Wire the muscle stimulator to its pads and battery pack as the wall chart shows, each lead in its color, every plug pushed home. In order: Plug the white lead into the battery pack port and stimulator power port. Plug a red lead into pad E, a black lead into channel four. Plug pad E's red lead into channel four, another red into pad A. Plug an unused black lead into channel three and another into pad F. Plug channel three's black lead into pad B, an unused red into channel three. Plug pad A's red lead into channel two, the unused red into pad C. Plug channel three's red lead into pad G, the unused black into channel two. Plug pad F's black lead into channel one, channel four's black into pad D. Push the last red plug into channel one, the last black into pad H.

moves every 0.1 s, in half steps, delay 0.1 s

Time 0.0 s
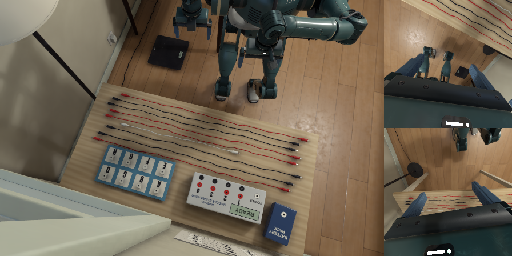C572 R495711415500600500600500492110e451676472 L553705377500600500400500509110e623676392

hold
R500496500 L500496500
R500484500e500484500 L500484500e500484500
R500466500e500466500 L500466500e500466500
R500454500e500454500 L500454500e500454500
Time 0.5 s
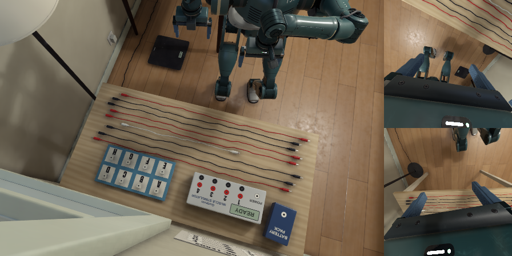C572 R495707415499600500600501492110e451673472 L553702377500600500400500509110e622673392

R500446500e502450501 L500446500e498450504
R500448500e502452501 L500448500e498454504
R500458500e500458500 L500456500e500458500
R500460500e500458500 L500460500e500458500
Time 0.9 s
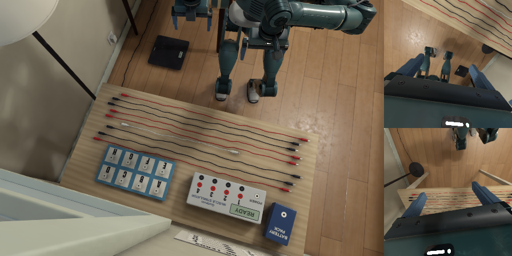C572 R495696415499600500600501492110e452662472 L553691377500600500400500509110e622662393

R500460500e500460500 L500460500e500460500
R500460500e500460500 L500460500e500462500
R500464500e498462499 L500466500e501464498
R500476500e496468498 L500476500e504468495
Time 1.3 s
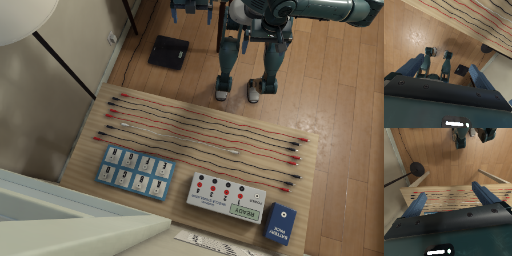C572 R495688415499600500600501492110e452654472 L553682377500600500400500509110e622654392

hold
hold
hold
hold
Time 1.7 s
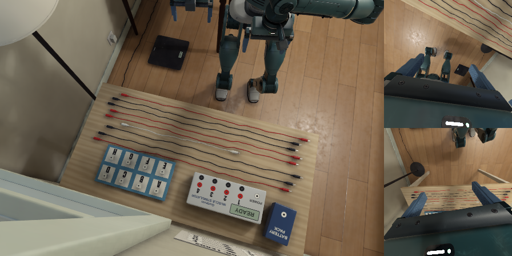C572 R495687415500600500600500492110e451652472 L553681377500600500400500509110e623652392

hold
R500498500
R501500498499502497500
R506502496498504495500
R510506493499506488500
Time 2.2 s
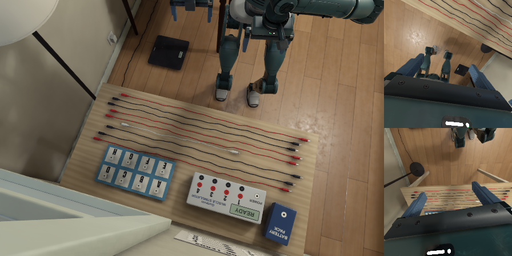C572 R496687414501600499600499491110e451653472 L553681377500600500400500509110e623652392

R515510491499508484500e496510505
R521512488497512477500e496512509
R525512483495516472500e493518510
R529512480495518467500e490524508
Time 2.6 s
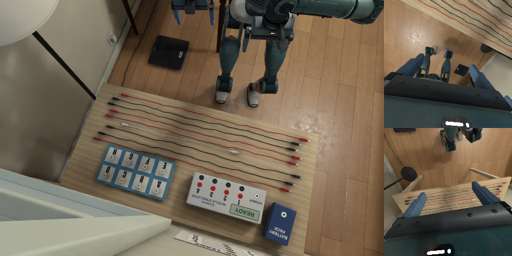C572 R500689412517598497597482482110e450655474 L553681377500600500400500509110e623652392

R533510476495522463500e488528508
R540508470497526454500e488532508
R541504464498530451500e488536508
R541498459500532447500e489538506
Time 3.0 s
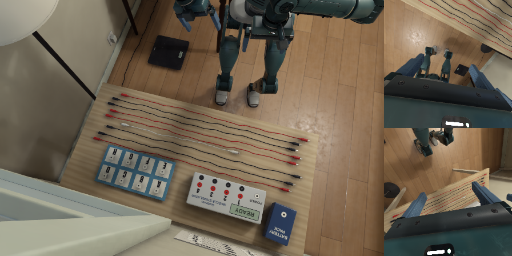C572 R508691405546588489582453466110e447662475 L553681377500600500400500509110e623652392

R541492453503536442500e487544505
R539486448504540438500e487552500
R534480441507542433500e488556497
R526476433510544430500e490552498
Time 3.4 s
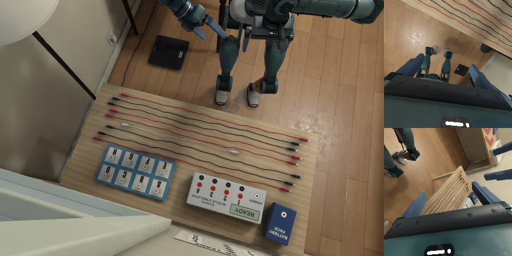C572 R516688394575560473540426446110e444672476 L553681377500600500400500509110e623652392

R516476426517546429500
R508478420523546427500
R499484416525548426500
R490496412531550424500
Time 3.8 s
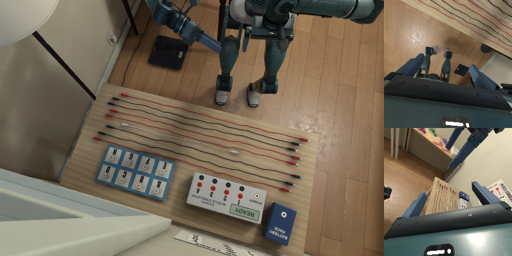C572 R518684378584522451478431431110e443683473 L553681377500600500400500509110e623652392

R482512410537548425500e497560472
R478530409542546427500e501554465
R477548410546546429500e505550460
R479568416551546431500
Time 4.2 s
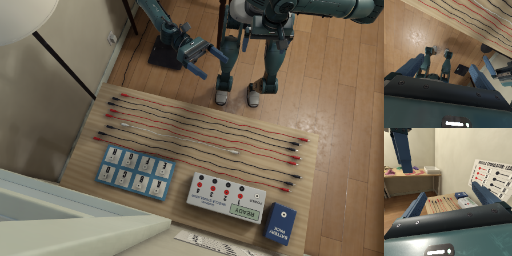C572 R513690358568498426428480434110e443695466 L553681377500600500400500509110e623652392

R482586424557546434500
R487598432559544439500
R492610446563544443500
R496620456565544449500e513514442
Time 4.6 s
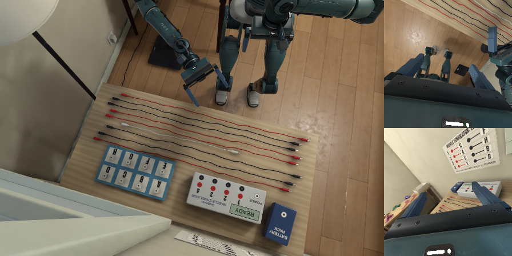C572 R510711344540509409415541466110e446703455 L553681377500600500400500509110e623652392

R500624471567544456500e517510439
R500624487565546464500e518500438
R497624505564546472500e519490439
R493616521561546482500e518482442
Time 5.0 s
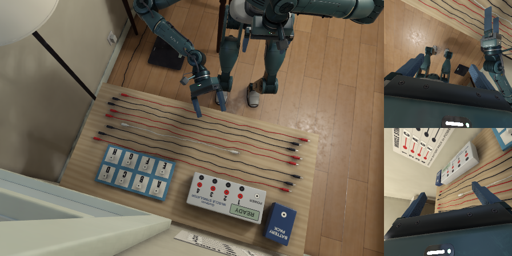C572 R510738340517544412430568521110e450703442 L553681377500600500400500509110e623652392

R486606535559546492500e519478445
R476594546555548501500e521474444
R465580557551548508500e522468448
R455562561545546516500e522464453
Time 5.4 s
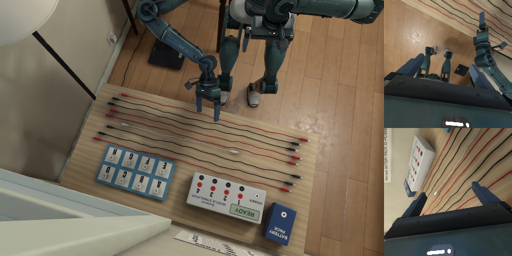C572 R505758350490576435448551568110e454698431 L553681377500600500400500509110e623652392

R447542564540544523500e522464457
R442526564534542527500e522464462
R439510562529540529500e522464466
R438496559523538531500e520462470
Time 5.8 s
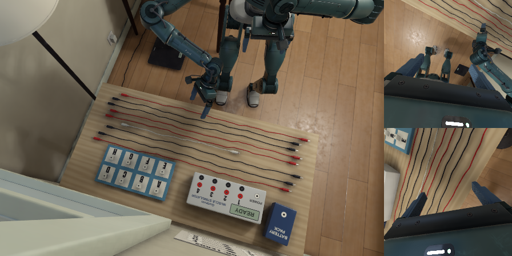C572 R493764364460584464467523592110e459690423 L553681377500600500400500509110e623652392

R439486556519536531500e518464475 Le500500500
R443478548517532530500e518468480
R450472541513526528500e517468482
R457470535510522527500e516470485
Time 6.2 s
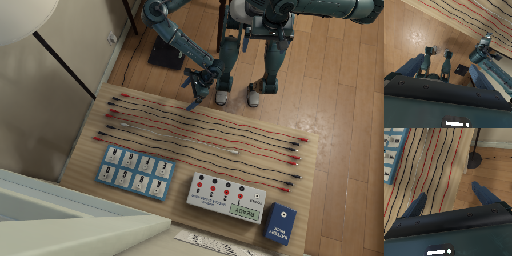C572 R481760375436576487487506599110e462683419 L553681377500600500400500509110e623652392

R464472530507520523500e512478488
R471476524506516520500e508486493
R479480517504512515500e508486493
R486486511504508511500e507490494
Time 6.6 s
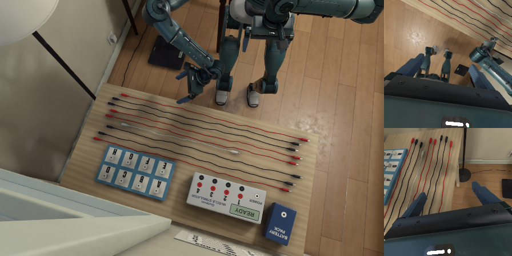C572 R474755380425566499499501600110e464679417 L553681377500600500400500509110e623652392

R493492506
hold
hold
hold
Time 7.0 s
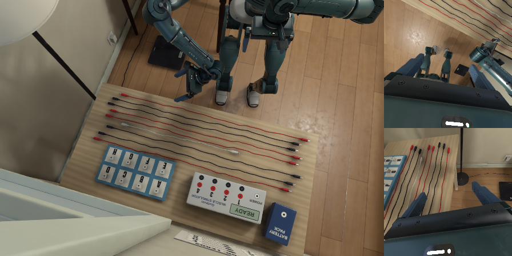C572 R473754381423564500500500600110e465678417 L553681377500600500400500509110e623652392

hold
L497500501
L494502504501498503500
L490506508504494506500
L485510513507492508500e501500498
L476514518510488511500e503500499
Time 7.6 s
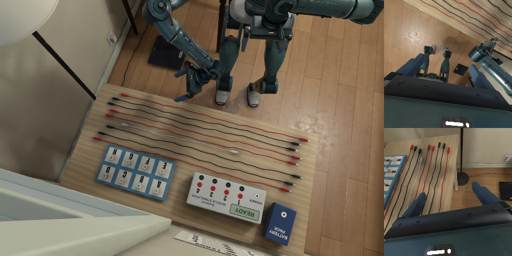C572 R473754381424564500500500600110e465678417 L552682378497600502400497506110e623652392

L470514526514484513500e503500499
L464516534519482515500e506508496
L460516539523478517500e504508495
L455518545527472519500e507508494
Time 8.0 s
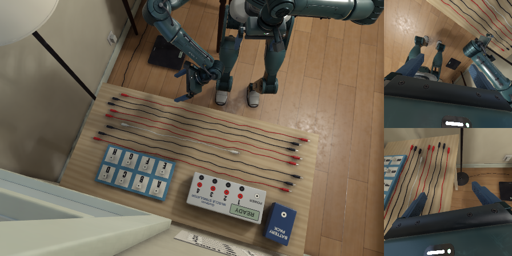C572 R473754381424564500500500600110e465678417 L545685384486598512401487494110e623653391

L452514551533468519500e507508494
L450510556538464518500e507510494
L446506559545458516500e507510494
L446500561552454515500e510510493
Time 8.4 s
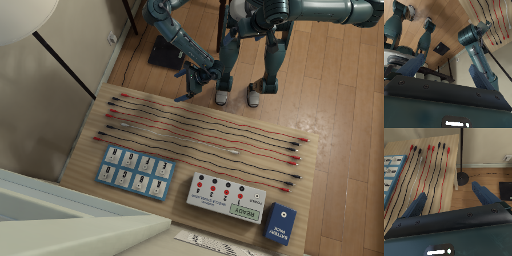C572 R474754381424564500500500600110e465678417 L534688395468590530409480465110e625655390

L446494559561448511500e510512493
L446488555567444507500e510514493
L444482549574440501500e510514493
L447480539581438496500e510512493
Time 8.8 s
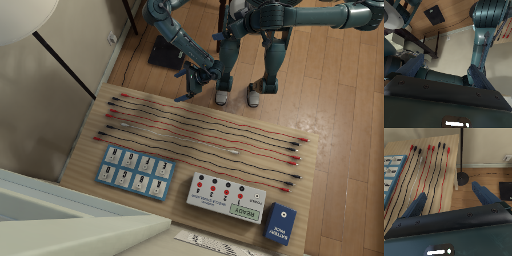C572 R473754381424564500500500600110e465678417 L522687408446568550432500427110e626657389

L449480525587434492500e512514492
L452482509594430486500e515518491
L456488491601428481500e513520491
L460500473606428476500e512518492
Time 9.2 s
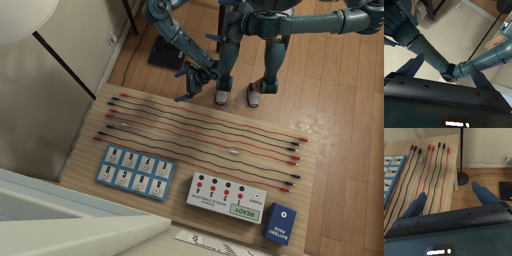C572 R473754381424564500500500600110e465678417 L512683412424538553475557422110e629660387

L465516456609426473500e512518492
L476536443613424470500e514518493
L490558431614422467500
L506582426615418465500
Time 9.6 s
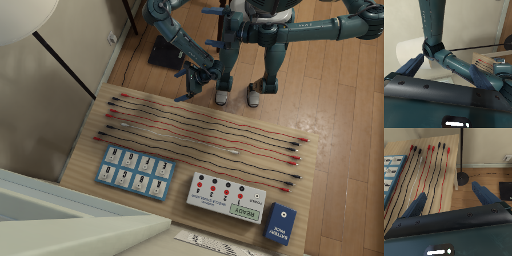C572 R473754381424564500500500600110e465678417 L505688402406521528519598489110e631664386

L524604423611414465500
L545634426599414462500e511518494
L560656426576416458500e498522495
L564654424549422456500e487528494
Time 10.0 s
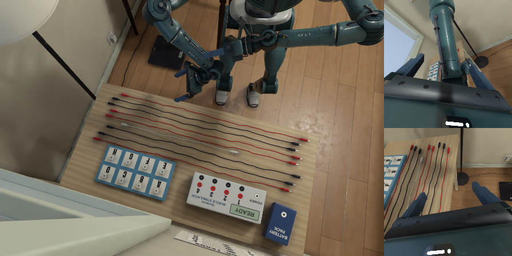C572 R474754381424564500500500600110e465678417 L512712386409540489520565573110e633669385

L561628425525434456500e481534493
L559602428512444455500e478536494
L564586441510450454500e473536496
L571578460512456450500e479534497
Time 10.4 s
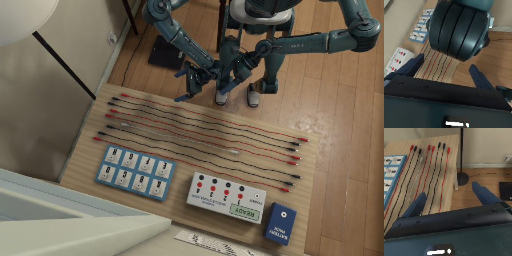C572 R473754381424564500500500600110e465678417 L525739370438569462498546589110e629677383

L578572479514462449500e474534499
L580568497517468448500e480534500
L580558513520474447500e475530502
L582548522521482444500e472522503
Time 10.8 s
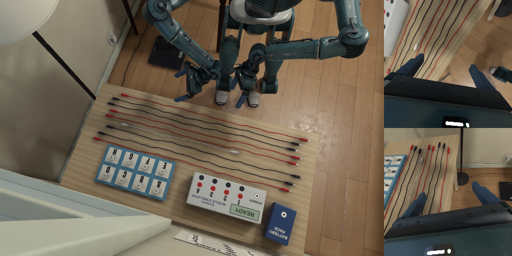C572 R474754381424564500500500600110e465678417 L542754367479590461489538592110e625684383

Re503494497 L585536526521490439500e467506505
L586522524520494437500e464492507
L576508522520498441500e458486509
L564494518519500449500e460480510
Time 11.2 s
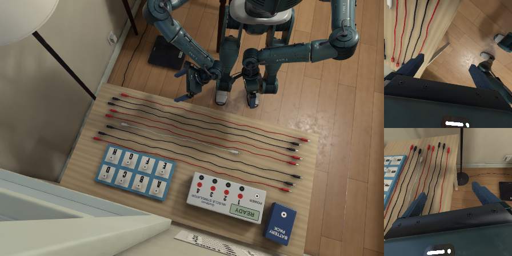C572 R473754381423564500500500600110e465677416 L560761373522594476495526597110e618684384

L555486519521500455500e465484510
L547482517520498461500e469484510
L539480516518498466500e472488509
L530480516515498472500e476490509
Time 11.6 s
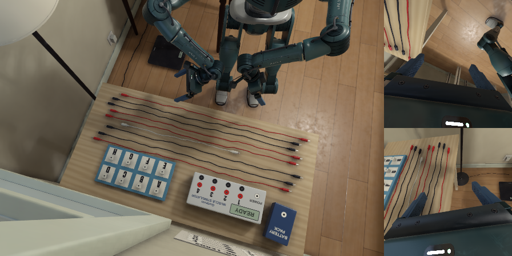C572 R474754381424564500500500600110e465677416 L572759377551585490501511599110e611681386

L523480513513498477500e483490508
L517482510510498483500e484494506
L512488508508500488500e489496504
L506492505506500492500
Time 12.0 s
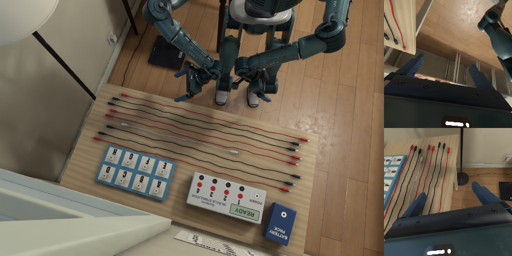C572 R474754381424564500500500600110e465677416 L576755380564577498501502600110e608679388

L504496502
hold
hold
hold
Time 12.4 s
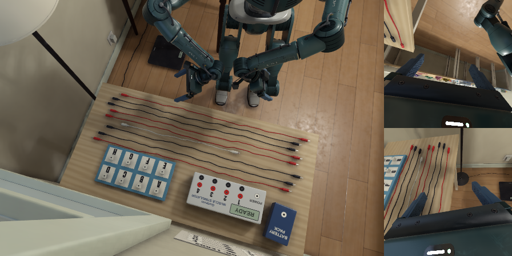C572 R473754381424564500500500600110e465677416 L577754380566576500501500600110e608679388

B503500499
B511498495
B523496489
B535493483
B545491478
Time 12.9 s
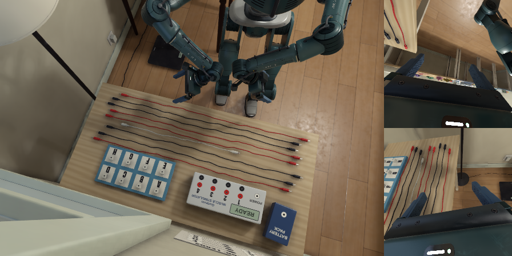C572 R470753377424564502502500600110e461677411 L573754374565576498503500600110e603679378

R499502497 B553490474
B559489471
B563488469
B565487468
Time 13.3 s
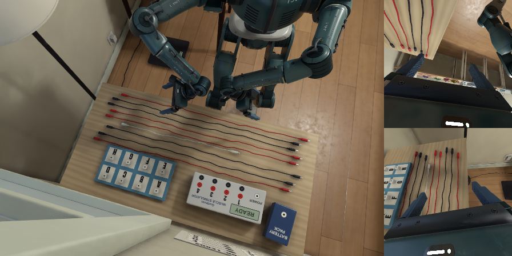C572 R455754363424564508510500599110e449677397 L558754352565576493511500599110e587679353

B564487469
B561488470
B555489473
B547491477
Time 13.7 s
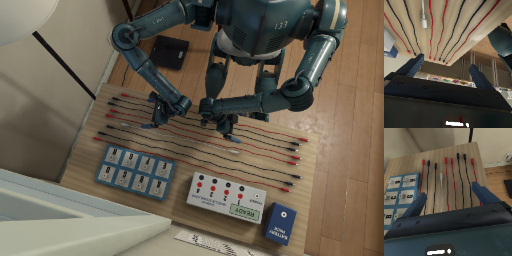C572 R437754348425565515519500598110e434677384 L539754328564576487520500598110e568679327

B538493482
B526495487
B515497492
hold
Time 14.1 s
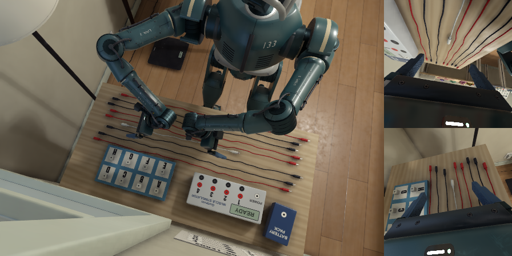C572 R427754341426565519524499597110e427677378 L527754316564576484525500597110e558679315

hold
hold
hold
hold
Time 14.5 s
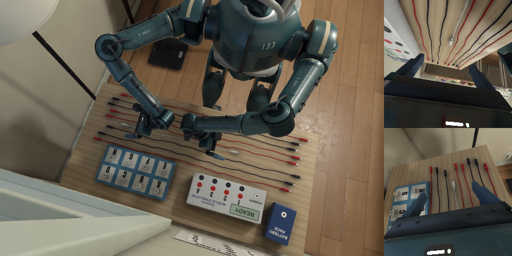C572 R426754341426564519525500597110e427677378 L527754316563576484525500597110e559679315

hold
hold
R496516505500500500460 L506516501500500500460
R489536510500500500460 L514536502500500500460
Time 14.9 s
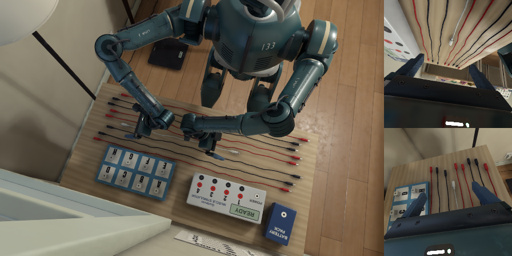C572 R426755341426564519524500597106e427678378 L527755316563576484525500597110e559680315

R488558512500500500460 L516558503500500500460
R491568509500502500460 L513566501500500500460
R497560505500502500460 L506558501500500500460
R499542502498500499460 L502542501500500500460
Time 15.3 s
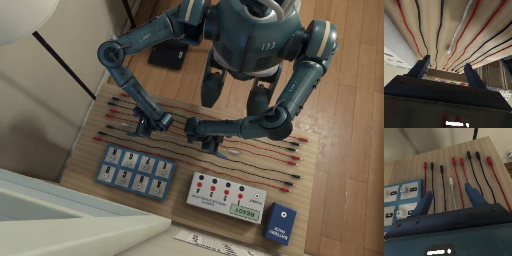C572 R424767343426564520526500597070e427685376 L530768316564575484525500597074e559688315

R499522502498500499460e496526509 L501522503500502500460e497514503
R499506502500500500460 L499506502500502500460e497500503
R500500500500500500465 L500500500500500500462e497492503
Le500498500
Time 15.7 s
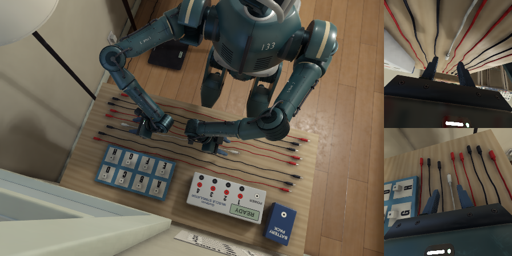C572 R424770344426564519525500597034e427688376 L530770316564575483525500597038e558689315

hold
hold
hold
hold
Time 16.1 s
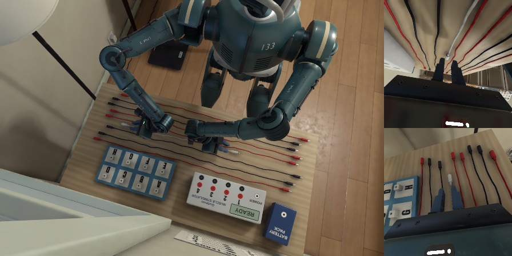C572 R424770343426564519525500597017e427688377 L530770316564575484525500597018e558689315

R489504506 L511504496
R474508512 L523510493
R462514516500502500500e482512534 L533516491
R457518518e483522536 L535522490
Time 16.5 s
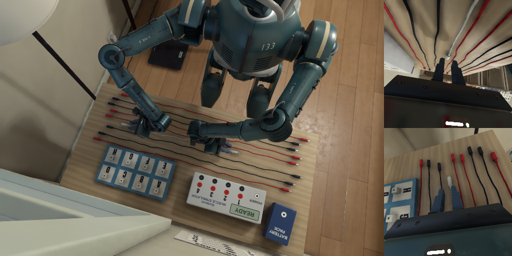C572 R419772346426564520526500597017e425690380 L534772315564575483525500597018e561690313

R461524517500502500500e486518531 L530528492500502500500
R469528514500502500500e493524519 L523530493
R481526507500502500500e496524514 L512526497
R492520503e499518506 L503516497
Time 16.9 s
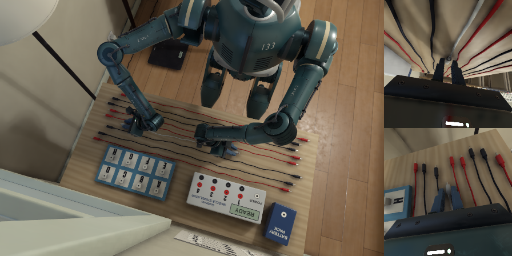C572 R412777348426564521528500596017e423694385 L539778313564575483526500597018e563692312

R499512502e501514503 L500510500
R500506500
hold
hold
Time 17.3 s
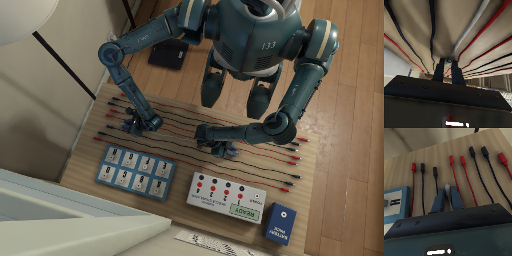C572 R412778349426564521528500596017e423696386 L539778313564575483526500597018e563692312

hold
R500506500501500498483 L500506500501500503482
hold
hold
hold
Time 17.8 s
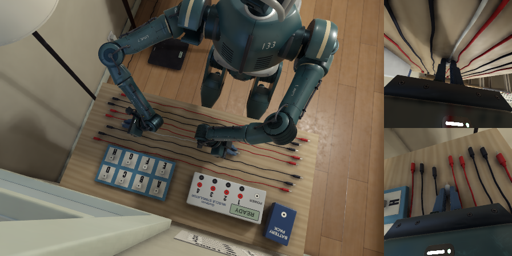C572 R412778349426564522528499596011e423696386 L539778313563575483526500597011e563692312

hold
hold
R502484496 L498490499
R508460493 L498470499
R518432489 L499444497
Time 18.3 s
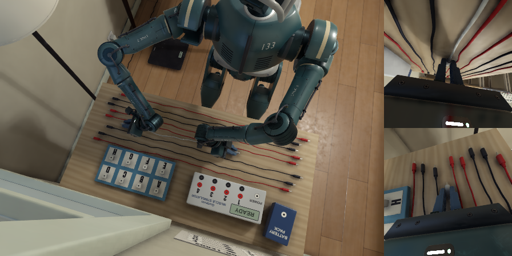C572 R413774348426564521527500596011e422694387 L539776313563576483526500597011e564690311

R531414486e497480503 L501428494e515446491
R543408478498502499500e502460490 L501418487500498509500e530434487
R553412471496502494500 L504414482501494518500e553432480
R565414464492504488500 L511418476502492525500e569434479
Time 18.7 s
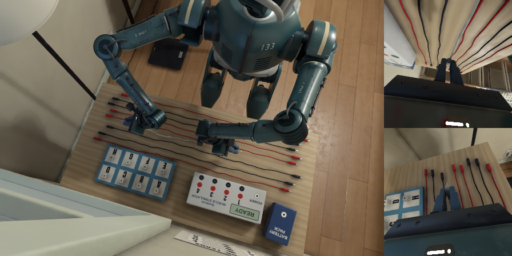C572 R422756343428567520528501596011e422686386 L539758311558580484524502597011e571677308

R570426462490506482500e514460475 L514430475500492529500e581440482
R575432457487508476500e517450473 L514434474501492531500e588448485
R578434454486508474500e521440472 L516436470501490531500e590456491
R583440452485508471500e524448471 L521438464501490531500
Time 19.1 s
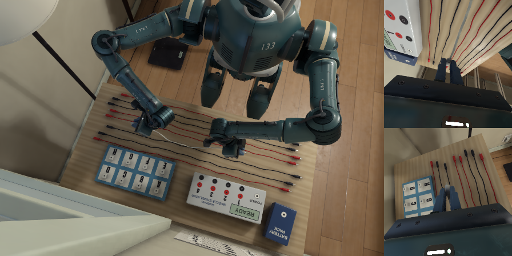C572 R438740334441579517533505594011e426675380 L542744305539591487517507598011e590665306

R588446452485510471500 L522442462501492531500
R589450451483510470500 L525448459501492531500
R592454448483508470500 L527450455501492531500
R595460447483508470500 L531454452501492531500
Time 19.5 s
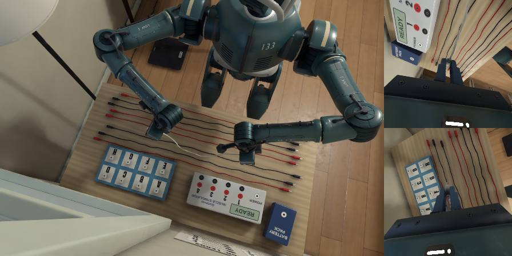C572 R457729324461592509541508591011e431670374 L548732296517598489509509599011e611661307

R598464446481510469500e529486465 L533458451499492530500
R598470444481510469500e528490467 L535464448499492530500
R599472442481508469500e532494464 L536470446501490531500
R601476443481508469500e532500464 L537476444501490531500
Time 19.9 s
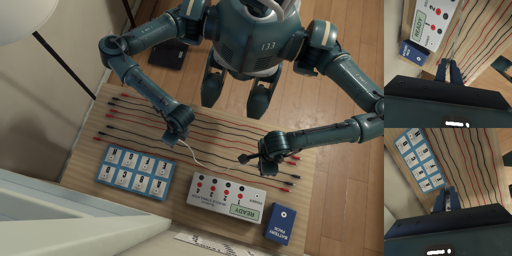C572 R479722312482598498549510587011e437668366 L555723285495599489501511599011e630664311

R604480442480510467500e530514463 L539482443500492533500
R606486443480510467500 L540488441500492533500
R604492442480508467500 L539494443499492530500
R606498441480508467500 L539502443499492530500
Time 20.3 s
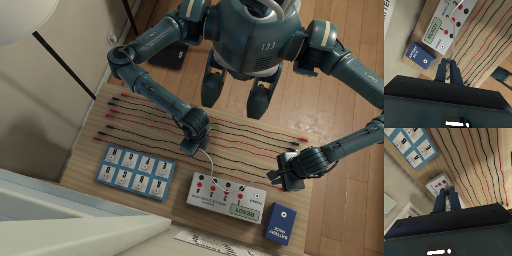C572 R501718299506599485557509581011e445671358 L564720273472595488492510599011e645670317

R604502442480510467500 L539510443500492533500
R604508442480510467500e537526468 L540520446500490533500e538532522
R604516442480508467500e536528470 L537528449501490531500e532530521
R603526444479508468500 L535536452501492531500e528536520
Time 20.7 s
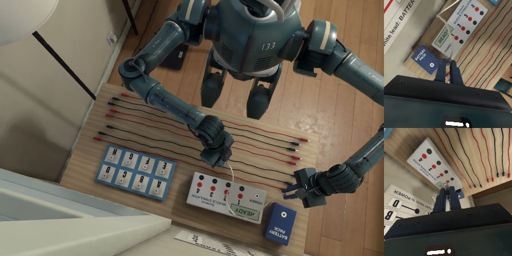C572 R524719287527592471565505576011e453677351 L572724261451586486484507598011e653678322

R600534445479510468500 L533544456500492533500e525540518
R594544449482508472500 L531552461498492532500e521540516
R588554452485506475500 L528558467499492530500e515536511
R577566456488504483500 L523568473499492526500
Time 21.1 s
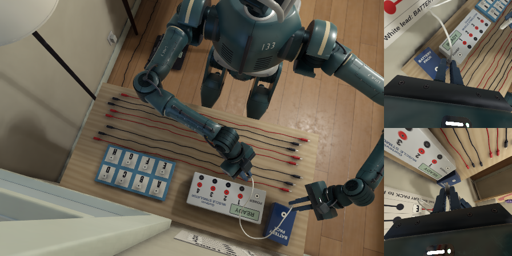C572 R544728276542580458570501572011e463687345 L579734253433572483477502597011e657686325

R568580463492504490500 L520580476500494520500
R552588473 L512580483499498511500
R535588481 L506572492
R516572490 L502552496
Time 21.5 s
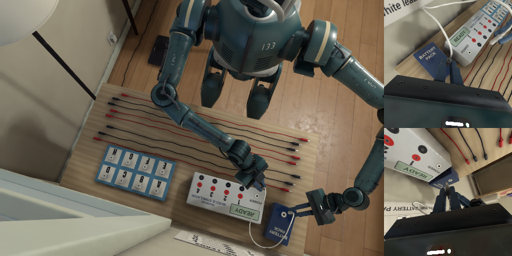C572 R556746269545577455571500570011e474698342 L582751249427566481475500597011e656694324

R506552496 L501536498
R500528500500500500500 L500518500
R500510500
hold
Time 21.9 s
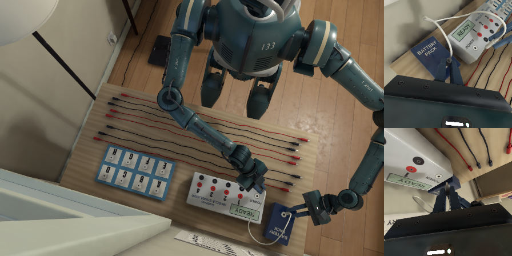C572 R556753268545577454571500570011e476702342 L583756248427566480474500597011e655696323

L500500500
L500500500502500501500
hold
hold
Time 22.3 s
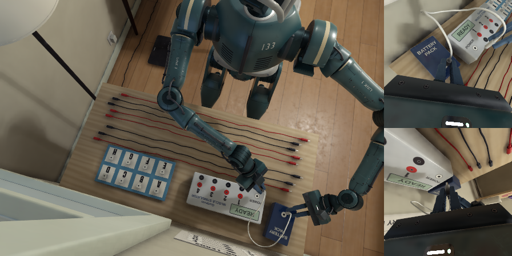C572 R556753268545577455571500570011e476702342 L583756248427566481474500597011e655696323

hold
hold
hold
hold
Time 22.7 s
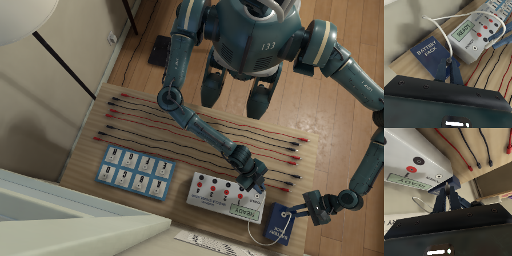C572 R556753268545577455571500570011e476702342 L583756249427566481474500597011e655696323

hold
hold
R496506494 L499504497
R491512485 L500510496499500497500
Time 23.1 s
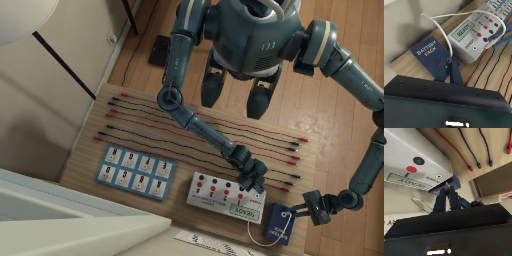C572 R556753268545577454571500570011e476702342 L582756248427566481474500597011e654696323

R490514482 L498512495
R491514485e504502500 L500512496
R492518488 L500512496e494498495
R495518491 L501512498499500497500
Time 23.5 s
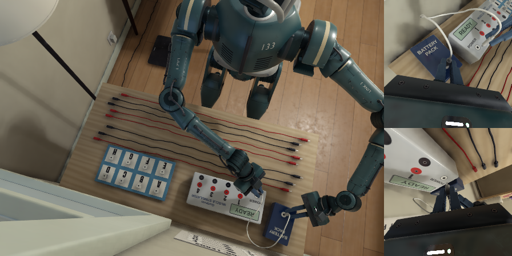C572 R554756265545577454571500570011e478704342 L582759247428566481475500597011e653697322

R497516497 L501510498
R498512499 L500510500
R500512500 L500512500
R500514500 L500514500
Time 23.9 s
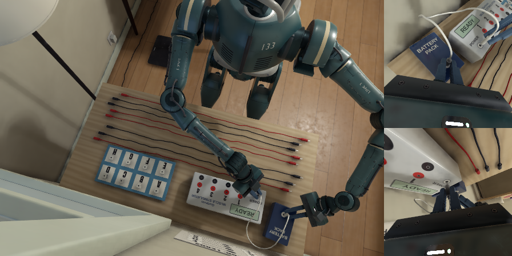C572 R554759264545577455571500570011e479705342 L582761247429567481475501597011e652697321

R500516500 L500514500
R500518500 L502518501
R500524500500500500500 L502524501
R500530500 L502528501
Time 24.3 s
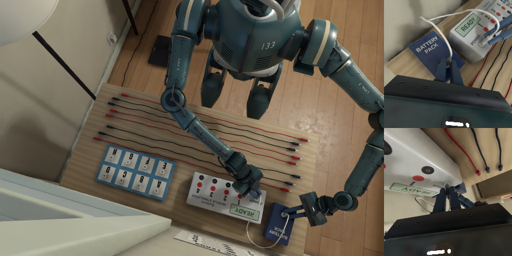C572 R554761264546576453571500570011e479707343 L582763247428566480474502597011e652699321

R500528500 L502526501
hold
hold
R500518500
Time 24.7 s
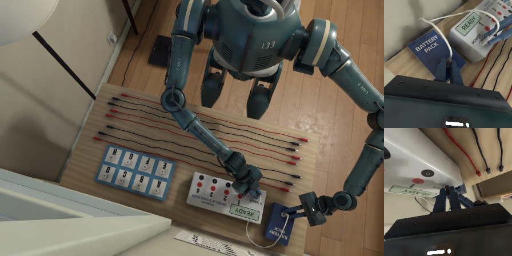C572 R554762264546575453571501570011e478708343 L582764247428566480474502597011e652699321

R500508500 L502506501
R500496500 L502494501
R500494500 L502492501
hold
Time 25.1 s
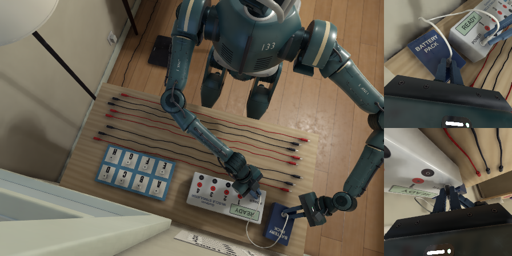C572 R554762264546576454571500571011e479707343 L582764247429567481475501597011e652699321

hold
hold
hold
R499494502500500500514 L502492501499500502515
R499494502498500499506 L502492501499500502506
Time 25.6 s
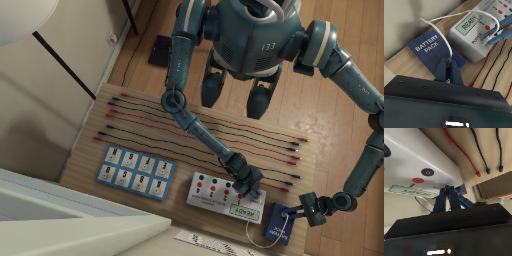C572 R554762264545577455571500570011e479707343 L582764247429568481475501597011e652698321

hold
hold
hold
hold
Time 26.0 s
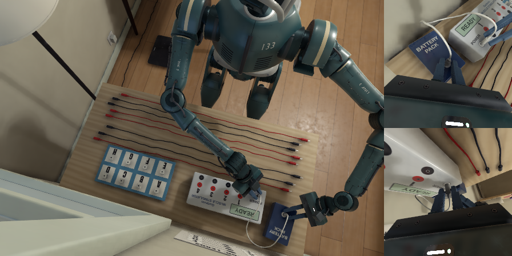C572 R554761264546576454571500570017e478707343 L582763247428567480474501597017e652698321

R496496505 L504496502
R486480511 L515486505
R474460523 L532470508
R461442537502500501500e436458510 L546452515
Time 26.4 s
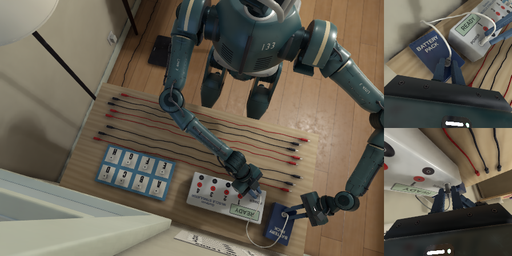C572 R552758266545576454571500570017e473704344 L585761248428567480475501597017e655697323

R449436549503498503500 L552442522502500496500
R438436559505496509500 L552440530500502485500
R429444569509496515500 L545442536501506474500
R421454572511494523500 L534454540502508468500
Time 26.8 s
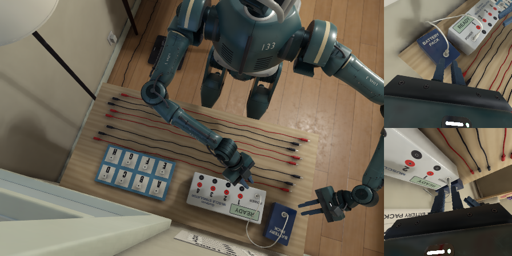C572 R541745277543579456570502572017e457694348 L595748253433572481476503597017e663690331

R417466574516490527500e445444530 L523466541501508465500
R414476577517490530500 L515474544501508465500
R413482579517490530500 L511480549501508465500
R410488580518490533500e477480522 L504484553501510465500e505482509
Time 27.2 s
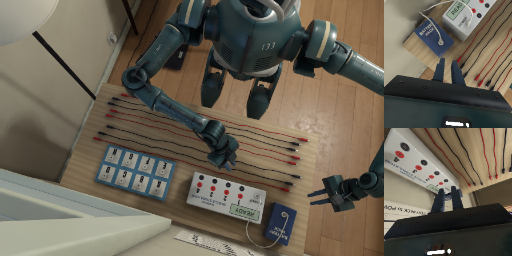C572 R523737294529590467565507576017e445684355 L600741263452587485482508598017e666687335

R410494582518488533500e460462539 L500490553500508467500
R410498582519488531500 L495496553500508467500
R407500583518490533500 L495500555501508465500
R408504581518490533500 L491500553501508465500
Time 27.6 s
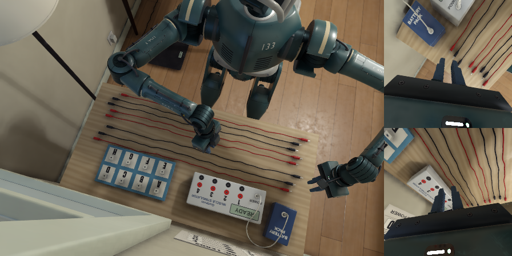C572 R504736311510598480556511582017e437677364 L600739275475596487491511599017e666684335

R408508581518490533500 L489504552501508465500
R408512581518490533500e471482544 L489508552501508465500
R408514581518490533500 L487510551501508465500e475484469
R408516581520490533500 L487512551501508465500
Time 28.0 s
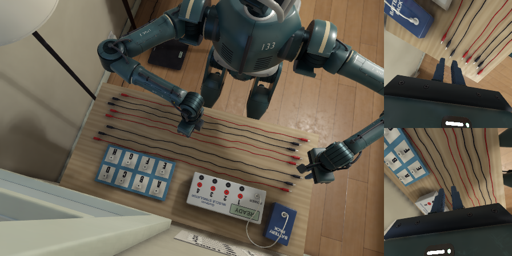C572 R485738328488599492547513587017e429674374 L598741286500599488499512599017e662682330

R410518580520490533500 L486514549501508465500
R411518578518490533500 L486518549501508465500
R411520578518490533500 L487518547500508467500
R411524578518490533500 L487520547500508467500
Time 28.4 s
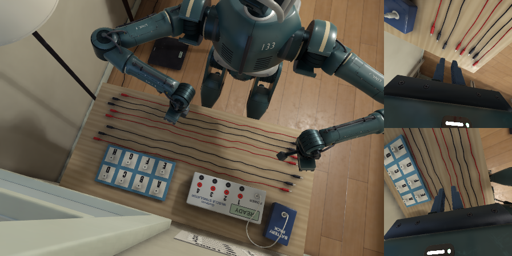C572 R466742345465594502538512592017e424675385 L595744297525596487508511599017e652680320

R412528576518490533500e477512549 L485524546501508465500
R413532574518490533500e480512548 L485526546501508465500
R416534573517490530500 L486528544500508467500e412494453
R418536573517490530500 L490530542500508467500e403492458
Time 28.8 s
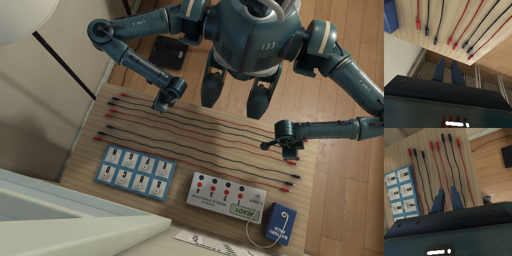C572 R447748361444582510529507596017e419679396 L592750307547587485516508598017e635680309

R417540570517490530500 L491532540501508465500e399504462
R419546566514490526500e487536558 L491540538501508465500e386510470
R426552561511494520500e489548572 L493546534499508469500e394524478
R434558553507496514500e495550579 L499554530499506473500
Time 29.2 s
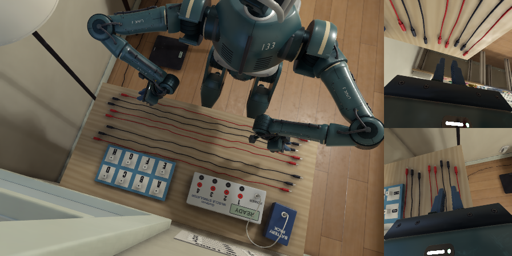C572 R430757376428568514521502598017e416686409 L590757315567572481524503597017e612683302

R445556543e501540569 L504558524501504483500
R461548526e502526547 L508550512502502492500
R479534512e502514519 L507534503
R491518505e502508505
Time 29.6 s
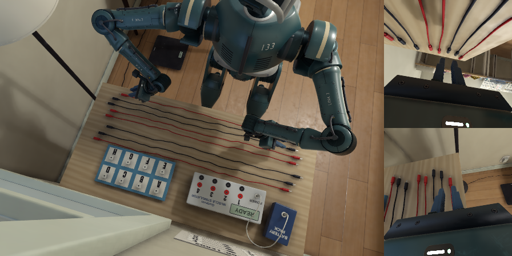C572 R419768384425564515520500598017e416692419 L590768319574564480526500597017e605691302

Re502504501 L503504499
R500500500500500500500
hold
R497502501 L503502499
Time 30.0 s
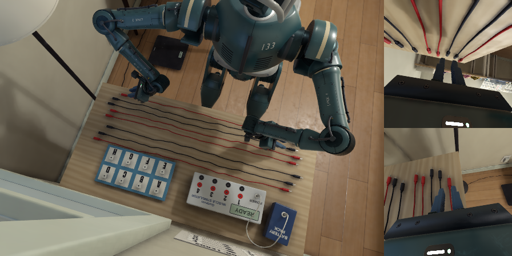C572 R419770384425564515519500598017e416693420 L591769319574564480526500597017e605692302

R486506502500502500500e501506516 L515506496
R474512508500506500500e503508523 L528512491
R464518512500508500500 L538518489
R462524511500508500500 L541526488
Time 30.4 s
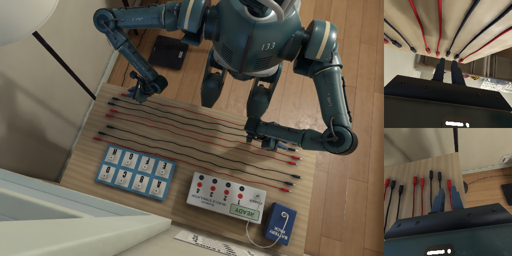C572 R415771385425564517522500598017e416694423 L595771317574564480526500597017e610692302

R469530510500508500500 L535532490500502500500
R480532506500508500500 L526530492
R490526502 L513524495
R497518501 L505518498
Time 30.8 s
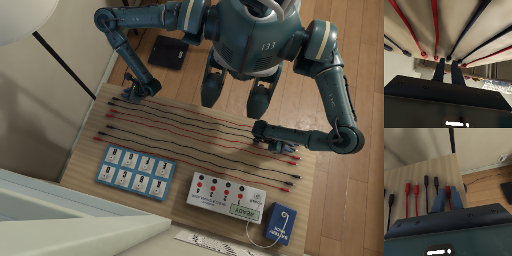C572 R409777387426564521528500596017e416695422 L602777316574564479527500596017e613694303

hold
R499506502501500498483 L500508500500500500483
hold
L500508500501500503500
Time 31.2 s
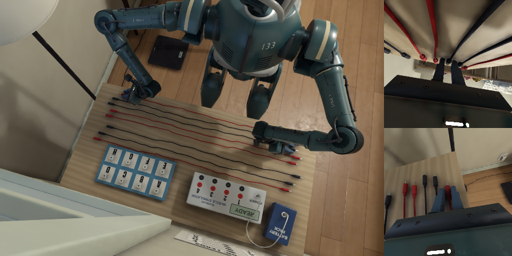C572 R409778387426564522528500596013e416695421 L602778315575563479527500596014e613695303

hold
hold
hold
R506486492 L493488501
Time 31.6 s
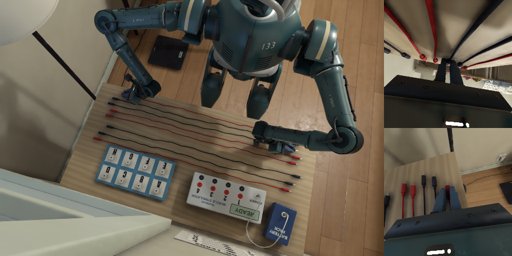C572 R409778388426564522528499596011e416695421 L602778315574564479527500596011e613695303

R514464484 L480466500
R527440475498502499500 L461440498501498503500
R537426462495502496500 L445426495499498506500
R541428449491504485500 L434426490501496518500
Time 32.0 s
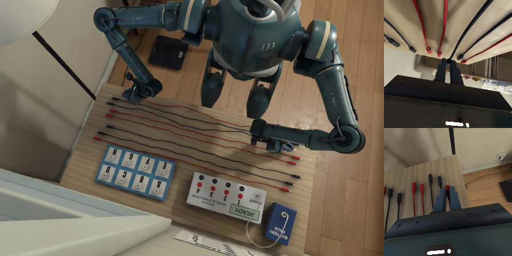C572 R414767382428566521529501596011e416693422 L595767315572566480526501596012e612689302

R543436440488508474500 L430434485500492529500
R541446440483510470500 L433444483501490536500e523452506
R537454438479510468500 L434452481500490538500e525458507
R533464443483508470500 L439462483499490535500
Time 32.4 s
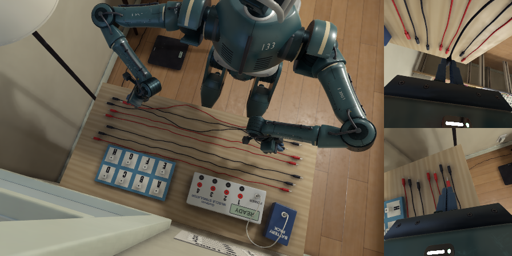C572 R423755369445582516536506593000e416689421 L580755311555582484519506598011e616678303

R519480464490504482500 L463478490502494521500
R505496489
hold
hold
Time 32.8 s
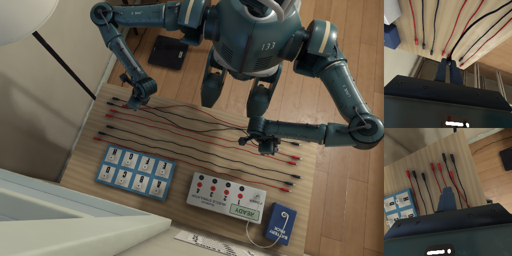C572 R426753365451586513538507592000e416688420 L575752310548587486516507598011e617677304

R495506506503498503517 L500500500
R490514513505494509500
R488524517507490514500
R491532516509488519500
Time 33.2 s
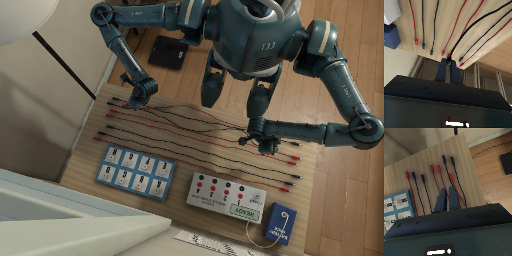C572 R424755367446583514534506594016e416689420 L575752310548586486516507598011e617677304

R492540512512486526500
R493542510514484526500
R495540506511486523500
R497538505509488519500
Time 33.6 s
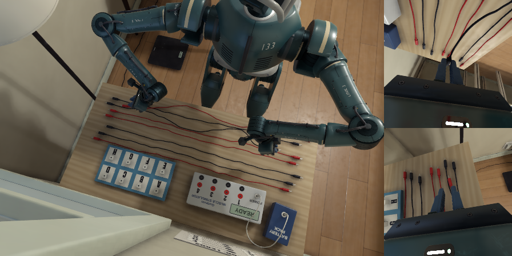C572 R422764369430570515523502597017e416694412 L575752310548586486516507598011e617677304

R498534504507492514500
R499528502505496509500
R500516500
R500506500
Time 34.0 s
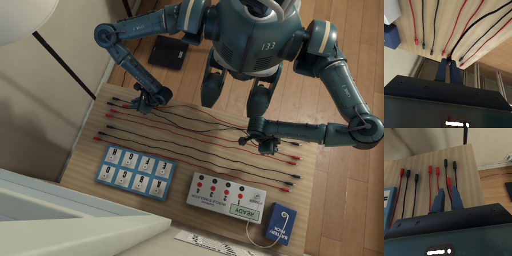C572 R422770370425564514519500598017e417697406 L575752310548586486516507598011e617677304

hold
hold
R488500503
R475504506
R465508510
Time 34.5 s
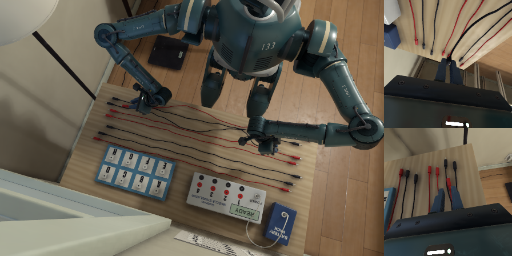C572 R419770370425564514519500598017e417697409 L575752310548586486516507598011e617677304

R460514510
R463520509
R472526507
R485524504
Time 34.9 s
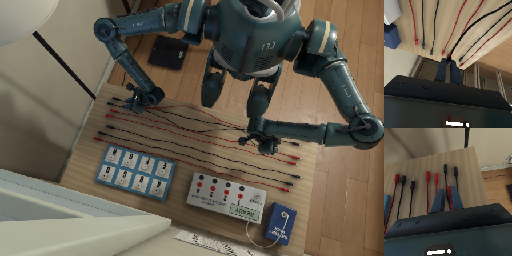C572 R412774372425564514519500598017e416697413 L575752310548586486516507598011e617677304

R493518501
R500510500
hold
hold
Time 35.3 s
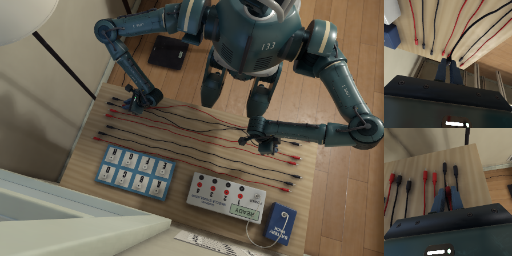C572 R411777372425564514519500598017e417697412 L575752310548586486516507598011e617677304

R500500500500500500483
hold
hold
hold
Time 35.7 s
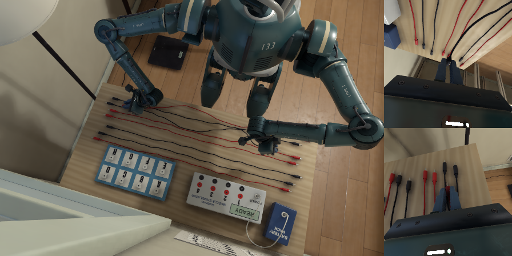C572 R411777372425564514519500598011e417697412 L575752310548586486516507598011e617677304

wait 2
R500484504
R502472514500502500500
R508472535500504500500
R513482552500506500500
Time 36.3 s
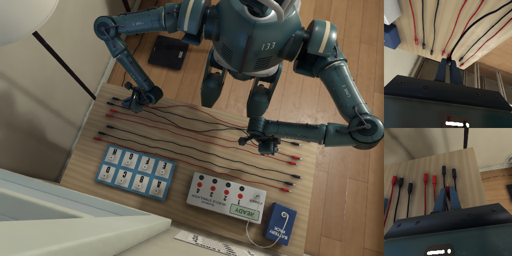C572 R412772376425564515520500598011e416696417 L575752310548586486516507598011e617677304

R512504556500506500500
R510524546500506500500e501500507
R507530528e500502491
R504522511500502500500e501506489
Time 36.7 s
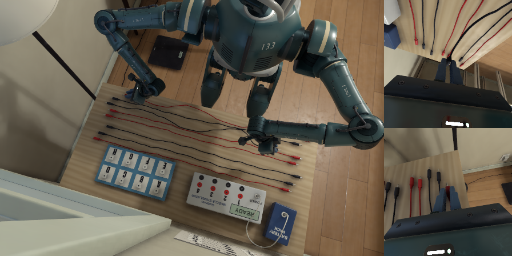C572 R414775385425564518524500597011e416695420 L575752310548586486516507598011e617677304

R502514505
R500506500500500500514
R500504500501500498506
hold
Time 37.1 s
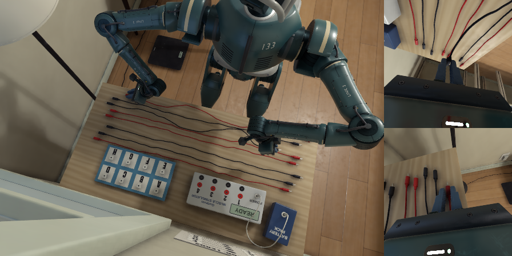C572 R414777386426564518524500597018e416696420 L575752310548586486516507598011e617677304

hold
hold
hold
R498502499500504500500
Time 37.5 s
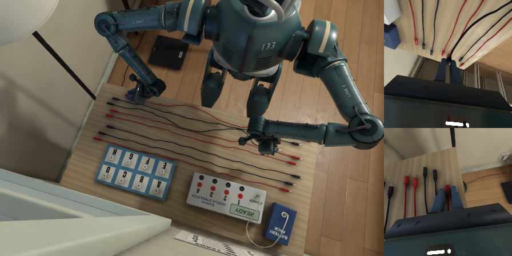C572 R414777386426565519524500597017e416696420 L575752310548586486516507598011e617677304

R496504500500510500500
R496506500500512500500
R497506503500512500500
R497506501500510500500
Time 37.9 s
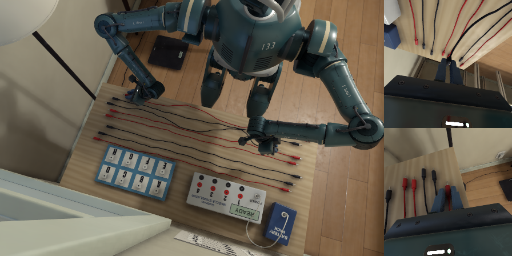C572 R413778386427564524532500595016e416697418 L575752310548586486516507598011e617677304

R497506501500508500500
R497506501
hold
R497506501500500500483
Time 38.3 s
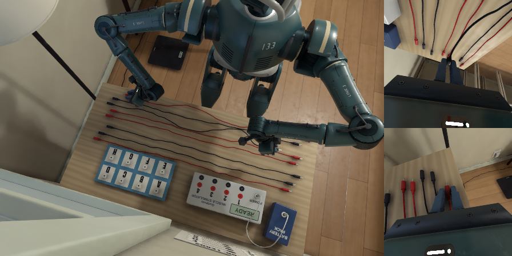C572 R413778386428564527535500594017e416697417 L575752310548586486516507598011e617677304

hold
hold
hold
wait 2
R502486492 L485498495
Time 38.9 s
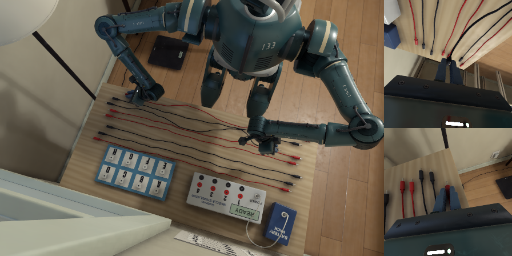C572 R414778387428564528536499593010e416697417 L575752310548586486516507598011e617677304

R511464485 L471496491501498503500
R525442474499500497500 L458494487500498509500
R534428460495502496500 L452494485499496517500
R537428449491504487500 L448492483500494524500
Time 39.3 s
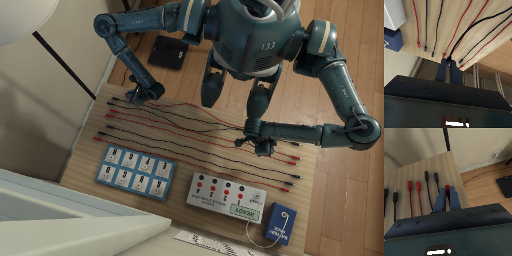C572 R417769382429566527535500594010e416694417 L568751308544589486515508599011e614677303

R538436441485506475500 L448492483501492527500
R536446440481508469500 L451490482500492529500
R534454441481508469500 L451490482500494529500
R533460438481508469500 L451490482500494529500
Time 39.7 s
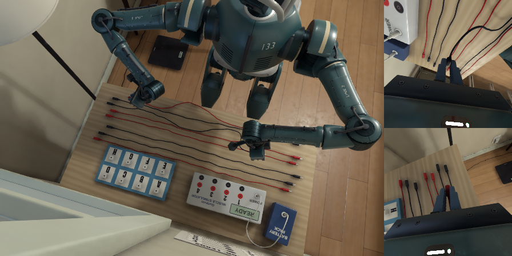C572 R426756370444580521540504591010e416690416 L558749304527596488508510599011e616677303

R533466438479508468500 L451492482500492529500
R532470435479508468500 L451492482500492529500
R532474435479508468500 L451492482500492529500
R530478435479508468500e500486487 L451492482500492529500e508504502
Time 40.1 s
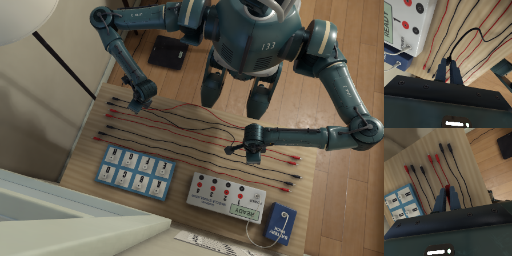C572 R433749356465593511547508588010e416688414 L547746300507599489500511599011e617679304

R531478433479508468500 L450492484500492529500
R531482433480508467500 L450492484500492529500
R530486435480508467500 L453494483500494529500
R528490434477508468500 L453496483500494529500
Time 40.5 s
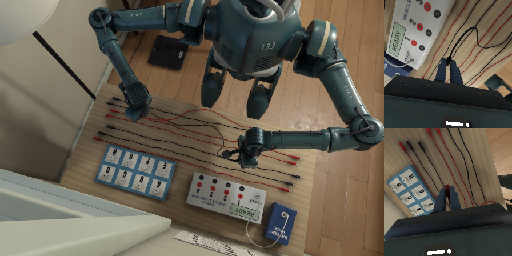C572 R439744342489599497554508583010e416686411 L536745296487599489492510599011e619681304

R528492434477508468500 L453496483500492529500
R528496434479508468500 L453496483500492529500
R528498434479508468500 L453498483500492529500
R530502435479508468500 L451498482500492529500
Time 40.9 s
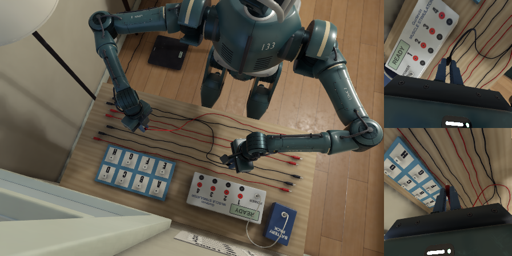C572 R445743327511598482561507579010e416688407 L526744293467594488485507599011e619686304

R530504435478508466500 L450500484499492530500
R527508436478508466500e503512484 L452502485499492530500e500520500
R528512434479508468500 L453506483500494529500
R530522430479508468500 L447512482501494527500
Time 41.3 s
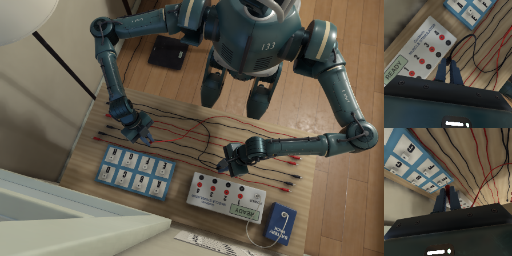C572 R451744313533588466567504574010e417691403 L516744289449584485478504597011e619690303

R532534426480508471500 L440518481501494522500
R531546428487506481500 L446524484500496513500
R531556437 L456530486499498506500
R521552459499500497500 L476530491
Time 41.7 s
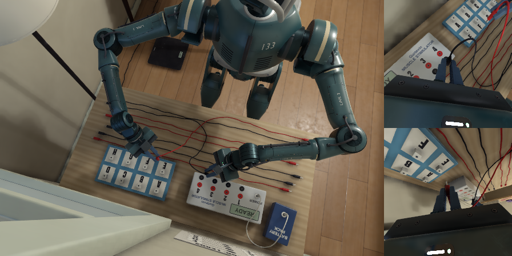C572 R458752298545577455571500570010e420698393 L504748285438577484474500597011e612697303

R510544483 L488526497
R502524496 L496514500
R502508501
hold
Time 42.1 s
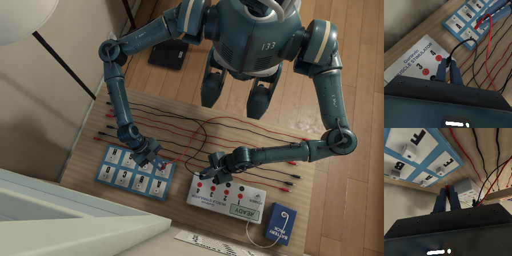C572 R460759293545577454571500570010e422701390 L502753284438577483474500597011e610699303

L502500501
hold
R498502499
R496504498 L498502499500500504500
R494508495 L496506498498500510500
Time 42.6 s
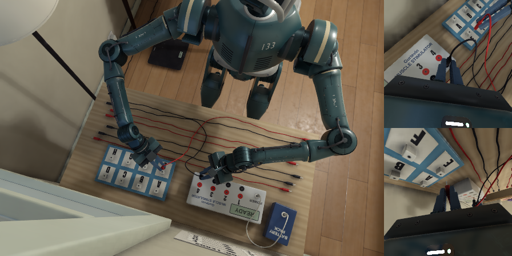C572 R459759293545577455571500570010e422702390 L502753284438576483474500597011e610699303

R492510494497500501500 L496510500497500516500
R494510495e501496494 L497510503495500520500
R495510497e501498494 L497510501494500522500
R495510496 L500510500494500522500
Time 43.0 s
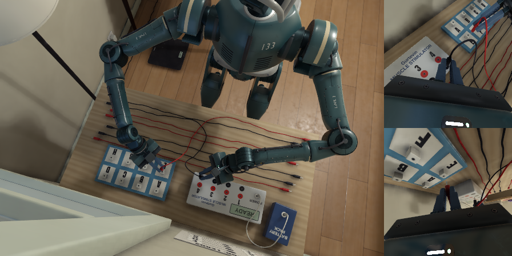C572 R458761292545576454571501570010e422702389 L501755284429568481474500597011e614705305

R497512497 L500510500497500516500
R497512497 L502510501498500510500
R498512499 L500510500499500506500
R499512502 L500510500
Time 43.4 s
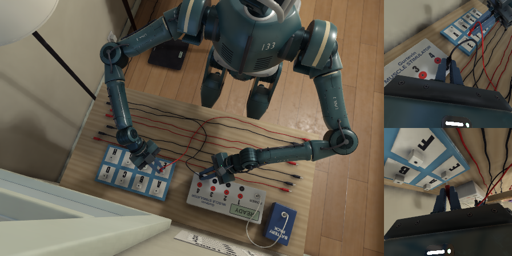C572 R457764292545576454571501571010e423703388 L501757284422560480474499597011e617710307

R499510502 L500510500
R499510502 L500510500
R498510499 L502514501
R500512500 L502516501
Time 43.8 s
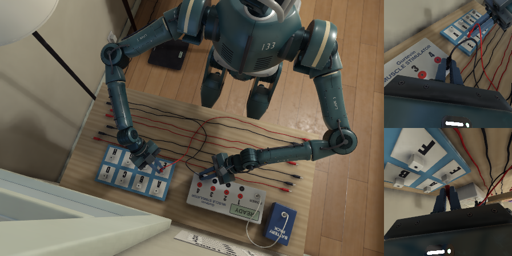C572 R457765292545576453571501570010e423704388 L501758284421558480474499597011e617711307

hold
hold
L502510501
L502504501e497490497
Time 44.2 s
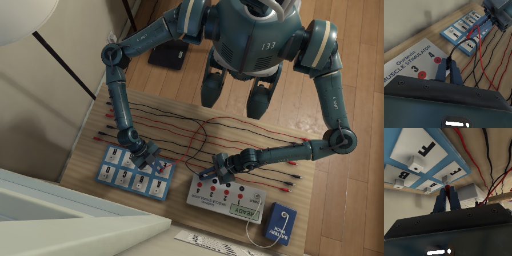C572 R457766292545576453571501570010e423705388 L501758284421557479474499597011e617711307

L504498502e500484496
L504492502
L502496501
L500504500
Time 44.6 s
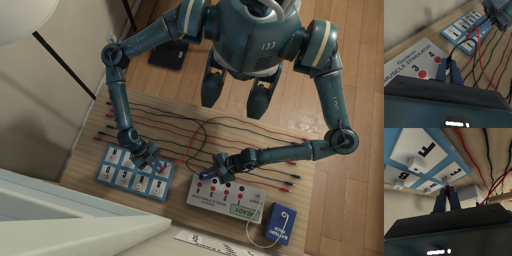C572 R457766292545576453571501570010e423704388 L502757284422559480474499597011e617709306

L500510500
L502510501
L502510501
L500512500
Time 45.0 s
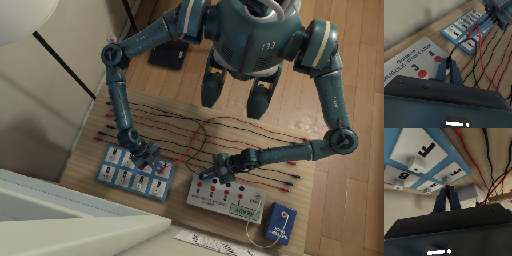C572 R457767292545576453571501570010e423704388 L502758284422559479474499597011e618710307

hold
L499506502
hold
hold
R499510502 L499510502
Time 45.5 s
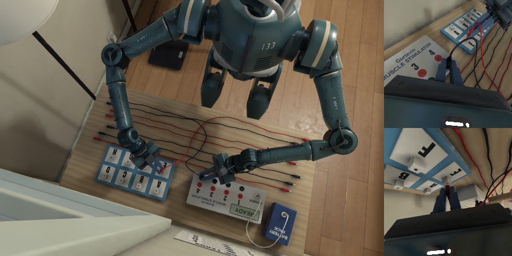C572 R457767292545576453571501570010e423704388 L502759284422559479474499597011e617710307

R499518502 L499520502
R499524502 L499526502
R499530502 L499532502
hold
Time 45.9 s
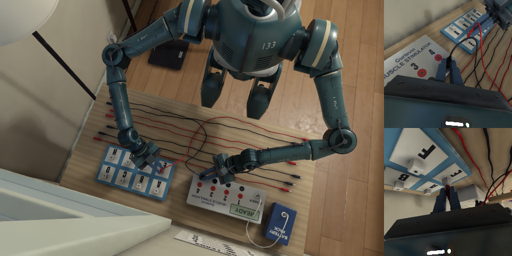C572 R457768292545576452571502570010e424706388 L502761284421557479474500597011e617712308

R499520502
R499508502 L499510502
R499498502 L499500502
R499494502 L499496502
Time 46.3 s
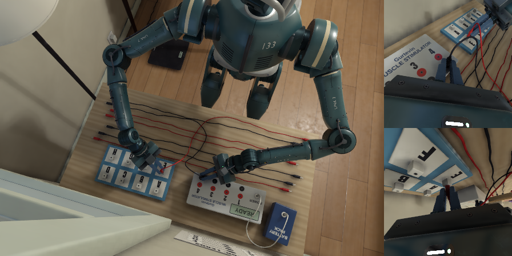C572 R457768292545576453571501570010e424706388 L502761284421558479474499597011e617712307

hold
hold
hold
R498494499500500500515 L499496502500500500515
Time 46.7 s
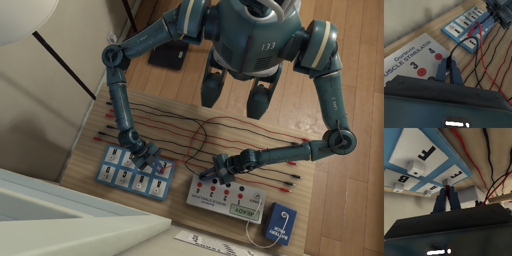C572 R457768292545577454571501570010e424705388 L502761284422559480474499597011e617711307

R498494499500500500507 L499496502500500500507
R500496500
hold
hold
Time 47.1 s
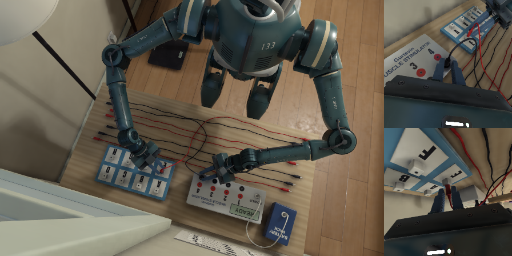C572 R457768292545577454571501570017e423705388 L502760284422559480474499597018e617711307

hold
R496492505 L510494502
R488478512 L526482505
R477462522 L546464510
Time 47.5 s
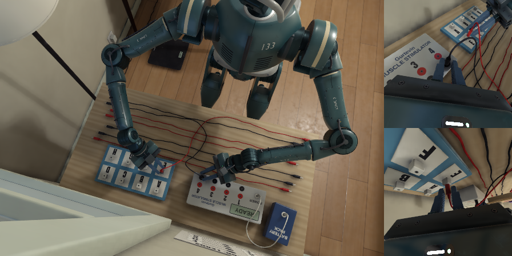C572 R456766293545577454571501570017e423704390 L504759285422559480474499597018e620710307

R468446531 L564448518499502497500
R462438540503498508500 L575444523501502489500
R461436546510494518500e483450532 L581448526500504476500
R461442546515492525500e487452523 L580456528500508467500e543426507
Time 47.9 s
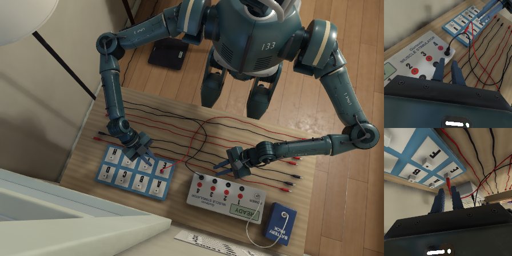C572 R449753301541580457570503572017e419697398 L520748290427566480475502597018e633700310

R462454544518492528500e492460516 L575466528501508463500
R465462543517492530500 L572472526501508459500
R467468544517492530500 L570480530501508459500
R467474549519490531500 L572484531501508459500
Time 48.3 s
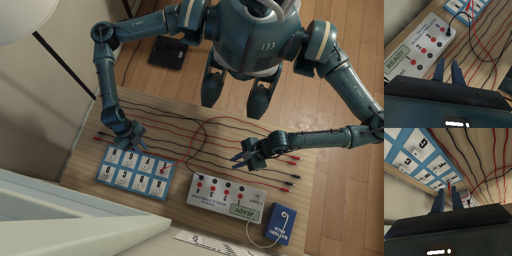C572 R441744311525592469564508576017e417689401 L535741296447583484482507598018e639688311

R466478550519490531500 L572490531501508459500
R465484552519492531500 L572492531501508459500
R467490553517492530500 L571496533501508459500
R469496554517492530500 L571502533501508459500e496472500
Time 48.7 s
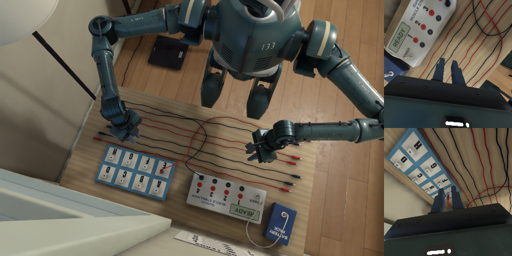C572 R434741322506598483557511581017e417686404 L550739303472595487490511599018e640682312

R469500554517492530500 L570504534501508459500e492474498
R470504552517490530500 L568508534501508459500e493480497
R470508552519490531500 L568510534501508459500e489486495
R471512553519492531500 L569512532501508459500e487488494
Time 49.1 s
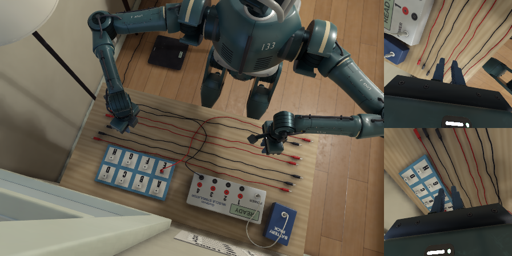C572 R428741334484599495549512587017e416685408 L565741310500599488499512599018e639678312

R472516551517492530500 L568516534501508459500
R472520551518492528500 L565518532500506461500
R471522548518492528500 L563520531500508461500
R472526547517492530500 L564524529501508459500
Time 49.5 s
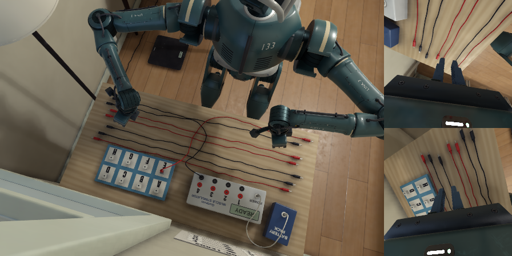C572 R422745345463593506541510591017e416686410 L579745317528595488508510599018e636677310

R475528544517490530500 L562526528500508461500
R476532542517490530500 L562530528500508461500
R475534541517492530500 L560532528500506461500e459512483
R476540537517492530500 L556536526500506461500e445506481
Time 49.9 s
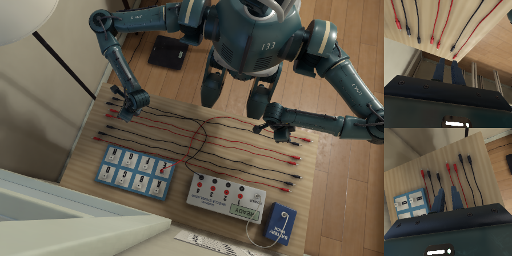C572 R416752354443581514533506594017e416688411 L592752323554583487516506599018e629680307

R476544533518492528500 L555540523500508461500e443514480
R474550532517492525500 L556550521501508465500
R473556530512494521500 L558562518499506473500
R478554523507496514500 L549562514499504482500
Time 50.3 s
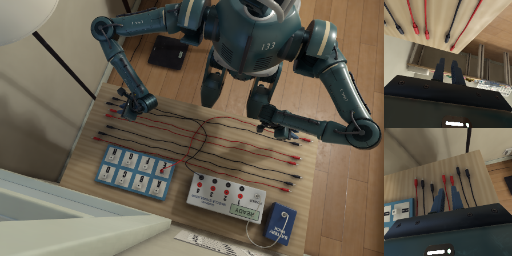C572 R410763361428566520527501596017e417693407 L604762327572567483521501598018e620687304

R483546514 L534552507
R489530506 L517532501
L507514499
R500502500
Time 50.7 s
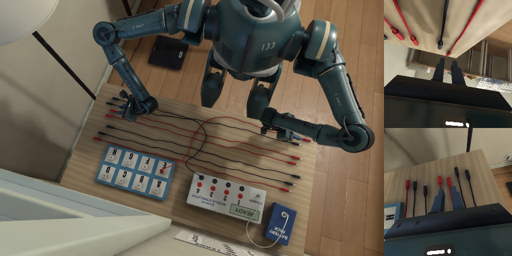C572 R408770363426564520526500597017e417695407 L609770328575564483522500597018e620692304

hold
hold
R488504503 L512504499
R474508508 L524508496500502500500
R465516515500502500500e498494514 L536514494500506500500
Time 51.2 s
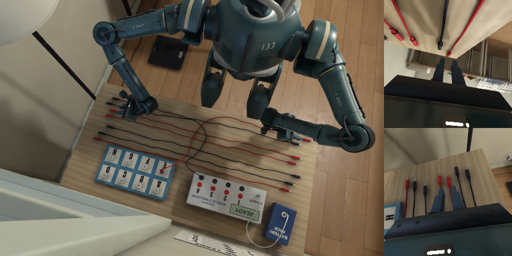C572 R406770364426564520526500597017e417695408 L611771328575564483522500597018e622692305

R460522515 L539522492500508500500
R464528512500502500500 L536528493500508500500
R473532510 L527530495500506500500
R485528504500502500500 L515526496500504500500e518522508
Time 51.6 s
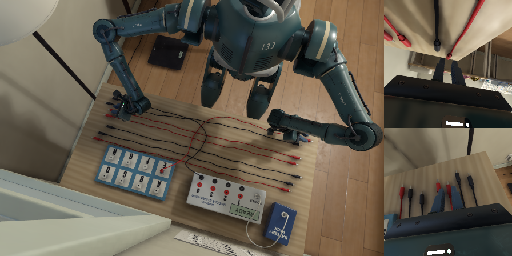C572 R398775367426564521528500596017e417696410 L619776326574564479527500596018e627694306

R493520501 L507520499e514524508
R498510499 Le506514505
L500506500
hold
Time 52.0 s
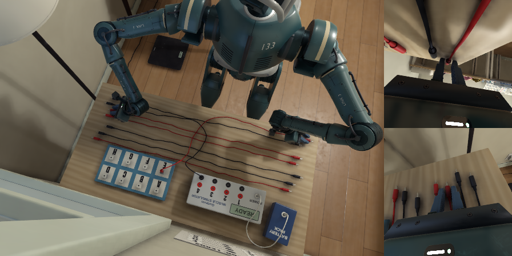C572 R397778367426564522529500596017e417696408 L620778326574564478529500596018e629696307

R499506502499500497482 L500506500502500501483
hold
L502506501
hold
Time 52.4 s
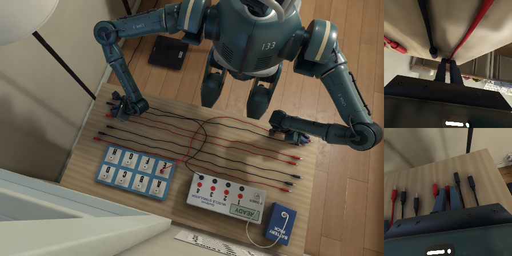C572 R397778368427564522529500596011e417696409 L620778326574564477529500596011e629696307

hold
hold
hold
hold
R504488491 L495488502
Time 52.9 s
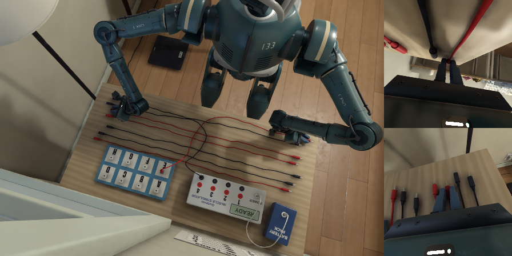C572 R397778368427564523529500596011e417696409 L620778326574564477529500596010e629696307

R513468486 L483468503
R526442477 L462446496
R536430466499502497500 L447434491499500502500
R540432450492504488500 L431432484502500510500
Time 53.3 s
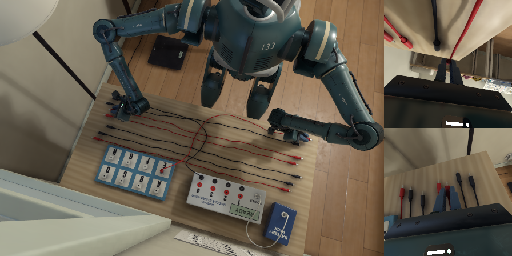C572 R401770364427565521528501596011e416694409 L614770326573565478529500596010e627691306

R542440442488508479500 L421436479504498520500
R542448442483510475500 L420444477507498528500
R538456441480510471500e500476485 L420452472509498533500
R536464440481510469500 L421458470508498535500
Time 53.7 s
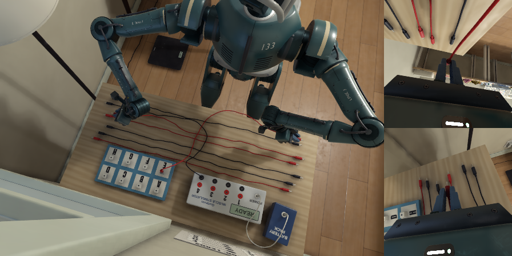C572 R410757352440578518534505594011e417689406 L598757321562576481528501596010e627681306

R536468440481510469500 L421462470507498536500
R536474440480510471500 L420466468509498537500
R535476439480512471500 L420470468509498537500
R534478436481510469500 L421474466510498535500
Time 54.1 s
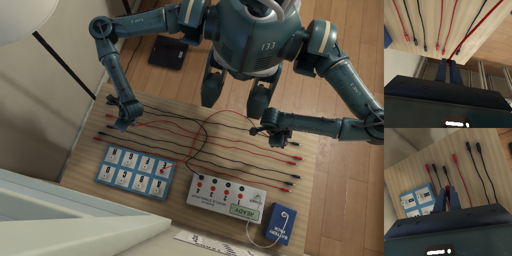C572 R418751338460591509543510590011e417687402 L581749314539591488526502597010e630677308

R535480434479510468500 L419476465509496537500
R534484436479510468500 L419478465509496537500e504494502
R534488436480510471500 L421482466507498536500
R534490436480510471500 L419484465507498536500
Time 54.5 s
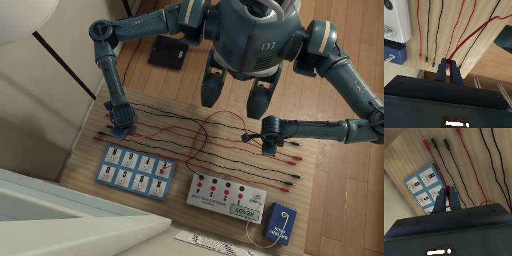C572 R425746325482598497553512584011e418687397 L564743307514599495523502597010e630676308

R534492436481512469500 L422488464509498537500
R532496435479512468500e506504478 L420490463509498537500
R531498437478510470500 L422492464509498537500
R531498437478510470500 L422496464507498536500
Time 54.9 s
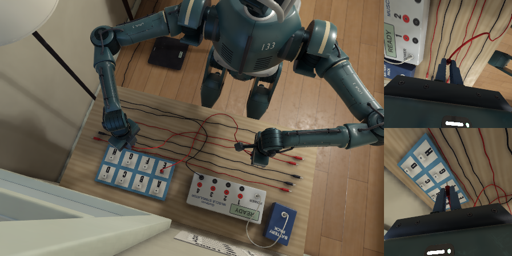C572 R432745311503599484562511578011e420688392 L547740299487599501522502598010e628680306

R533502438479510468500 L422500464507496536500
R531506437481510469500 L422502464509496537500
R530510439480510471500 L423504462509498537500
R530512439480510471500 L425510463507498536500e477534494
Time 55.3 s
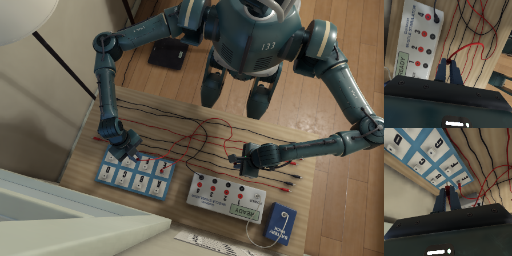C572 R439745297523592469570507571011e422693388 L530740291461592507519501598010e624687305

R530516439480510471500 L422516464508498535500
R535526433480510471500 L416524462508498530500
R538536427483510475500 L412532462506498525500
R535546433490506484500 L417542464502498514500
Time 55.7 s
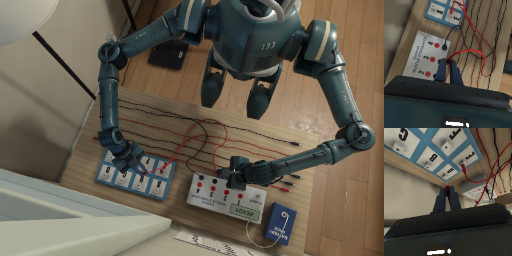C572 R446750283538580454576501565011e426701381 L513743282440579511518500598011e614697303

R530552444494502493500e536526446 L431550473
R521550464e529520461 L457550484500500500500
R508540482 L481542493
R504524495 L494524499
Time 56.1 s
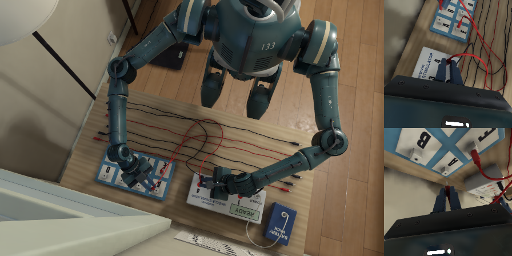C572 R451760273542576451577500564011e432706373 L500752277437576512518500598010e602703303

hold
hold
hold
hold
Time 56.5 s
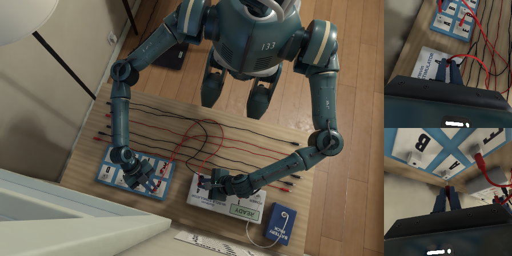C572 R451762272541576450577500564011e432707373 L500754277437577511517500598011e602703303

hold
hold
hold
hold
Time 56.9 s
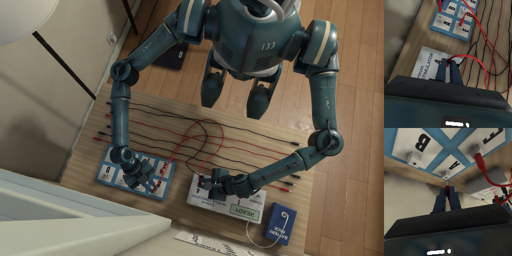C572 R451762272541576450577500564011e432707373 L500754277437577511517500598011e602703303

hold
hold
hold
R502506501497500501500 L498508499499500502500
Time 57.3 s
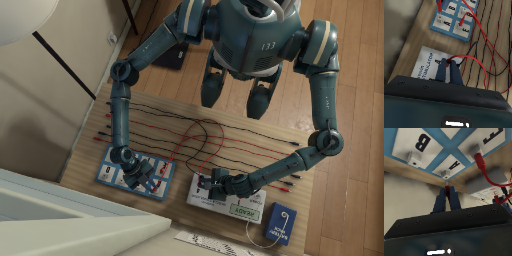C572 R451762272541576450577500564011e432707373 L500754277437577511517500598011e602703303

R501512503495500502500 L498514499498500504500
R501514503 L500514500
R499512502 L500512500
R500512500 L500512500
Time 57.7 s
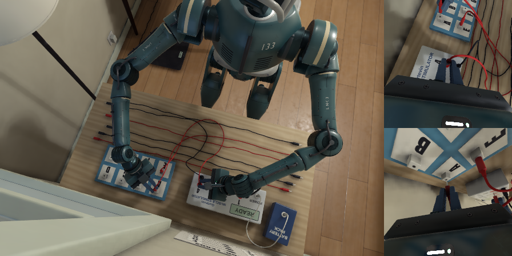C572 R452764273541576449577502564011e432708374 L500757277436576511518501598011e602705304

R500516500 L500514500
R500520500 L500518500
R499524502 L500524500
R500528500 L500530500
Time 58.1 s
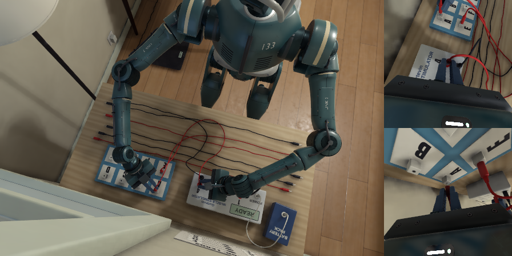C572 R451767273540575448577503564011e433710374 L500759277435575511517501598010e602707304

R500530500 L500530500e495508502
R499528502 L500528500e495506502
R499518502 L500520500e496502500
R499508502 L500510500e498496499
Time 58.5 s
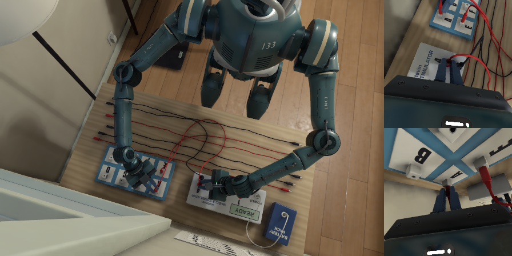C572 R451769273541575447577503564011e434711373 L500761277434575510517501598011e601708304

R499498502 L500498500
R499494502 L500496500
hold
hold
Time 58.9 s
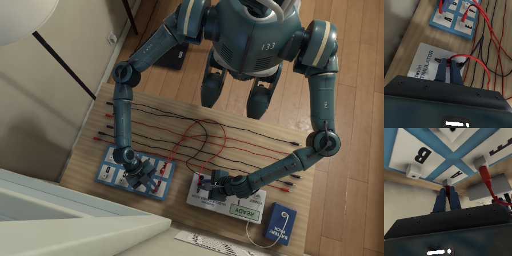C572 R451769272540576449577502564011e433711373 L500761277436576511518501598011e601707304

hold
hold
hold
hold
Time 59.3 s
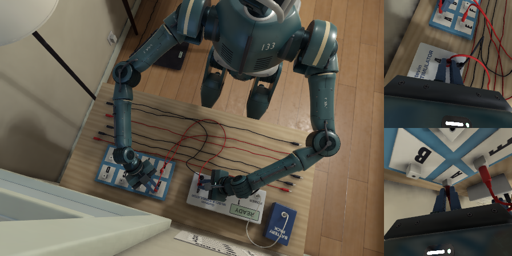C572 R451769272540576449577502564011e433711373 L500761277436576511518501598011e601707304

hold
hold
hold
hold
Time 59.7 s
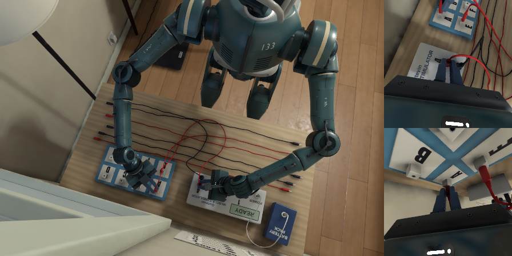C572 R451769272540576449577502564011e433711373 L499761277436576511518501598011e601707304

R499494502500500500514 L502496501500500500515
R499494502500500500506 L502496501500500500507
hold
hold
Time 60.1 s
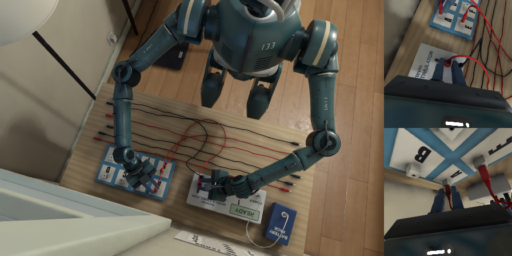C572 R451768273540576449577503564017e433710374 L500760277436576511518501598018e601706304

hold
R495490506 L510490498
R487474518 L521474497
R474452532 L540454494
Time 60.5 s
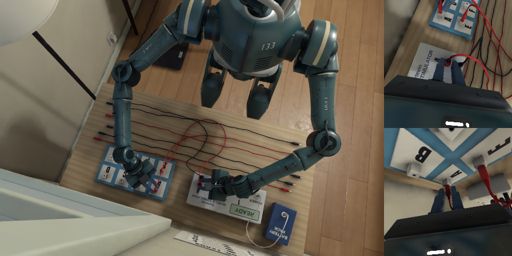C572 R450767274540576449577502564017e431709376 L501759276436576511518501598018e604705304

R465436543501500503500 L555438495
R462432549508496510500e466450540 L566432500498500490500
R464438550514492522500e474442528 L574432507497500479500
R464448550518490528500 L577442515494502471500
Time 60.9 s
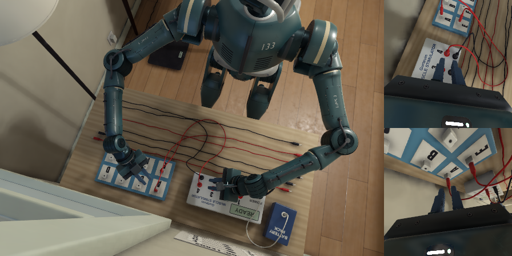C572 R444753283537580452576504565017e424699384 L513746276439579510517501598018e616696303

R467456549521490532500 L578456522492502465500e532436502
R467464549521488532500 L576470531492502461500
R469470549521488532500 L576478535492502461500
R468476551521490532500 L575488539493502462500
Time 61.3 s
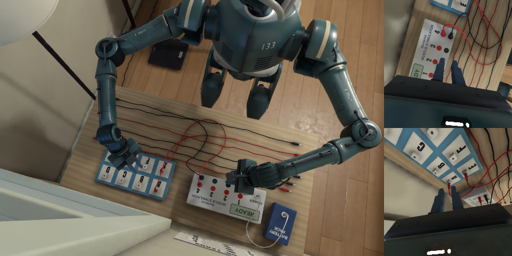C572 R437744294521592466568511572017e422691386 L529737282461592505519502598018e623684304

R467480553521490532500 L574494541493502462500e516460508
R468488556522490530500 L572500544492502461500
R468494556522490530500 L571504546492502461500
R469498554521490532500 L571510546492502461500
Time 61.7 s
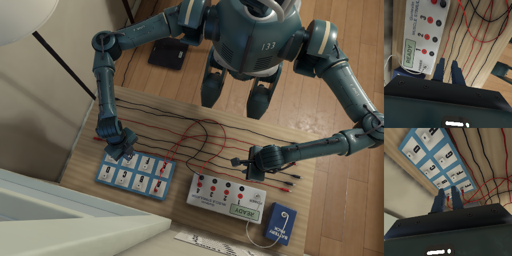C572 R430741305501598482560514579017e421686389 L545736291487599500520503598018e626677306

R470504555521488532500 L571516546492502461500
R470508555521490532500 L567518546492502461500
R469514554521490532500e498490510 L566522548493502462500e487486499
R470518552521490532500 L564524547493502462500
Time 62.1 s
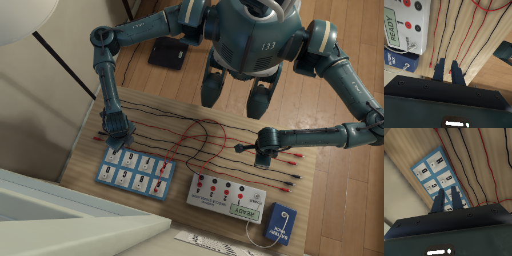C572 R424742317479598496550514585017e420684392 L560739301515599494522503597018e625674306

R472522551521490532500 L563526544491502463500
R473526549520490529500 L561530544491502463500
R475528546520490529500 L560534543493502464500
R473532545521488532500 L559538545493502462500
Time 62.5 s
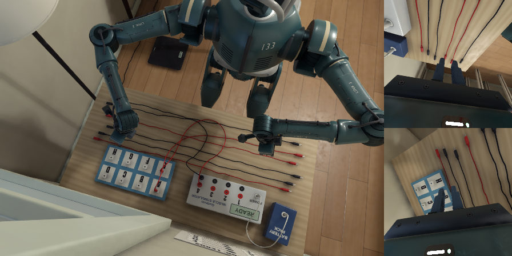C572 R417747328458590508541511591017e419685394 L573746311541590488524502597018e621675305

R475536541521488532500 L558540542492502461500
R476540537522490530500 L557544539491502463500e453530487
R477544536520490529500 L556550537492502465500e450536490
R474552532516490527500 L554558531494500471500
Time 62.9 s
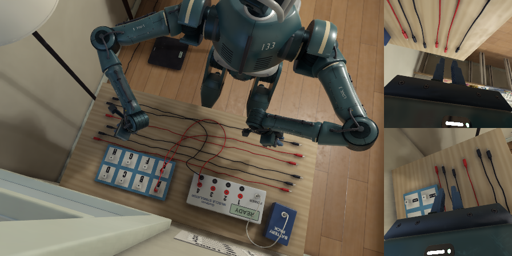C572 R412755337437576517531505595017e420689392 L585755320564575482526501597018e610682302

R473562530513492524500 L550564525495500478500
R477558522509496515500 L539558516499500488500
R483546514e505514489 L527546508
R490528507502500501500e503506495 L514528502
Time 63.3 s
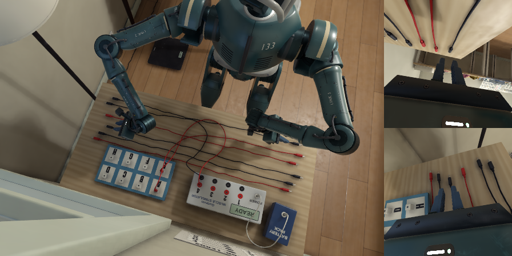C572 R406767343426564520526501596017e421694389 L595768324574564480526500597018e608692302

Re501502498 L504512500500500500500
hold
hold
R488504503 L512502497
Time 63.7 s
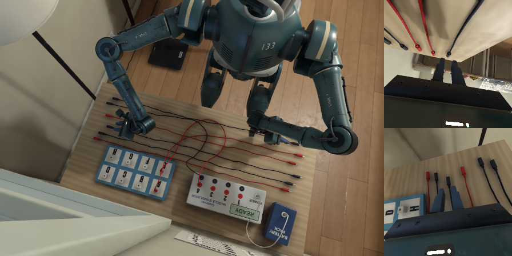C572 R406770343426564520526500596017e421694389 L596770324574564480526500597018e608693302

R474508508 L525508494
R463516514500502500500 L536516493
R458522514 L539522492
R461528513500502500500 L536526493500502500500
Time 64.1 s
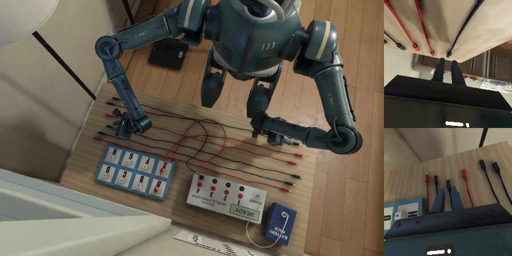C572 R400772345426564521527500596017e420695392 L602773323574564480526500597018e614693303

R472530509500502500500 L527530495
R484526506500502500500 L515526496
R493520501 L505520498
R498512499 L502510501
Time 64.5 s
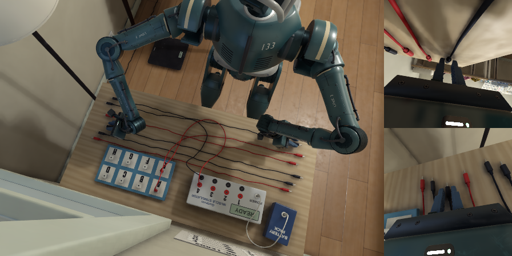C572 R394778347426564522529500596017e421697392 L607778322574564479527500596018e616695303

R500506500
R500506500499500497483 L502508501502500501483
hold
hold
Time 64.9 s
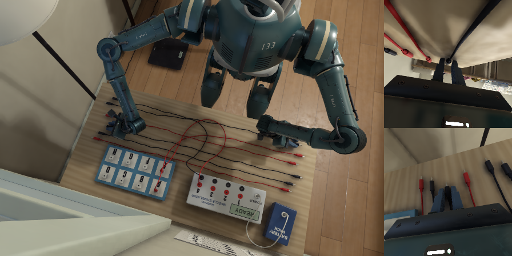C572 R394778347427564523529500596012e421697392 L607778322574564479527500596013e615695303

hold
hold
hold
R506488492 L493488501
R512468488 L482468501
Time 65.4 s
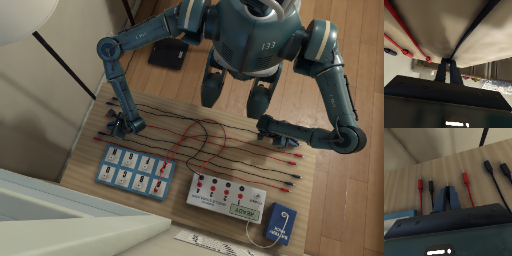C572 R394778347427564523529500596011e421697392 L607778322574564479527500596011e615695303

R523440484495502496500 L465442495500498504500
R533428480493504490500 L451428493499498506500
R533434476489506480500e492464516 L439428485501496518500
R530446474484508473500e493470521 L435436479503494528500
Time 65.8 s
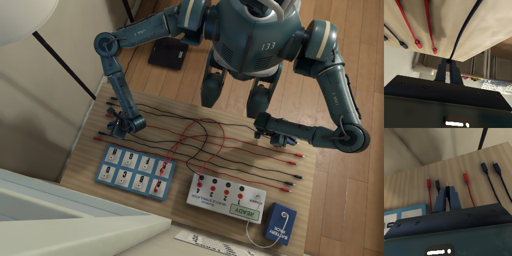C572 R400765343431569520530502595011e419691395 L598766321571567480526501597011e615686303

R529454471481510469500e493474521 L435444479504494535500
R529458471483510470500 L438452478505494537500
R529462469483508470500 L439458474505494537500e538464513
R530466468482508467500 L436462471505492537500e532470512
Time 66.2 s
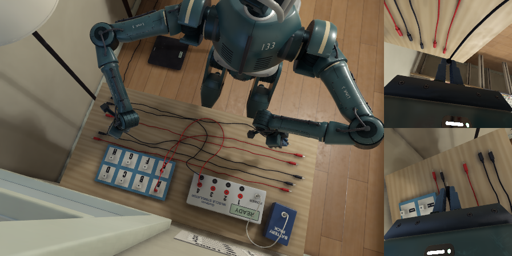C572 R406756337450585514538507592011e418686398 L585754316552584485521504598011e623676305

R530470468482510467500 L436468473503492537500
R529474465481510469500 L436470471502494538500
R529476465481508469500 L437474469504494539500
R531480466481508469500 L437476469505492537500
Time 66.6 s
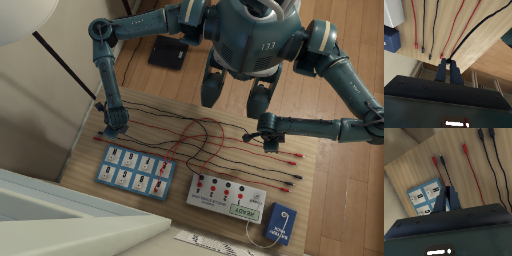C572 R413749330471596504546510588011e418685400 L571746310527596489514507599011e629674307

R532484464481508469500 L435480468505492537500
R531488461484510468500 L435482468502494538500
R531490461484510468500 L437486469502494538500
R533492462481508469500 L437490469504492539500
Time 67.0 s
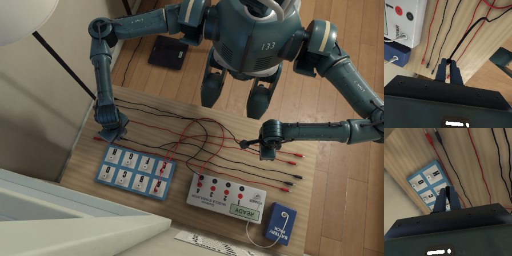C572 R420746322494600492554510584011e418686400 L557742303500600492507508599011e632676308

R532496464481508469500 L438492467505492537500e508514502
R530500463482508467500 L436494466504494539500e508514502
R530504463481508469500 L436498466502494538500e503524499
R530508463479510468500 L438502467504492539500e501532498
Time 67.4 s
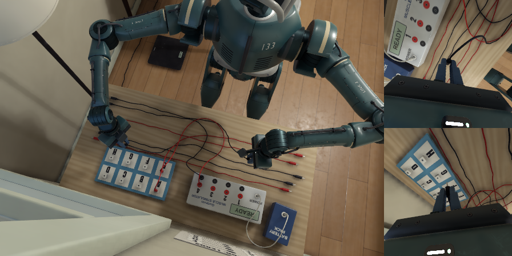C572 R426745314516596478561508579011e418688400 L544740296472596495500506600011e633680308

R529512465482510467500 L440506468504492539500e503532499
R527516464482508467500 L438508467504494539500
R527524464481508469500e503524495 L433518465503494537500
R527530464481510469500e503526497 L427528462502494534500
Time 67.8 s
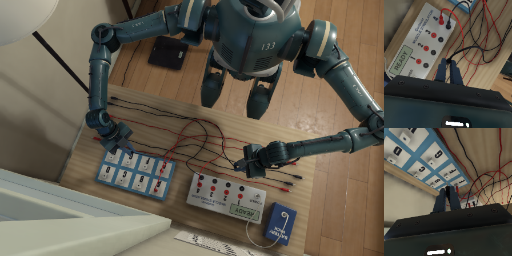C572 R432748306535586464567503574011e418693399 L530741288447585495494502600011e631687307

R529548465487508476500e507528485 L430542466503496523500
R528562467491504485500e511534476 L438554472501498512500
R519556478 L458552481
R509542491 L479544493
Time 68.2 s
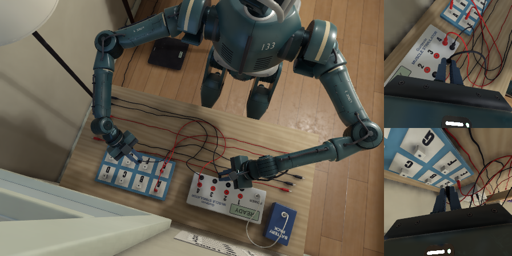C572 R438758298546577455571499571011e420700395 L516750281436576495492499600011e622696305

R503522497 L496526500
L500510500
hold
hold
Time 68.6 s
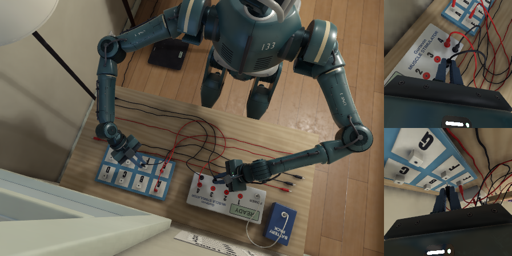C572 R438762298545577454571500570011e420701394 L515755280436576495491500600011e621697305

hold
hold
hold
R500506500496500500500 L500504500499500502500
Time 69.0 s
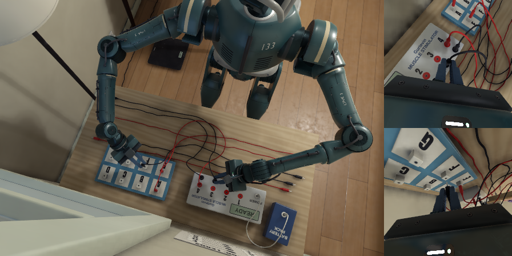C572 R438762298545577455571500571011e420701394 L515755280436576495491500600011e621697305

R502514501 L500510500497500505500
R502514501 L502512501
R501510498498500499500 L501510498
R500512500 L501514498
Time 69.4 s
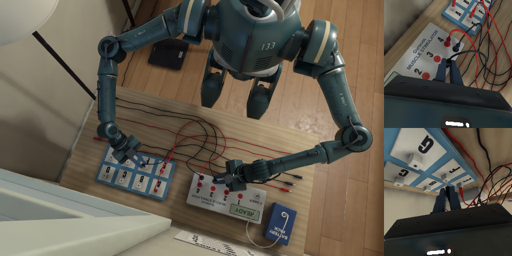C572 R439765298545576453571501571011e421703395 L515757280434575494491501600011e622699305

R499516502 L500516500
R500520500 L502520501
R502526501 L500524500
R502528501 L500528500
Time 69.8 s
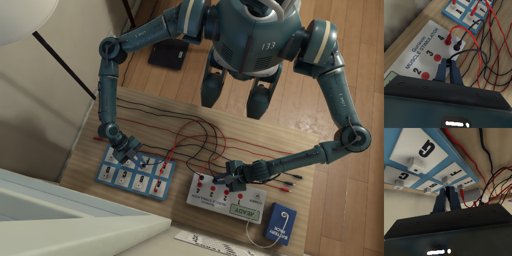C572 R438767298545575452571502570011e421704394 L515760280433574494491501600011e621701305

R502530501 L500530500
R502528501 L500528500
R501520503 L500520500
R502510501 L500508500
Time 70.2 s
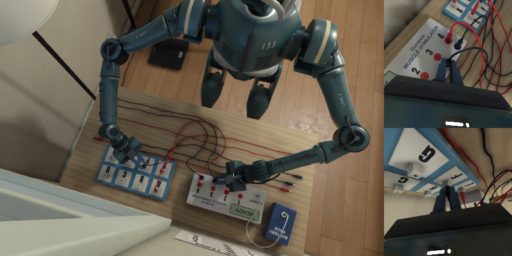C572 R438769298546574451571503570011e421705394 L515761280432573493491501600011e621702306

R502498501 L500498500
R501496503504500502500 L500496500
hold
hold
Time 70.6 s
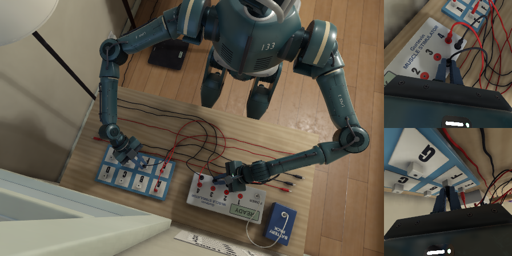C572 R438769298545576452571502570011e421705394 L515761280434575494491501600011e621702305

R499496502500500500515 L500496500500500500514
R499496502500500500506 L502496501500500500507
L502498501
hold
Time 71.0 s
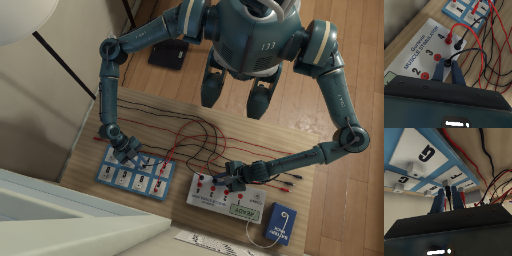C572 R438768298545576452571502570017e421705395 L515760280434575494491501600018e621701305

R500498500 L503498499
R492484507 L513486501
R482468520 L527470504
R469448534502500501500 L542450504e542470508
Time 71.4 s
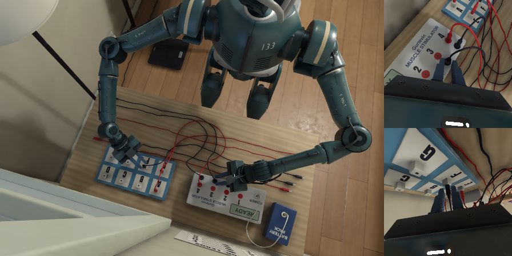C572 R437765300545576452571502570017e420703397 L518757280434575494491501600018e624700306

R462434544503498503500 L555436505500500496500e551458513
R460430550507494514500 L560436508499502484500e542452510
R462438553515492525500 L561442511497506472500e526446505
R467450553519492531500e492458527 L559452511496506465500
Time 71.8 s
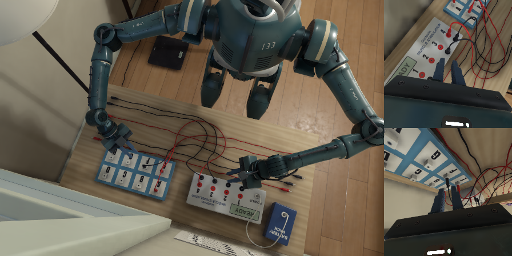C572 R429751310539582458569505573017e417695406 L530744282442581494493503600018e633690308

R471458553518492533500 L554460512497506463500
R474466556518490533500 L555470514498506462500
R477474560521490532500 L556478517498508462500
R478478562521490532500 L557484520496508461500
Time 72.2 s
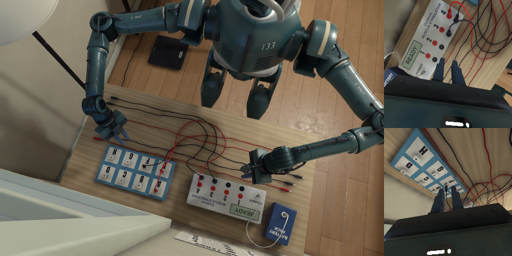C572 R423743322520594472562510578017e416688412 L542737285465594494499506600018e634680309

R479484565520490533500 L558492522496506461500
R482490564518490533500 L558498522498506462500
R483496565519492531500 L558506522498506462500
R483502565519492531500 L556512521497506463500
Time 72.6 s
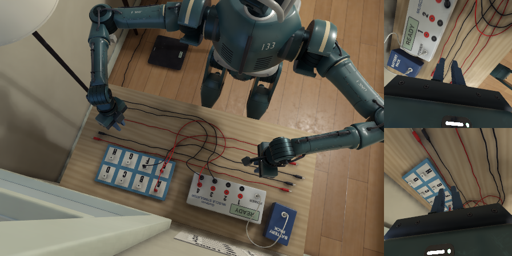C572 R419741337499599486554512583017e416687418 L555737290492599493505508600018e633675309

R485504566518490533500 L555516523497506463500
R486508564518490533500 L552520522495506463500
R487514562521490532500 L550524521496506461500
R487520562521492532500 L548528520498506462500
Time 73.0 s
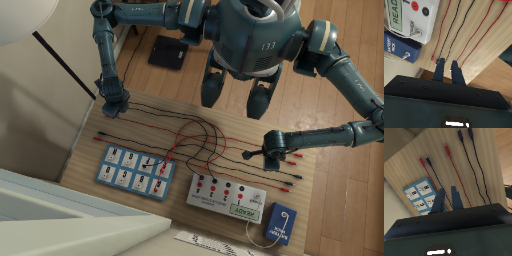C572 R416743350475597499545512589017e416687424 L566741295519598490512508599018e629674308

R487522562519492531500 L546532519497506463500
R489526561519490531500 L544534518497506463500e466502489
R489528557518490533500 L543536517497506463500e459504488
R488532554518490533500 L542538515497508463500
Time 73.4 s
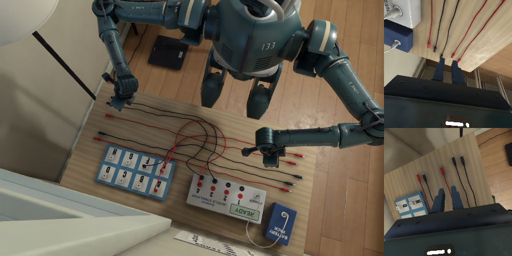C572 R414748364453588510536509593017e417688428 L576748299545588486518506598018e622674305

R487536551519490531500 L539542516497506463500
R488540550519492531500 L536544512497506463500
R487546547517492530500 L534548511497506463500
R483556541514492526500 L536556508496506470500
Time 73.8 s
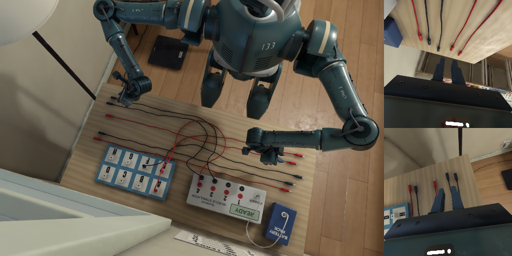C572 R411757374433572517528503596017e417691427 L584758302566573482524502597018e612681302

R481564537512494521500 L535560505497504477500
R484558526 L528554502498502486500
R487544514 L517540501
R493522506500500500500 L508522502
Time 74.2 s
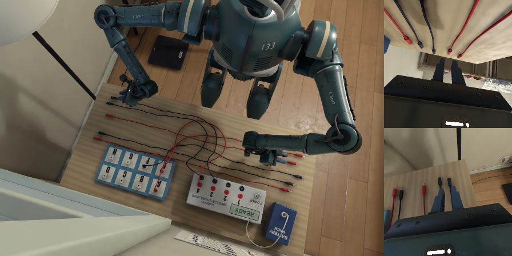C572 R407769380426564519525500597017e417695425 L590769303574564480526500597018e608689302

hold
hold
R500500500
R497502501 L503500499
R488504503 L512504497
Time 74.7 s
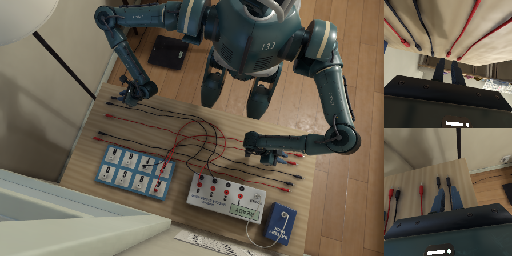C572 R407770380426564519525500597017e417695425 L590770303574564480526501597018e609689302

R477508507 L523508493
R466516511500502500500 L534516494e519496502
R461522513 L539522492502502501500e522502504
R464528512500502500500 L535526492
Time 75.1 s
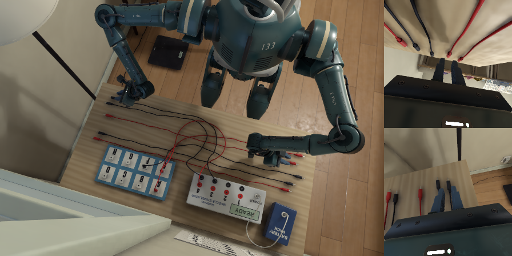C572 R401772382426564520526500596017e417694427 L596773301574564480526501597018e613689302

R474530508500502500500 L527530495
R487526505500502500500 L514526498
R495520502 L505518498
L503510499
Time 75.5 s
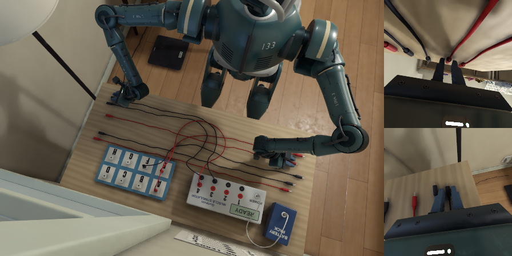C572 R396778384426564521528500596017e417695426 L601778300573565480526500596017e615692303

R500506500
hold
R498506499501500498483 L502506501500500500483
hold
hold
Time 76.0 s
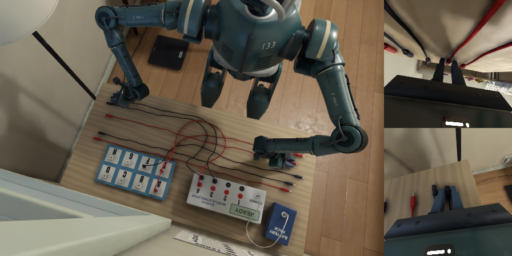C572 R396778384426564522528500596013e417695425 L601778300574564479526500596013e614692303

hold
hold
hold
R504486491 L494490499
R511466485 L485472500
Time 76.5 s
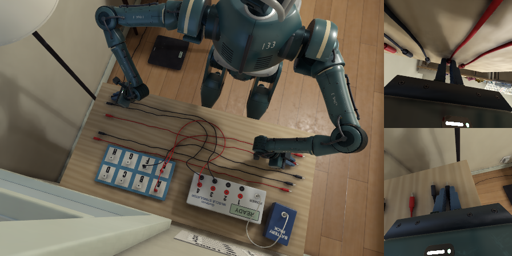C572 R396778384426564522528500596011e417695426 L601778300574564480526500596011e615692303

R522442475498500499500 L470448499
R531430461497502497500 L457434498500500504500
R534432445492504488500 L448432494504498515500
R534438436488508479500 L443436489506496525500e514448504
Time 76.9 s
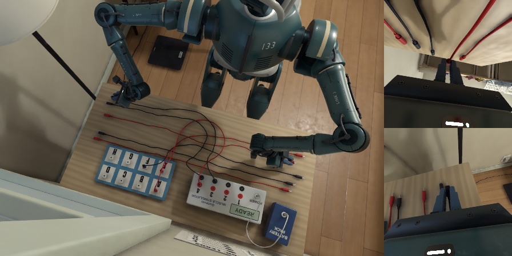C572 R402766377428567520528501596011e417693426 L593767300572567480527501596011e614684303

R530448435483510475500e496484480 L445446490507496532500
R526456433482510472500e496484480 L446454488506498534500
R526464433480510471500e497486479 L447460487506498534500
R526468433481510469500 L446462484506496534500
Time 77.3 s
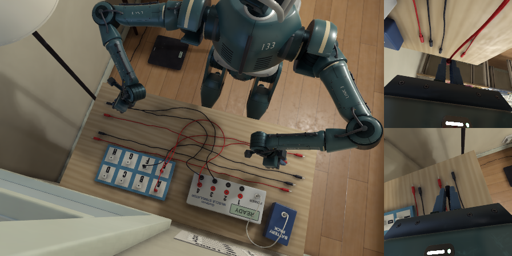C572 R408755363444582515536507593011e416690421 L581755298554583485524502597011e620676304

R523472431481512469500 L444466483506496536500
R524476429481512469500 L442470482506496536500
R524480429480510471500 L445474481506496534500
R521482430480510471500 L445476481508496535500
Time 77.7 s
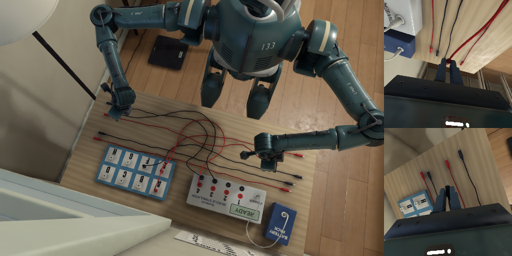C572 R414749348465594506546511588011e416688415 L569748294532594490521504598011e624675306

R521484430481510469500 L443478480507496536500
R521488430481510469500 L442480482506498534500
R522490429478510470500 L443482480506498534500
R519492430478510470500 L441486480506496536500
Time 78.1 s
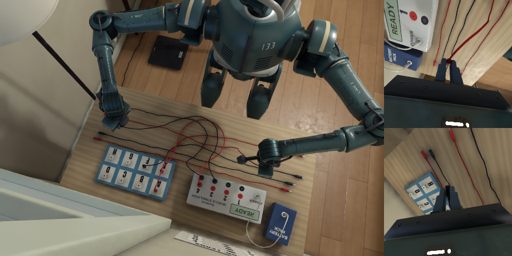C572 R418746333487599494555512583011e416688408 L557743290507600495518504598011e626676306

R519494430480510471500e503500470 L443490480506496536500e506510501
R520498428481512469500e504502471 L443490480506496536500
R519500430481512469500e505506469 L442492478506496534500
R518502431479510468500 L442498478508496535500
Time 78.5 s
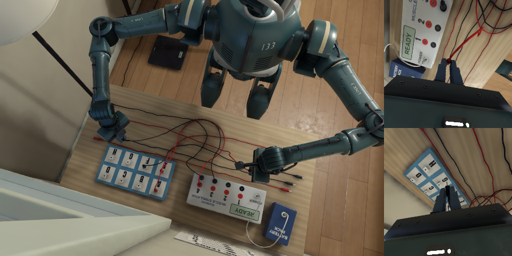C572 R423744317508598480564510576011e417689401 L545740285481598499514503599011e627679306

R516506431478510470500 L444500479506498536500
R518510431480510471500 L444502479506498536500
R518512431480510471500 L444506479506496536500
R516518431481512469500 L444512479508496535500
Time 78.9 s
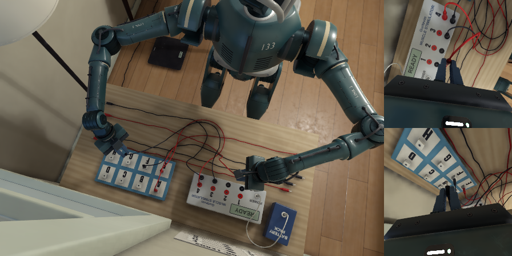C572 R426746302527590465571506570011e419694394 L533740280457590503512502599011e626687305

R519526425480512471500 L438520476506496534500
R522534418483510475500 L432530475506496531500
R522546422490506484500 L435544479502498519500e455540493
R520554437 L447552482500500509500e451528493
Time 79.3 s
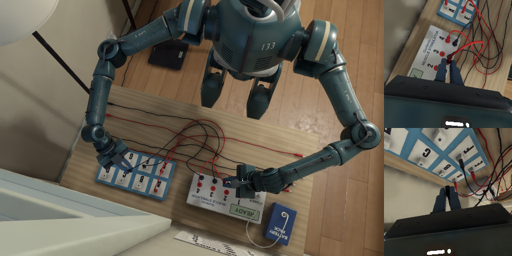C572 R430752286541577452577500564011e425702383 L519745275437578506509499600011e620696304

R514552460498500499500 L467548489e464524497
R507540481 L486540496
R503522495 L496520500
hold
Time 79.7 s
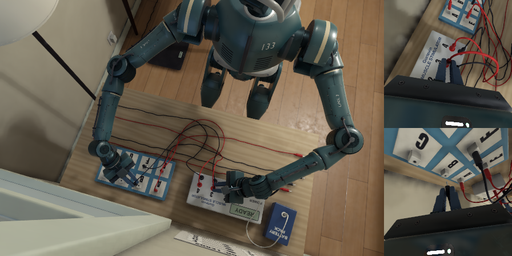C572 R433761278542576451577499564011e430706376 L513755273435576506509500600011e614700304

hold
hold
hold
hold
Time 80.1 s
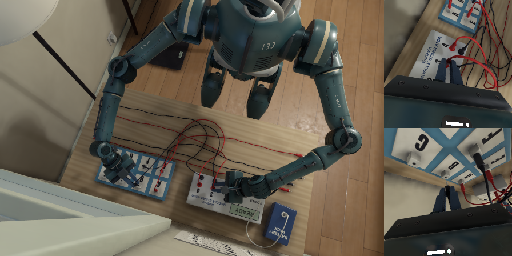C572 R433762278541576451577500564011e430706376 L513755273436576506509500600011e614700304

hold
hold
hold
hold
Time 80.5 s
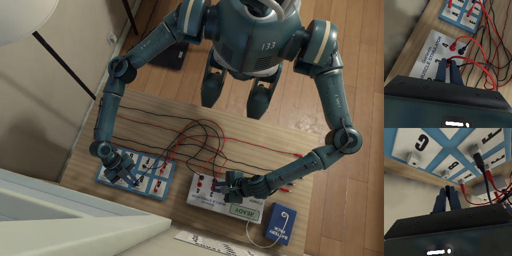C572 R433762278541576451577500564011e430706376 L513755273436576506509500600011e614700304

hold
hold
hold
hold
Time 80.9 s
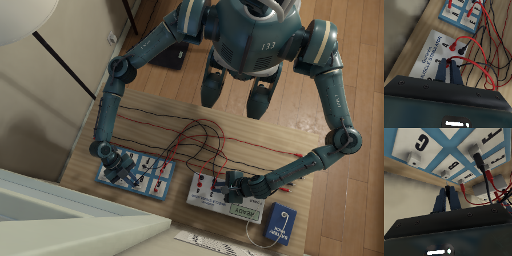C572 R433762278541576451577500564011e430706376 L513755273436576506509500600011e614700304

hold
hold
hold
hold
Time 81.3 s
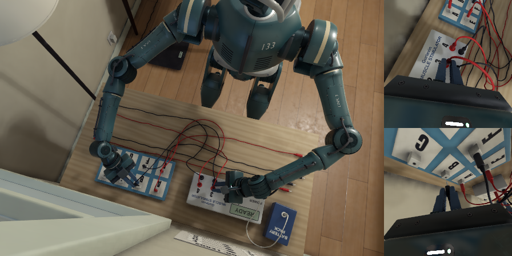C572 R433762278541576451577500564011e430706376 L513755273436576506509500600011e614700304

hold
R500508500497500501500 L500508500
R502514501495500502500 L500514500499500502500
R502514501 L500514500
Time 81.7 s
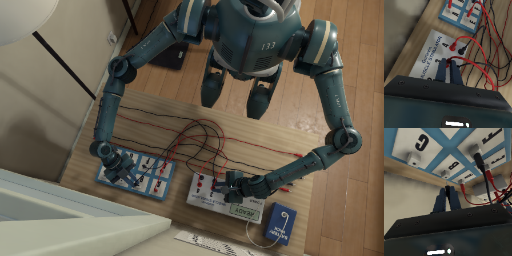C572 R433763278541576450577501564011e430707377 L513756273435576506509500600011e614701304

R502510501 L500512500
R500512500 L503512499
R500516500 L502516501
R500520500 L500520500
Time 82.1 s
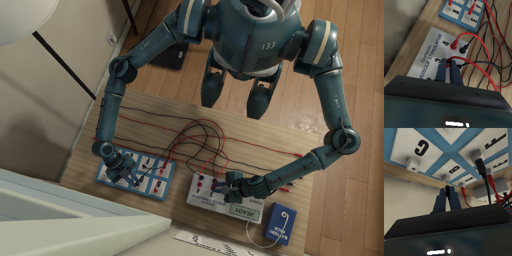C572 R433765278541576449577502564011e431709377 L513758273435576505509501600011e614703304

R501524503 L500524500
R500528500 L500528500
R500530500 L500532500
R502528501
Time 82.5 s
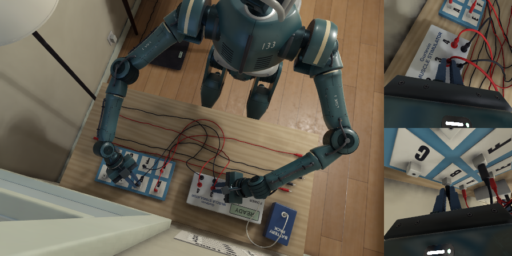C572 R433768278541575448577503564011e432711376 L513761273434575505509501600011e614705305

R501518503
R501508503 L500510500
R501496503 L500500500
R501494503 L500498500
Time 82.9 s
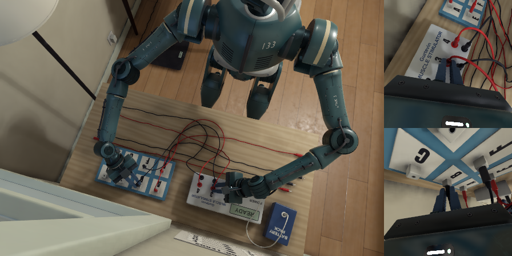C572 R433768278541575448577503564011e431710376 L513761273434575505509501600011e614705305

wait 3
L500496500
hold
hold
R499494502500500500515 L502496501500500500514
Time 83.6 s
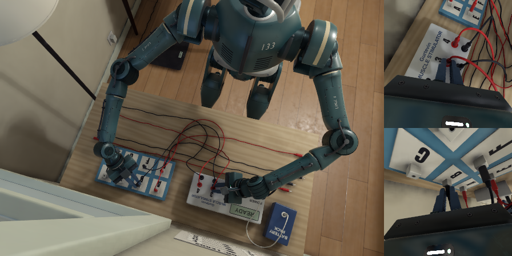C572 R433768278540576449577502564011e431710376 L513761273435576506509500600011e614704305

R499494502500500500506 L502496501500500500507
hold
hold
L500502500
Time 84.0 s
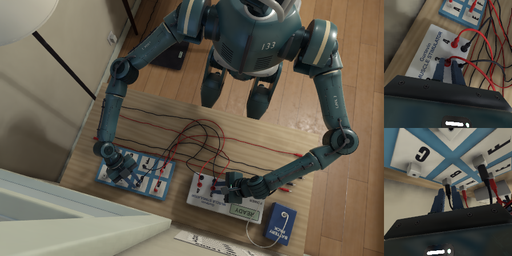C572 R433768278540576448577503564017e431710377 L513760273435576505509500600018e614704305

hold
R497492505 L506492501
R489478515e484482517 L518478499
R477458527e472470527 L535458496
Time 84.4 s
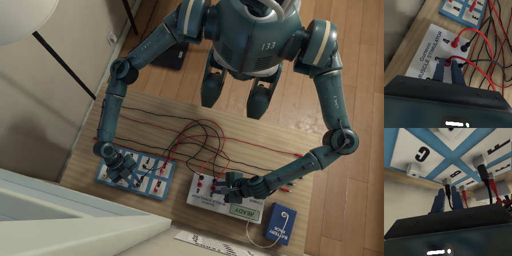C572 R432767279540576449577502564017e429708378 L514759273435576506509500600018e616703305

R469438539501498503500 L549442498e549462503
R464434545507496510500 L561434502499500493500e554454507
R465440543515494520500 L567432507496502480500e545446507
R470450537518490528500 L567440511494502469500e531440505
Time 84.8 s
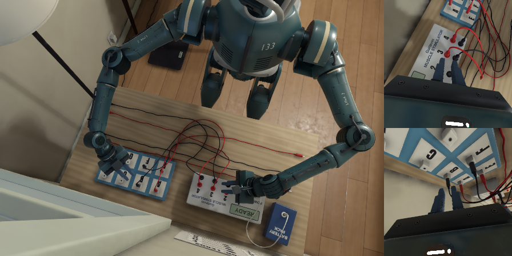C572 R425754287537579452576504565017e423699386 L525747273438578505509501600018e626694306

R471460535521488532500e492462503 L568454516494502464500e522440501
R472464533521490532500 L565468521495504463500
R471466535521490532500 L567476526493504462500
R472468538520490529500 L565482530493504462500
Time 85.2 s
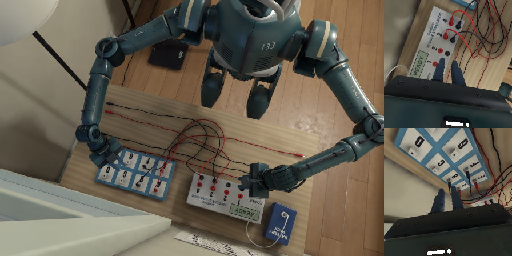C572 R420745295521592467569510572017e422691386 L540738277460592502511503599018e631683307

R471478539520490529500 L566490533493504462500
R470484541521490532500 L565498536495504463500
R469490543521488532500 L562504537495502463500
R469496543520488529500 L562510537493502462500
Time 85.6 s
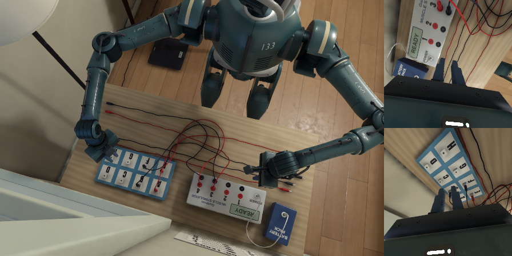C572 R413741304501598482561514578017e421686388 L553736285486599498515504599018e633677309

R469504543520490529500 L562512537493504462500e495476502
R471510539519490531500 L559518538493504462500
R472516538521490532500 L558520537493504462500
R474520537521490532500 L556524537495502463500
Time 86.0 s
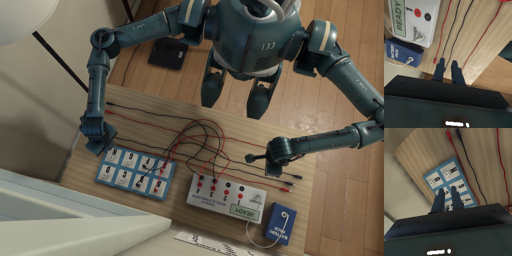C572 R407742313480598495551514585017e421685389 L566739293514599493518504598018e632674309

R475524535519490531500 L554528536494502464500
R476530533520490529500 L553532538493504464500
R475532530520490529500 L551534537493504462500
R477534527519488531500 L549536533495504463500
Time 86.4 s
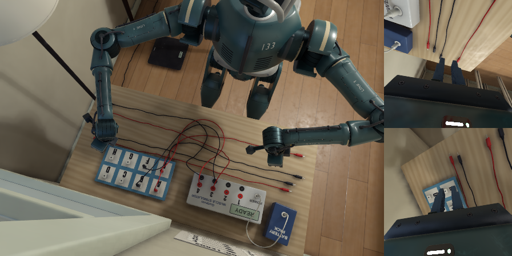C572 R402748320459591508542511590017e421686389 L578745301539591488521504598018e628675307

R479538526519488531500e504508486 L549540531495502463500
R481540522520490529500e509512480 L548544529493502464500
R480540519519490531500e510516474 L545548527493504464500
R479548517518490528500 L544554525495504467500e453538487
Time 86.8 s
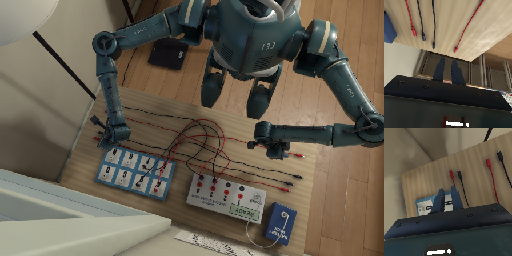C572 R397756326439578516532506594017e422689385 L589755307562576483524502597018e619681304

R479554517517492525500 L544562520496502474500e465540490
R481554513511494518500 L536560512496500485500
R484548510 L526550505499500493500
R489530506 L515530500
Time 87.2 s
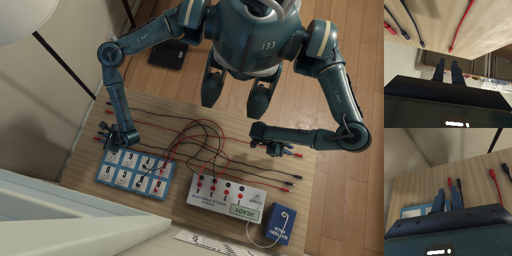C572 R392767329426565520526501596017e425694381 L597767311574564481525501597018e614689303

L506512501
hold
hold
R500500500
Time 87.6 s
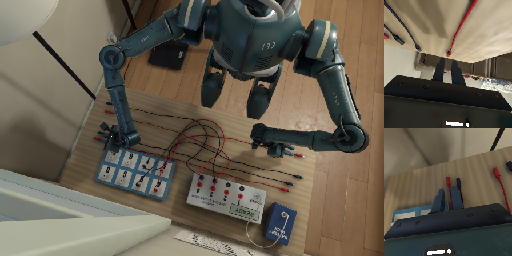C572 R391769329426565520526501596017e425695381 L598770311574564481525500597018e615690303

R497502501 L500500500
R488504503 L512504499
R477508507 L524508496
R466514513502502501500 L536516493
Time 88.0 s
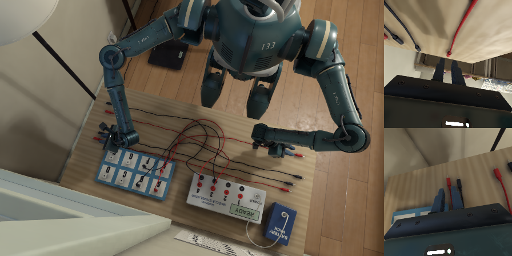C572 R389770330426565520526501596017e425695382 L601771311574564481525500597018e617690303

R458520514 L540522490
R464528512500502500500 L536528493
R473530510498502499500 L527528495500502500500
R484528506500502500500 L517526497
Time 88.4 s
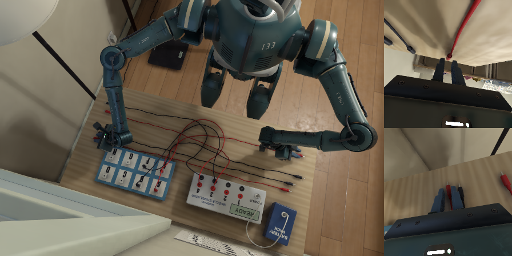C572 R381776333427565521528501596017e425698382 L608776309574564480525500597018e622692304

R492520503 L507520499
R500512500 L502510501
hold
hold
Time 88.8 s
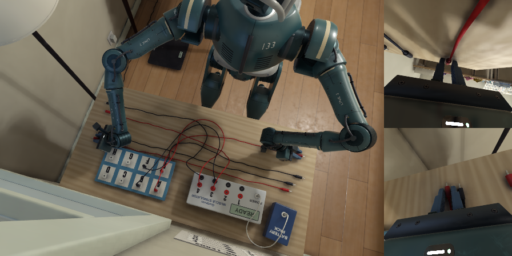C572 R380778333426564522529500596017e425700381 L609778309574564480526500597017e622693304

R500506500499500497483 L500504500502500501483
hold
hold
hold
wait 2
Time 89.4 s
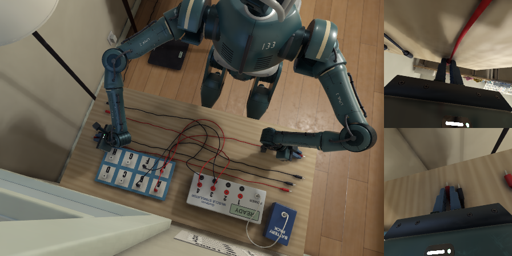C572 R380778333427564522529500596010e425700382 L609778309574564480526500597011e622693304

R505488494 L493486501
R513468491498500499500 L484466501
R520442485495504496500 L467442496498498504500
R527430479492506490500 L454430494498496508500
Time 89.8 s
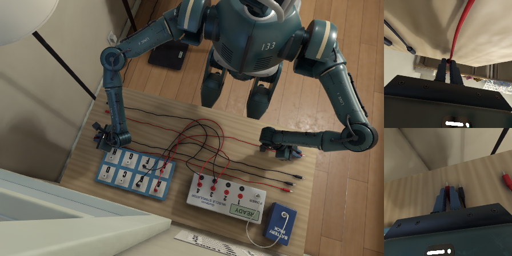C572 R383771331428566521530502596010e424696383 L605772309573565480525501597011e622689304

R526436477485510484500 L447432487499492517500e504452502
R524448476480514477500 L445438481496488527500e515450507
R520458476478516477500 L447448480496486533500
R521462474478516477500 L450456479495488535500
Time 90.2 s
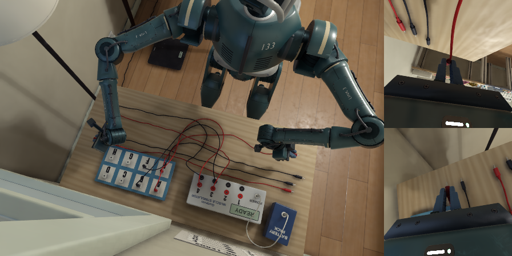C572 R388760326440579517539510592010e422691386 L594758305562577484517507598011e625679306

R519466473478516477500 L449462477495488535500
R520468470477516474500 L447466476496486533500
R520470470477514474500e497484503 L447468476496486533500
R521472468478514477500 L448472474495486535500
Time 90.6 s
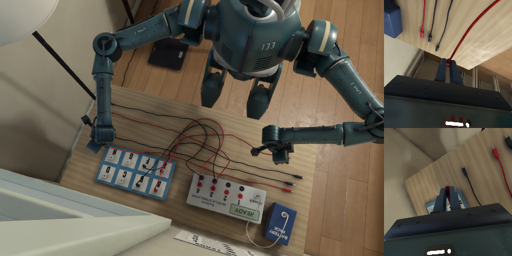C572 R393752320458590508551516584010e421688388 L583750300542590486505513599011e631675308

R521474468478516477500 L448474474497486536500
R522478466476516476500 L447476471497486536500
R522480466476514476500 L446478473495488535500
R522484466479514475500 L448480474495488535500
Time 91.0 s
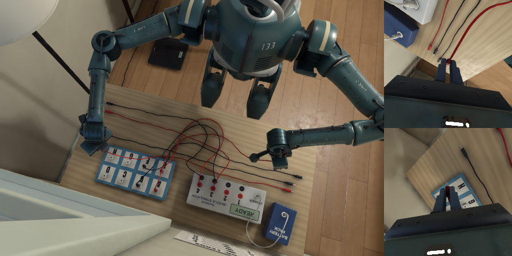C572 R398747313475597496564520575010e421687388 L571745294519597486491516598011e634675310

R520486465477516474500 L447484471495486535500
R521490464476516476500 L447486471495486535500
R520494465476516476500 L447488471495486535500e507504503
R521496464476514476500 L447490471495488535500
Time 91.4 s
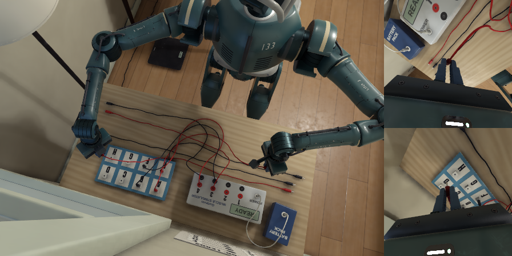C572 R402745305491598481575519563010e421688388 L560741288495598483477516596011e636676311

R520498465478514477500 L449494472495488535500
R520502465479514475500 L449498472497486536500
R520504465477516474500 L449500472497486536500
R522508466477516474500 L448502470495486535500
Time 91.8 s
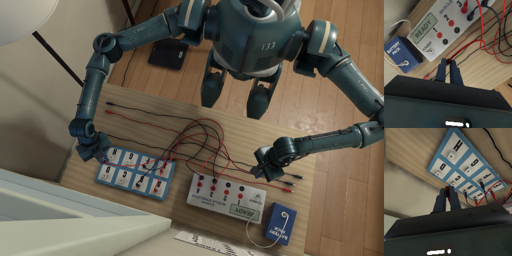C572 R407745297506593465585514551010e421692389 L549740282471593478464511593011e638680311

R519514467476514476500e498516508 L449506472495488535500
R519518467476514476500 L449510472495488535500
R519522469476516476500 L444516468495486535500
R519530469478514477500 L440526468496488533500
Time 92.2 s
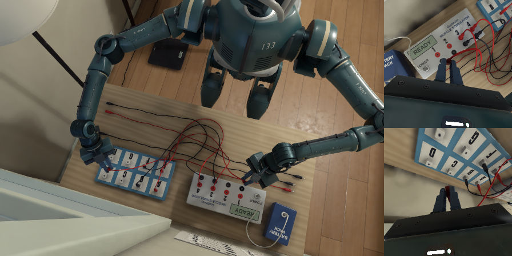C572 R410748290517584448592506539010e421696390 L538742275452583471454504589010e637686310

R519546467482510481500 L439542470496492522500
R519558469488508488500 L444554472498496510500e454528481
R514556478494504493500e513528482 L463552481498498504500
R506542492 L484540492
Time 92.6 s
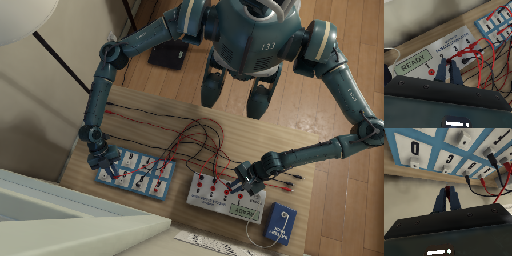C572 R414759284522576439594500534010e423704388 L527752269444576468450500587010e628692306

R503520499 L496522498
L500510500
hold
hold
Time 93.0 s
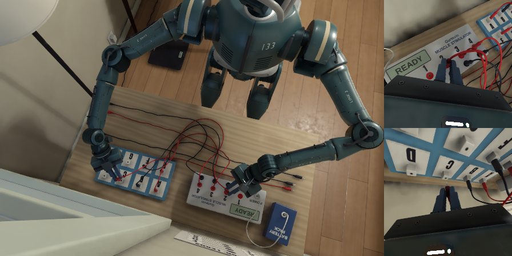C572 R414762284522576439594500534010e424705387 L526755269444576467450500586010e627694306

hold
hold
hold
hold
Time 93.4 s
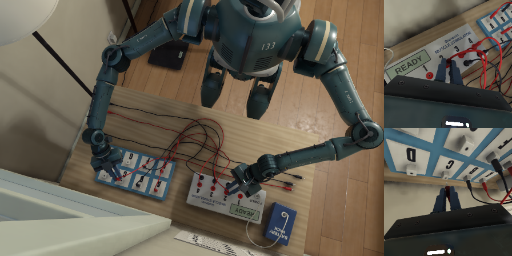C572 R414762284522576439594500534010e424705387 L526755269444576467450500587010e627694306

hold
hold
hold
hold
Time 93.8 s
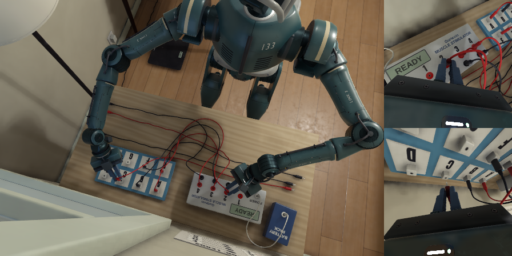C572 R414762284522576439594500534010e424705387 L526755269444576467450500587010e627694306

hold
R500508500497500501500 L502508501497500501500
R502516501496500500500 L502514501494500504500
R502516501496500500500 L502514501
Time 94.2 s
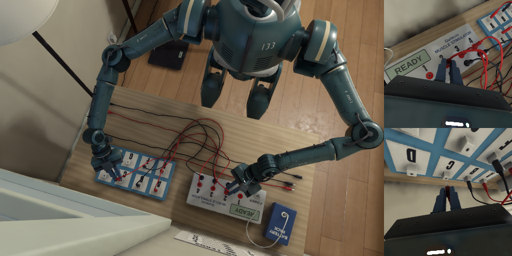C572 R414763284522575438594501534010e424706387 L526756269443575466450501587010e628695306

R500512500 L500510500497500501500
R500512500 L500512500
R500516500 L500516500
R499520502 L502520501
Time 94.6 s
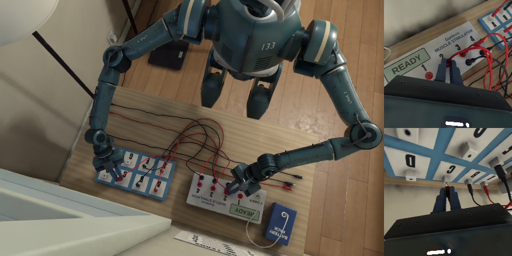C572 R414766284522575437594501534010e424707387 L526759269443574465450502587010e628697307

R501524503 L500524500
R501530503 L500528500
R501530503 L500528500
R502530501 L500528500
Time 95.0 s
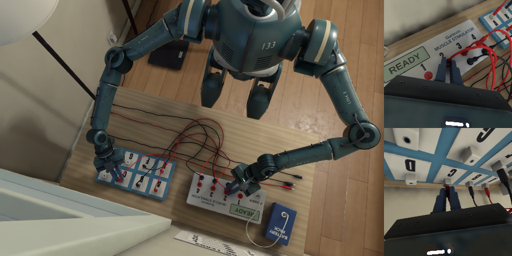C572 R414769284521574436594502534010e425709387 L526761269442573464450503587011e628699307

R501522503 L502520501
R501510503 L500508500
R501498503 L500498500
R501496503 L502496501
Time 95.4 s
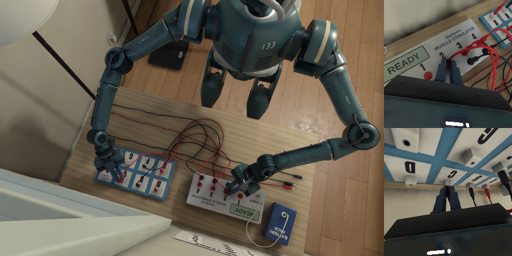C572 R414769284521574437594501534010e425709387 L526761269443574465450502587011e628699307

hold
hold
hold
hold
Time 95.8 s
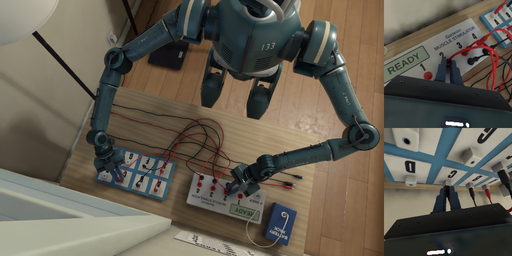C572 R414769284521575437594501534010e425709387 L526761269443574465450502587011e628698307

hold
hold
R501496503500500500514 L502496501500500500514
R501496503500500500507 L502496501500500500507
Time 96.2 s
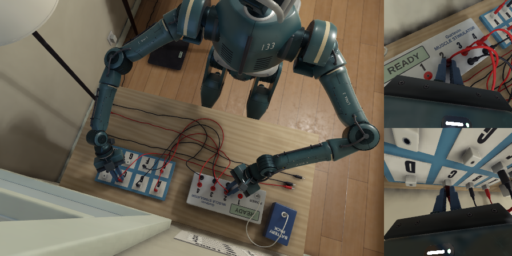C572 R414769284521575437594501534011e425709387 L526761269443574465450502587012e628698307

hold
L500498500
R498496504 L504494502
R495480515 L514480508
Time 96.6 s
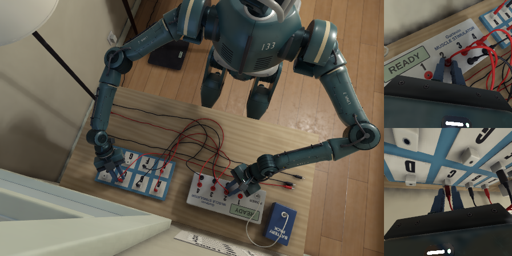C572 R414768284521575437594501534017e425708388 L527761269443574465450502587018e628698307

R488460530 L526464514
R484442545502500501500 L540446523501500498500
R481436555506496505500 L546438525502502492500
R483438556513490515500e480450544 L546442524500508480500
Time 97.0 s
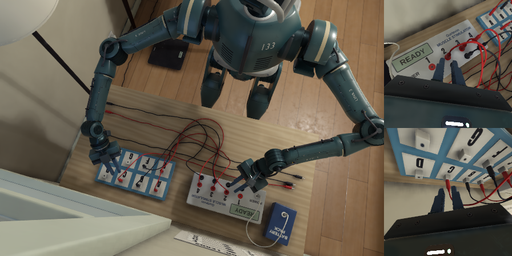C572 R411757293521576439594502535017e420702397 L535750274444576466450503587018e636692310

R485446552520486523500e487466518 L543450522503512470500e509444504
R487456547524484524500e492464512 L538460518505514465500
R490466546526484525500e494460508 L535466514505514465500
R490468546523484526500 L538472513503514464500
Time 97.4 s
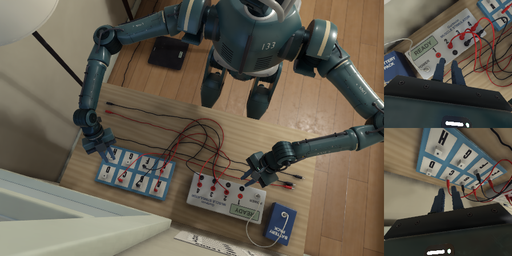C572 R409747304513588454588511545017e417693402 L543741278460587472460511591018e637682310

R494470548523484526500 L541474512503514464500
R493476549523486526500 L542480513505514465500
R495482550523486526500 L542486513505514465500e484468497
R495488553526484525500 L546494510503514464500
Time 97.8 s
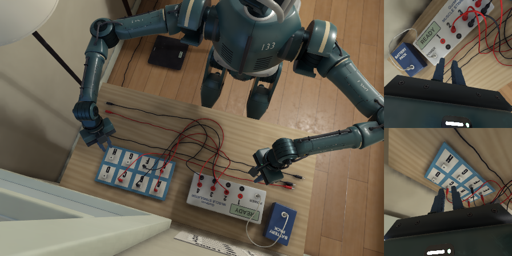C572 R408742315499595470580519557017e417689405 L552737281481596478474517595018e635676310

R497492554526484525500 L547500508502514466500
R498496552524484524500 L545510507504514467500
R498500552523484526500 L541516506505512465500
R498506552523486526500 L540520505503512464500
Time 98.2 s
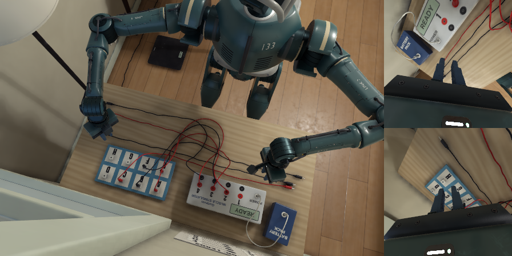C572 R407741326483598487568521570017e416687408 L562738283504598481488519597018e632673309

R498510552524486524500 L536522503502514466500
R499514550524484524500 L535526501502514466500
R500518548524484524500 L533530500502514466500
R501522547524484524500 L530532501502514466500
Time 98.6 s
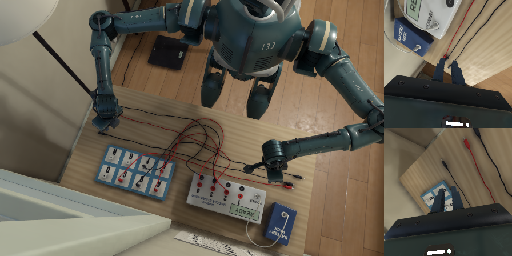C572 R407744337466594501556520581017e416687410 L569744283527595482503518598018e626673307

R499524546521484525500 L530534501504512467500e459502488
R498528543521486525500 L529534500502512466500
R499532541524486524500 L525534498502514466500
R499534537524484524500 L523538497505514465500
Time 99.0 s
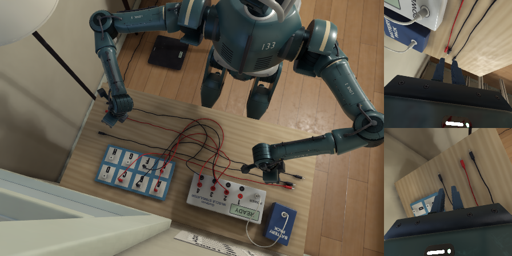C572 R407750347449585511543514589017e416689411 L575751283548586480517513598018e617675304

R498536534523484526500 L523538497502514466500
R496540533523486526500 L522538499502514466500
R493546530522486523500 L521540497503512469500
R489556528519486520500 L522548495503510470500
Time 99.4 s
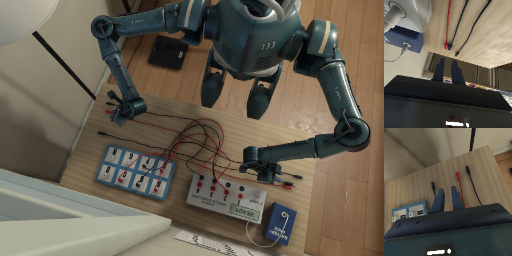C572 R405758354432571518531505595017e417693408 L580760282566572477528504596018e607681302

R487558523515490516500 L522552495502510477500
R486550516 L519546498
R490534508 L512532499
R496518505500500500500 L507516499500500500500
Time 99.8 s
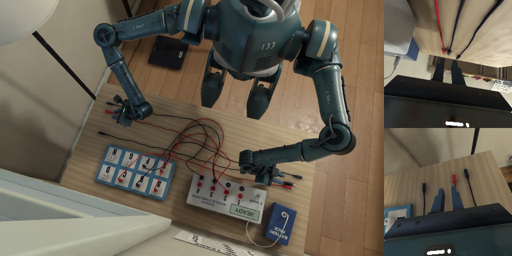C572 R402769357426565520526500596017e417697406 L584769282572565475533500595018e603687302

hold
R500500500
hold
L503502499
L513510500
L522520501500502500500
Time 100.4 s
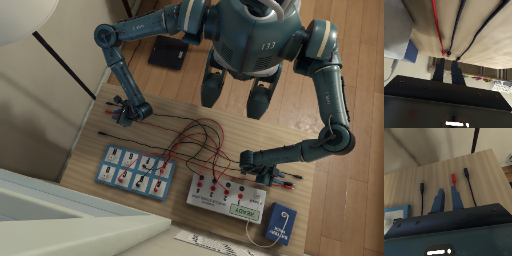C572 R402769357426565520526500597017e417697406 L585770281572565475533500595018e604688302

L520530500e506510501
L513532500e496512500
Re500496496 L509528500
L504518502
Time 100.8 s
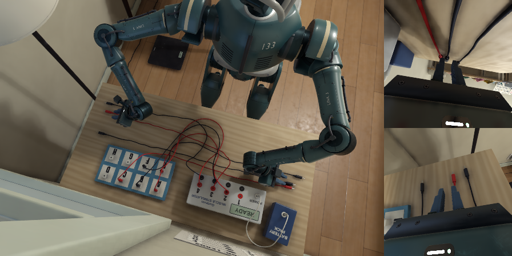C572 R402770358426565520526500597017e417697405 L589776281572564474533500594018e604691302

L500508500
L499502497500502500508
L496500494
L498500490500500500512
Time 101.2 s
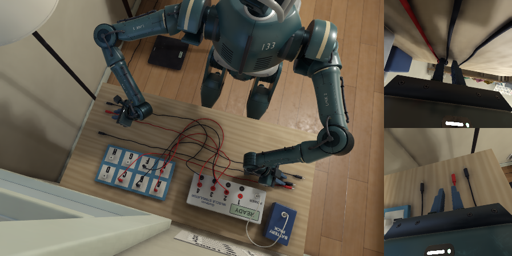C572 R402769358426565520526501597017e417696405 L589778281572565474534500594026e604691302

L496500489
L498500490
hold
L500500500500500500483
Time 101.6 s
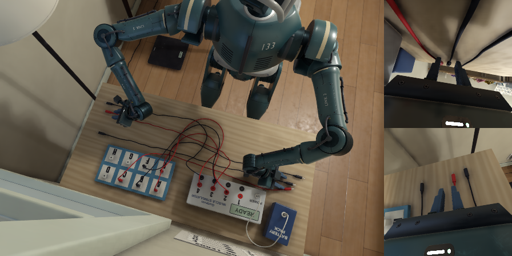C572 R402769357426565520526500597017e417696405 L588778279572565474534500594034e603692302

L502498505
L502496505
L501496503
hold
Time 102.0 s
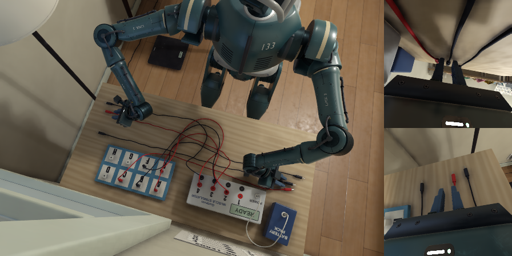C572 R402769357426565520526500597017e417696405 L588777280572565474534500594017e604691302

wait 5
L500502500
hold
hold
hold
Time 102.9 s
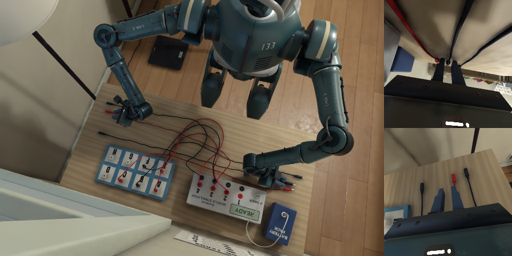C572 R402769357426565520526500597017e417696405 L588778280572565474534500594017e604691302

R488504508 L507496499500498500500
R476508518500502500500 L514492498500496500500
R466514526500504500500 L522490495500494500500
R460518530500504500500 L526494492500494500500e528502502
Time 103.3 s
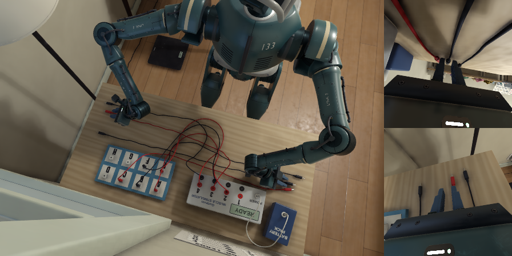C572 R398771361426565521528500596017e417696408 L591776279572565476532500595017e606690302

R463526527500504500500 L522504495500494500500e525514503
R470530522500504500500 L514514498500494500500e516522503
R483528514 L509516500500496500500
R492520507500502500500 L503512499
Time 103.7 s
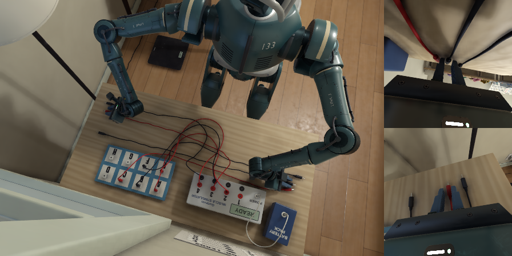C572 R392777366427564523530500595017e417697411 L594778279573565479528500596017e610694302

R497512501 L503508499
hold
hold
R501502498501500498482 L503508499500500500483
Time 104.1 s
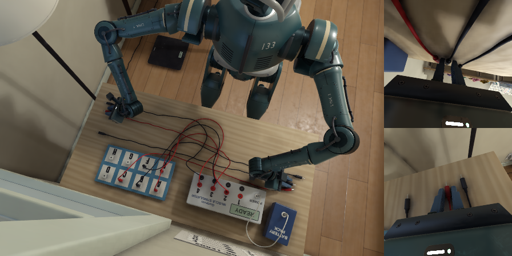C572 R391778366427564523531500595018e417698410 L594778279573564479528500596017e610694302

hold
hold
hold
hold
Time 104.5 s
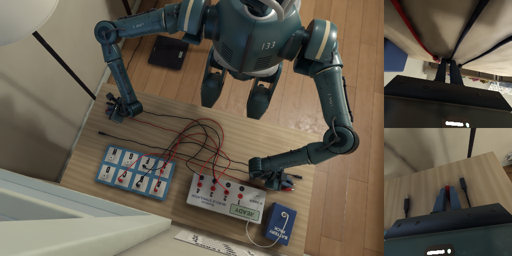C572 R391778366427565524531500595011e417698410 L594778279574564479527501596011e610694302

hold
R507484494 L496490500
R514464489498498499500 L486470502501500503500
R522440481495500496500 L471442502501498507500
R527428475493504490500 L461428504500496513500
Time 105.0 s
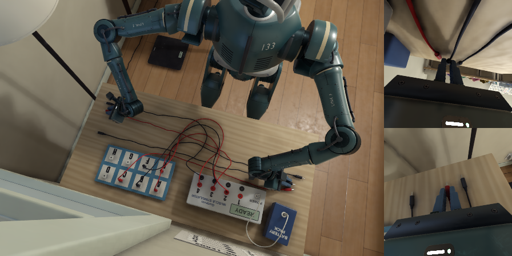C572 R394771364428566522530501595011e416696412 L591772279572566479527501596011e611690302

R528432469489506480500 L459432503501492522500
R524442467484508473500 L460444501501490531500
R522452466483510470500 L461452500501490536500
R521458464481510469500 L461456500500490538500e533466509
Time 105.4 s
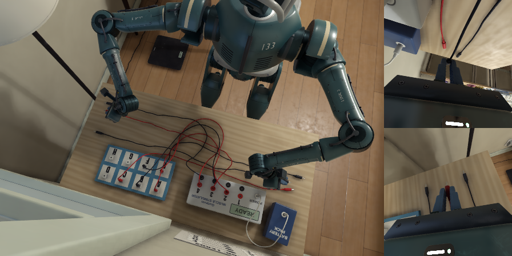C572 R400758357443580518536505593011e416691416 L583759279558580483521506598011e617682303

R520464461481508469500 L459460499501490536500e529472509
R519466458481508469500e498484499 L457462498501490536500
R520470456481508469500 L457464498501490536500
R521474455481508469500 L457468498501490536500
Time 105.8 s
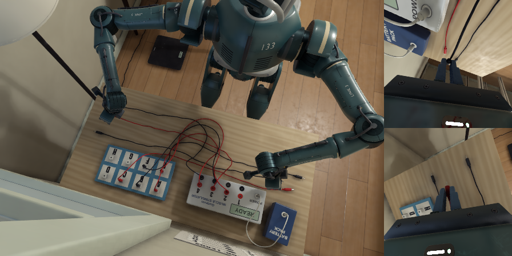C572 R404751348464593508544509590011e416688416 L574750279535593487511510599011e623678305

R521478455481508469500 L454472499500490538500
R519480454482510467500 L454474499500490538500
R519484454482510467500 L454476499501490536500
R519488454481508469500 L453480498501490536500
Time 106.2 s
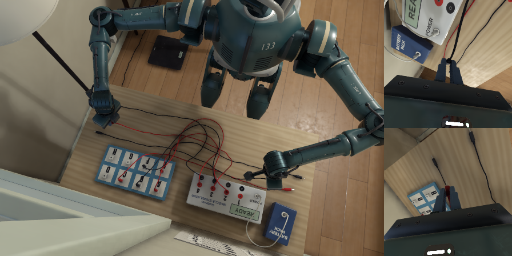C572 R409746338487599497552510585011e416687414 L564744279510599489501511599011e629678307

R517490453481508469500 L453484496499490535500
R517492453481508469500 L453486496499492535500
R517498453481508469500 L453488498500492538500
R517502453481508469500 L451492497500490538500
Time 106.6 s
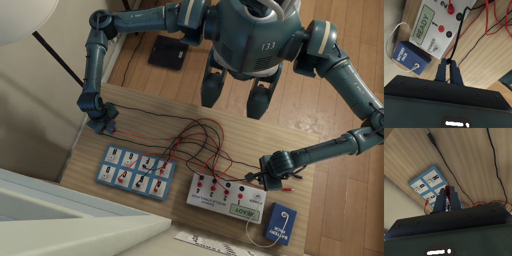C572 R412745328509598483559509580011e416688411 L553741278484598489492510599011e633680308

R517504453481510469500 L453496498501490536500
R517508453481510469500 L453500498501490536500e517518506
R515512454481508469500 L453504498500490538500e515518507
R514516456481508469500e503518484 L453508496500490538500
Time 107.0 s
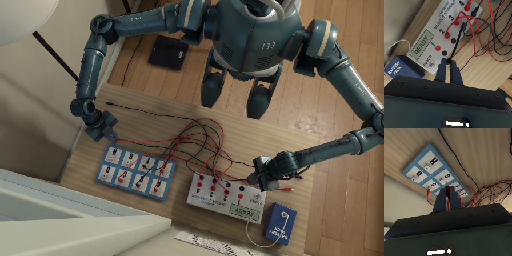C572 R416746317529590468566506575011e417691407 L543740277460590487482506598011e636684310

R514524456481508469500 L453516496501492536500
R515528454481508469500 L451522497499492535500
R516550457487506476500 L453544498499492526500
R515560458491506487500 L453558498501496518500
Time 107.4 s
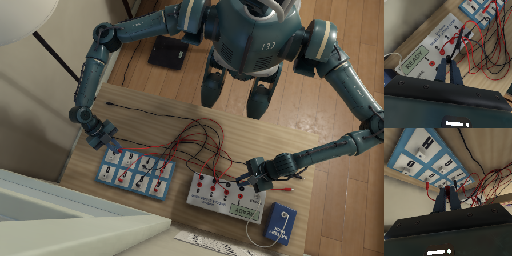C572 R418753308544578456570500571011e418697401 L533746276440579484475501597011e636691310

R511556472 L468556498
R506542487498500499500 L487544500
R502522496500500500500 L497522501
hold
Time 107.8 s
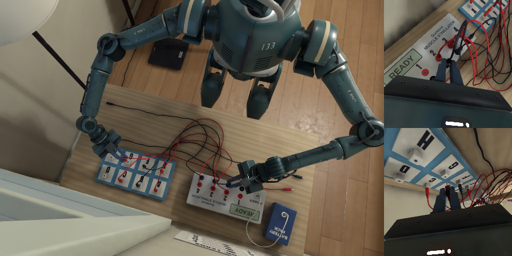C572 R420762304546576454571500570011e420702397 L528755276438576484474500597011e632696308

hold
hold
hold
R501506498498500499500 L500506500499500502500
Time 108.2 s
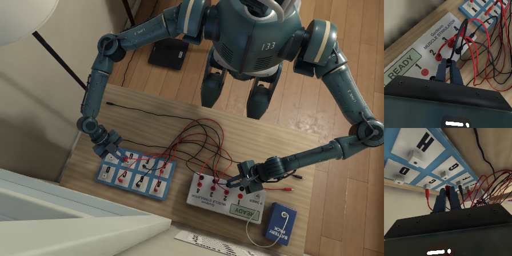C572 R420762304545576454571500570011e420702397 L528755276438576484474500597011e632696308

R501512498497500497500 L500512500
R501514498 L503514499499500502500
R501512498498500499500 L501510498
R500512500 L500512500
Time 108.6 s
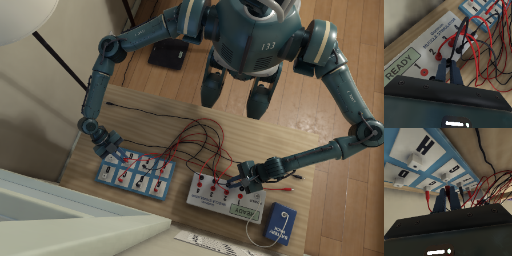C572 R420765303546575453571500570011e420704396 L529757276437576483475500597011e633698309

R499514502 L499516502
R500520500 L502522501
R500526500 L502532501
R500530500 L502540501
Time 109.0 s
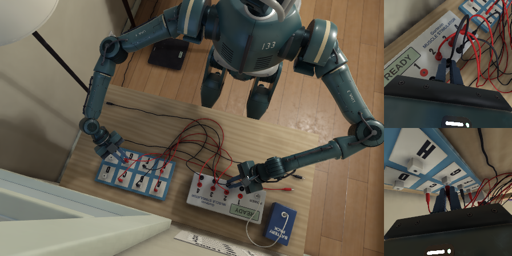C572 R420767303546574452571501570011e421705396 L529760276436575483475500597011e633699309

R502530501 L500532500
R502528501 L500526500
R502520501
R502510501e498492499 L501510498
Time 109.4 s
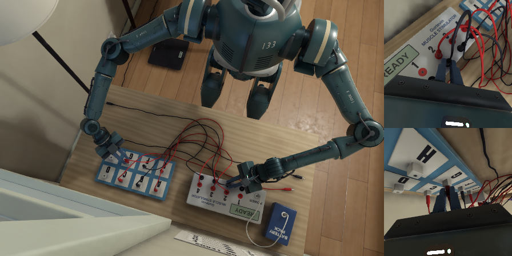C572 R420768303546574451571502570011e421706395 L529761276435574482475501597011e632700309

R502500501 L501500498
R501496503 L501496498
hold
L501496498498498499500
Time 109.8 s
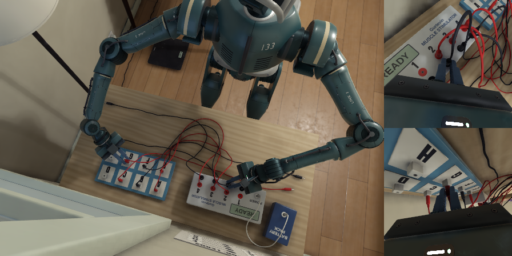C572 R420768303546575452571501570011e421705396 L528761276436575484475500597011e632700309

hold
hold
R501496503501500498514 L501496498500500500514
R501496503501500498506 L501496498500500500506
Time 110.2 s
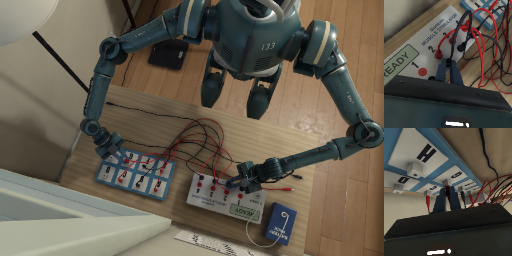C572 R420768303546575452571501570011e421705396 L528761276437576483474500597011e632700309

hold
hold
R497498501 L502500501
R490486508 L513486506
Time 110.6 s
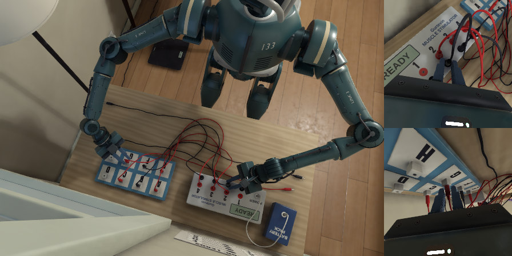C572 R420768304546575452571500570017e421705396 L529761276437576483474500597017e632700309

R481468518 L525470507
R470448532501498503500 L542448510499500497500
R463434542504498506500 L551436513500502496500e550458521
R463434547509496515500 L555438514500504485500
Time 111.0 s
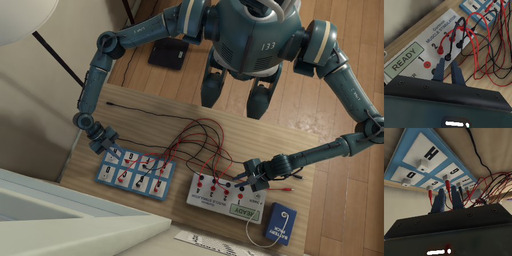C572 R414758310545576454571501571017e418700402 L537751278438576483474501597017e641694312

R468440547512492526500 L551444513500508471500
R473452545517490530500 L546454510500510462500
R477458545518490533500 L544462509500510461500
R483464547520490533500 L546468510500510462500
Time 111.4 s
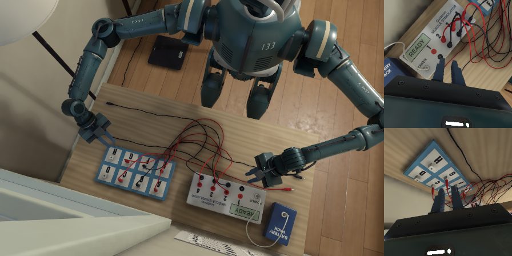C572 R408747320531588465566507575017e416692409 L547740281457589486481506598017e642685313

R486470551520490533500 L550472512501510463500
R487478553518490533500 L551482513501510463500
R490482555518490533500 L551490513500508462500
R494488557519490531500 L552498511500510462500
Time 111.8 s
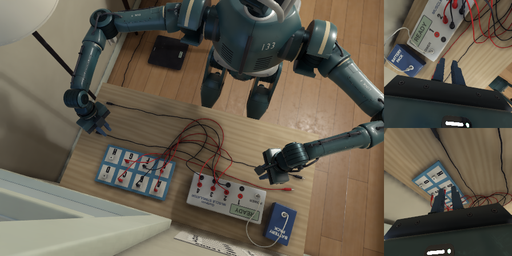C572 R406741331510597480558511581017e416688415 L558736284481597488490510599017e641680312

R496494557519490531500 L552504511500510462500
R497502558519490531500 L550514510500510462500e485484493
R498506556518490533500 L546518510500508462500e482486492
R499512555518490533500 L544524509500508462500e478490490
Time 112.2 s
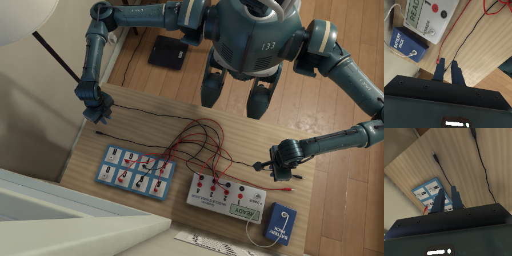C572 R405741344488599493549512586017e416687421 L569739286507599489500511599017e637676311

R502516554519490531500 L542528508500510462500
R503520552517492530500 L539530507499510464500
R501524551516492532500 L539534507499508464500
R500528548519490531500 L537536506500508462500
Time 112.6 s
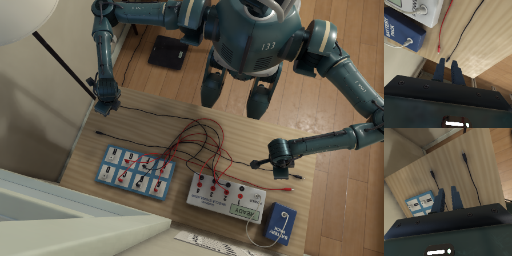C572 R405746355465594504540511591017e416688426 L577745288532594487510511599017e632677308

R500530548519490531500 L534538502501510463500
R501534545518490533500 L531540503501510463500
R501536540518490533500 L530540503499510464500
R499542537519490531500 L528542502499510464500
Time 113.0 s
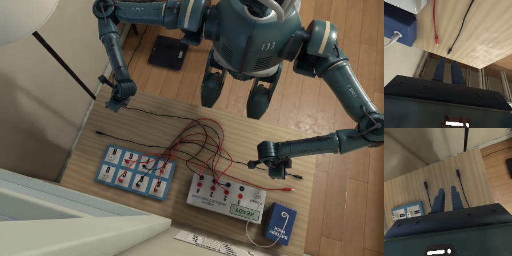C572 R405753365443581513531507595017e417690427 L585754288556582484519506598017e623680305

R495546535517492530500e497510479 L526544501499510464500
R492554532514492526500 L526552501499508469500e452528489
R489558528512492521500 L527558499499506473500
R488556521508496512500 L521550497500504485500
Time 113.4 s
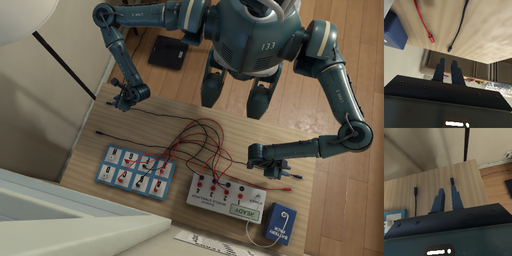C572 R403764372427566518524501597017e416693422 L590765288572566480525501597017e613687302

R489542510 L514538498
R494522504 L509522500
hold
hold
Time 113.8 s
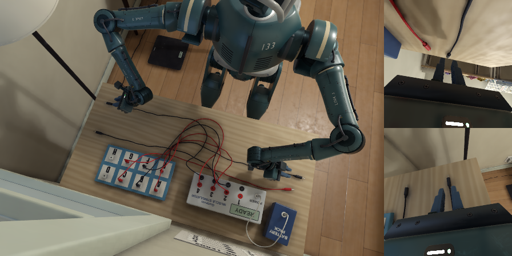C572 R402770373426565518524501597017e416695421 L592770288574565480526500596017e613690302

hold
R489504504 L513502495
R477510507 L528508493
R464516512500502500500 L540514490500502500500
R461522513 L546520490
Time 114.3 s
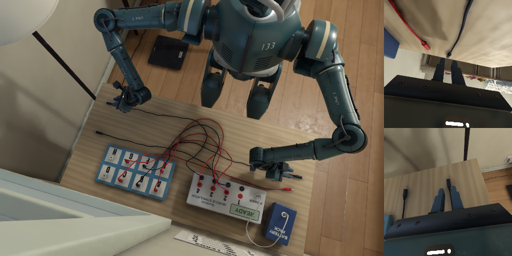C572 R399771374426565518524501597017e416695422 L596771287573565480526500596017e617690303

R466528511500502500500 L544526491500504500500
R474532508 L535530492
R485528504500502500500 L520528496
R493520501 L510522498
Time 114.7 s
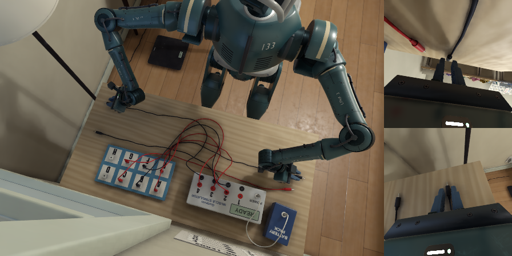C572 R392777377426565520526500597017e417696422 L605777285573565478528500596017e621693304

L503512499
hold
R500506500501500498483 L502508501500500500484
hold
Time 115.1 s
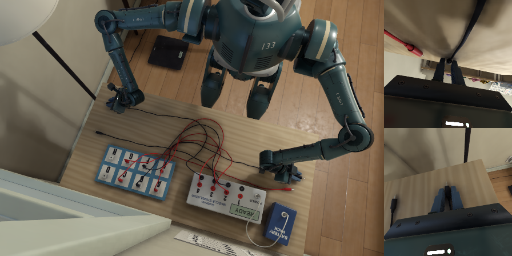C572 R391778377426564520527501596016e417696421 L605778285573564478528501596016e621693304

L501508498
hold
hold
hold
R504488491 L496492498
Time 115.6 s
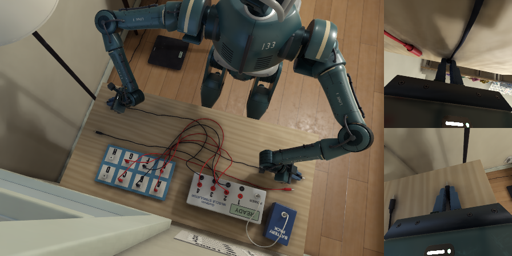C572 R392778377426564521527500596011e417696421 L605778285574564478528501596011e620693304

R511466485 L487474500e501476498
R516438474496502498500 L475448502500498504500
R519424463492506494500 L466434502500496509500
R517430453485514489500 L463438499498492519500
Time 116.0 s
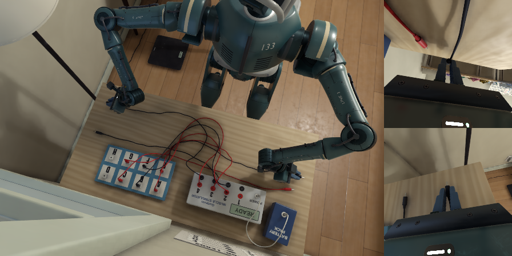C572 R395767371428567519528503596011e416694423 L600769286571567479527502596011e621687304

R514444451479518484500 L466448498497490525500
R510456450475520482500 L467454496497488531500
R506462452473520481500 L468460494497486531500
R505468450474520479500 L468464494497486531500
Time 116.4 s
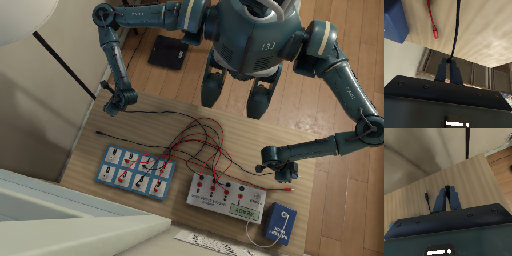C572 R398757361441579516543514589011e416691422 L593758285557580482518509598011e628681306

R505470447474520479500 L466466493497488531500
R503472446473520481500 L464466492497488531500
R503474446473520481500e498488481 L464468492497486531500e525486512
R501480445474518479500 L464472492497488531500e519484511
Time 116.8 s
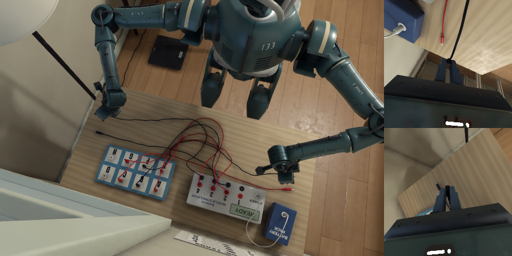C572 R398750350455589507558523578011e416690418 L585751283538591484505515599011e634678309

R501482445474518479500 L462474491497488531500e519488511
R501484445473520481500 L461476493497488531500e524500511
R498484446473520481500 L461476493497486531500e522502510
R498486446473520481500 L462480491497486531500
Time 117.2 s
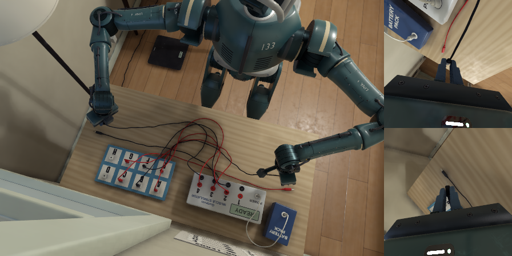C572 R398747338469595495572528563011e416688415 L577745282518597484493517598011e638677311

R498490446474520479500 L460482491496488533500
R498492446474520479500 L458484490496488533500
R498494446473520481500 L460486491497488531500
R498496446472520480500 L460490491498488532500
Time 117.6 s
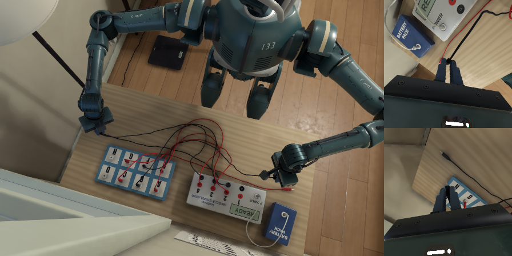C572 R398745326481596480585527546011e416689411 L569742279496598482479517596011e642678313

R497500448474520479500 L460492491498488532500
R497500448474520479500 L460494491497488531500
R496502447473520481500 L460496491497488531500
R496506447473520481500 L460500491496488533500
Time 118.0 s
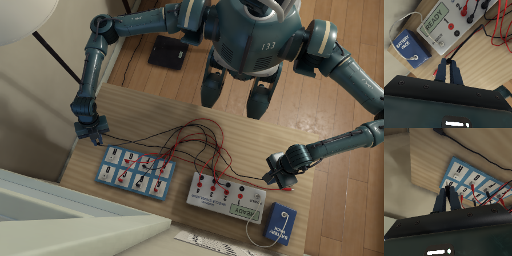C572 R397744315491593464594520528011e416691408 L560740277475594479467512594011e645681315

R497508448473520481500 L461504489496488533500
R497512450472520480500 L463508490497486531500
R496514452472520479500e502508490 L462510491497486531500e506514505
R497520448474518479500e505516480 L458518492497488531500
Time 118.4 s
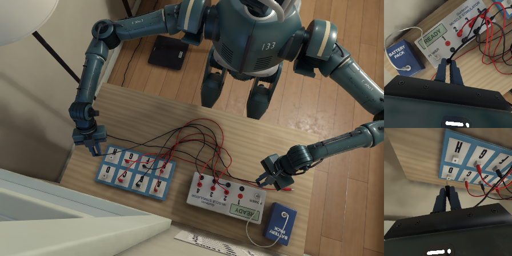C572 R396747304497585447599510511011e417694405 L552741275456586473456506590011e646685316

R497526444475518482500e507524475 L457528489495488531500
R499546440482514487500e512530459 L458544490496492522500
R498558442488508492500 L464554492499496513500
R499556460 L476550495
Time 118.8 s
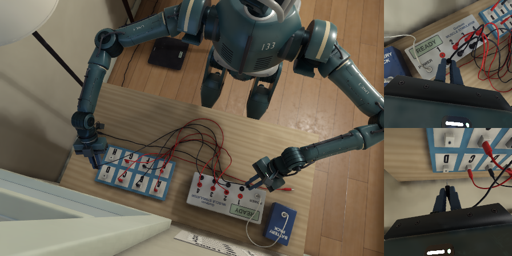C572 R396755292500577436600500500011e420700396 L543750273444577468450500587011e643691314

R499544482 L488538497
R500524496500500500500 L497520501
hold
hold
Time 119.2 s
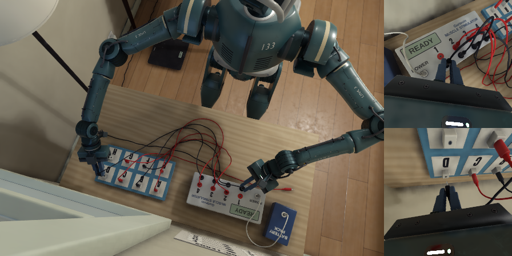C572 R395761289500576435600500500011e421703392 L542755273444576468450500587011e642694313

hold
hold
R501508503497500501500 L501506498497500501500
R503516503495500502500 L501512498495500502500
R503516503497500503500 L500514500
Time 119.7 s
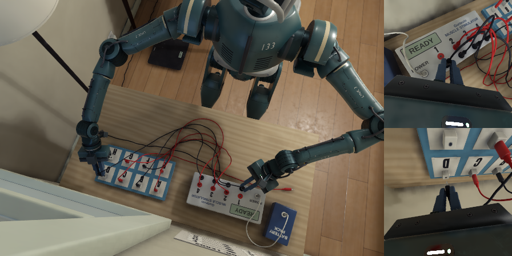C572 R395763289499575434600501500011e421704393 L542756272444575466450501587011e642695313

R502512501 L500510500
R500512500 L501512498
R500516500 L502516501
R500520500 L502522501500500500500
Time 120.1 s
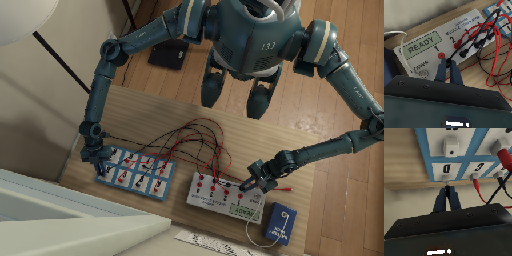C572 R395765290498574433600502500011e422705393 L542758272443575466450502587011e642696313

R502526501 L502532501
R500530500 L502540501
R502530501503500499500 L501534498
R500530500 L501528498
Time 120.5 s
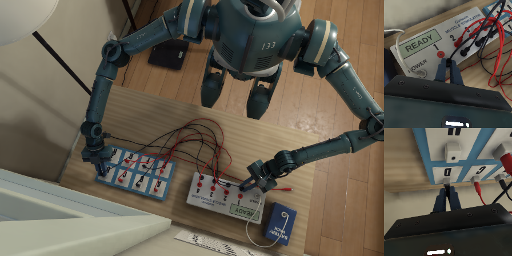C572 R395768290498573432600502499011e422707393 L542761272442573465450502587011e642698313

R502520501
R502510501 L501510498
R502500501 L503500499
R502496501 L501496498
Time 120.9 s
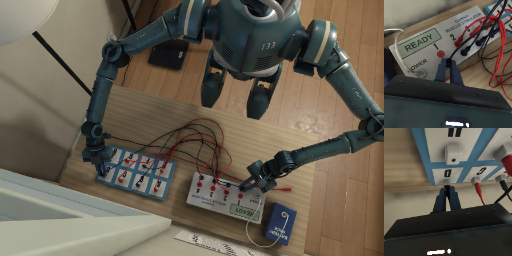C572 R395768289498574433600502499011e422707393 L542761272443574466450501587011e642698313

hold
hold
R501496503500500500514 L501496498498500499515
R501496503500500500506 L501496498497500501506
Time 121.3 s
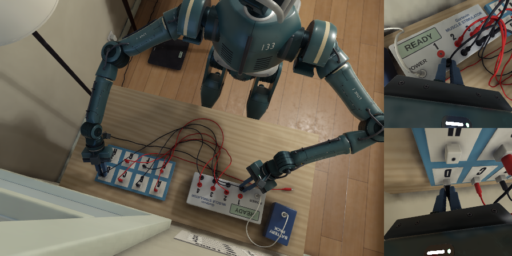C572 R396768289498575433600502499015e422707393 L542761272443575466450502587014e641697313

hold
hold
hold
hold
R499492506 L507494503
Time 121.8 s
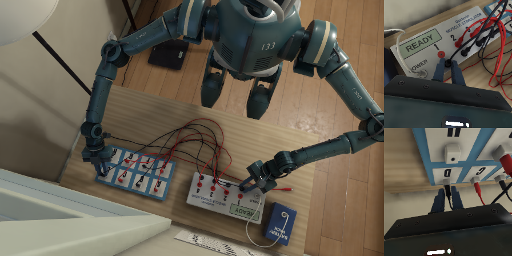C572 R396768290498575433600502499017e422707393 L542761272443575466450502587017e642697313

R500476520 L516482509
R500454538502498501500 L526464516
R502436554505496504500e478454562 L536448521e537466524
R501434555511492509500 L541442521502502492500e534462522
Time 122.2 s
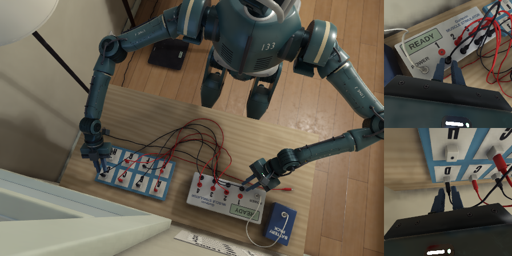C572 R396761295498575434600502500017e418701402 L546755275443575465450502587017e648693317

R499448546520486514500 L539446520504508482500e522464514
R498462534527480519500 L534454518504514473500e507464503
R497470530528480520500 L530464512503516469500
R498466528528480521500 L526466510503516469500
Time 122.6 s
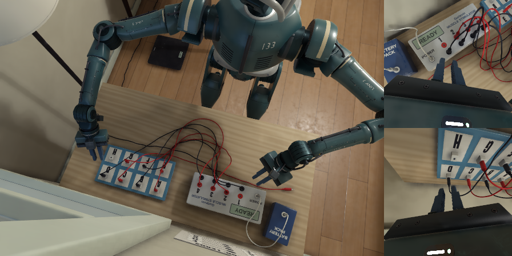C572 R396750305496584446598513512017e417693406 L554744279452583470456507590017e651686319

R501472531528480521500 L526470510503514469500
R501472531528480520500 L529472509503514469500
R500474533528480520500 L532476506503514469500
R502478534528480521500 L535484505503514469500
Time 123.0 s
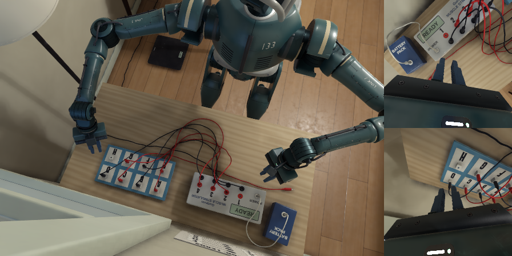C572 R396744312490592463593523530017e417690404 L560738281470592477469514594017e648680317

R501482536528480521500 L537496501503514469500
R500488538528480520500 L536508499503516469500
R503494537528480520500 L530518496503516469500
R503504537528480521500 L527526495503514469500e466486482
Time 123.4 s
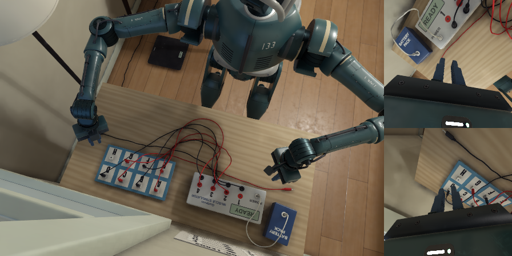C572 R396741319479596480583528549017e417687404 L568738281489598481483517597017e644678315

R504510535528480521500 L523530493503514469500e463488481
R502518534528482521500 L519530493503514469500e465498480
R502522529528482521500 L517532492503514470500
R502526525528480520500 L515534491501514470500
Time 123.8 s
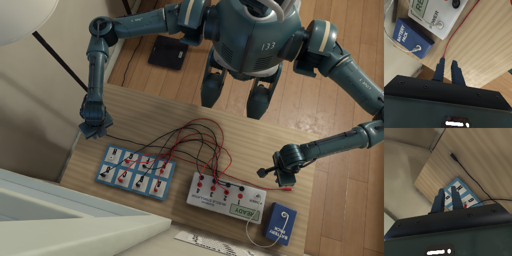C572 R397743327466594495570529566017e417687403 L573744280510598484498516599017e637677310

R501530522528480520500 L514534493502514468500
R497532521528480520500 L514534493503514469500
R498532519527480519500 L512534492503514469500
R498532514526480521500 L512536492503516469500
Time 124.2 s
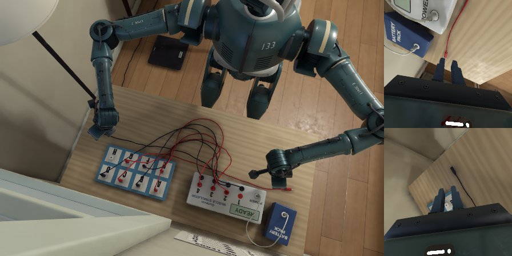C572 R397750332452587509555522581017e418689399 L576752278531594484511513598017e627679306

R496536514528480521500 L510534493503516470500
R495536511528480521500 L511534494503514470500
R493534510526480521500 L511534494501514470500
R493538510527480519500 L511538494503514470500e451518491
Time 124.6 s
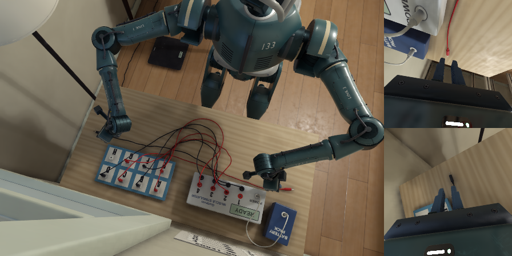C572 R396757334437576517539512591017e419693394 L578759277550585482524506597017e616683303

R491544509525482518500e511516467 L514542493503512475500e456520491
R490548507518488513500 L514542493501508483500
R489544504510494507500 L511538494500504491500
R491532505 L508526497
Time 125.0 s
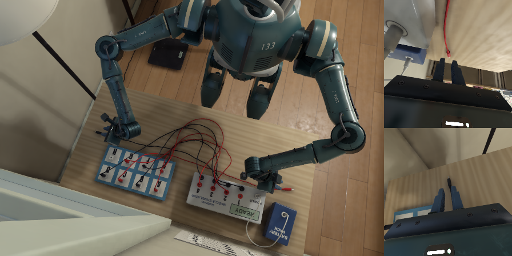C572 R394766336427565521528501596017e422696389 L581768276561576479532500595017e609687302

R495514502
hold
R500500500
hold
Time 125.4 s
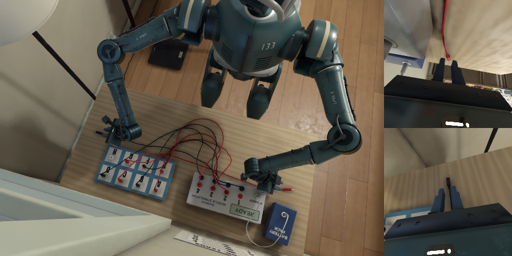C572 R393769337427565521528500596017e422697388 L582770275562576479532500595017e609688302

R495502502 L507502499
R484506506 L518506495500496500500
R471512511 L530512492500490500500
R461520513500502500500 L538518489500486500500
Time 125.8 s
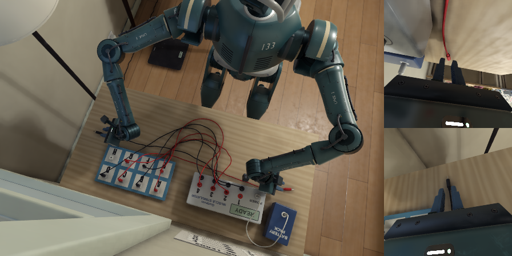C572 R389771338427565521528500596017e421698390 L585772274562576481529500596017e611689302

R461526513500504500500 L538524489500484500500
R469530510500504500500 L533530491500484500500
R480528504 L523528493500486500500
R490524502 L510522498500492500500
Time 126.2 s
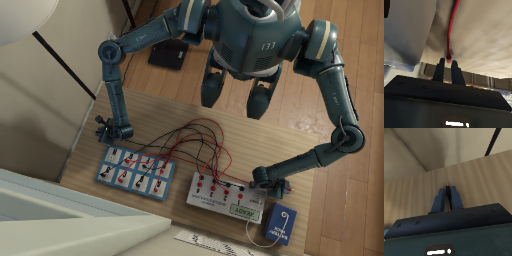C572 R383776340427565523530500595017e422701389 L592777272564576488518500598017e614693303

R497516501 L503514499
hold
R500506500500500500500
R500506500500500500483 L500508500500500500483
hold
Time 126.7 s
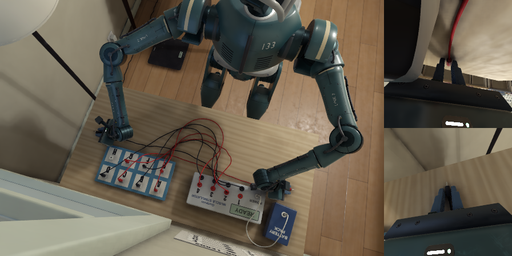C572 R382778340427564523530501595017e422701389 L592778272564576489517501599017e613694303

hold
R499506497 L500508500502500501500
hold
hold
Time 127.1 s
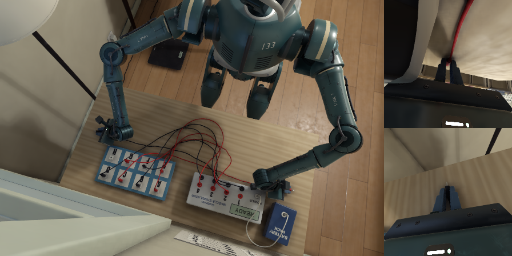C572 R382778340427564523531500595011e422701389 L592778272565575489517500599011e613694303

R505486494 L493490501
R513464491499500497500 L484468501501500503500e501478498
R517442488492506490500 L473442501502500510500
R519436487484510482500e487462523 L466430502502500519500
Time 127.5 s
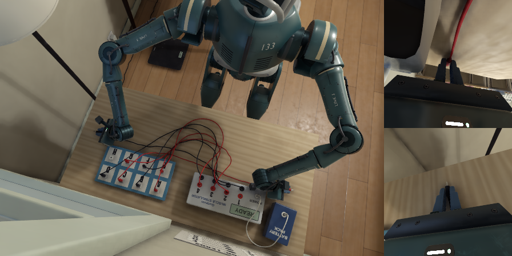C572 R384773339428566523531501595011e421698391 L590774272563577489517500599011e614690303

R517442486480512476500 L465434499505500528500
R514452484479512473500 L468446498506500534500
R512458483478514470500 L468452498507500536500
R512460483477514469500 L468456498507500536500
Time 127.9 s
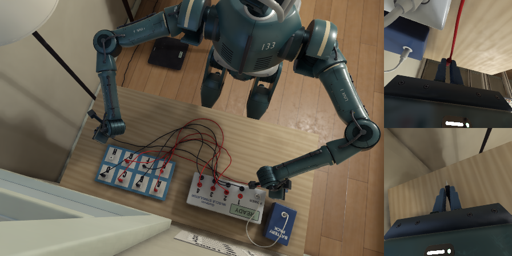C572 R388761336444581517540508591011e419692397 L583761273545589492517500599011e623683305

R513460482476514471500 L467458496507500536500
R513462482478514472500 L464460497507500538500
R514464478478514472500 L462462496508500539500e532490512
R515468476477514469500 L462466496508500539500e529490513
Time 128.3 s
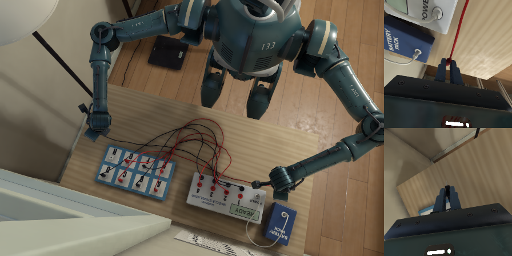C572 R391753332464593507552514585011e417689401 L575751272519598496517500599011e631680308

R514472474477514469500e499492511 L461470493507498536500e525498512
R514474474476514471500 L459472494507498536500
R515478472476514471500 L459476494507500538500
R515486472478512470500 L459480494507500538500
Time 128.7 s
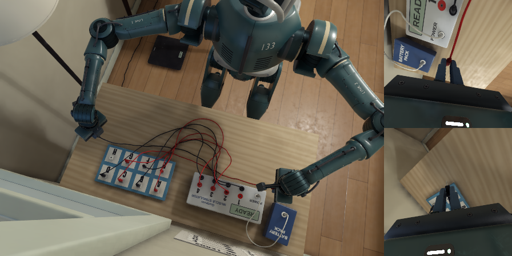C572 R394747326485599492563516576011e417688403 L567745271492600502517500599011e635681309

R515488467477512469500 L458482492507500538500
R515494467476514471500 L456486491507500538500
R514502469478514472500 L456492491507500538500
R513506471476514471500 L457496493507500536500
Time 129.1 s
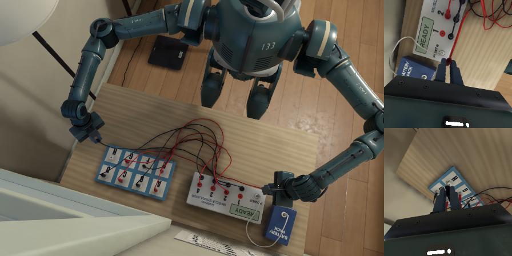C572 R397745319505597476573513567011e417690404 L558741269464593506517500599011e638686310

R513514471477514469500 L457502493507500538500
R512520475477514469500 L458506492507500538500
R508524477476512471500 L458514490507500538500
R507530481478514472500 L459524492507500536500
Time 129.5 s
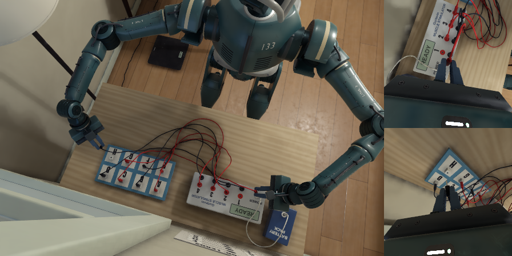C572 R400748313522588458582507557011e417695405 L549741267440579511517500598011e638694311

R506546483480512476500 L459542494505500528500e482542496
R508558484483510479500 L461558493503500521500e474542495
R505554489491506487500 L473556496
R503544495e505514489 L489542499
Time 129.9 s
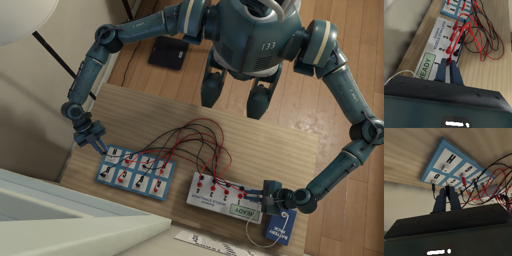C572 R401758310532577444587500549011e418701404 L540751265426566514518500598011e633703310

R501524498 L499522502
hold
R502502501 L500502500
hold
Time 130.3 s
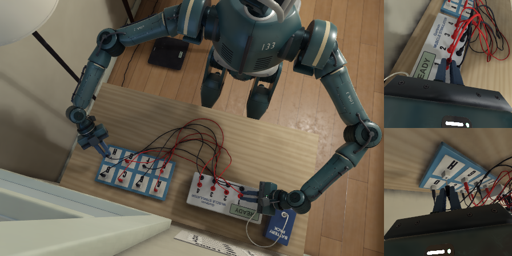C572 R401762309532576444587500549011e418702403 L540755265426565513517500598011e633704310

L500500500
hold
hold
hold
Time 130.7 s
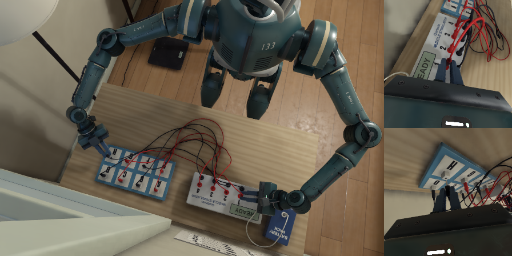C572 R401762309532577444587500549011e418702403 L540755265426566513517500598011e633704310

hold
hold
hold
hold
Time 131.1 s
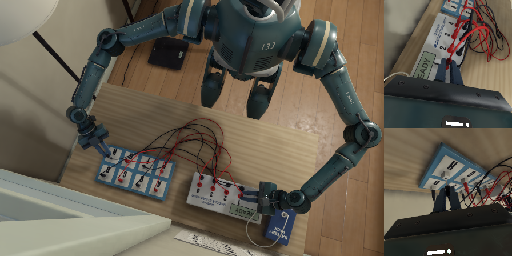C572 R401762309532577444587500549011e418702403 L540755265426566513517500598011e633704310

hold
hold
hold
R501500498493500497500 L501502498499500502500
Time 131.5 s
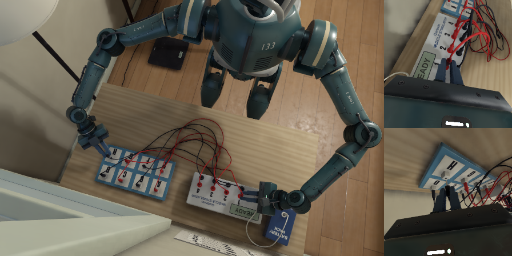C572 R401762309532577444587500549011e418702403 L540755265426566513517500598011e633704310

R501502498485500493500 L501504498
R501504498480500491500 L500506500
R501506498479500488500 L498506499
R501506498481500489500 L498506499
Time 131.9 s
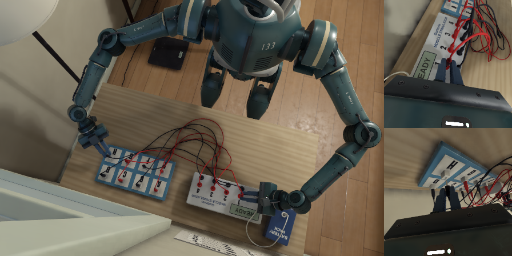C572 R401763309536568436587501549011e419705405 L540756265425565513517500598011e633705310

R501504498485500493500 L500504500
R501506498493500497500 L500506500
R500510500 L500508500
R500510500 L500510500499500502500
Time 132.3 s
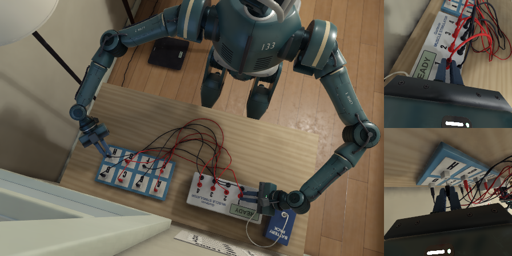C572 R401764309539561431587501549011e420708405 L540758265425565513517500598011e632706310

R499510502 L503510499
R499510502 L503510499
R500512500 L501512498
L499508497
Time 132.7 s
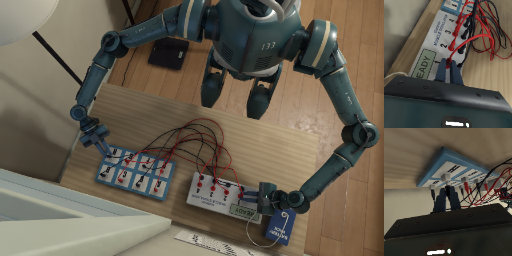C572 R401766309538561431587501549011e420709405 L540759265425564513518501598011e632707311

hold
hold
hold
hold
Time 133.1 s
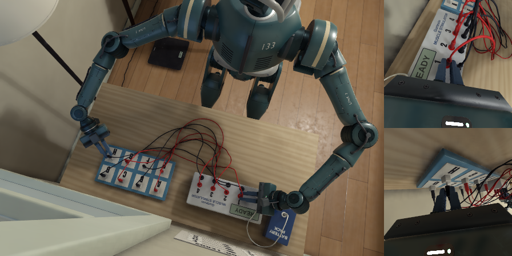C572 R401766309539561431587501549011e420709405 L540760265425564513518501598011e632707310

R501512498 L499510497
R501520498 L499520497
R501526498 L499526497
R501530498 L498530499
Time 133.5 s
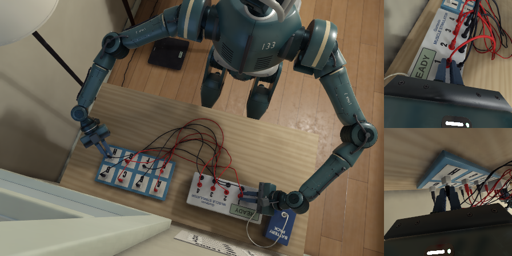C572 R401767309539560430587501549011e421710404 L540761265424564513518501598011e631708311

R500530500 L498528499
R500520500 L498520499
R501508498 L499510497
R501498498 L499500497
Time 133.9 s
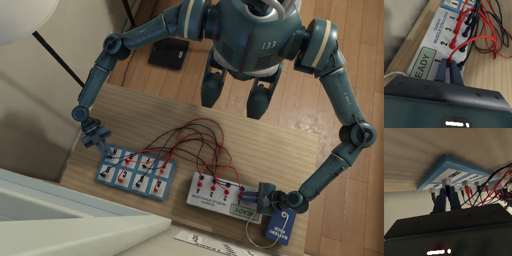C572 R401768309539560430587502549011e421711404 L540762265424564513518501598011e631708311

R500494500 L499498497
hold
hold
R501494498498500499515 L499496497498498499515
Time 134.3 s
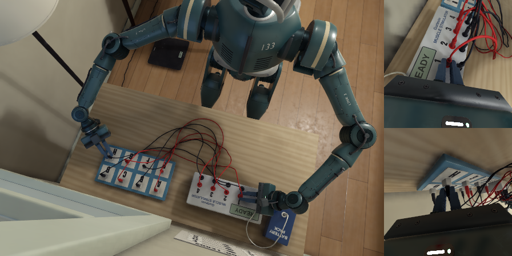C572 R401768309538562431587501549011e420710404 L540762265425565513518500598011e632708311

R501494498498500499506 L501496498498500499506
hold
L500502500
R498502504 L502500501
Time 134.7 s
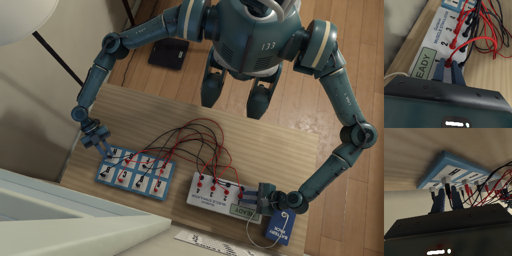C572 R401767308538561431587501549017e420710405 L540761265425565513518501598017e632708311

R494492513 L514488498
R487480523 L529474494e523480506
R480466535 L548456491e535472510
R475456546 L561442491e542468513
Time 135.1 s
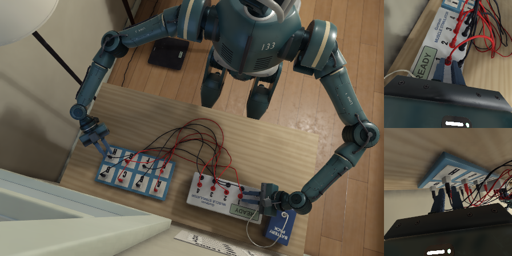C572 R399764312538561431587501549017e419707409 L544757264425565513518501598017e636704312

R470446552 L570430492502500501500e550466521
R469438554 L572424498
R469432554 L567424513
R470430550 L562426528500500500500
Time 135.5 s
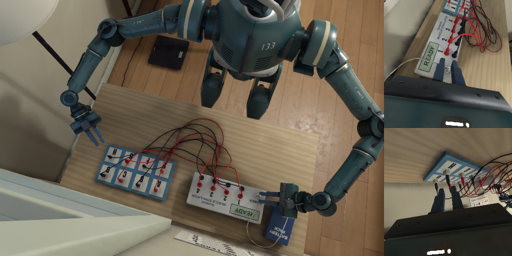C572 R393752323538561431587501549017e417700419 L559742263425565513517501598017e647697317

R476436542 L552438546
R481442533 L540450556
R486454520 L525468551
R492468512 L516482538
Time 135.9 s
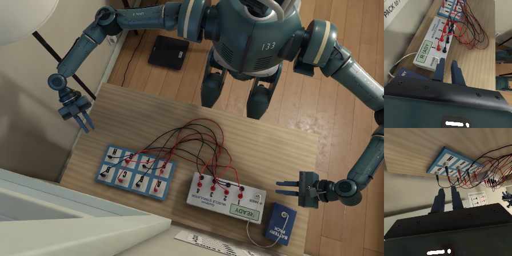C572 R388739332539561431587501549017e417695424 L569730273425565512517501599017e658693326

R496486505 L507492519
R499496502 L502498505
hold
hold
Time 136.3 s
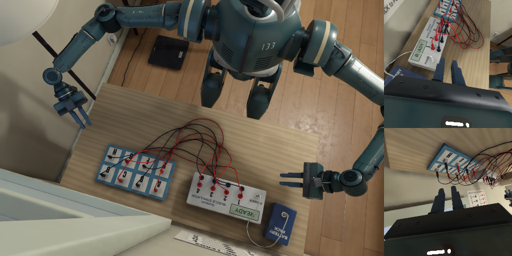C572 R388736333539561431587501550017e417695425 L571728277425565513517501598017e660692328

hold
hold
hold
hold
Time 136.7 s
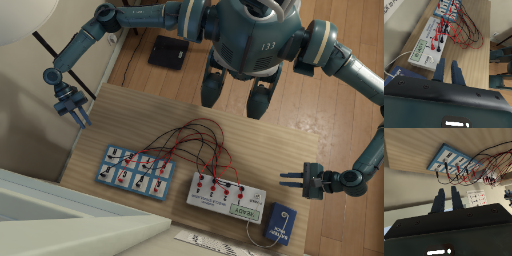C572 R388736333539561431587501549017e417695425 L571728277425565513518501598017e660692328

hold
hold
hold
hold
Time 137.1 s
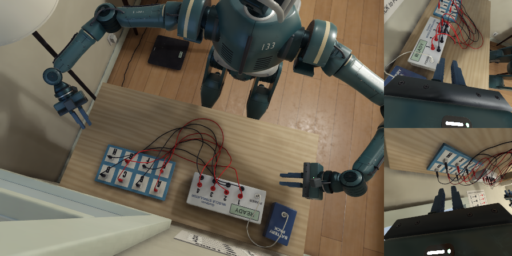C572 R388736333539561431587501549017e417695425 L571728277425565513518501598017e660692328

done
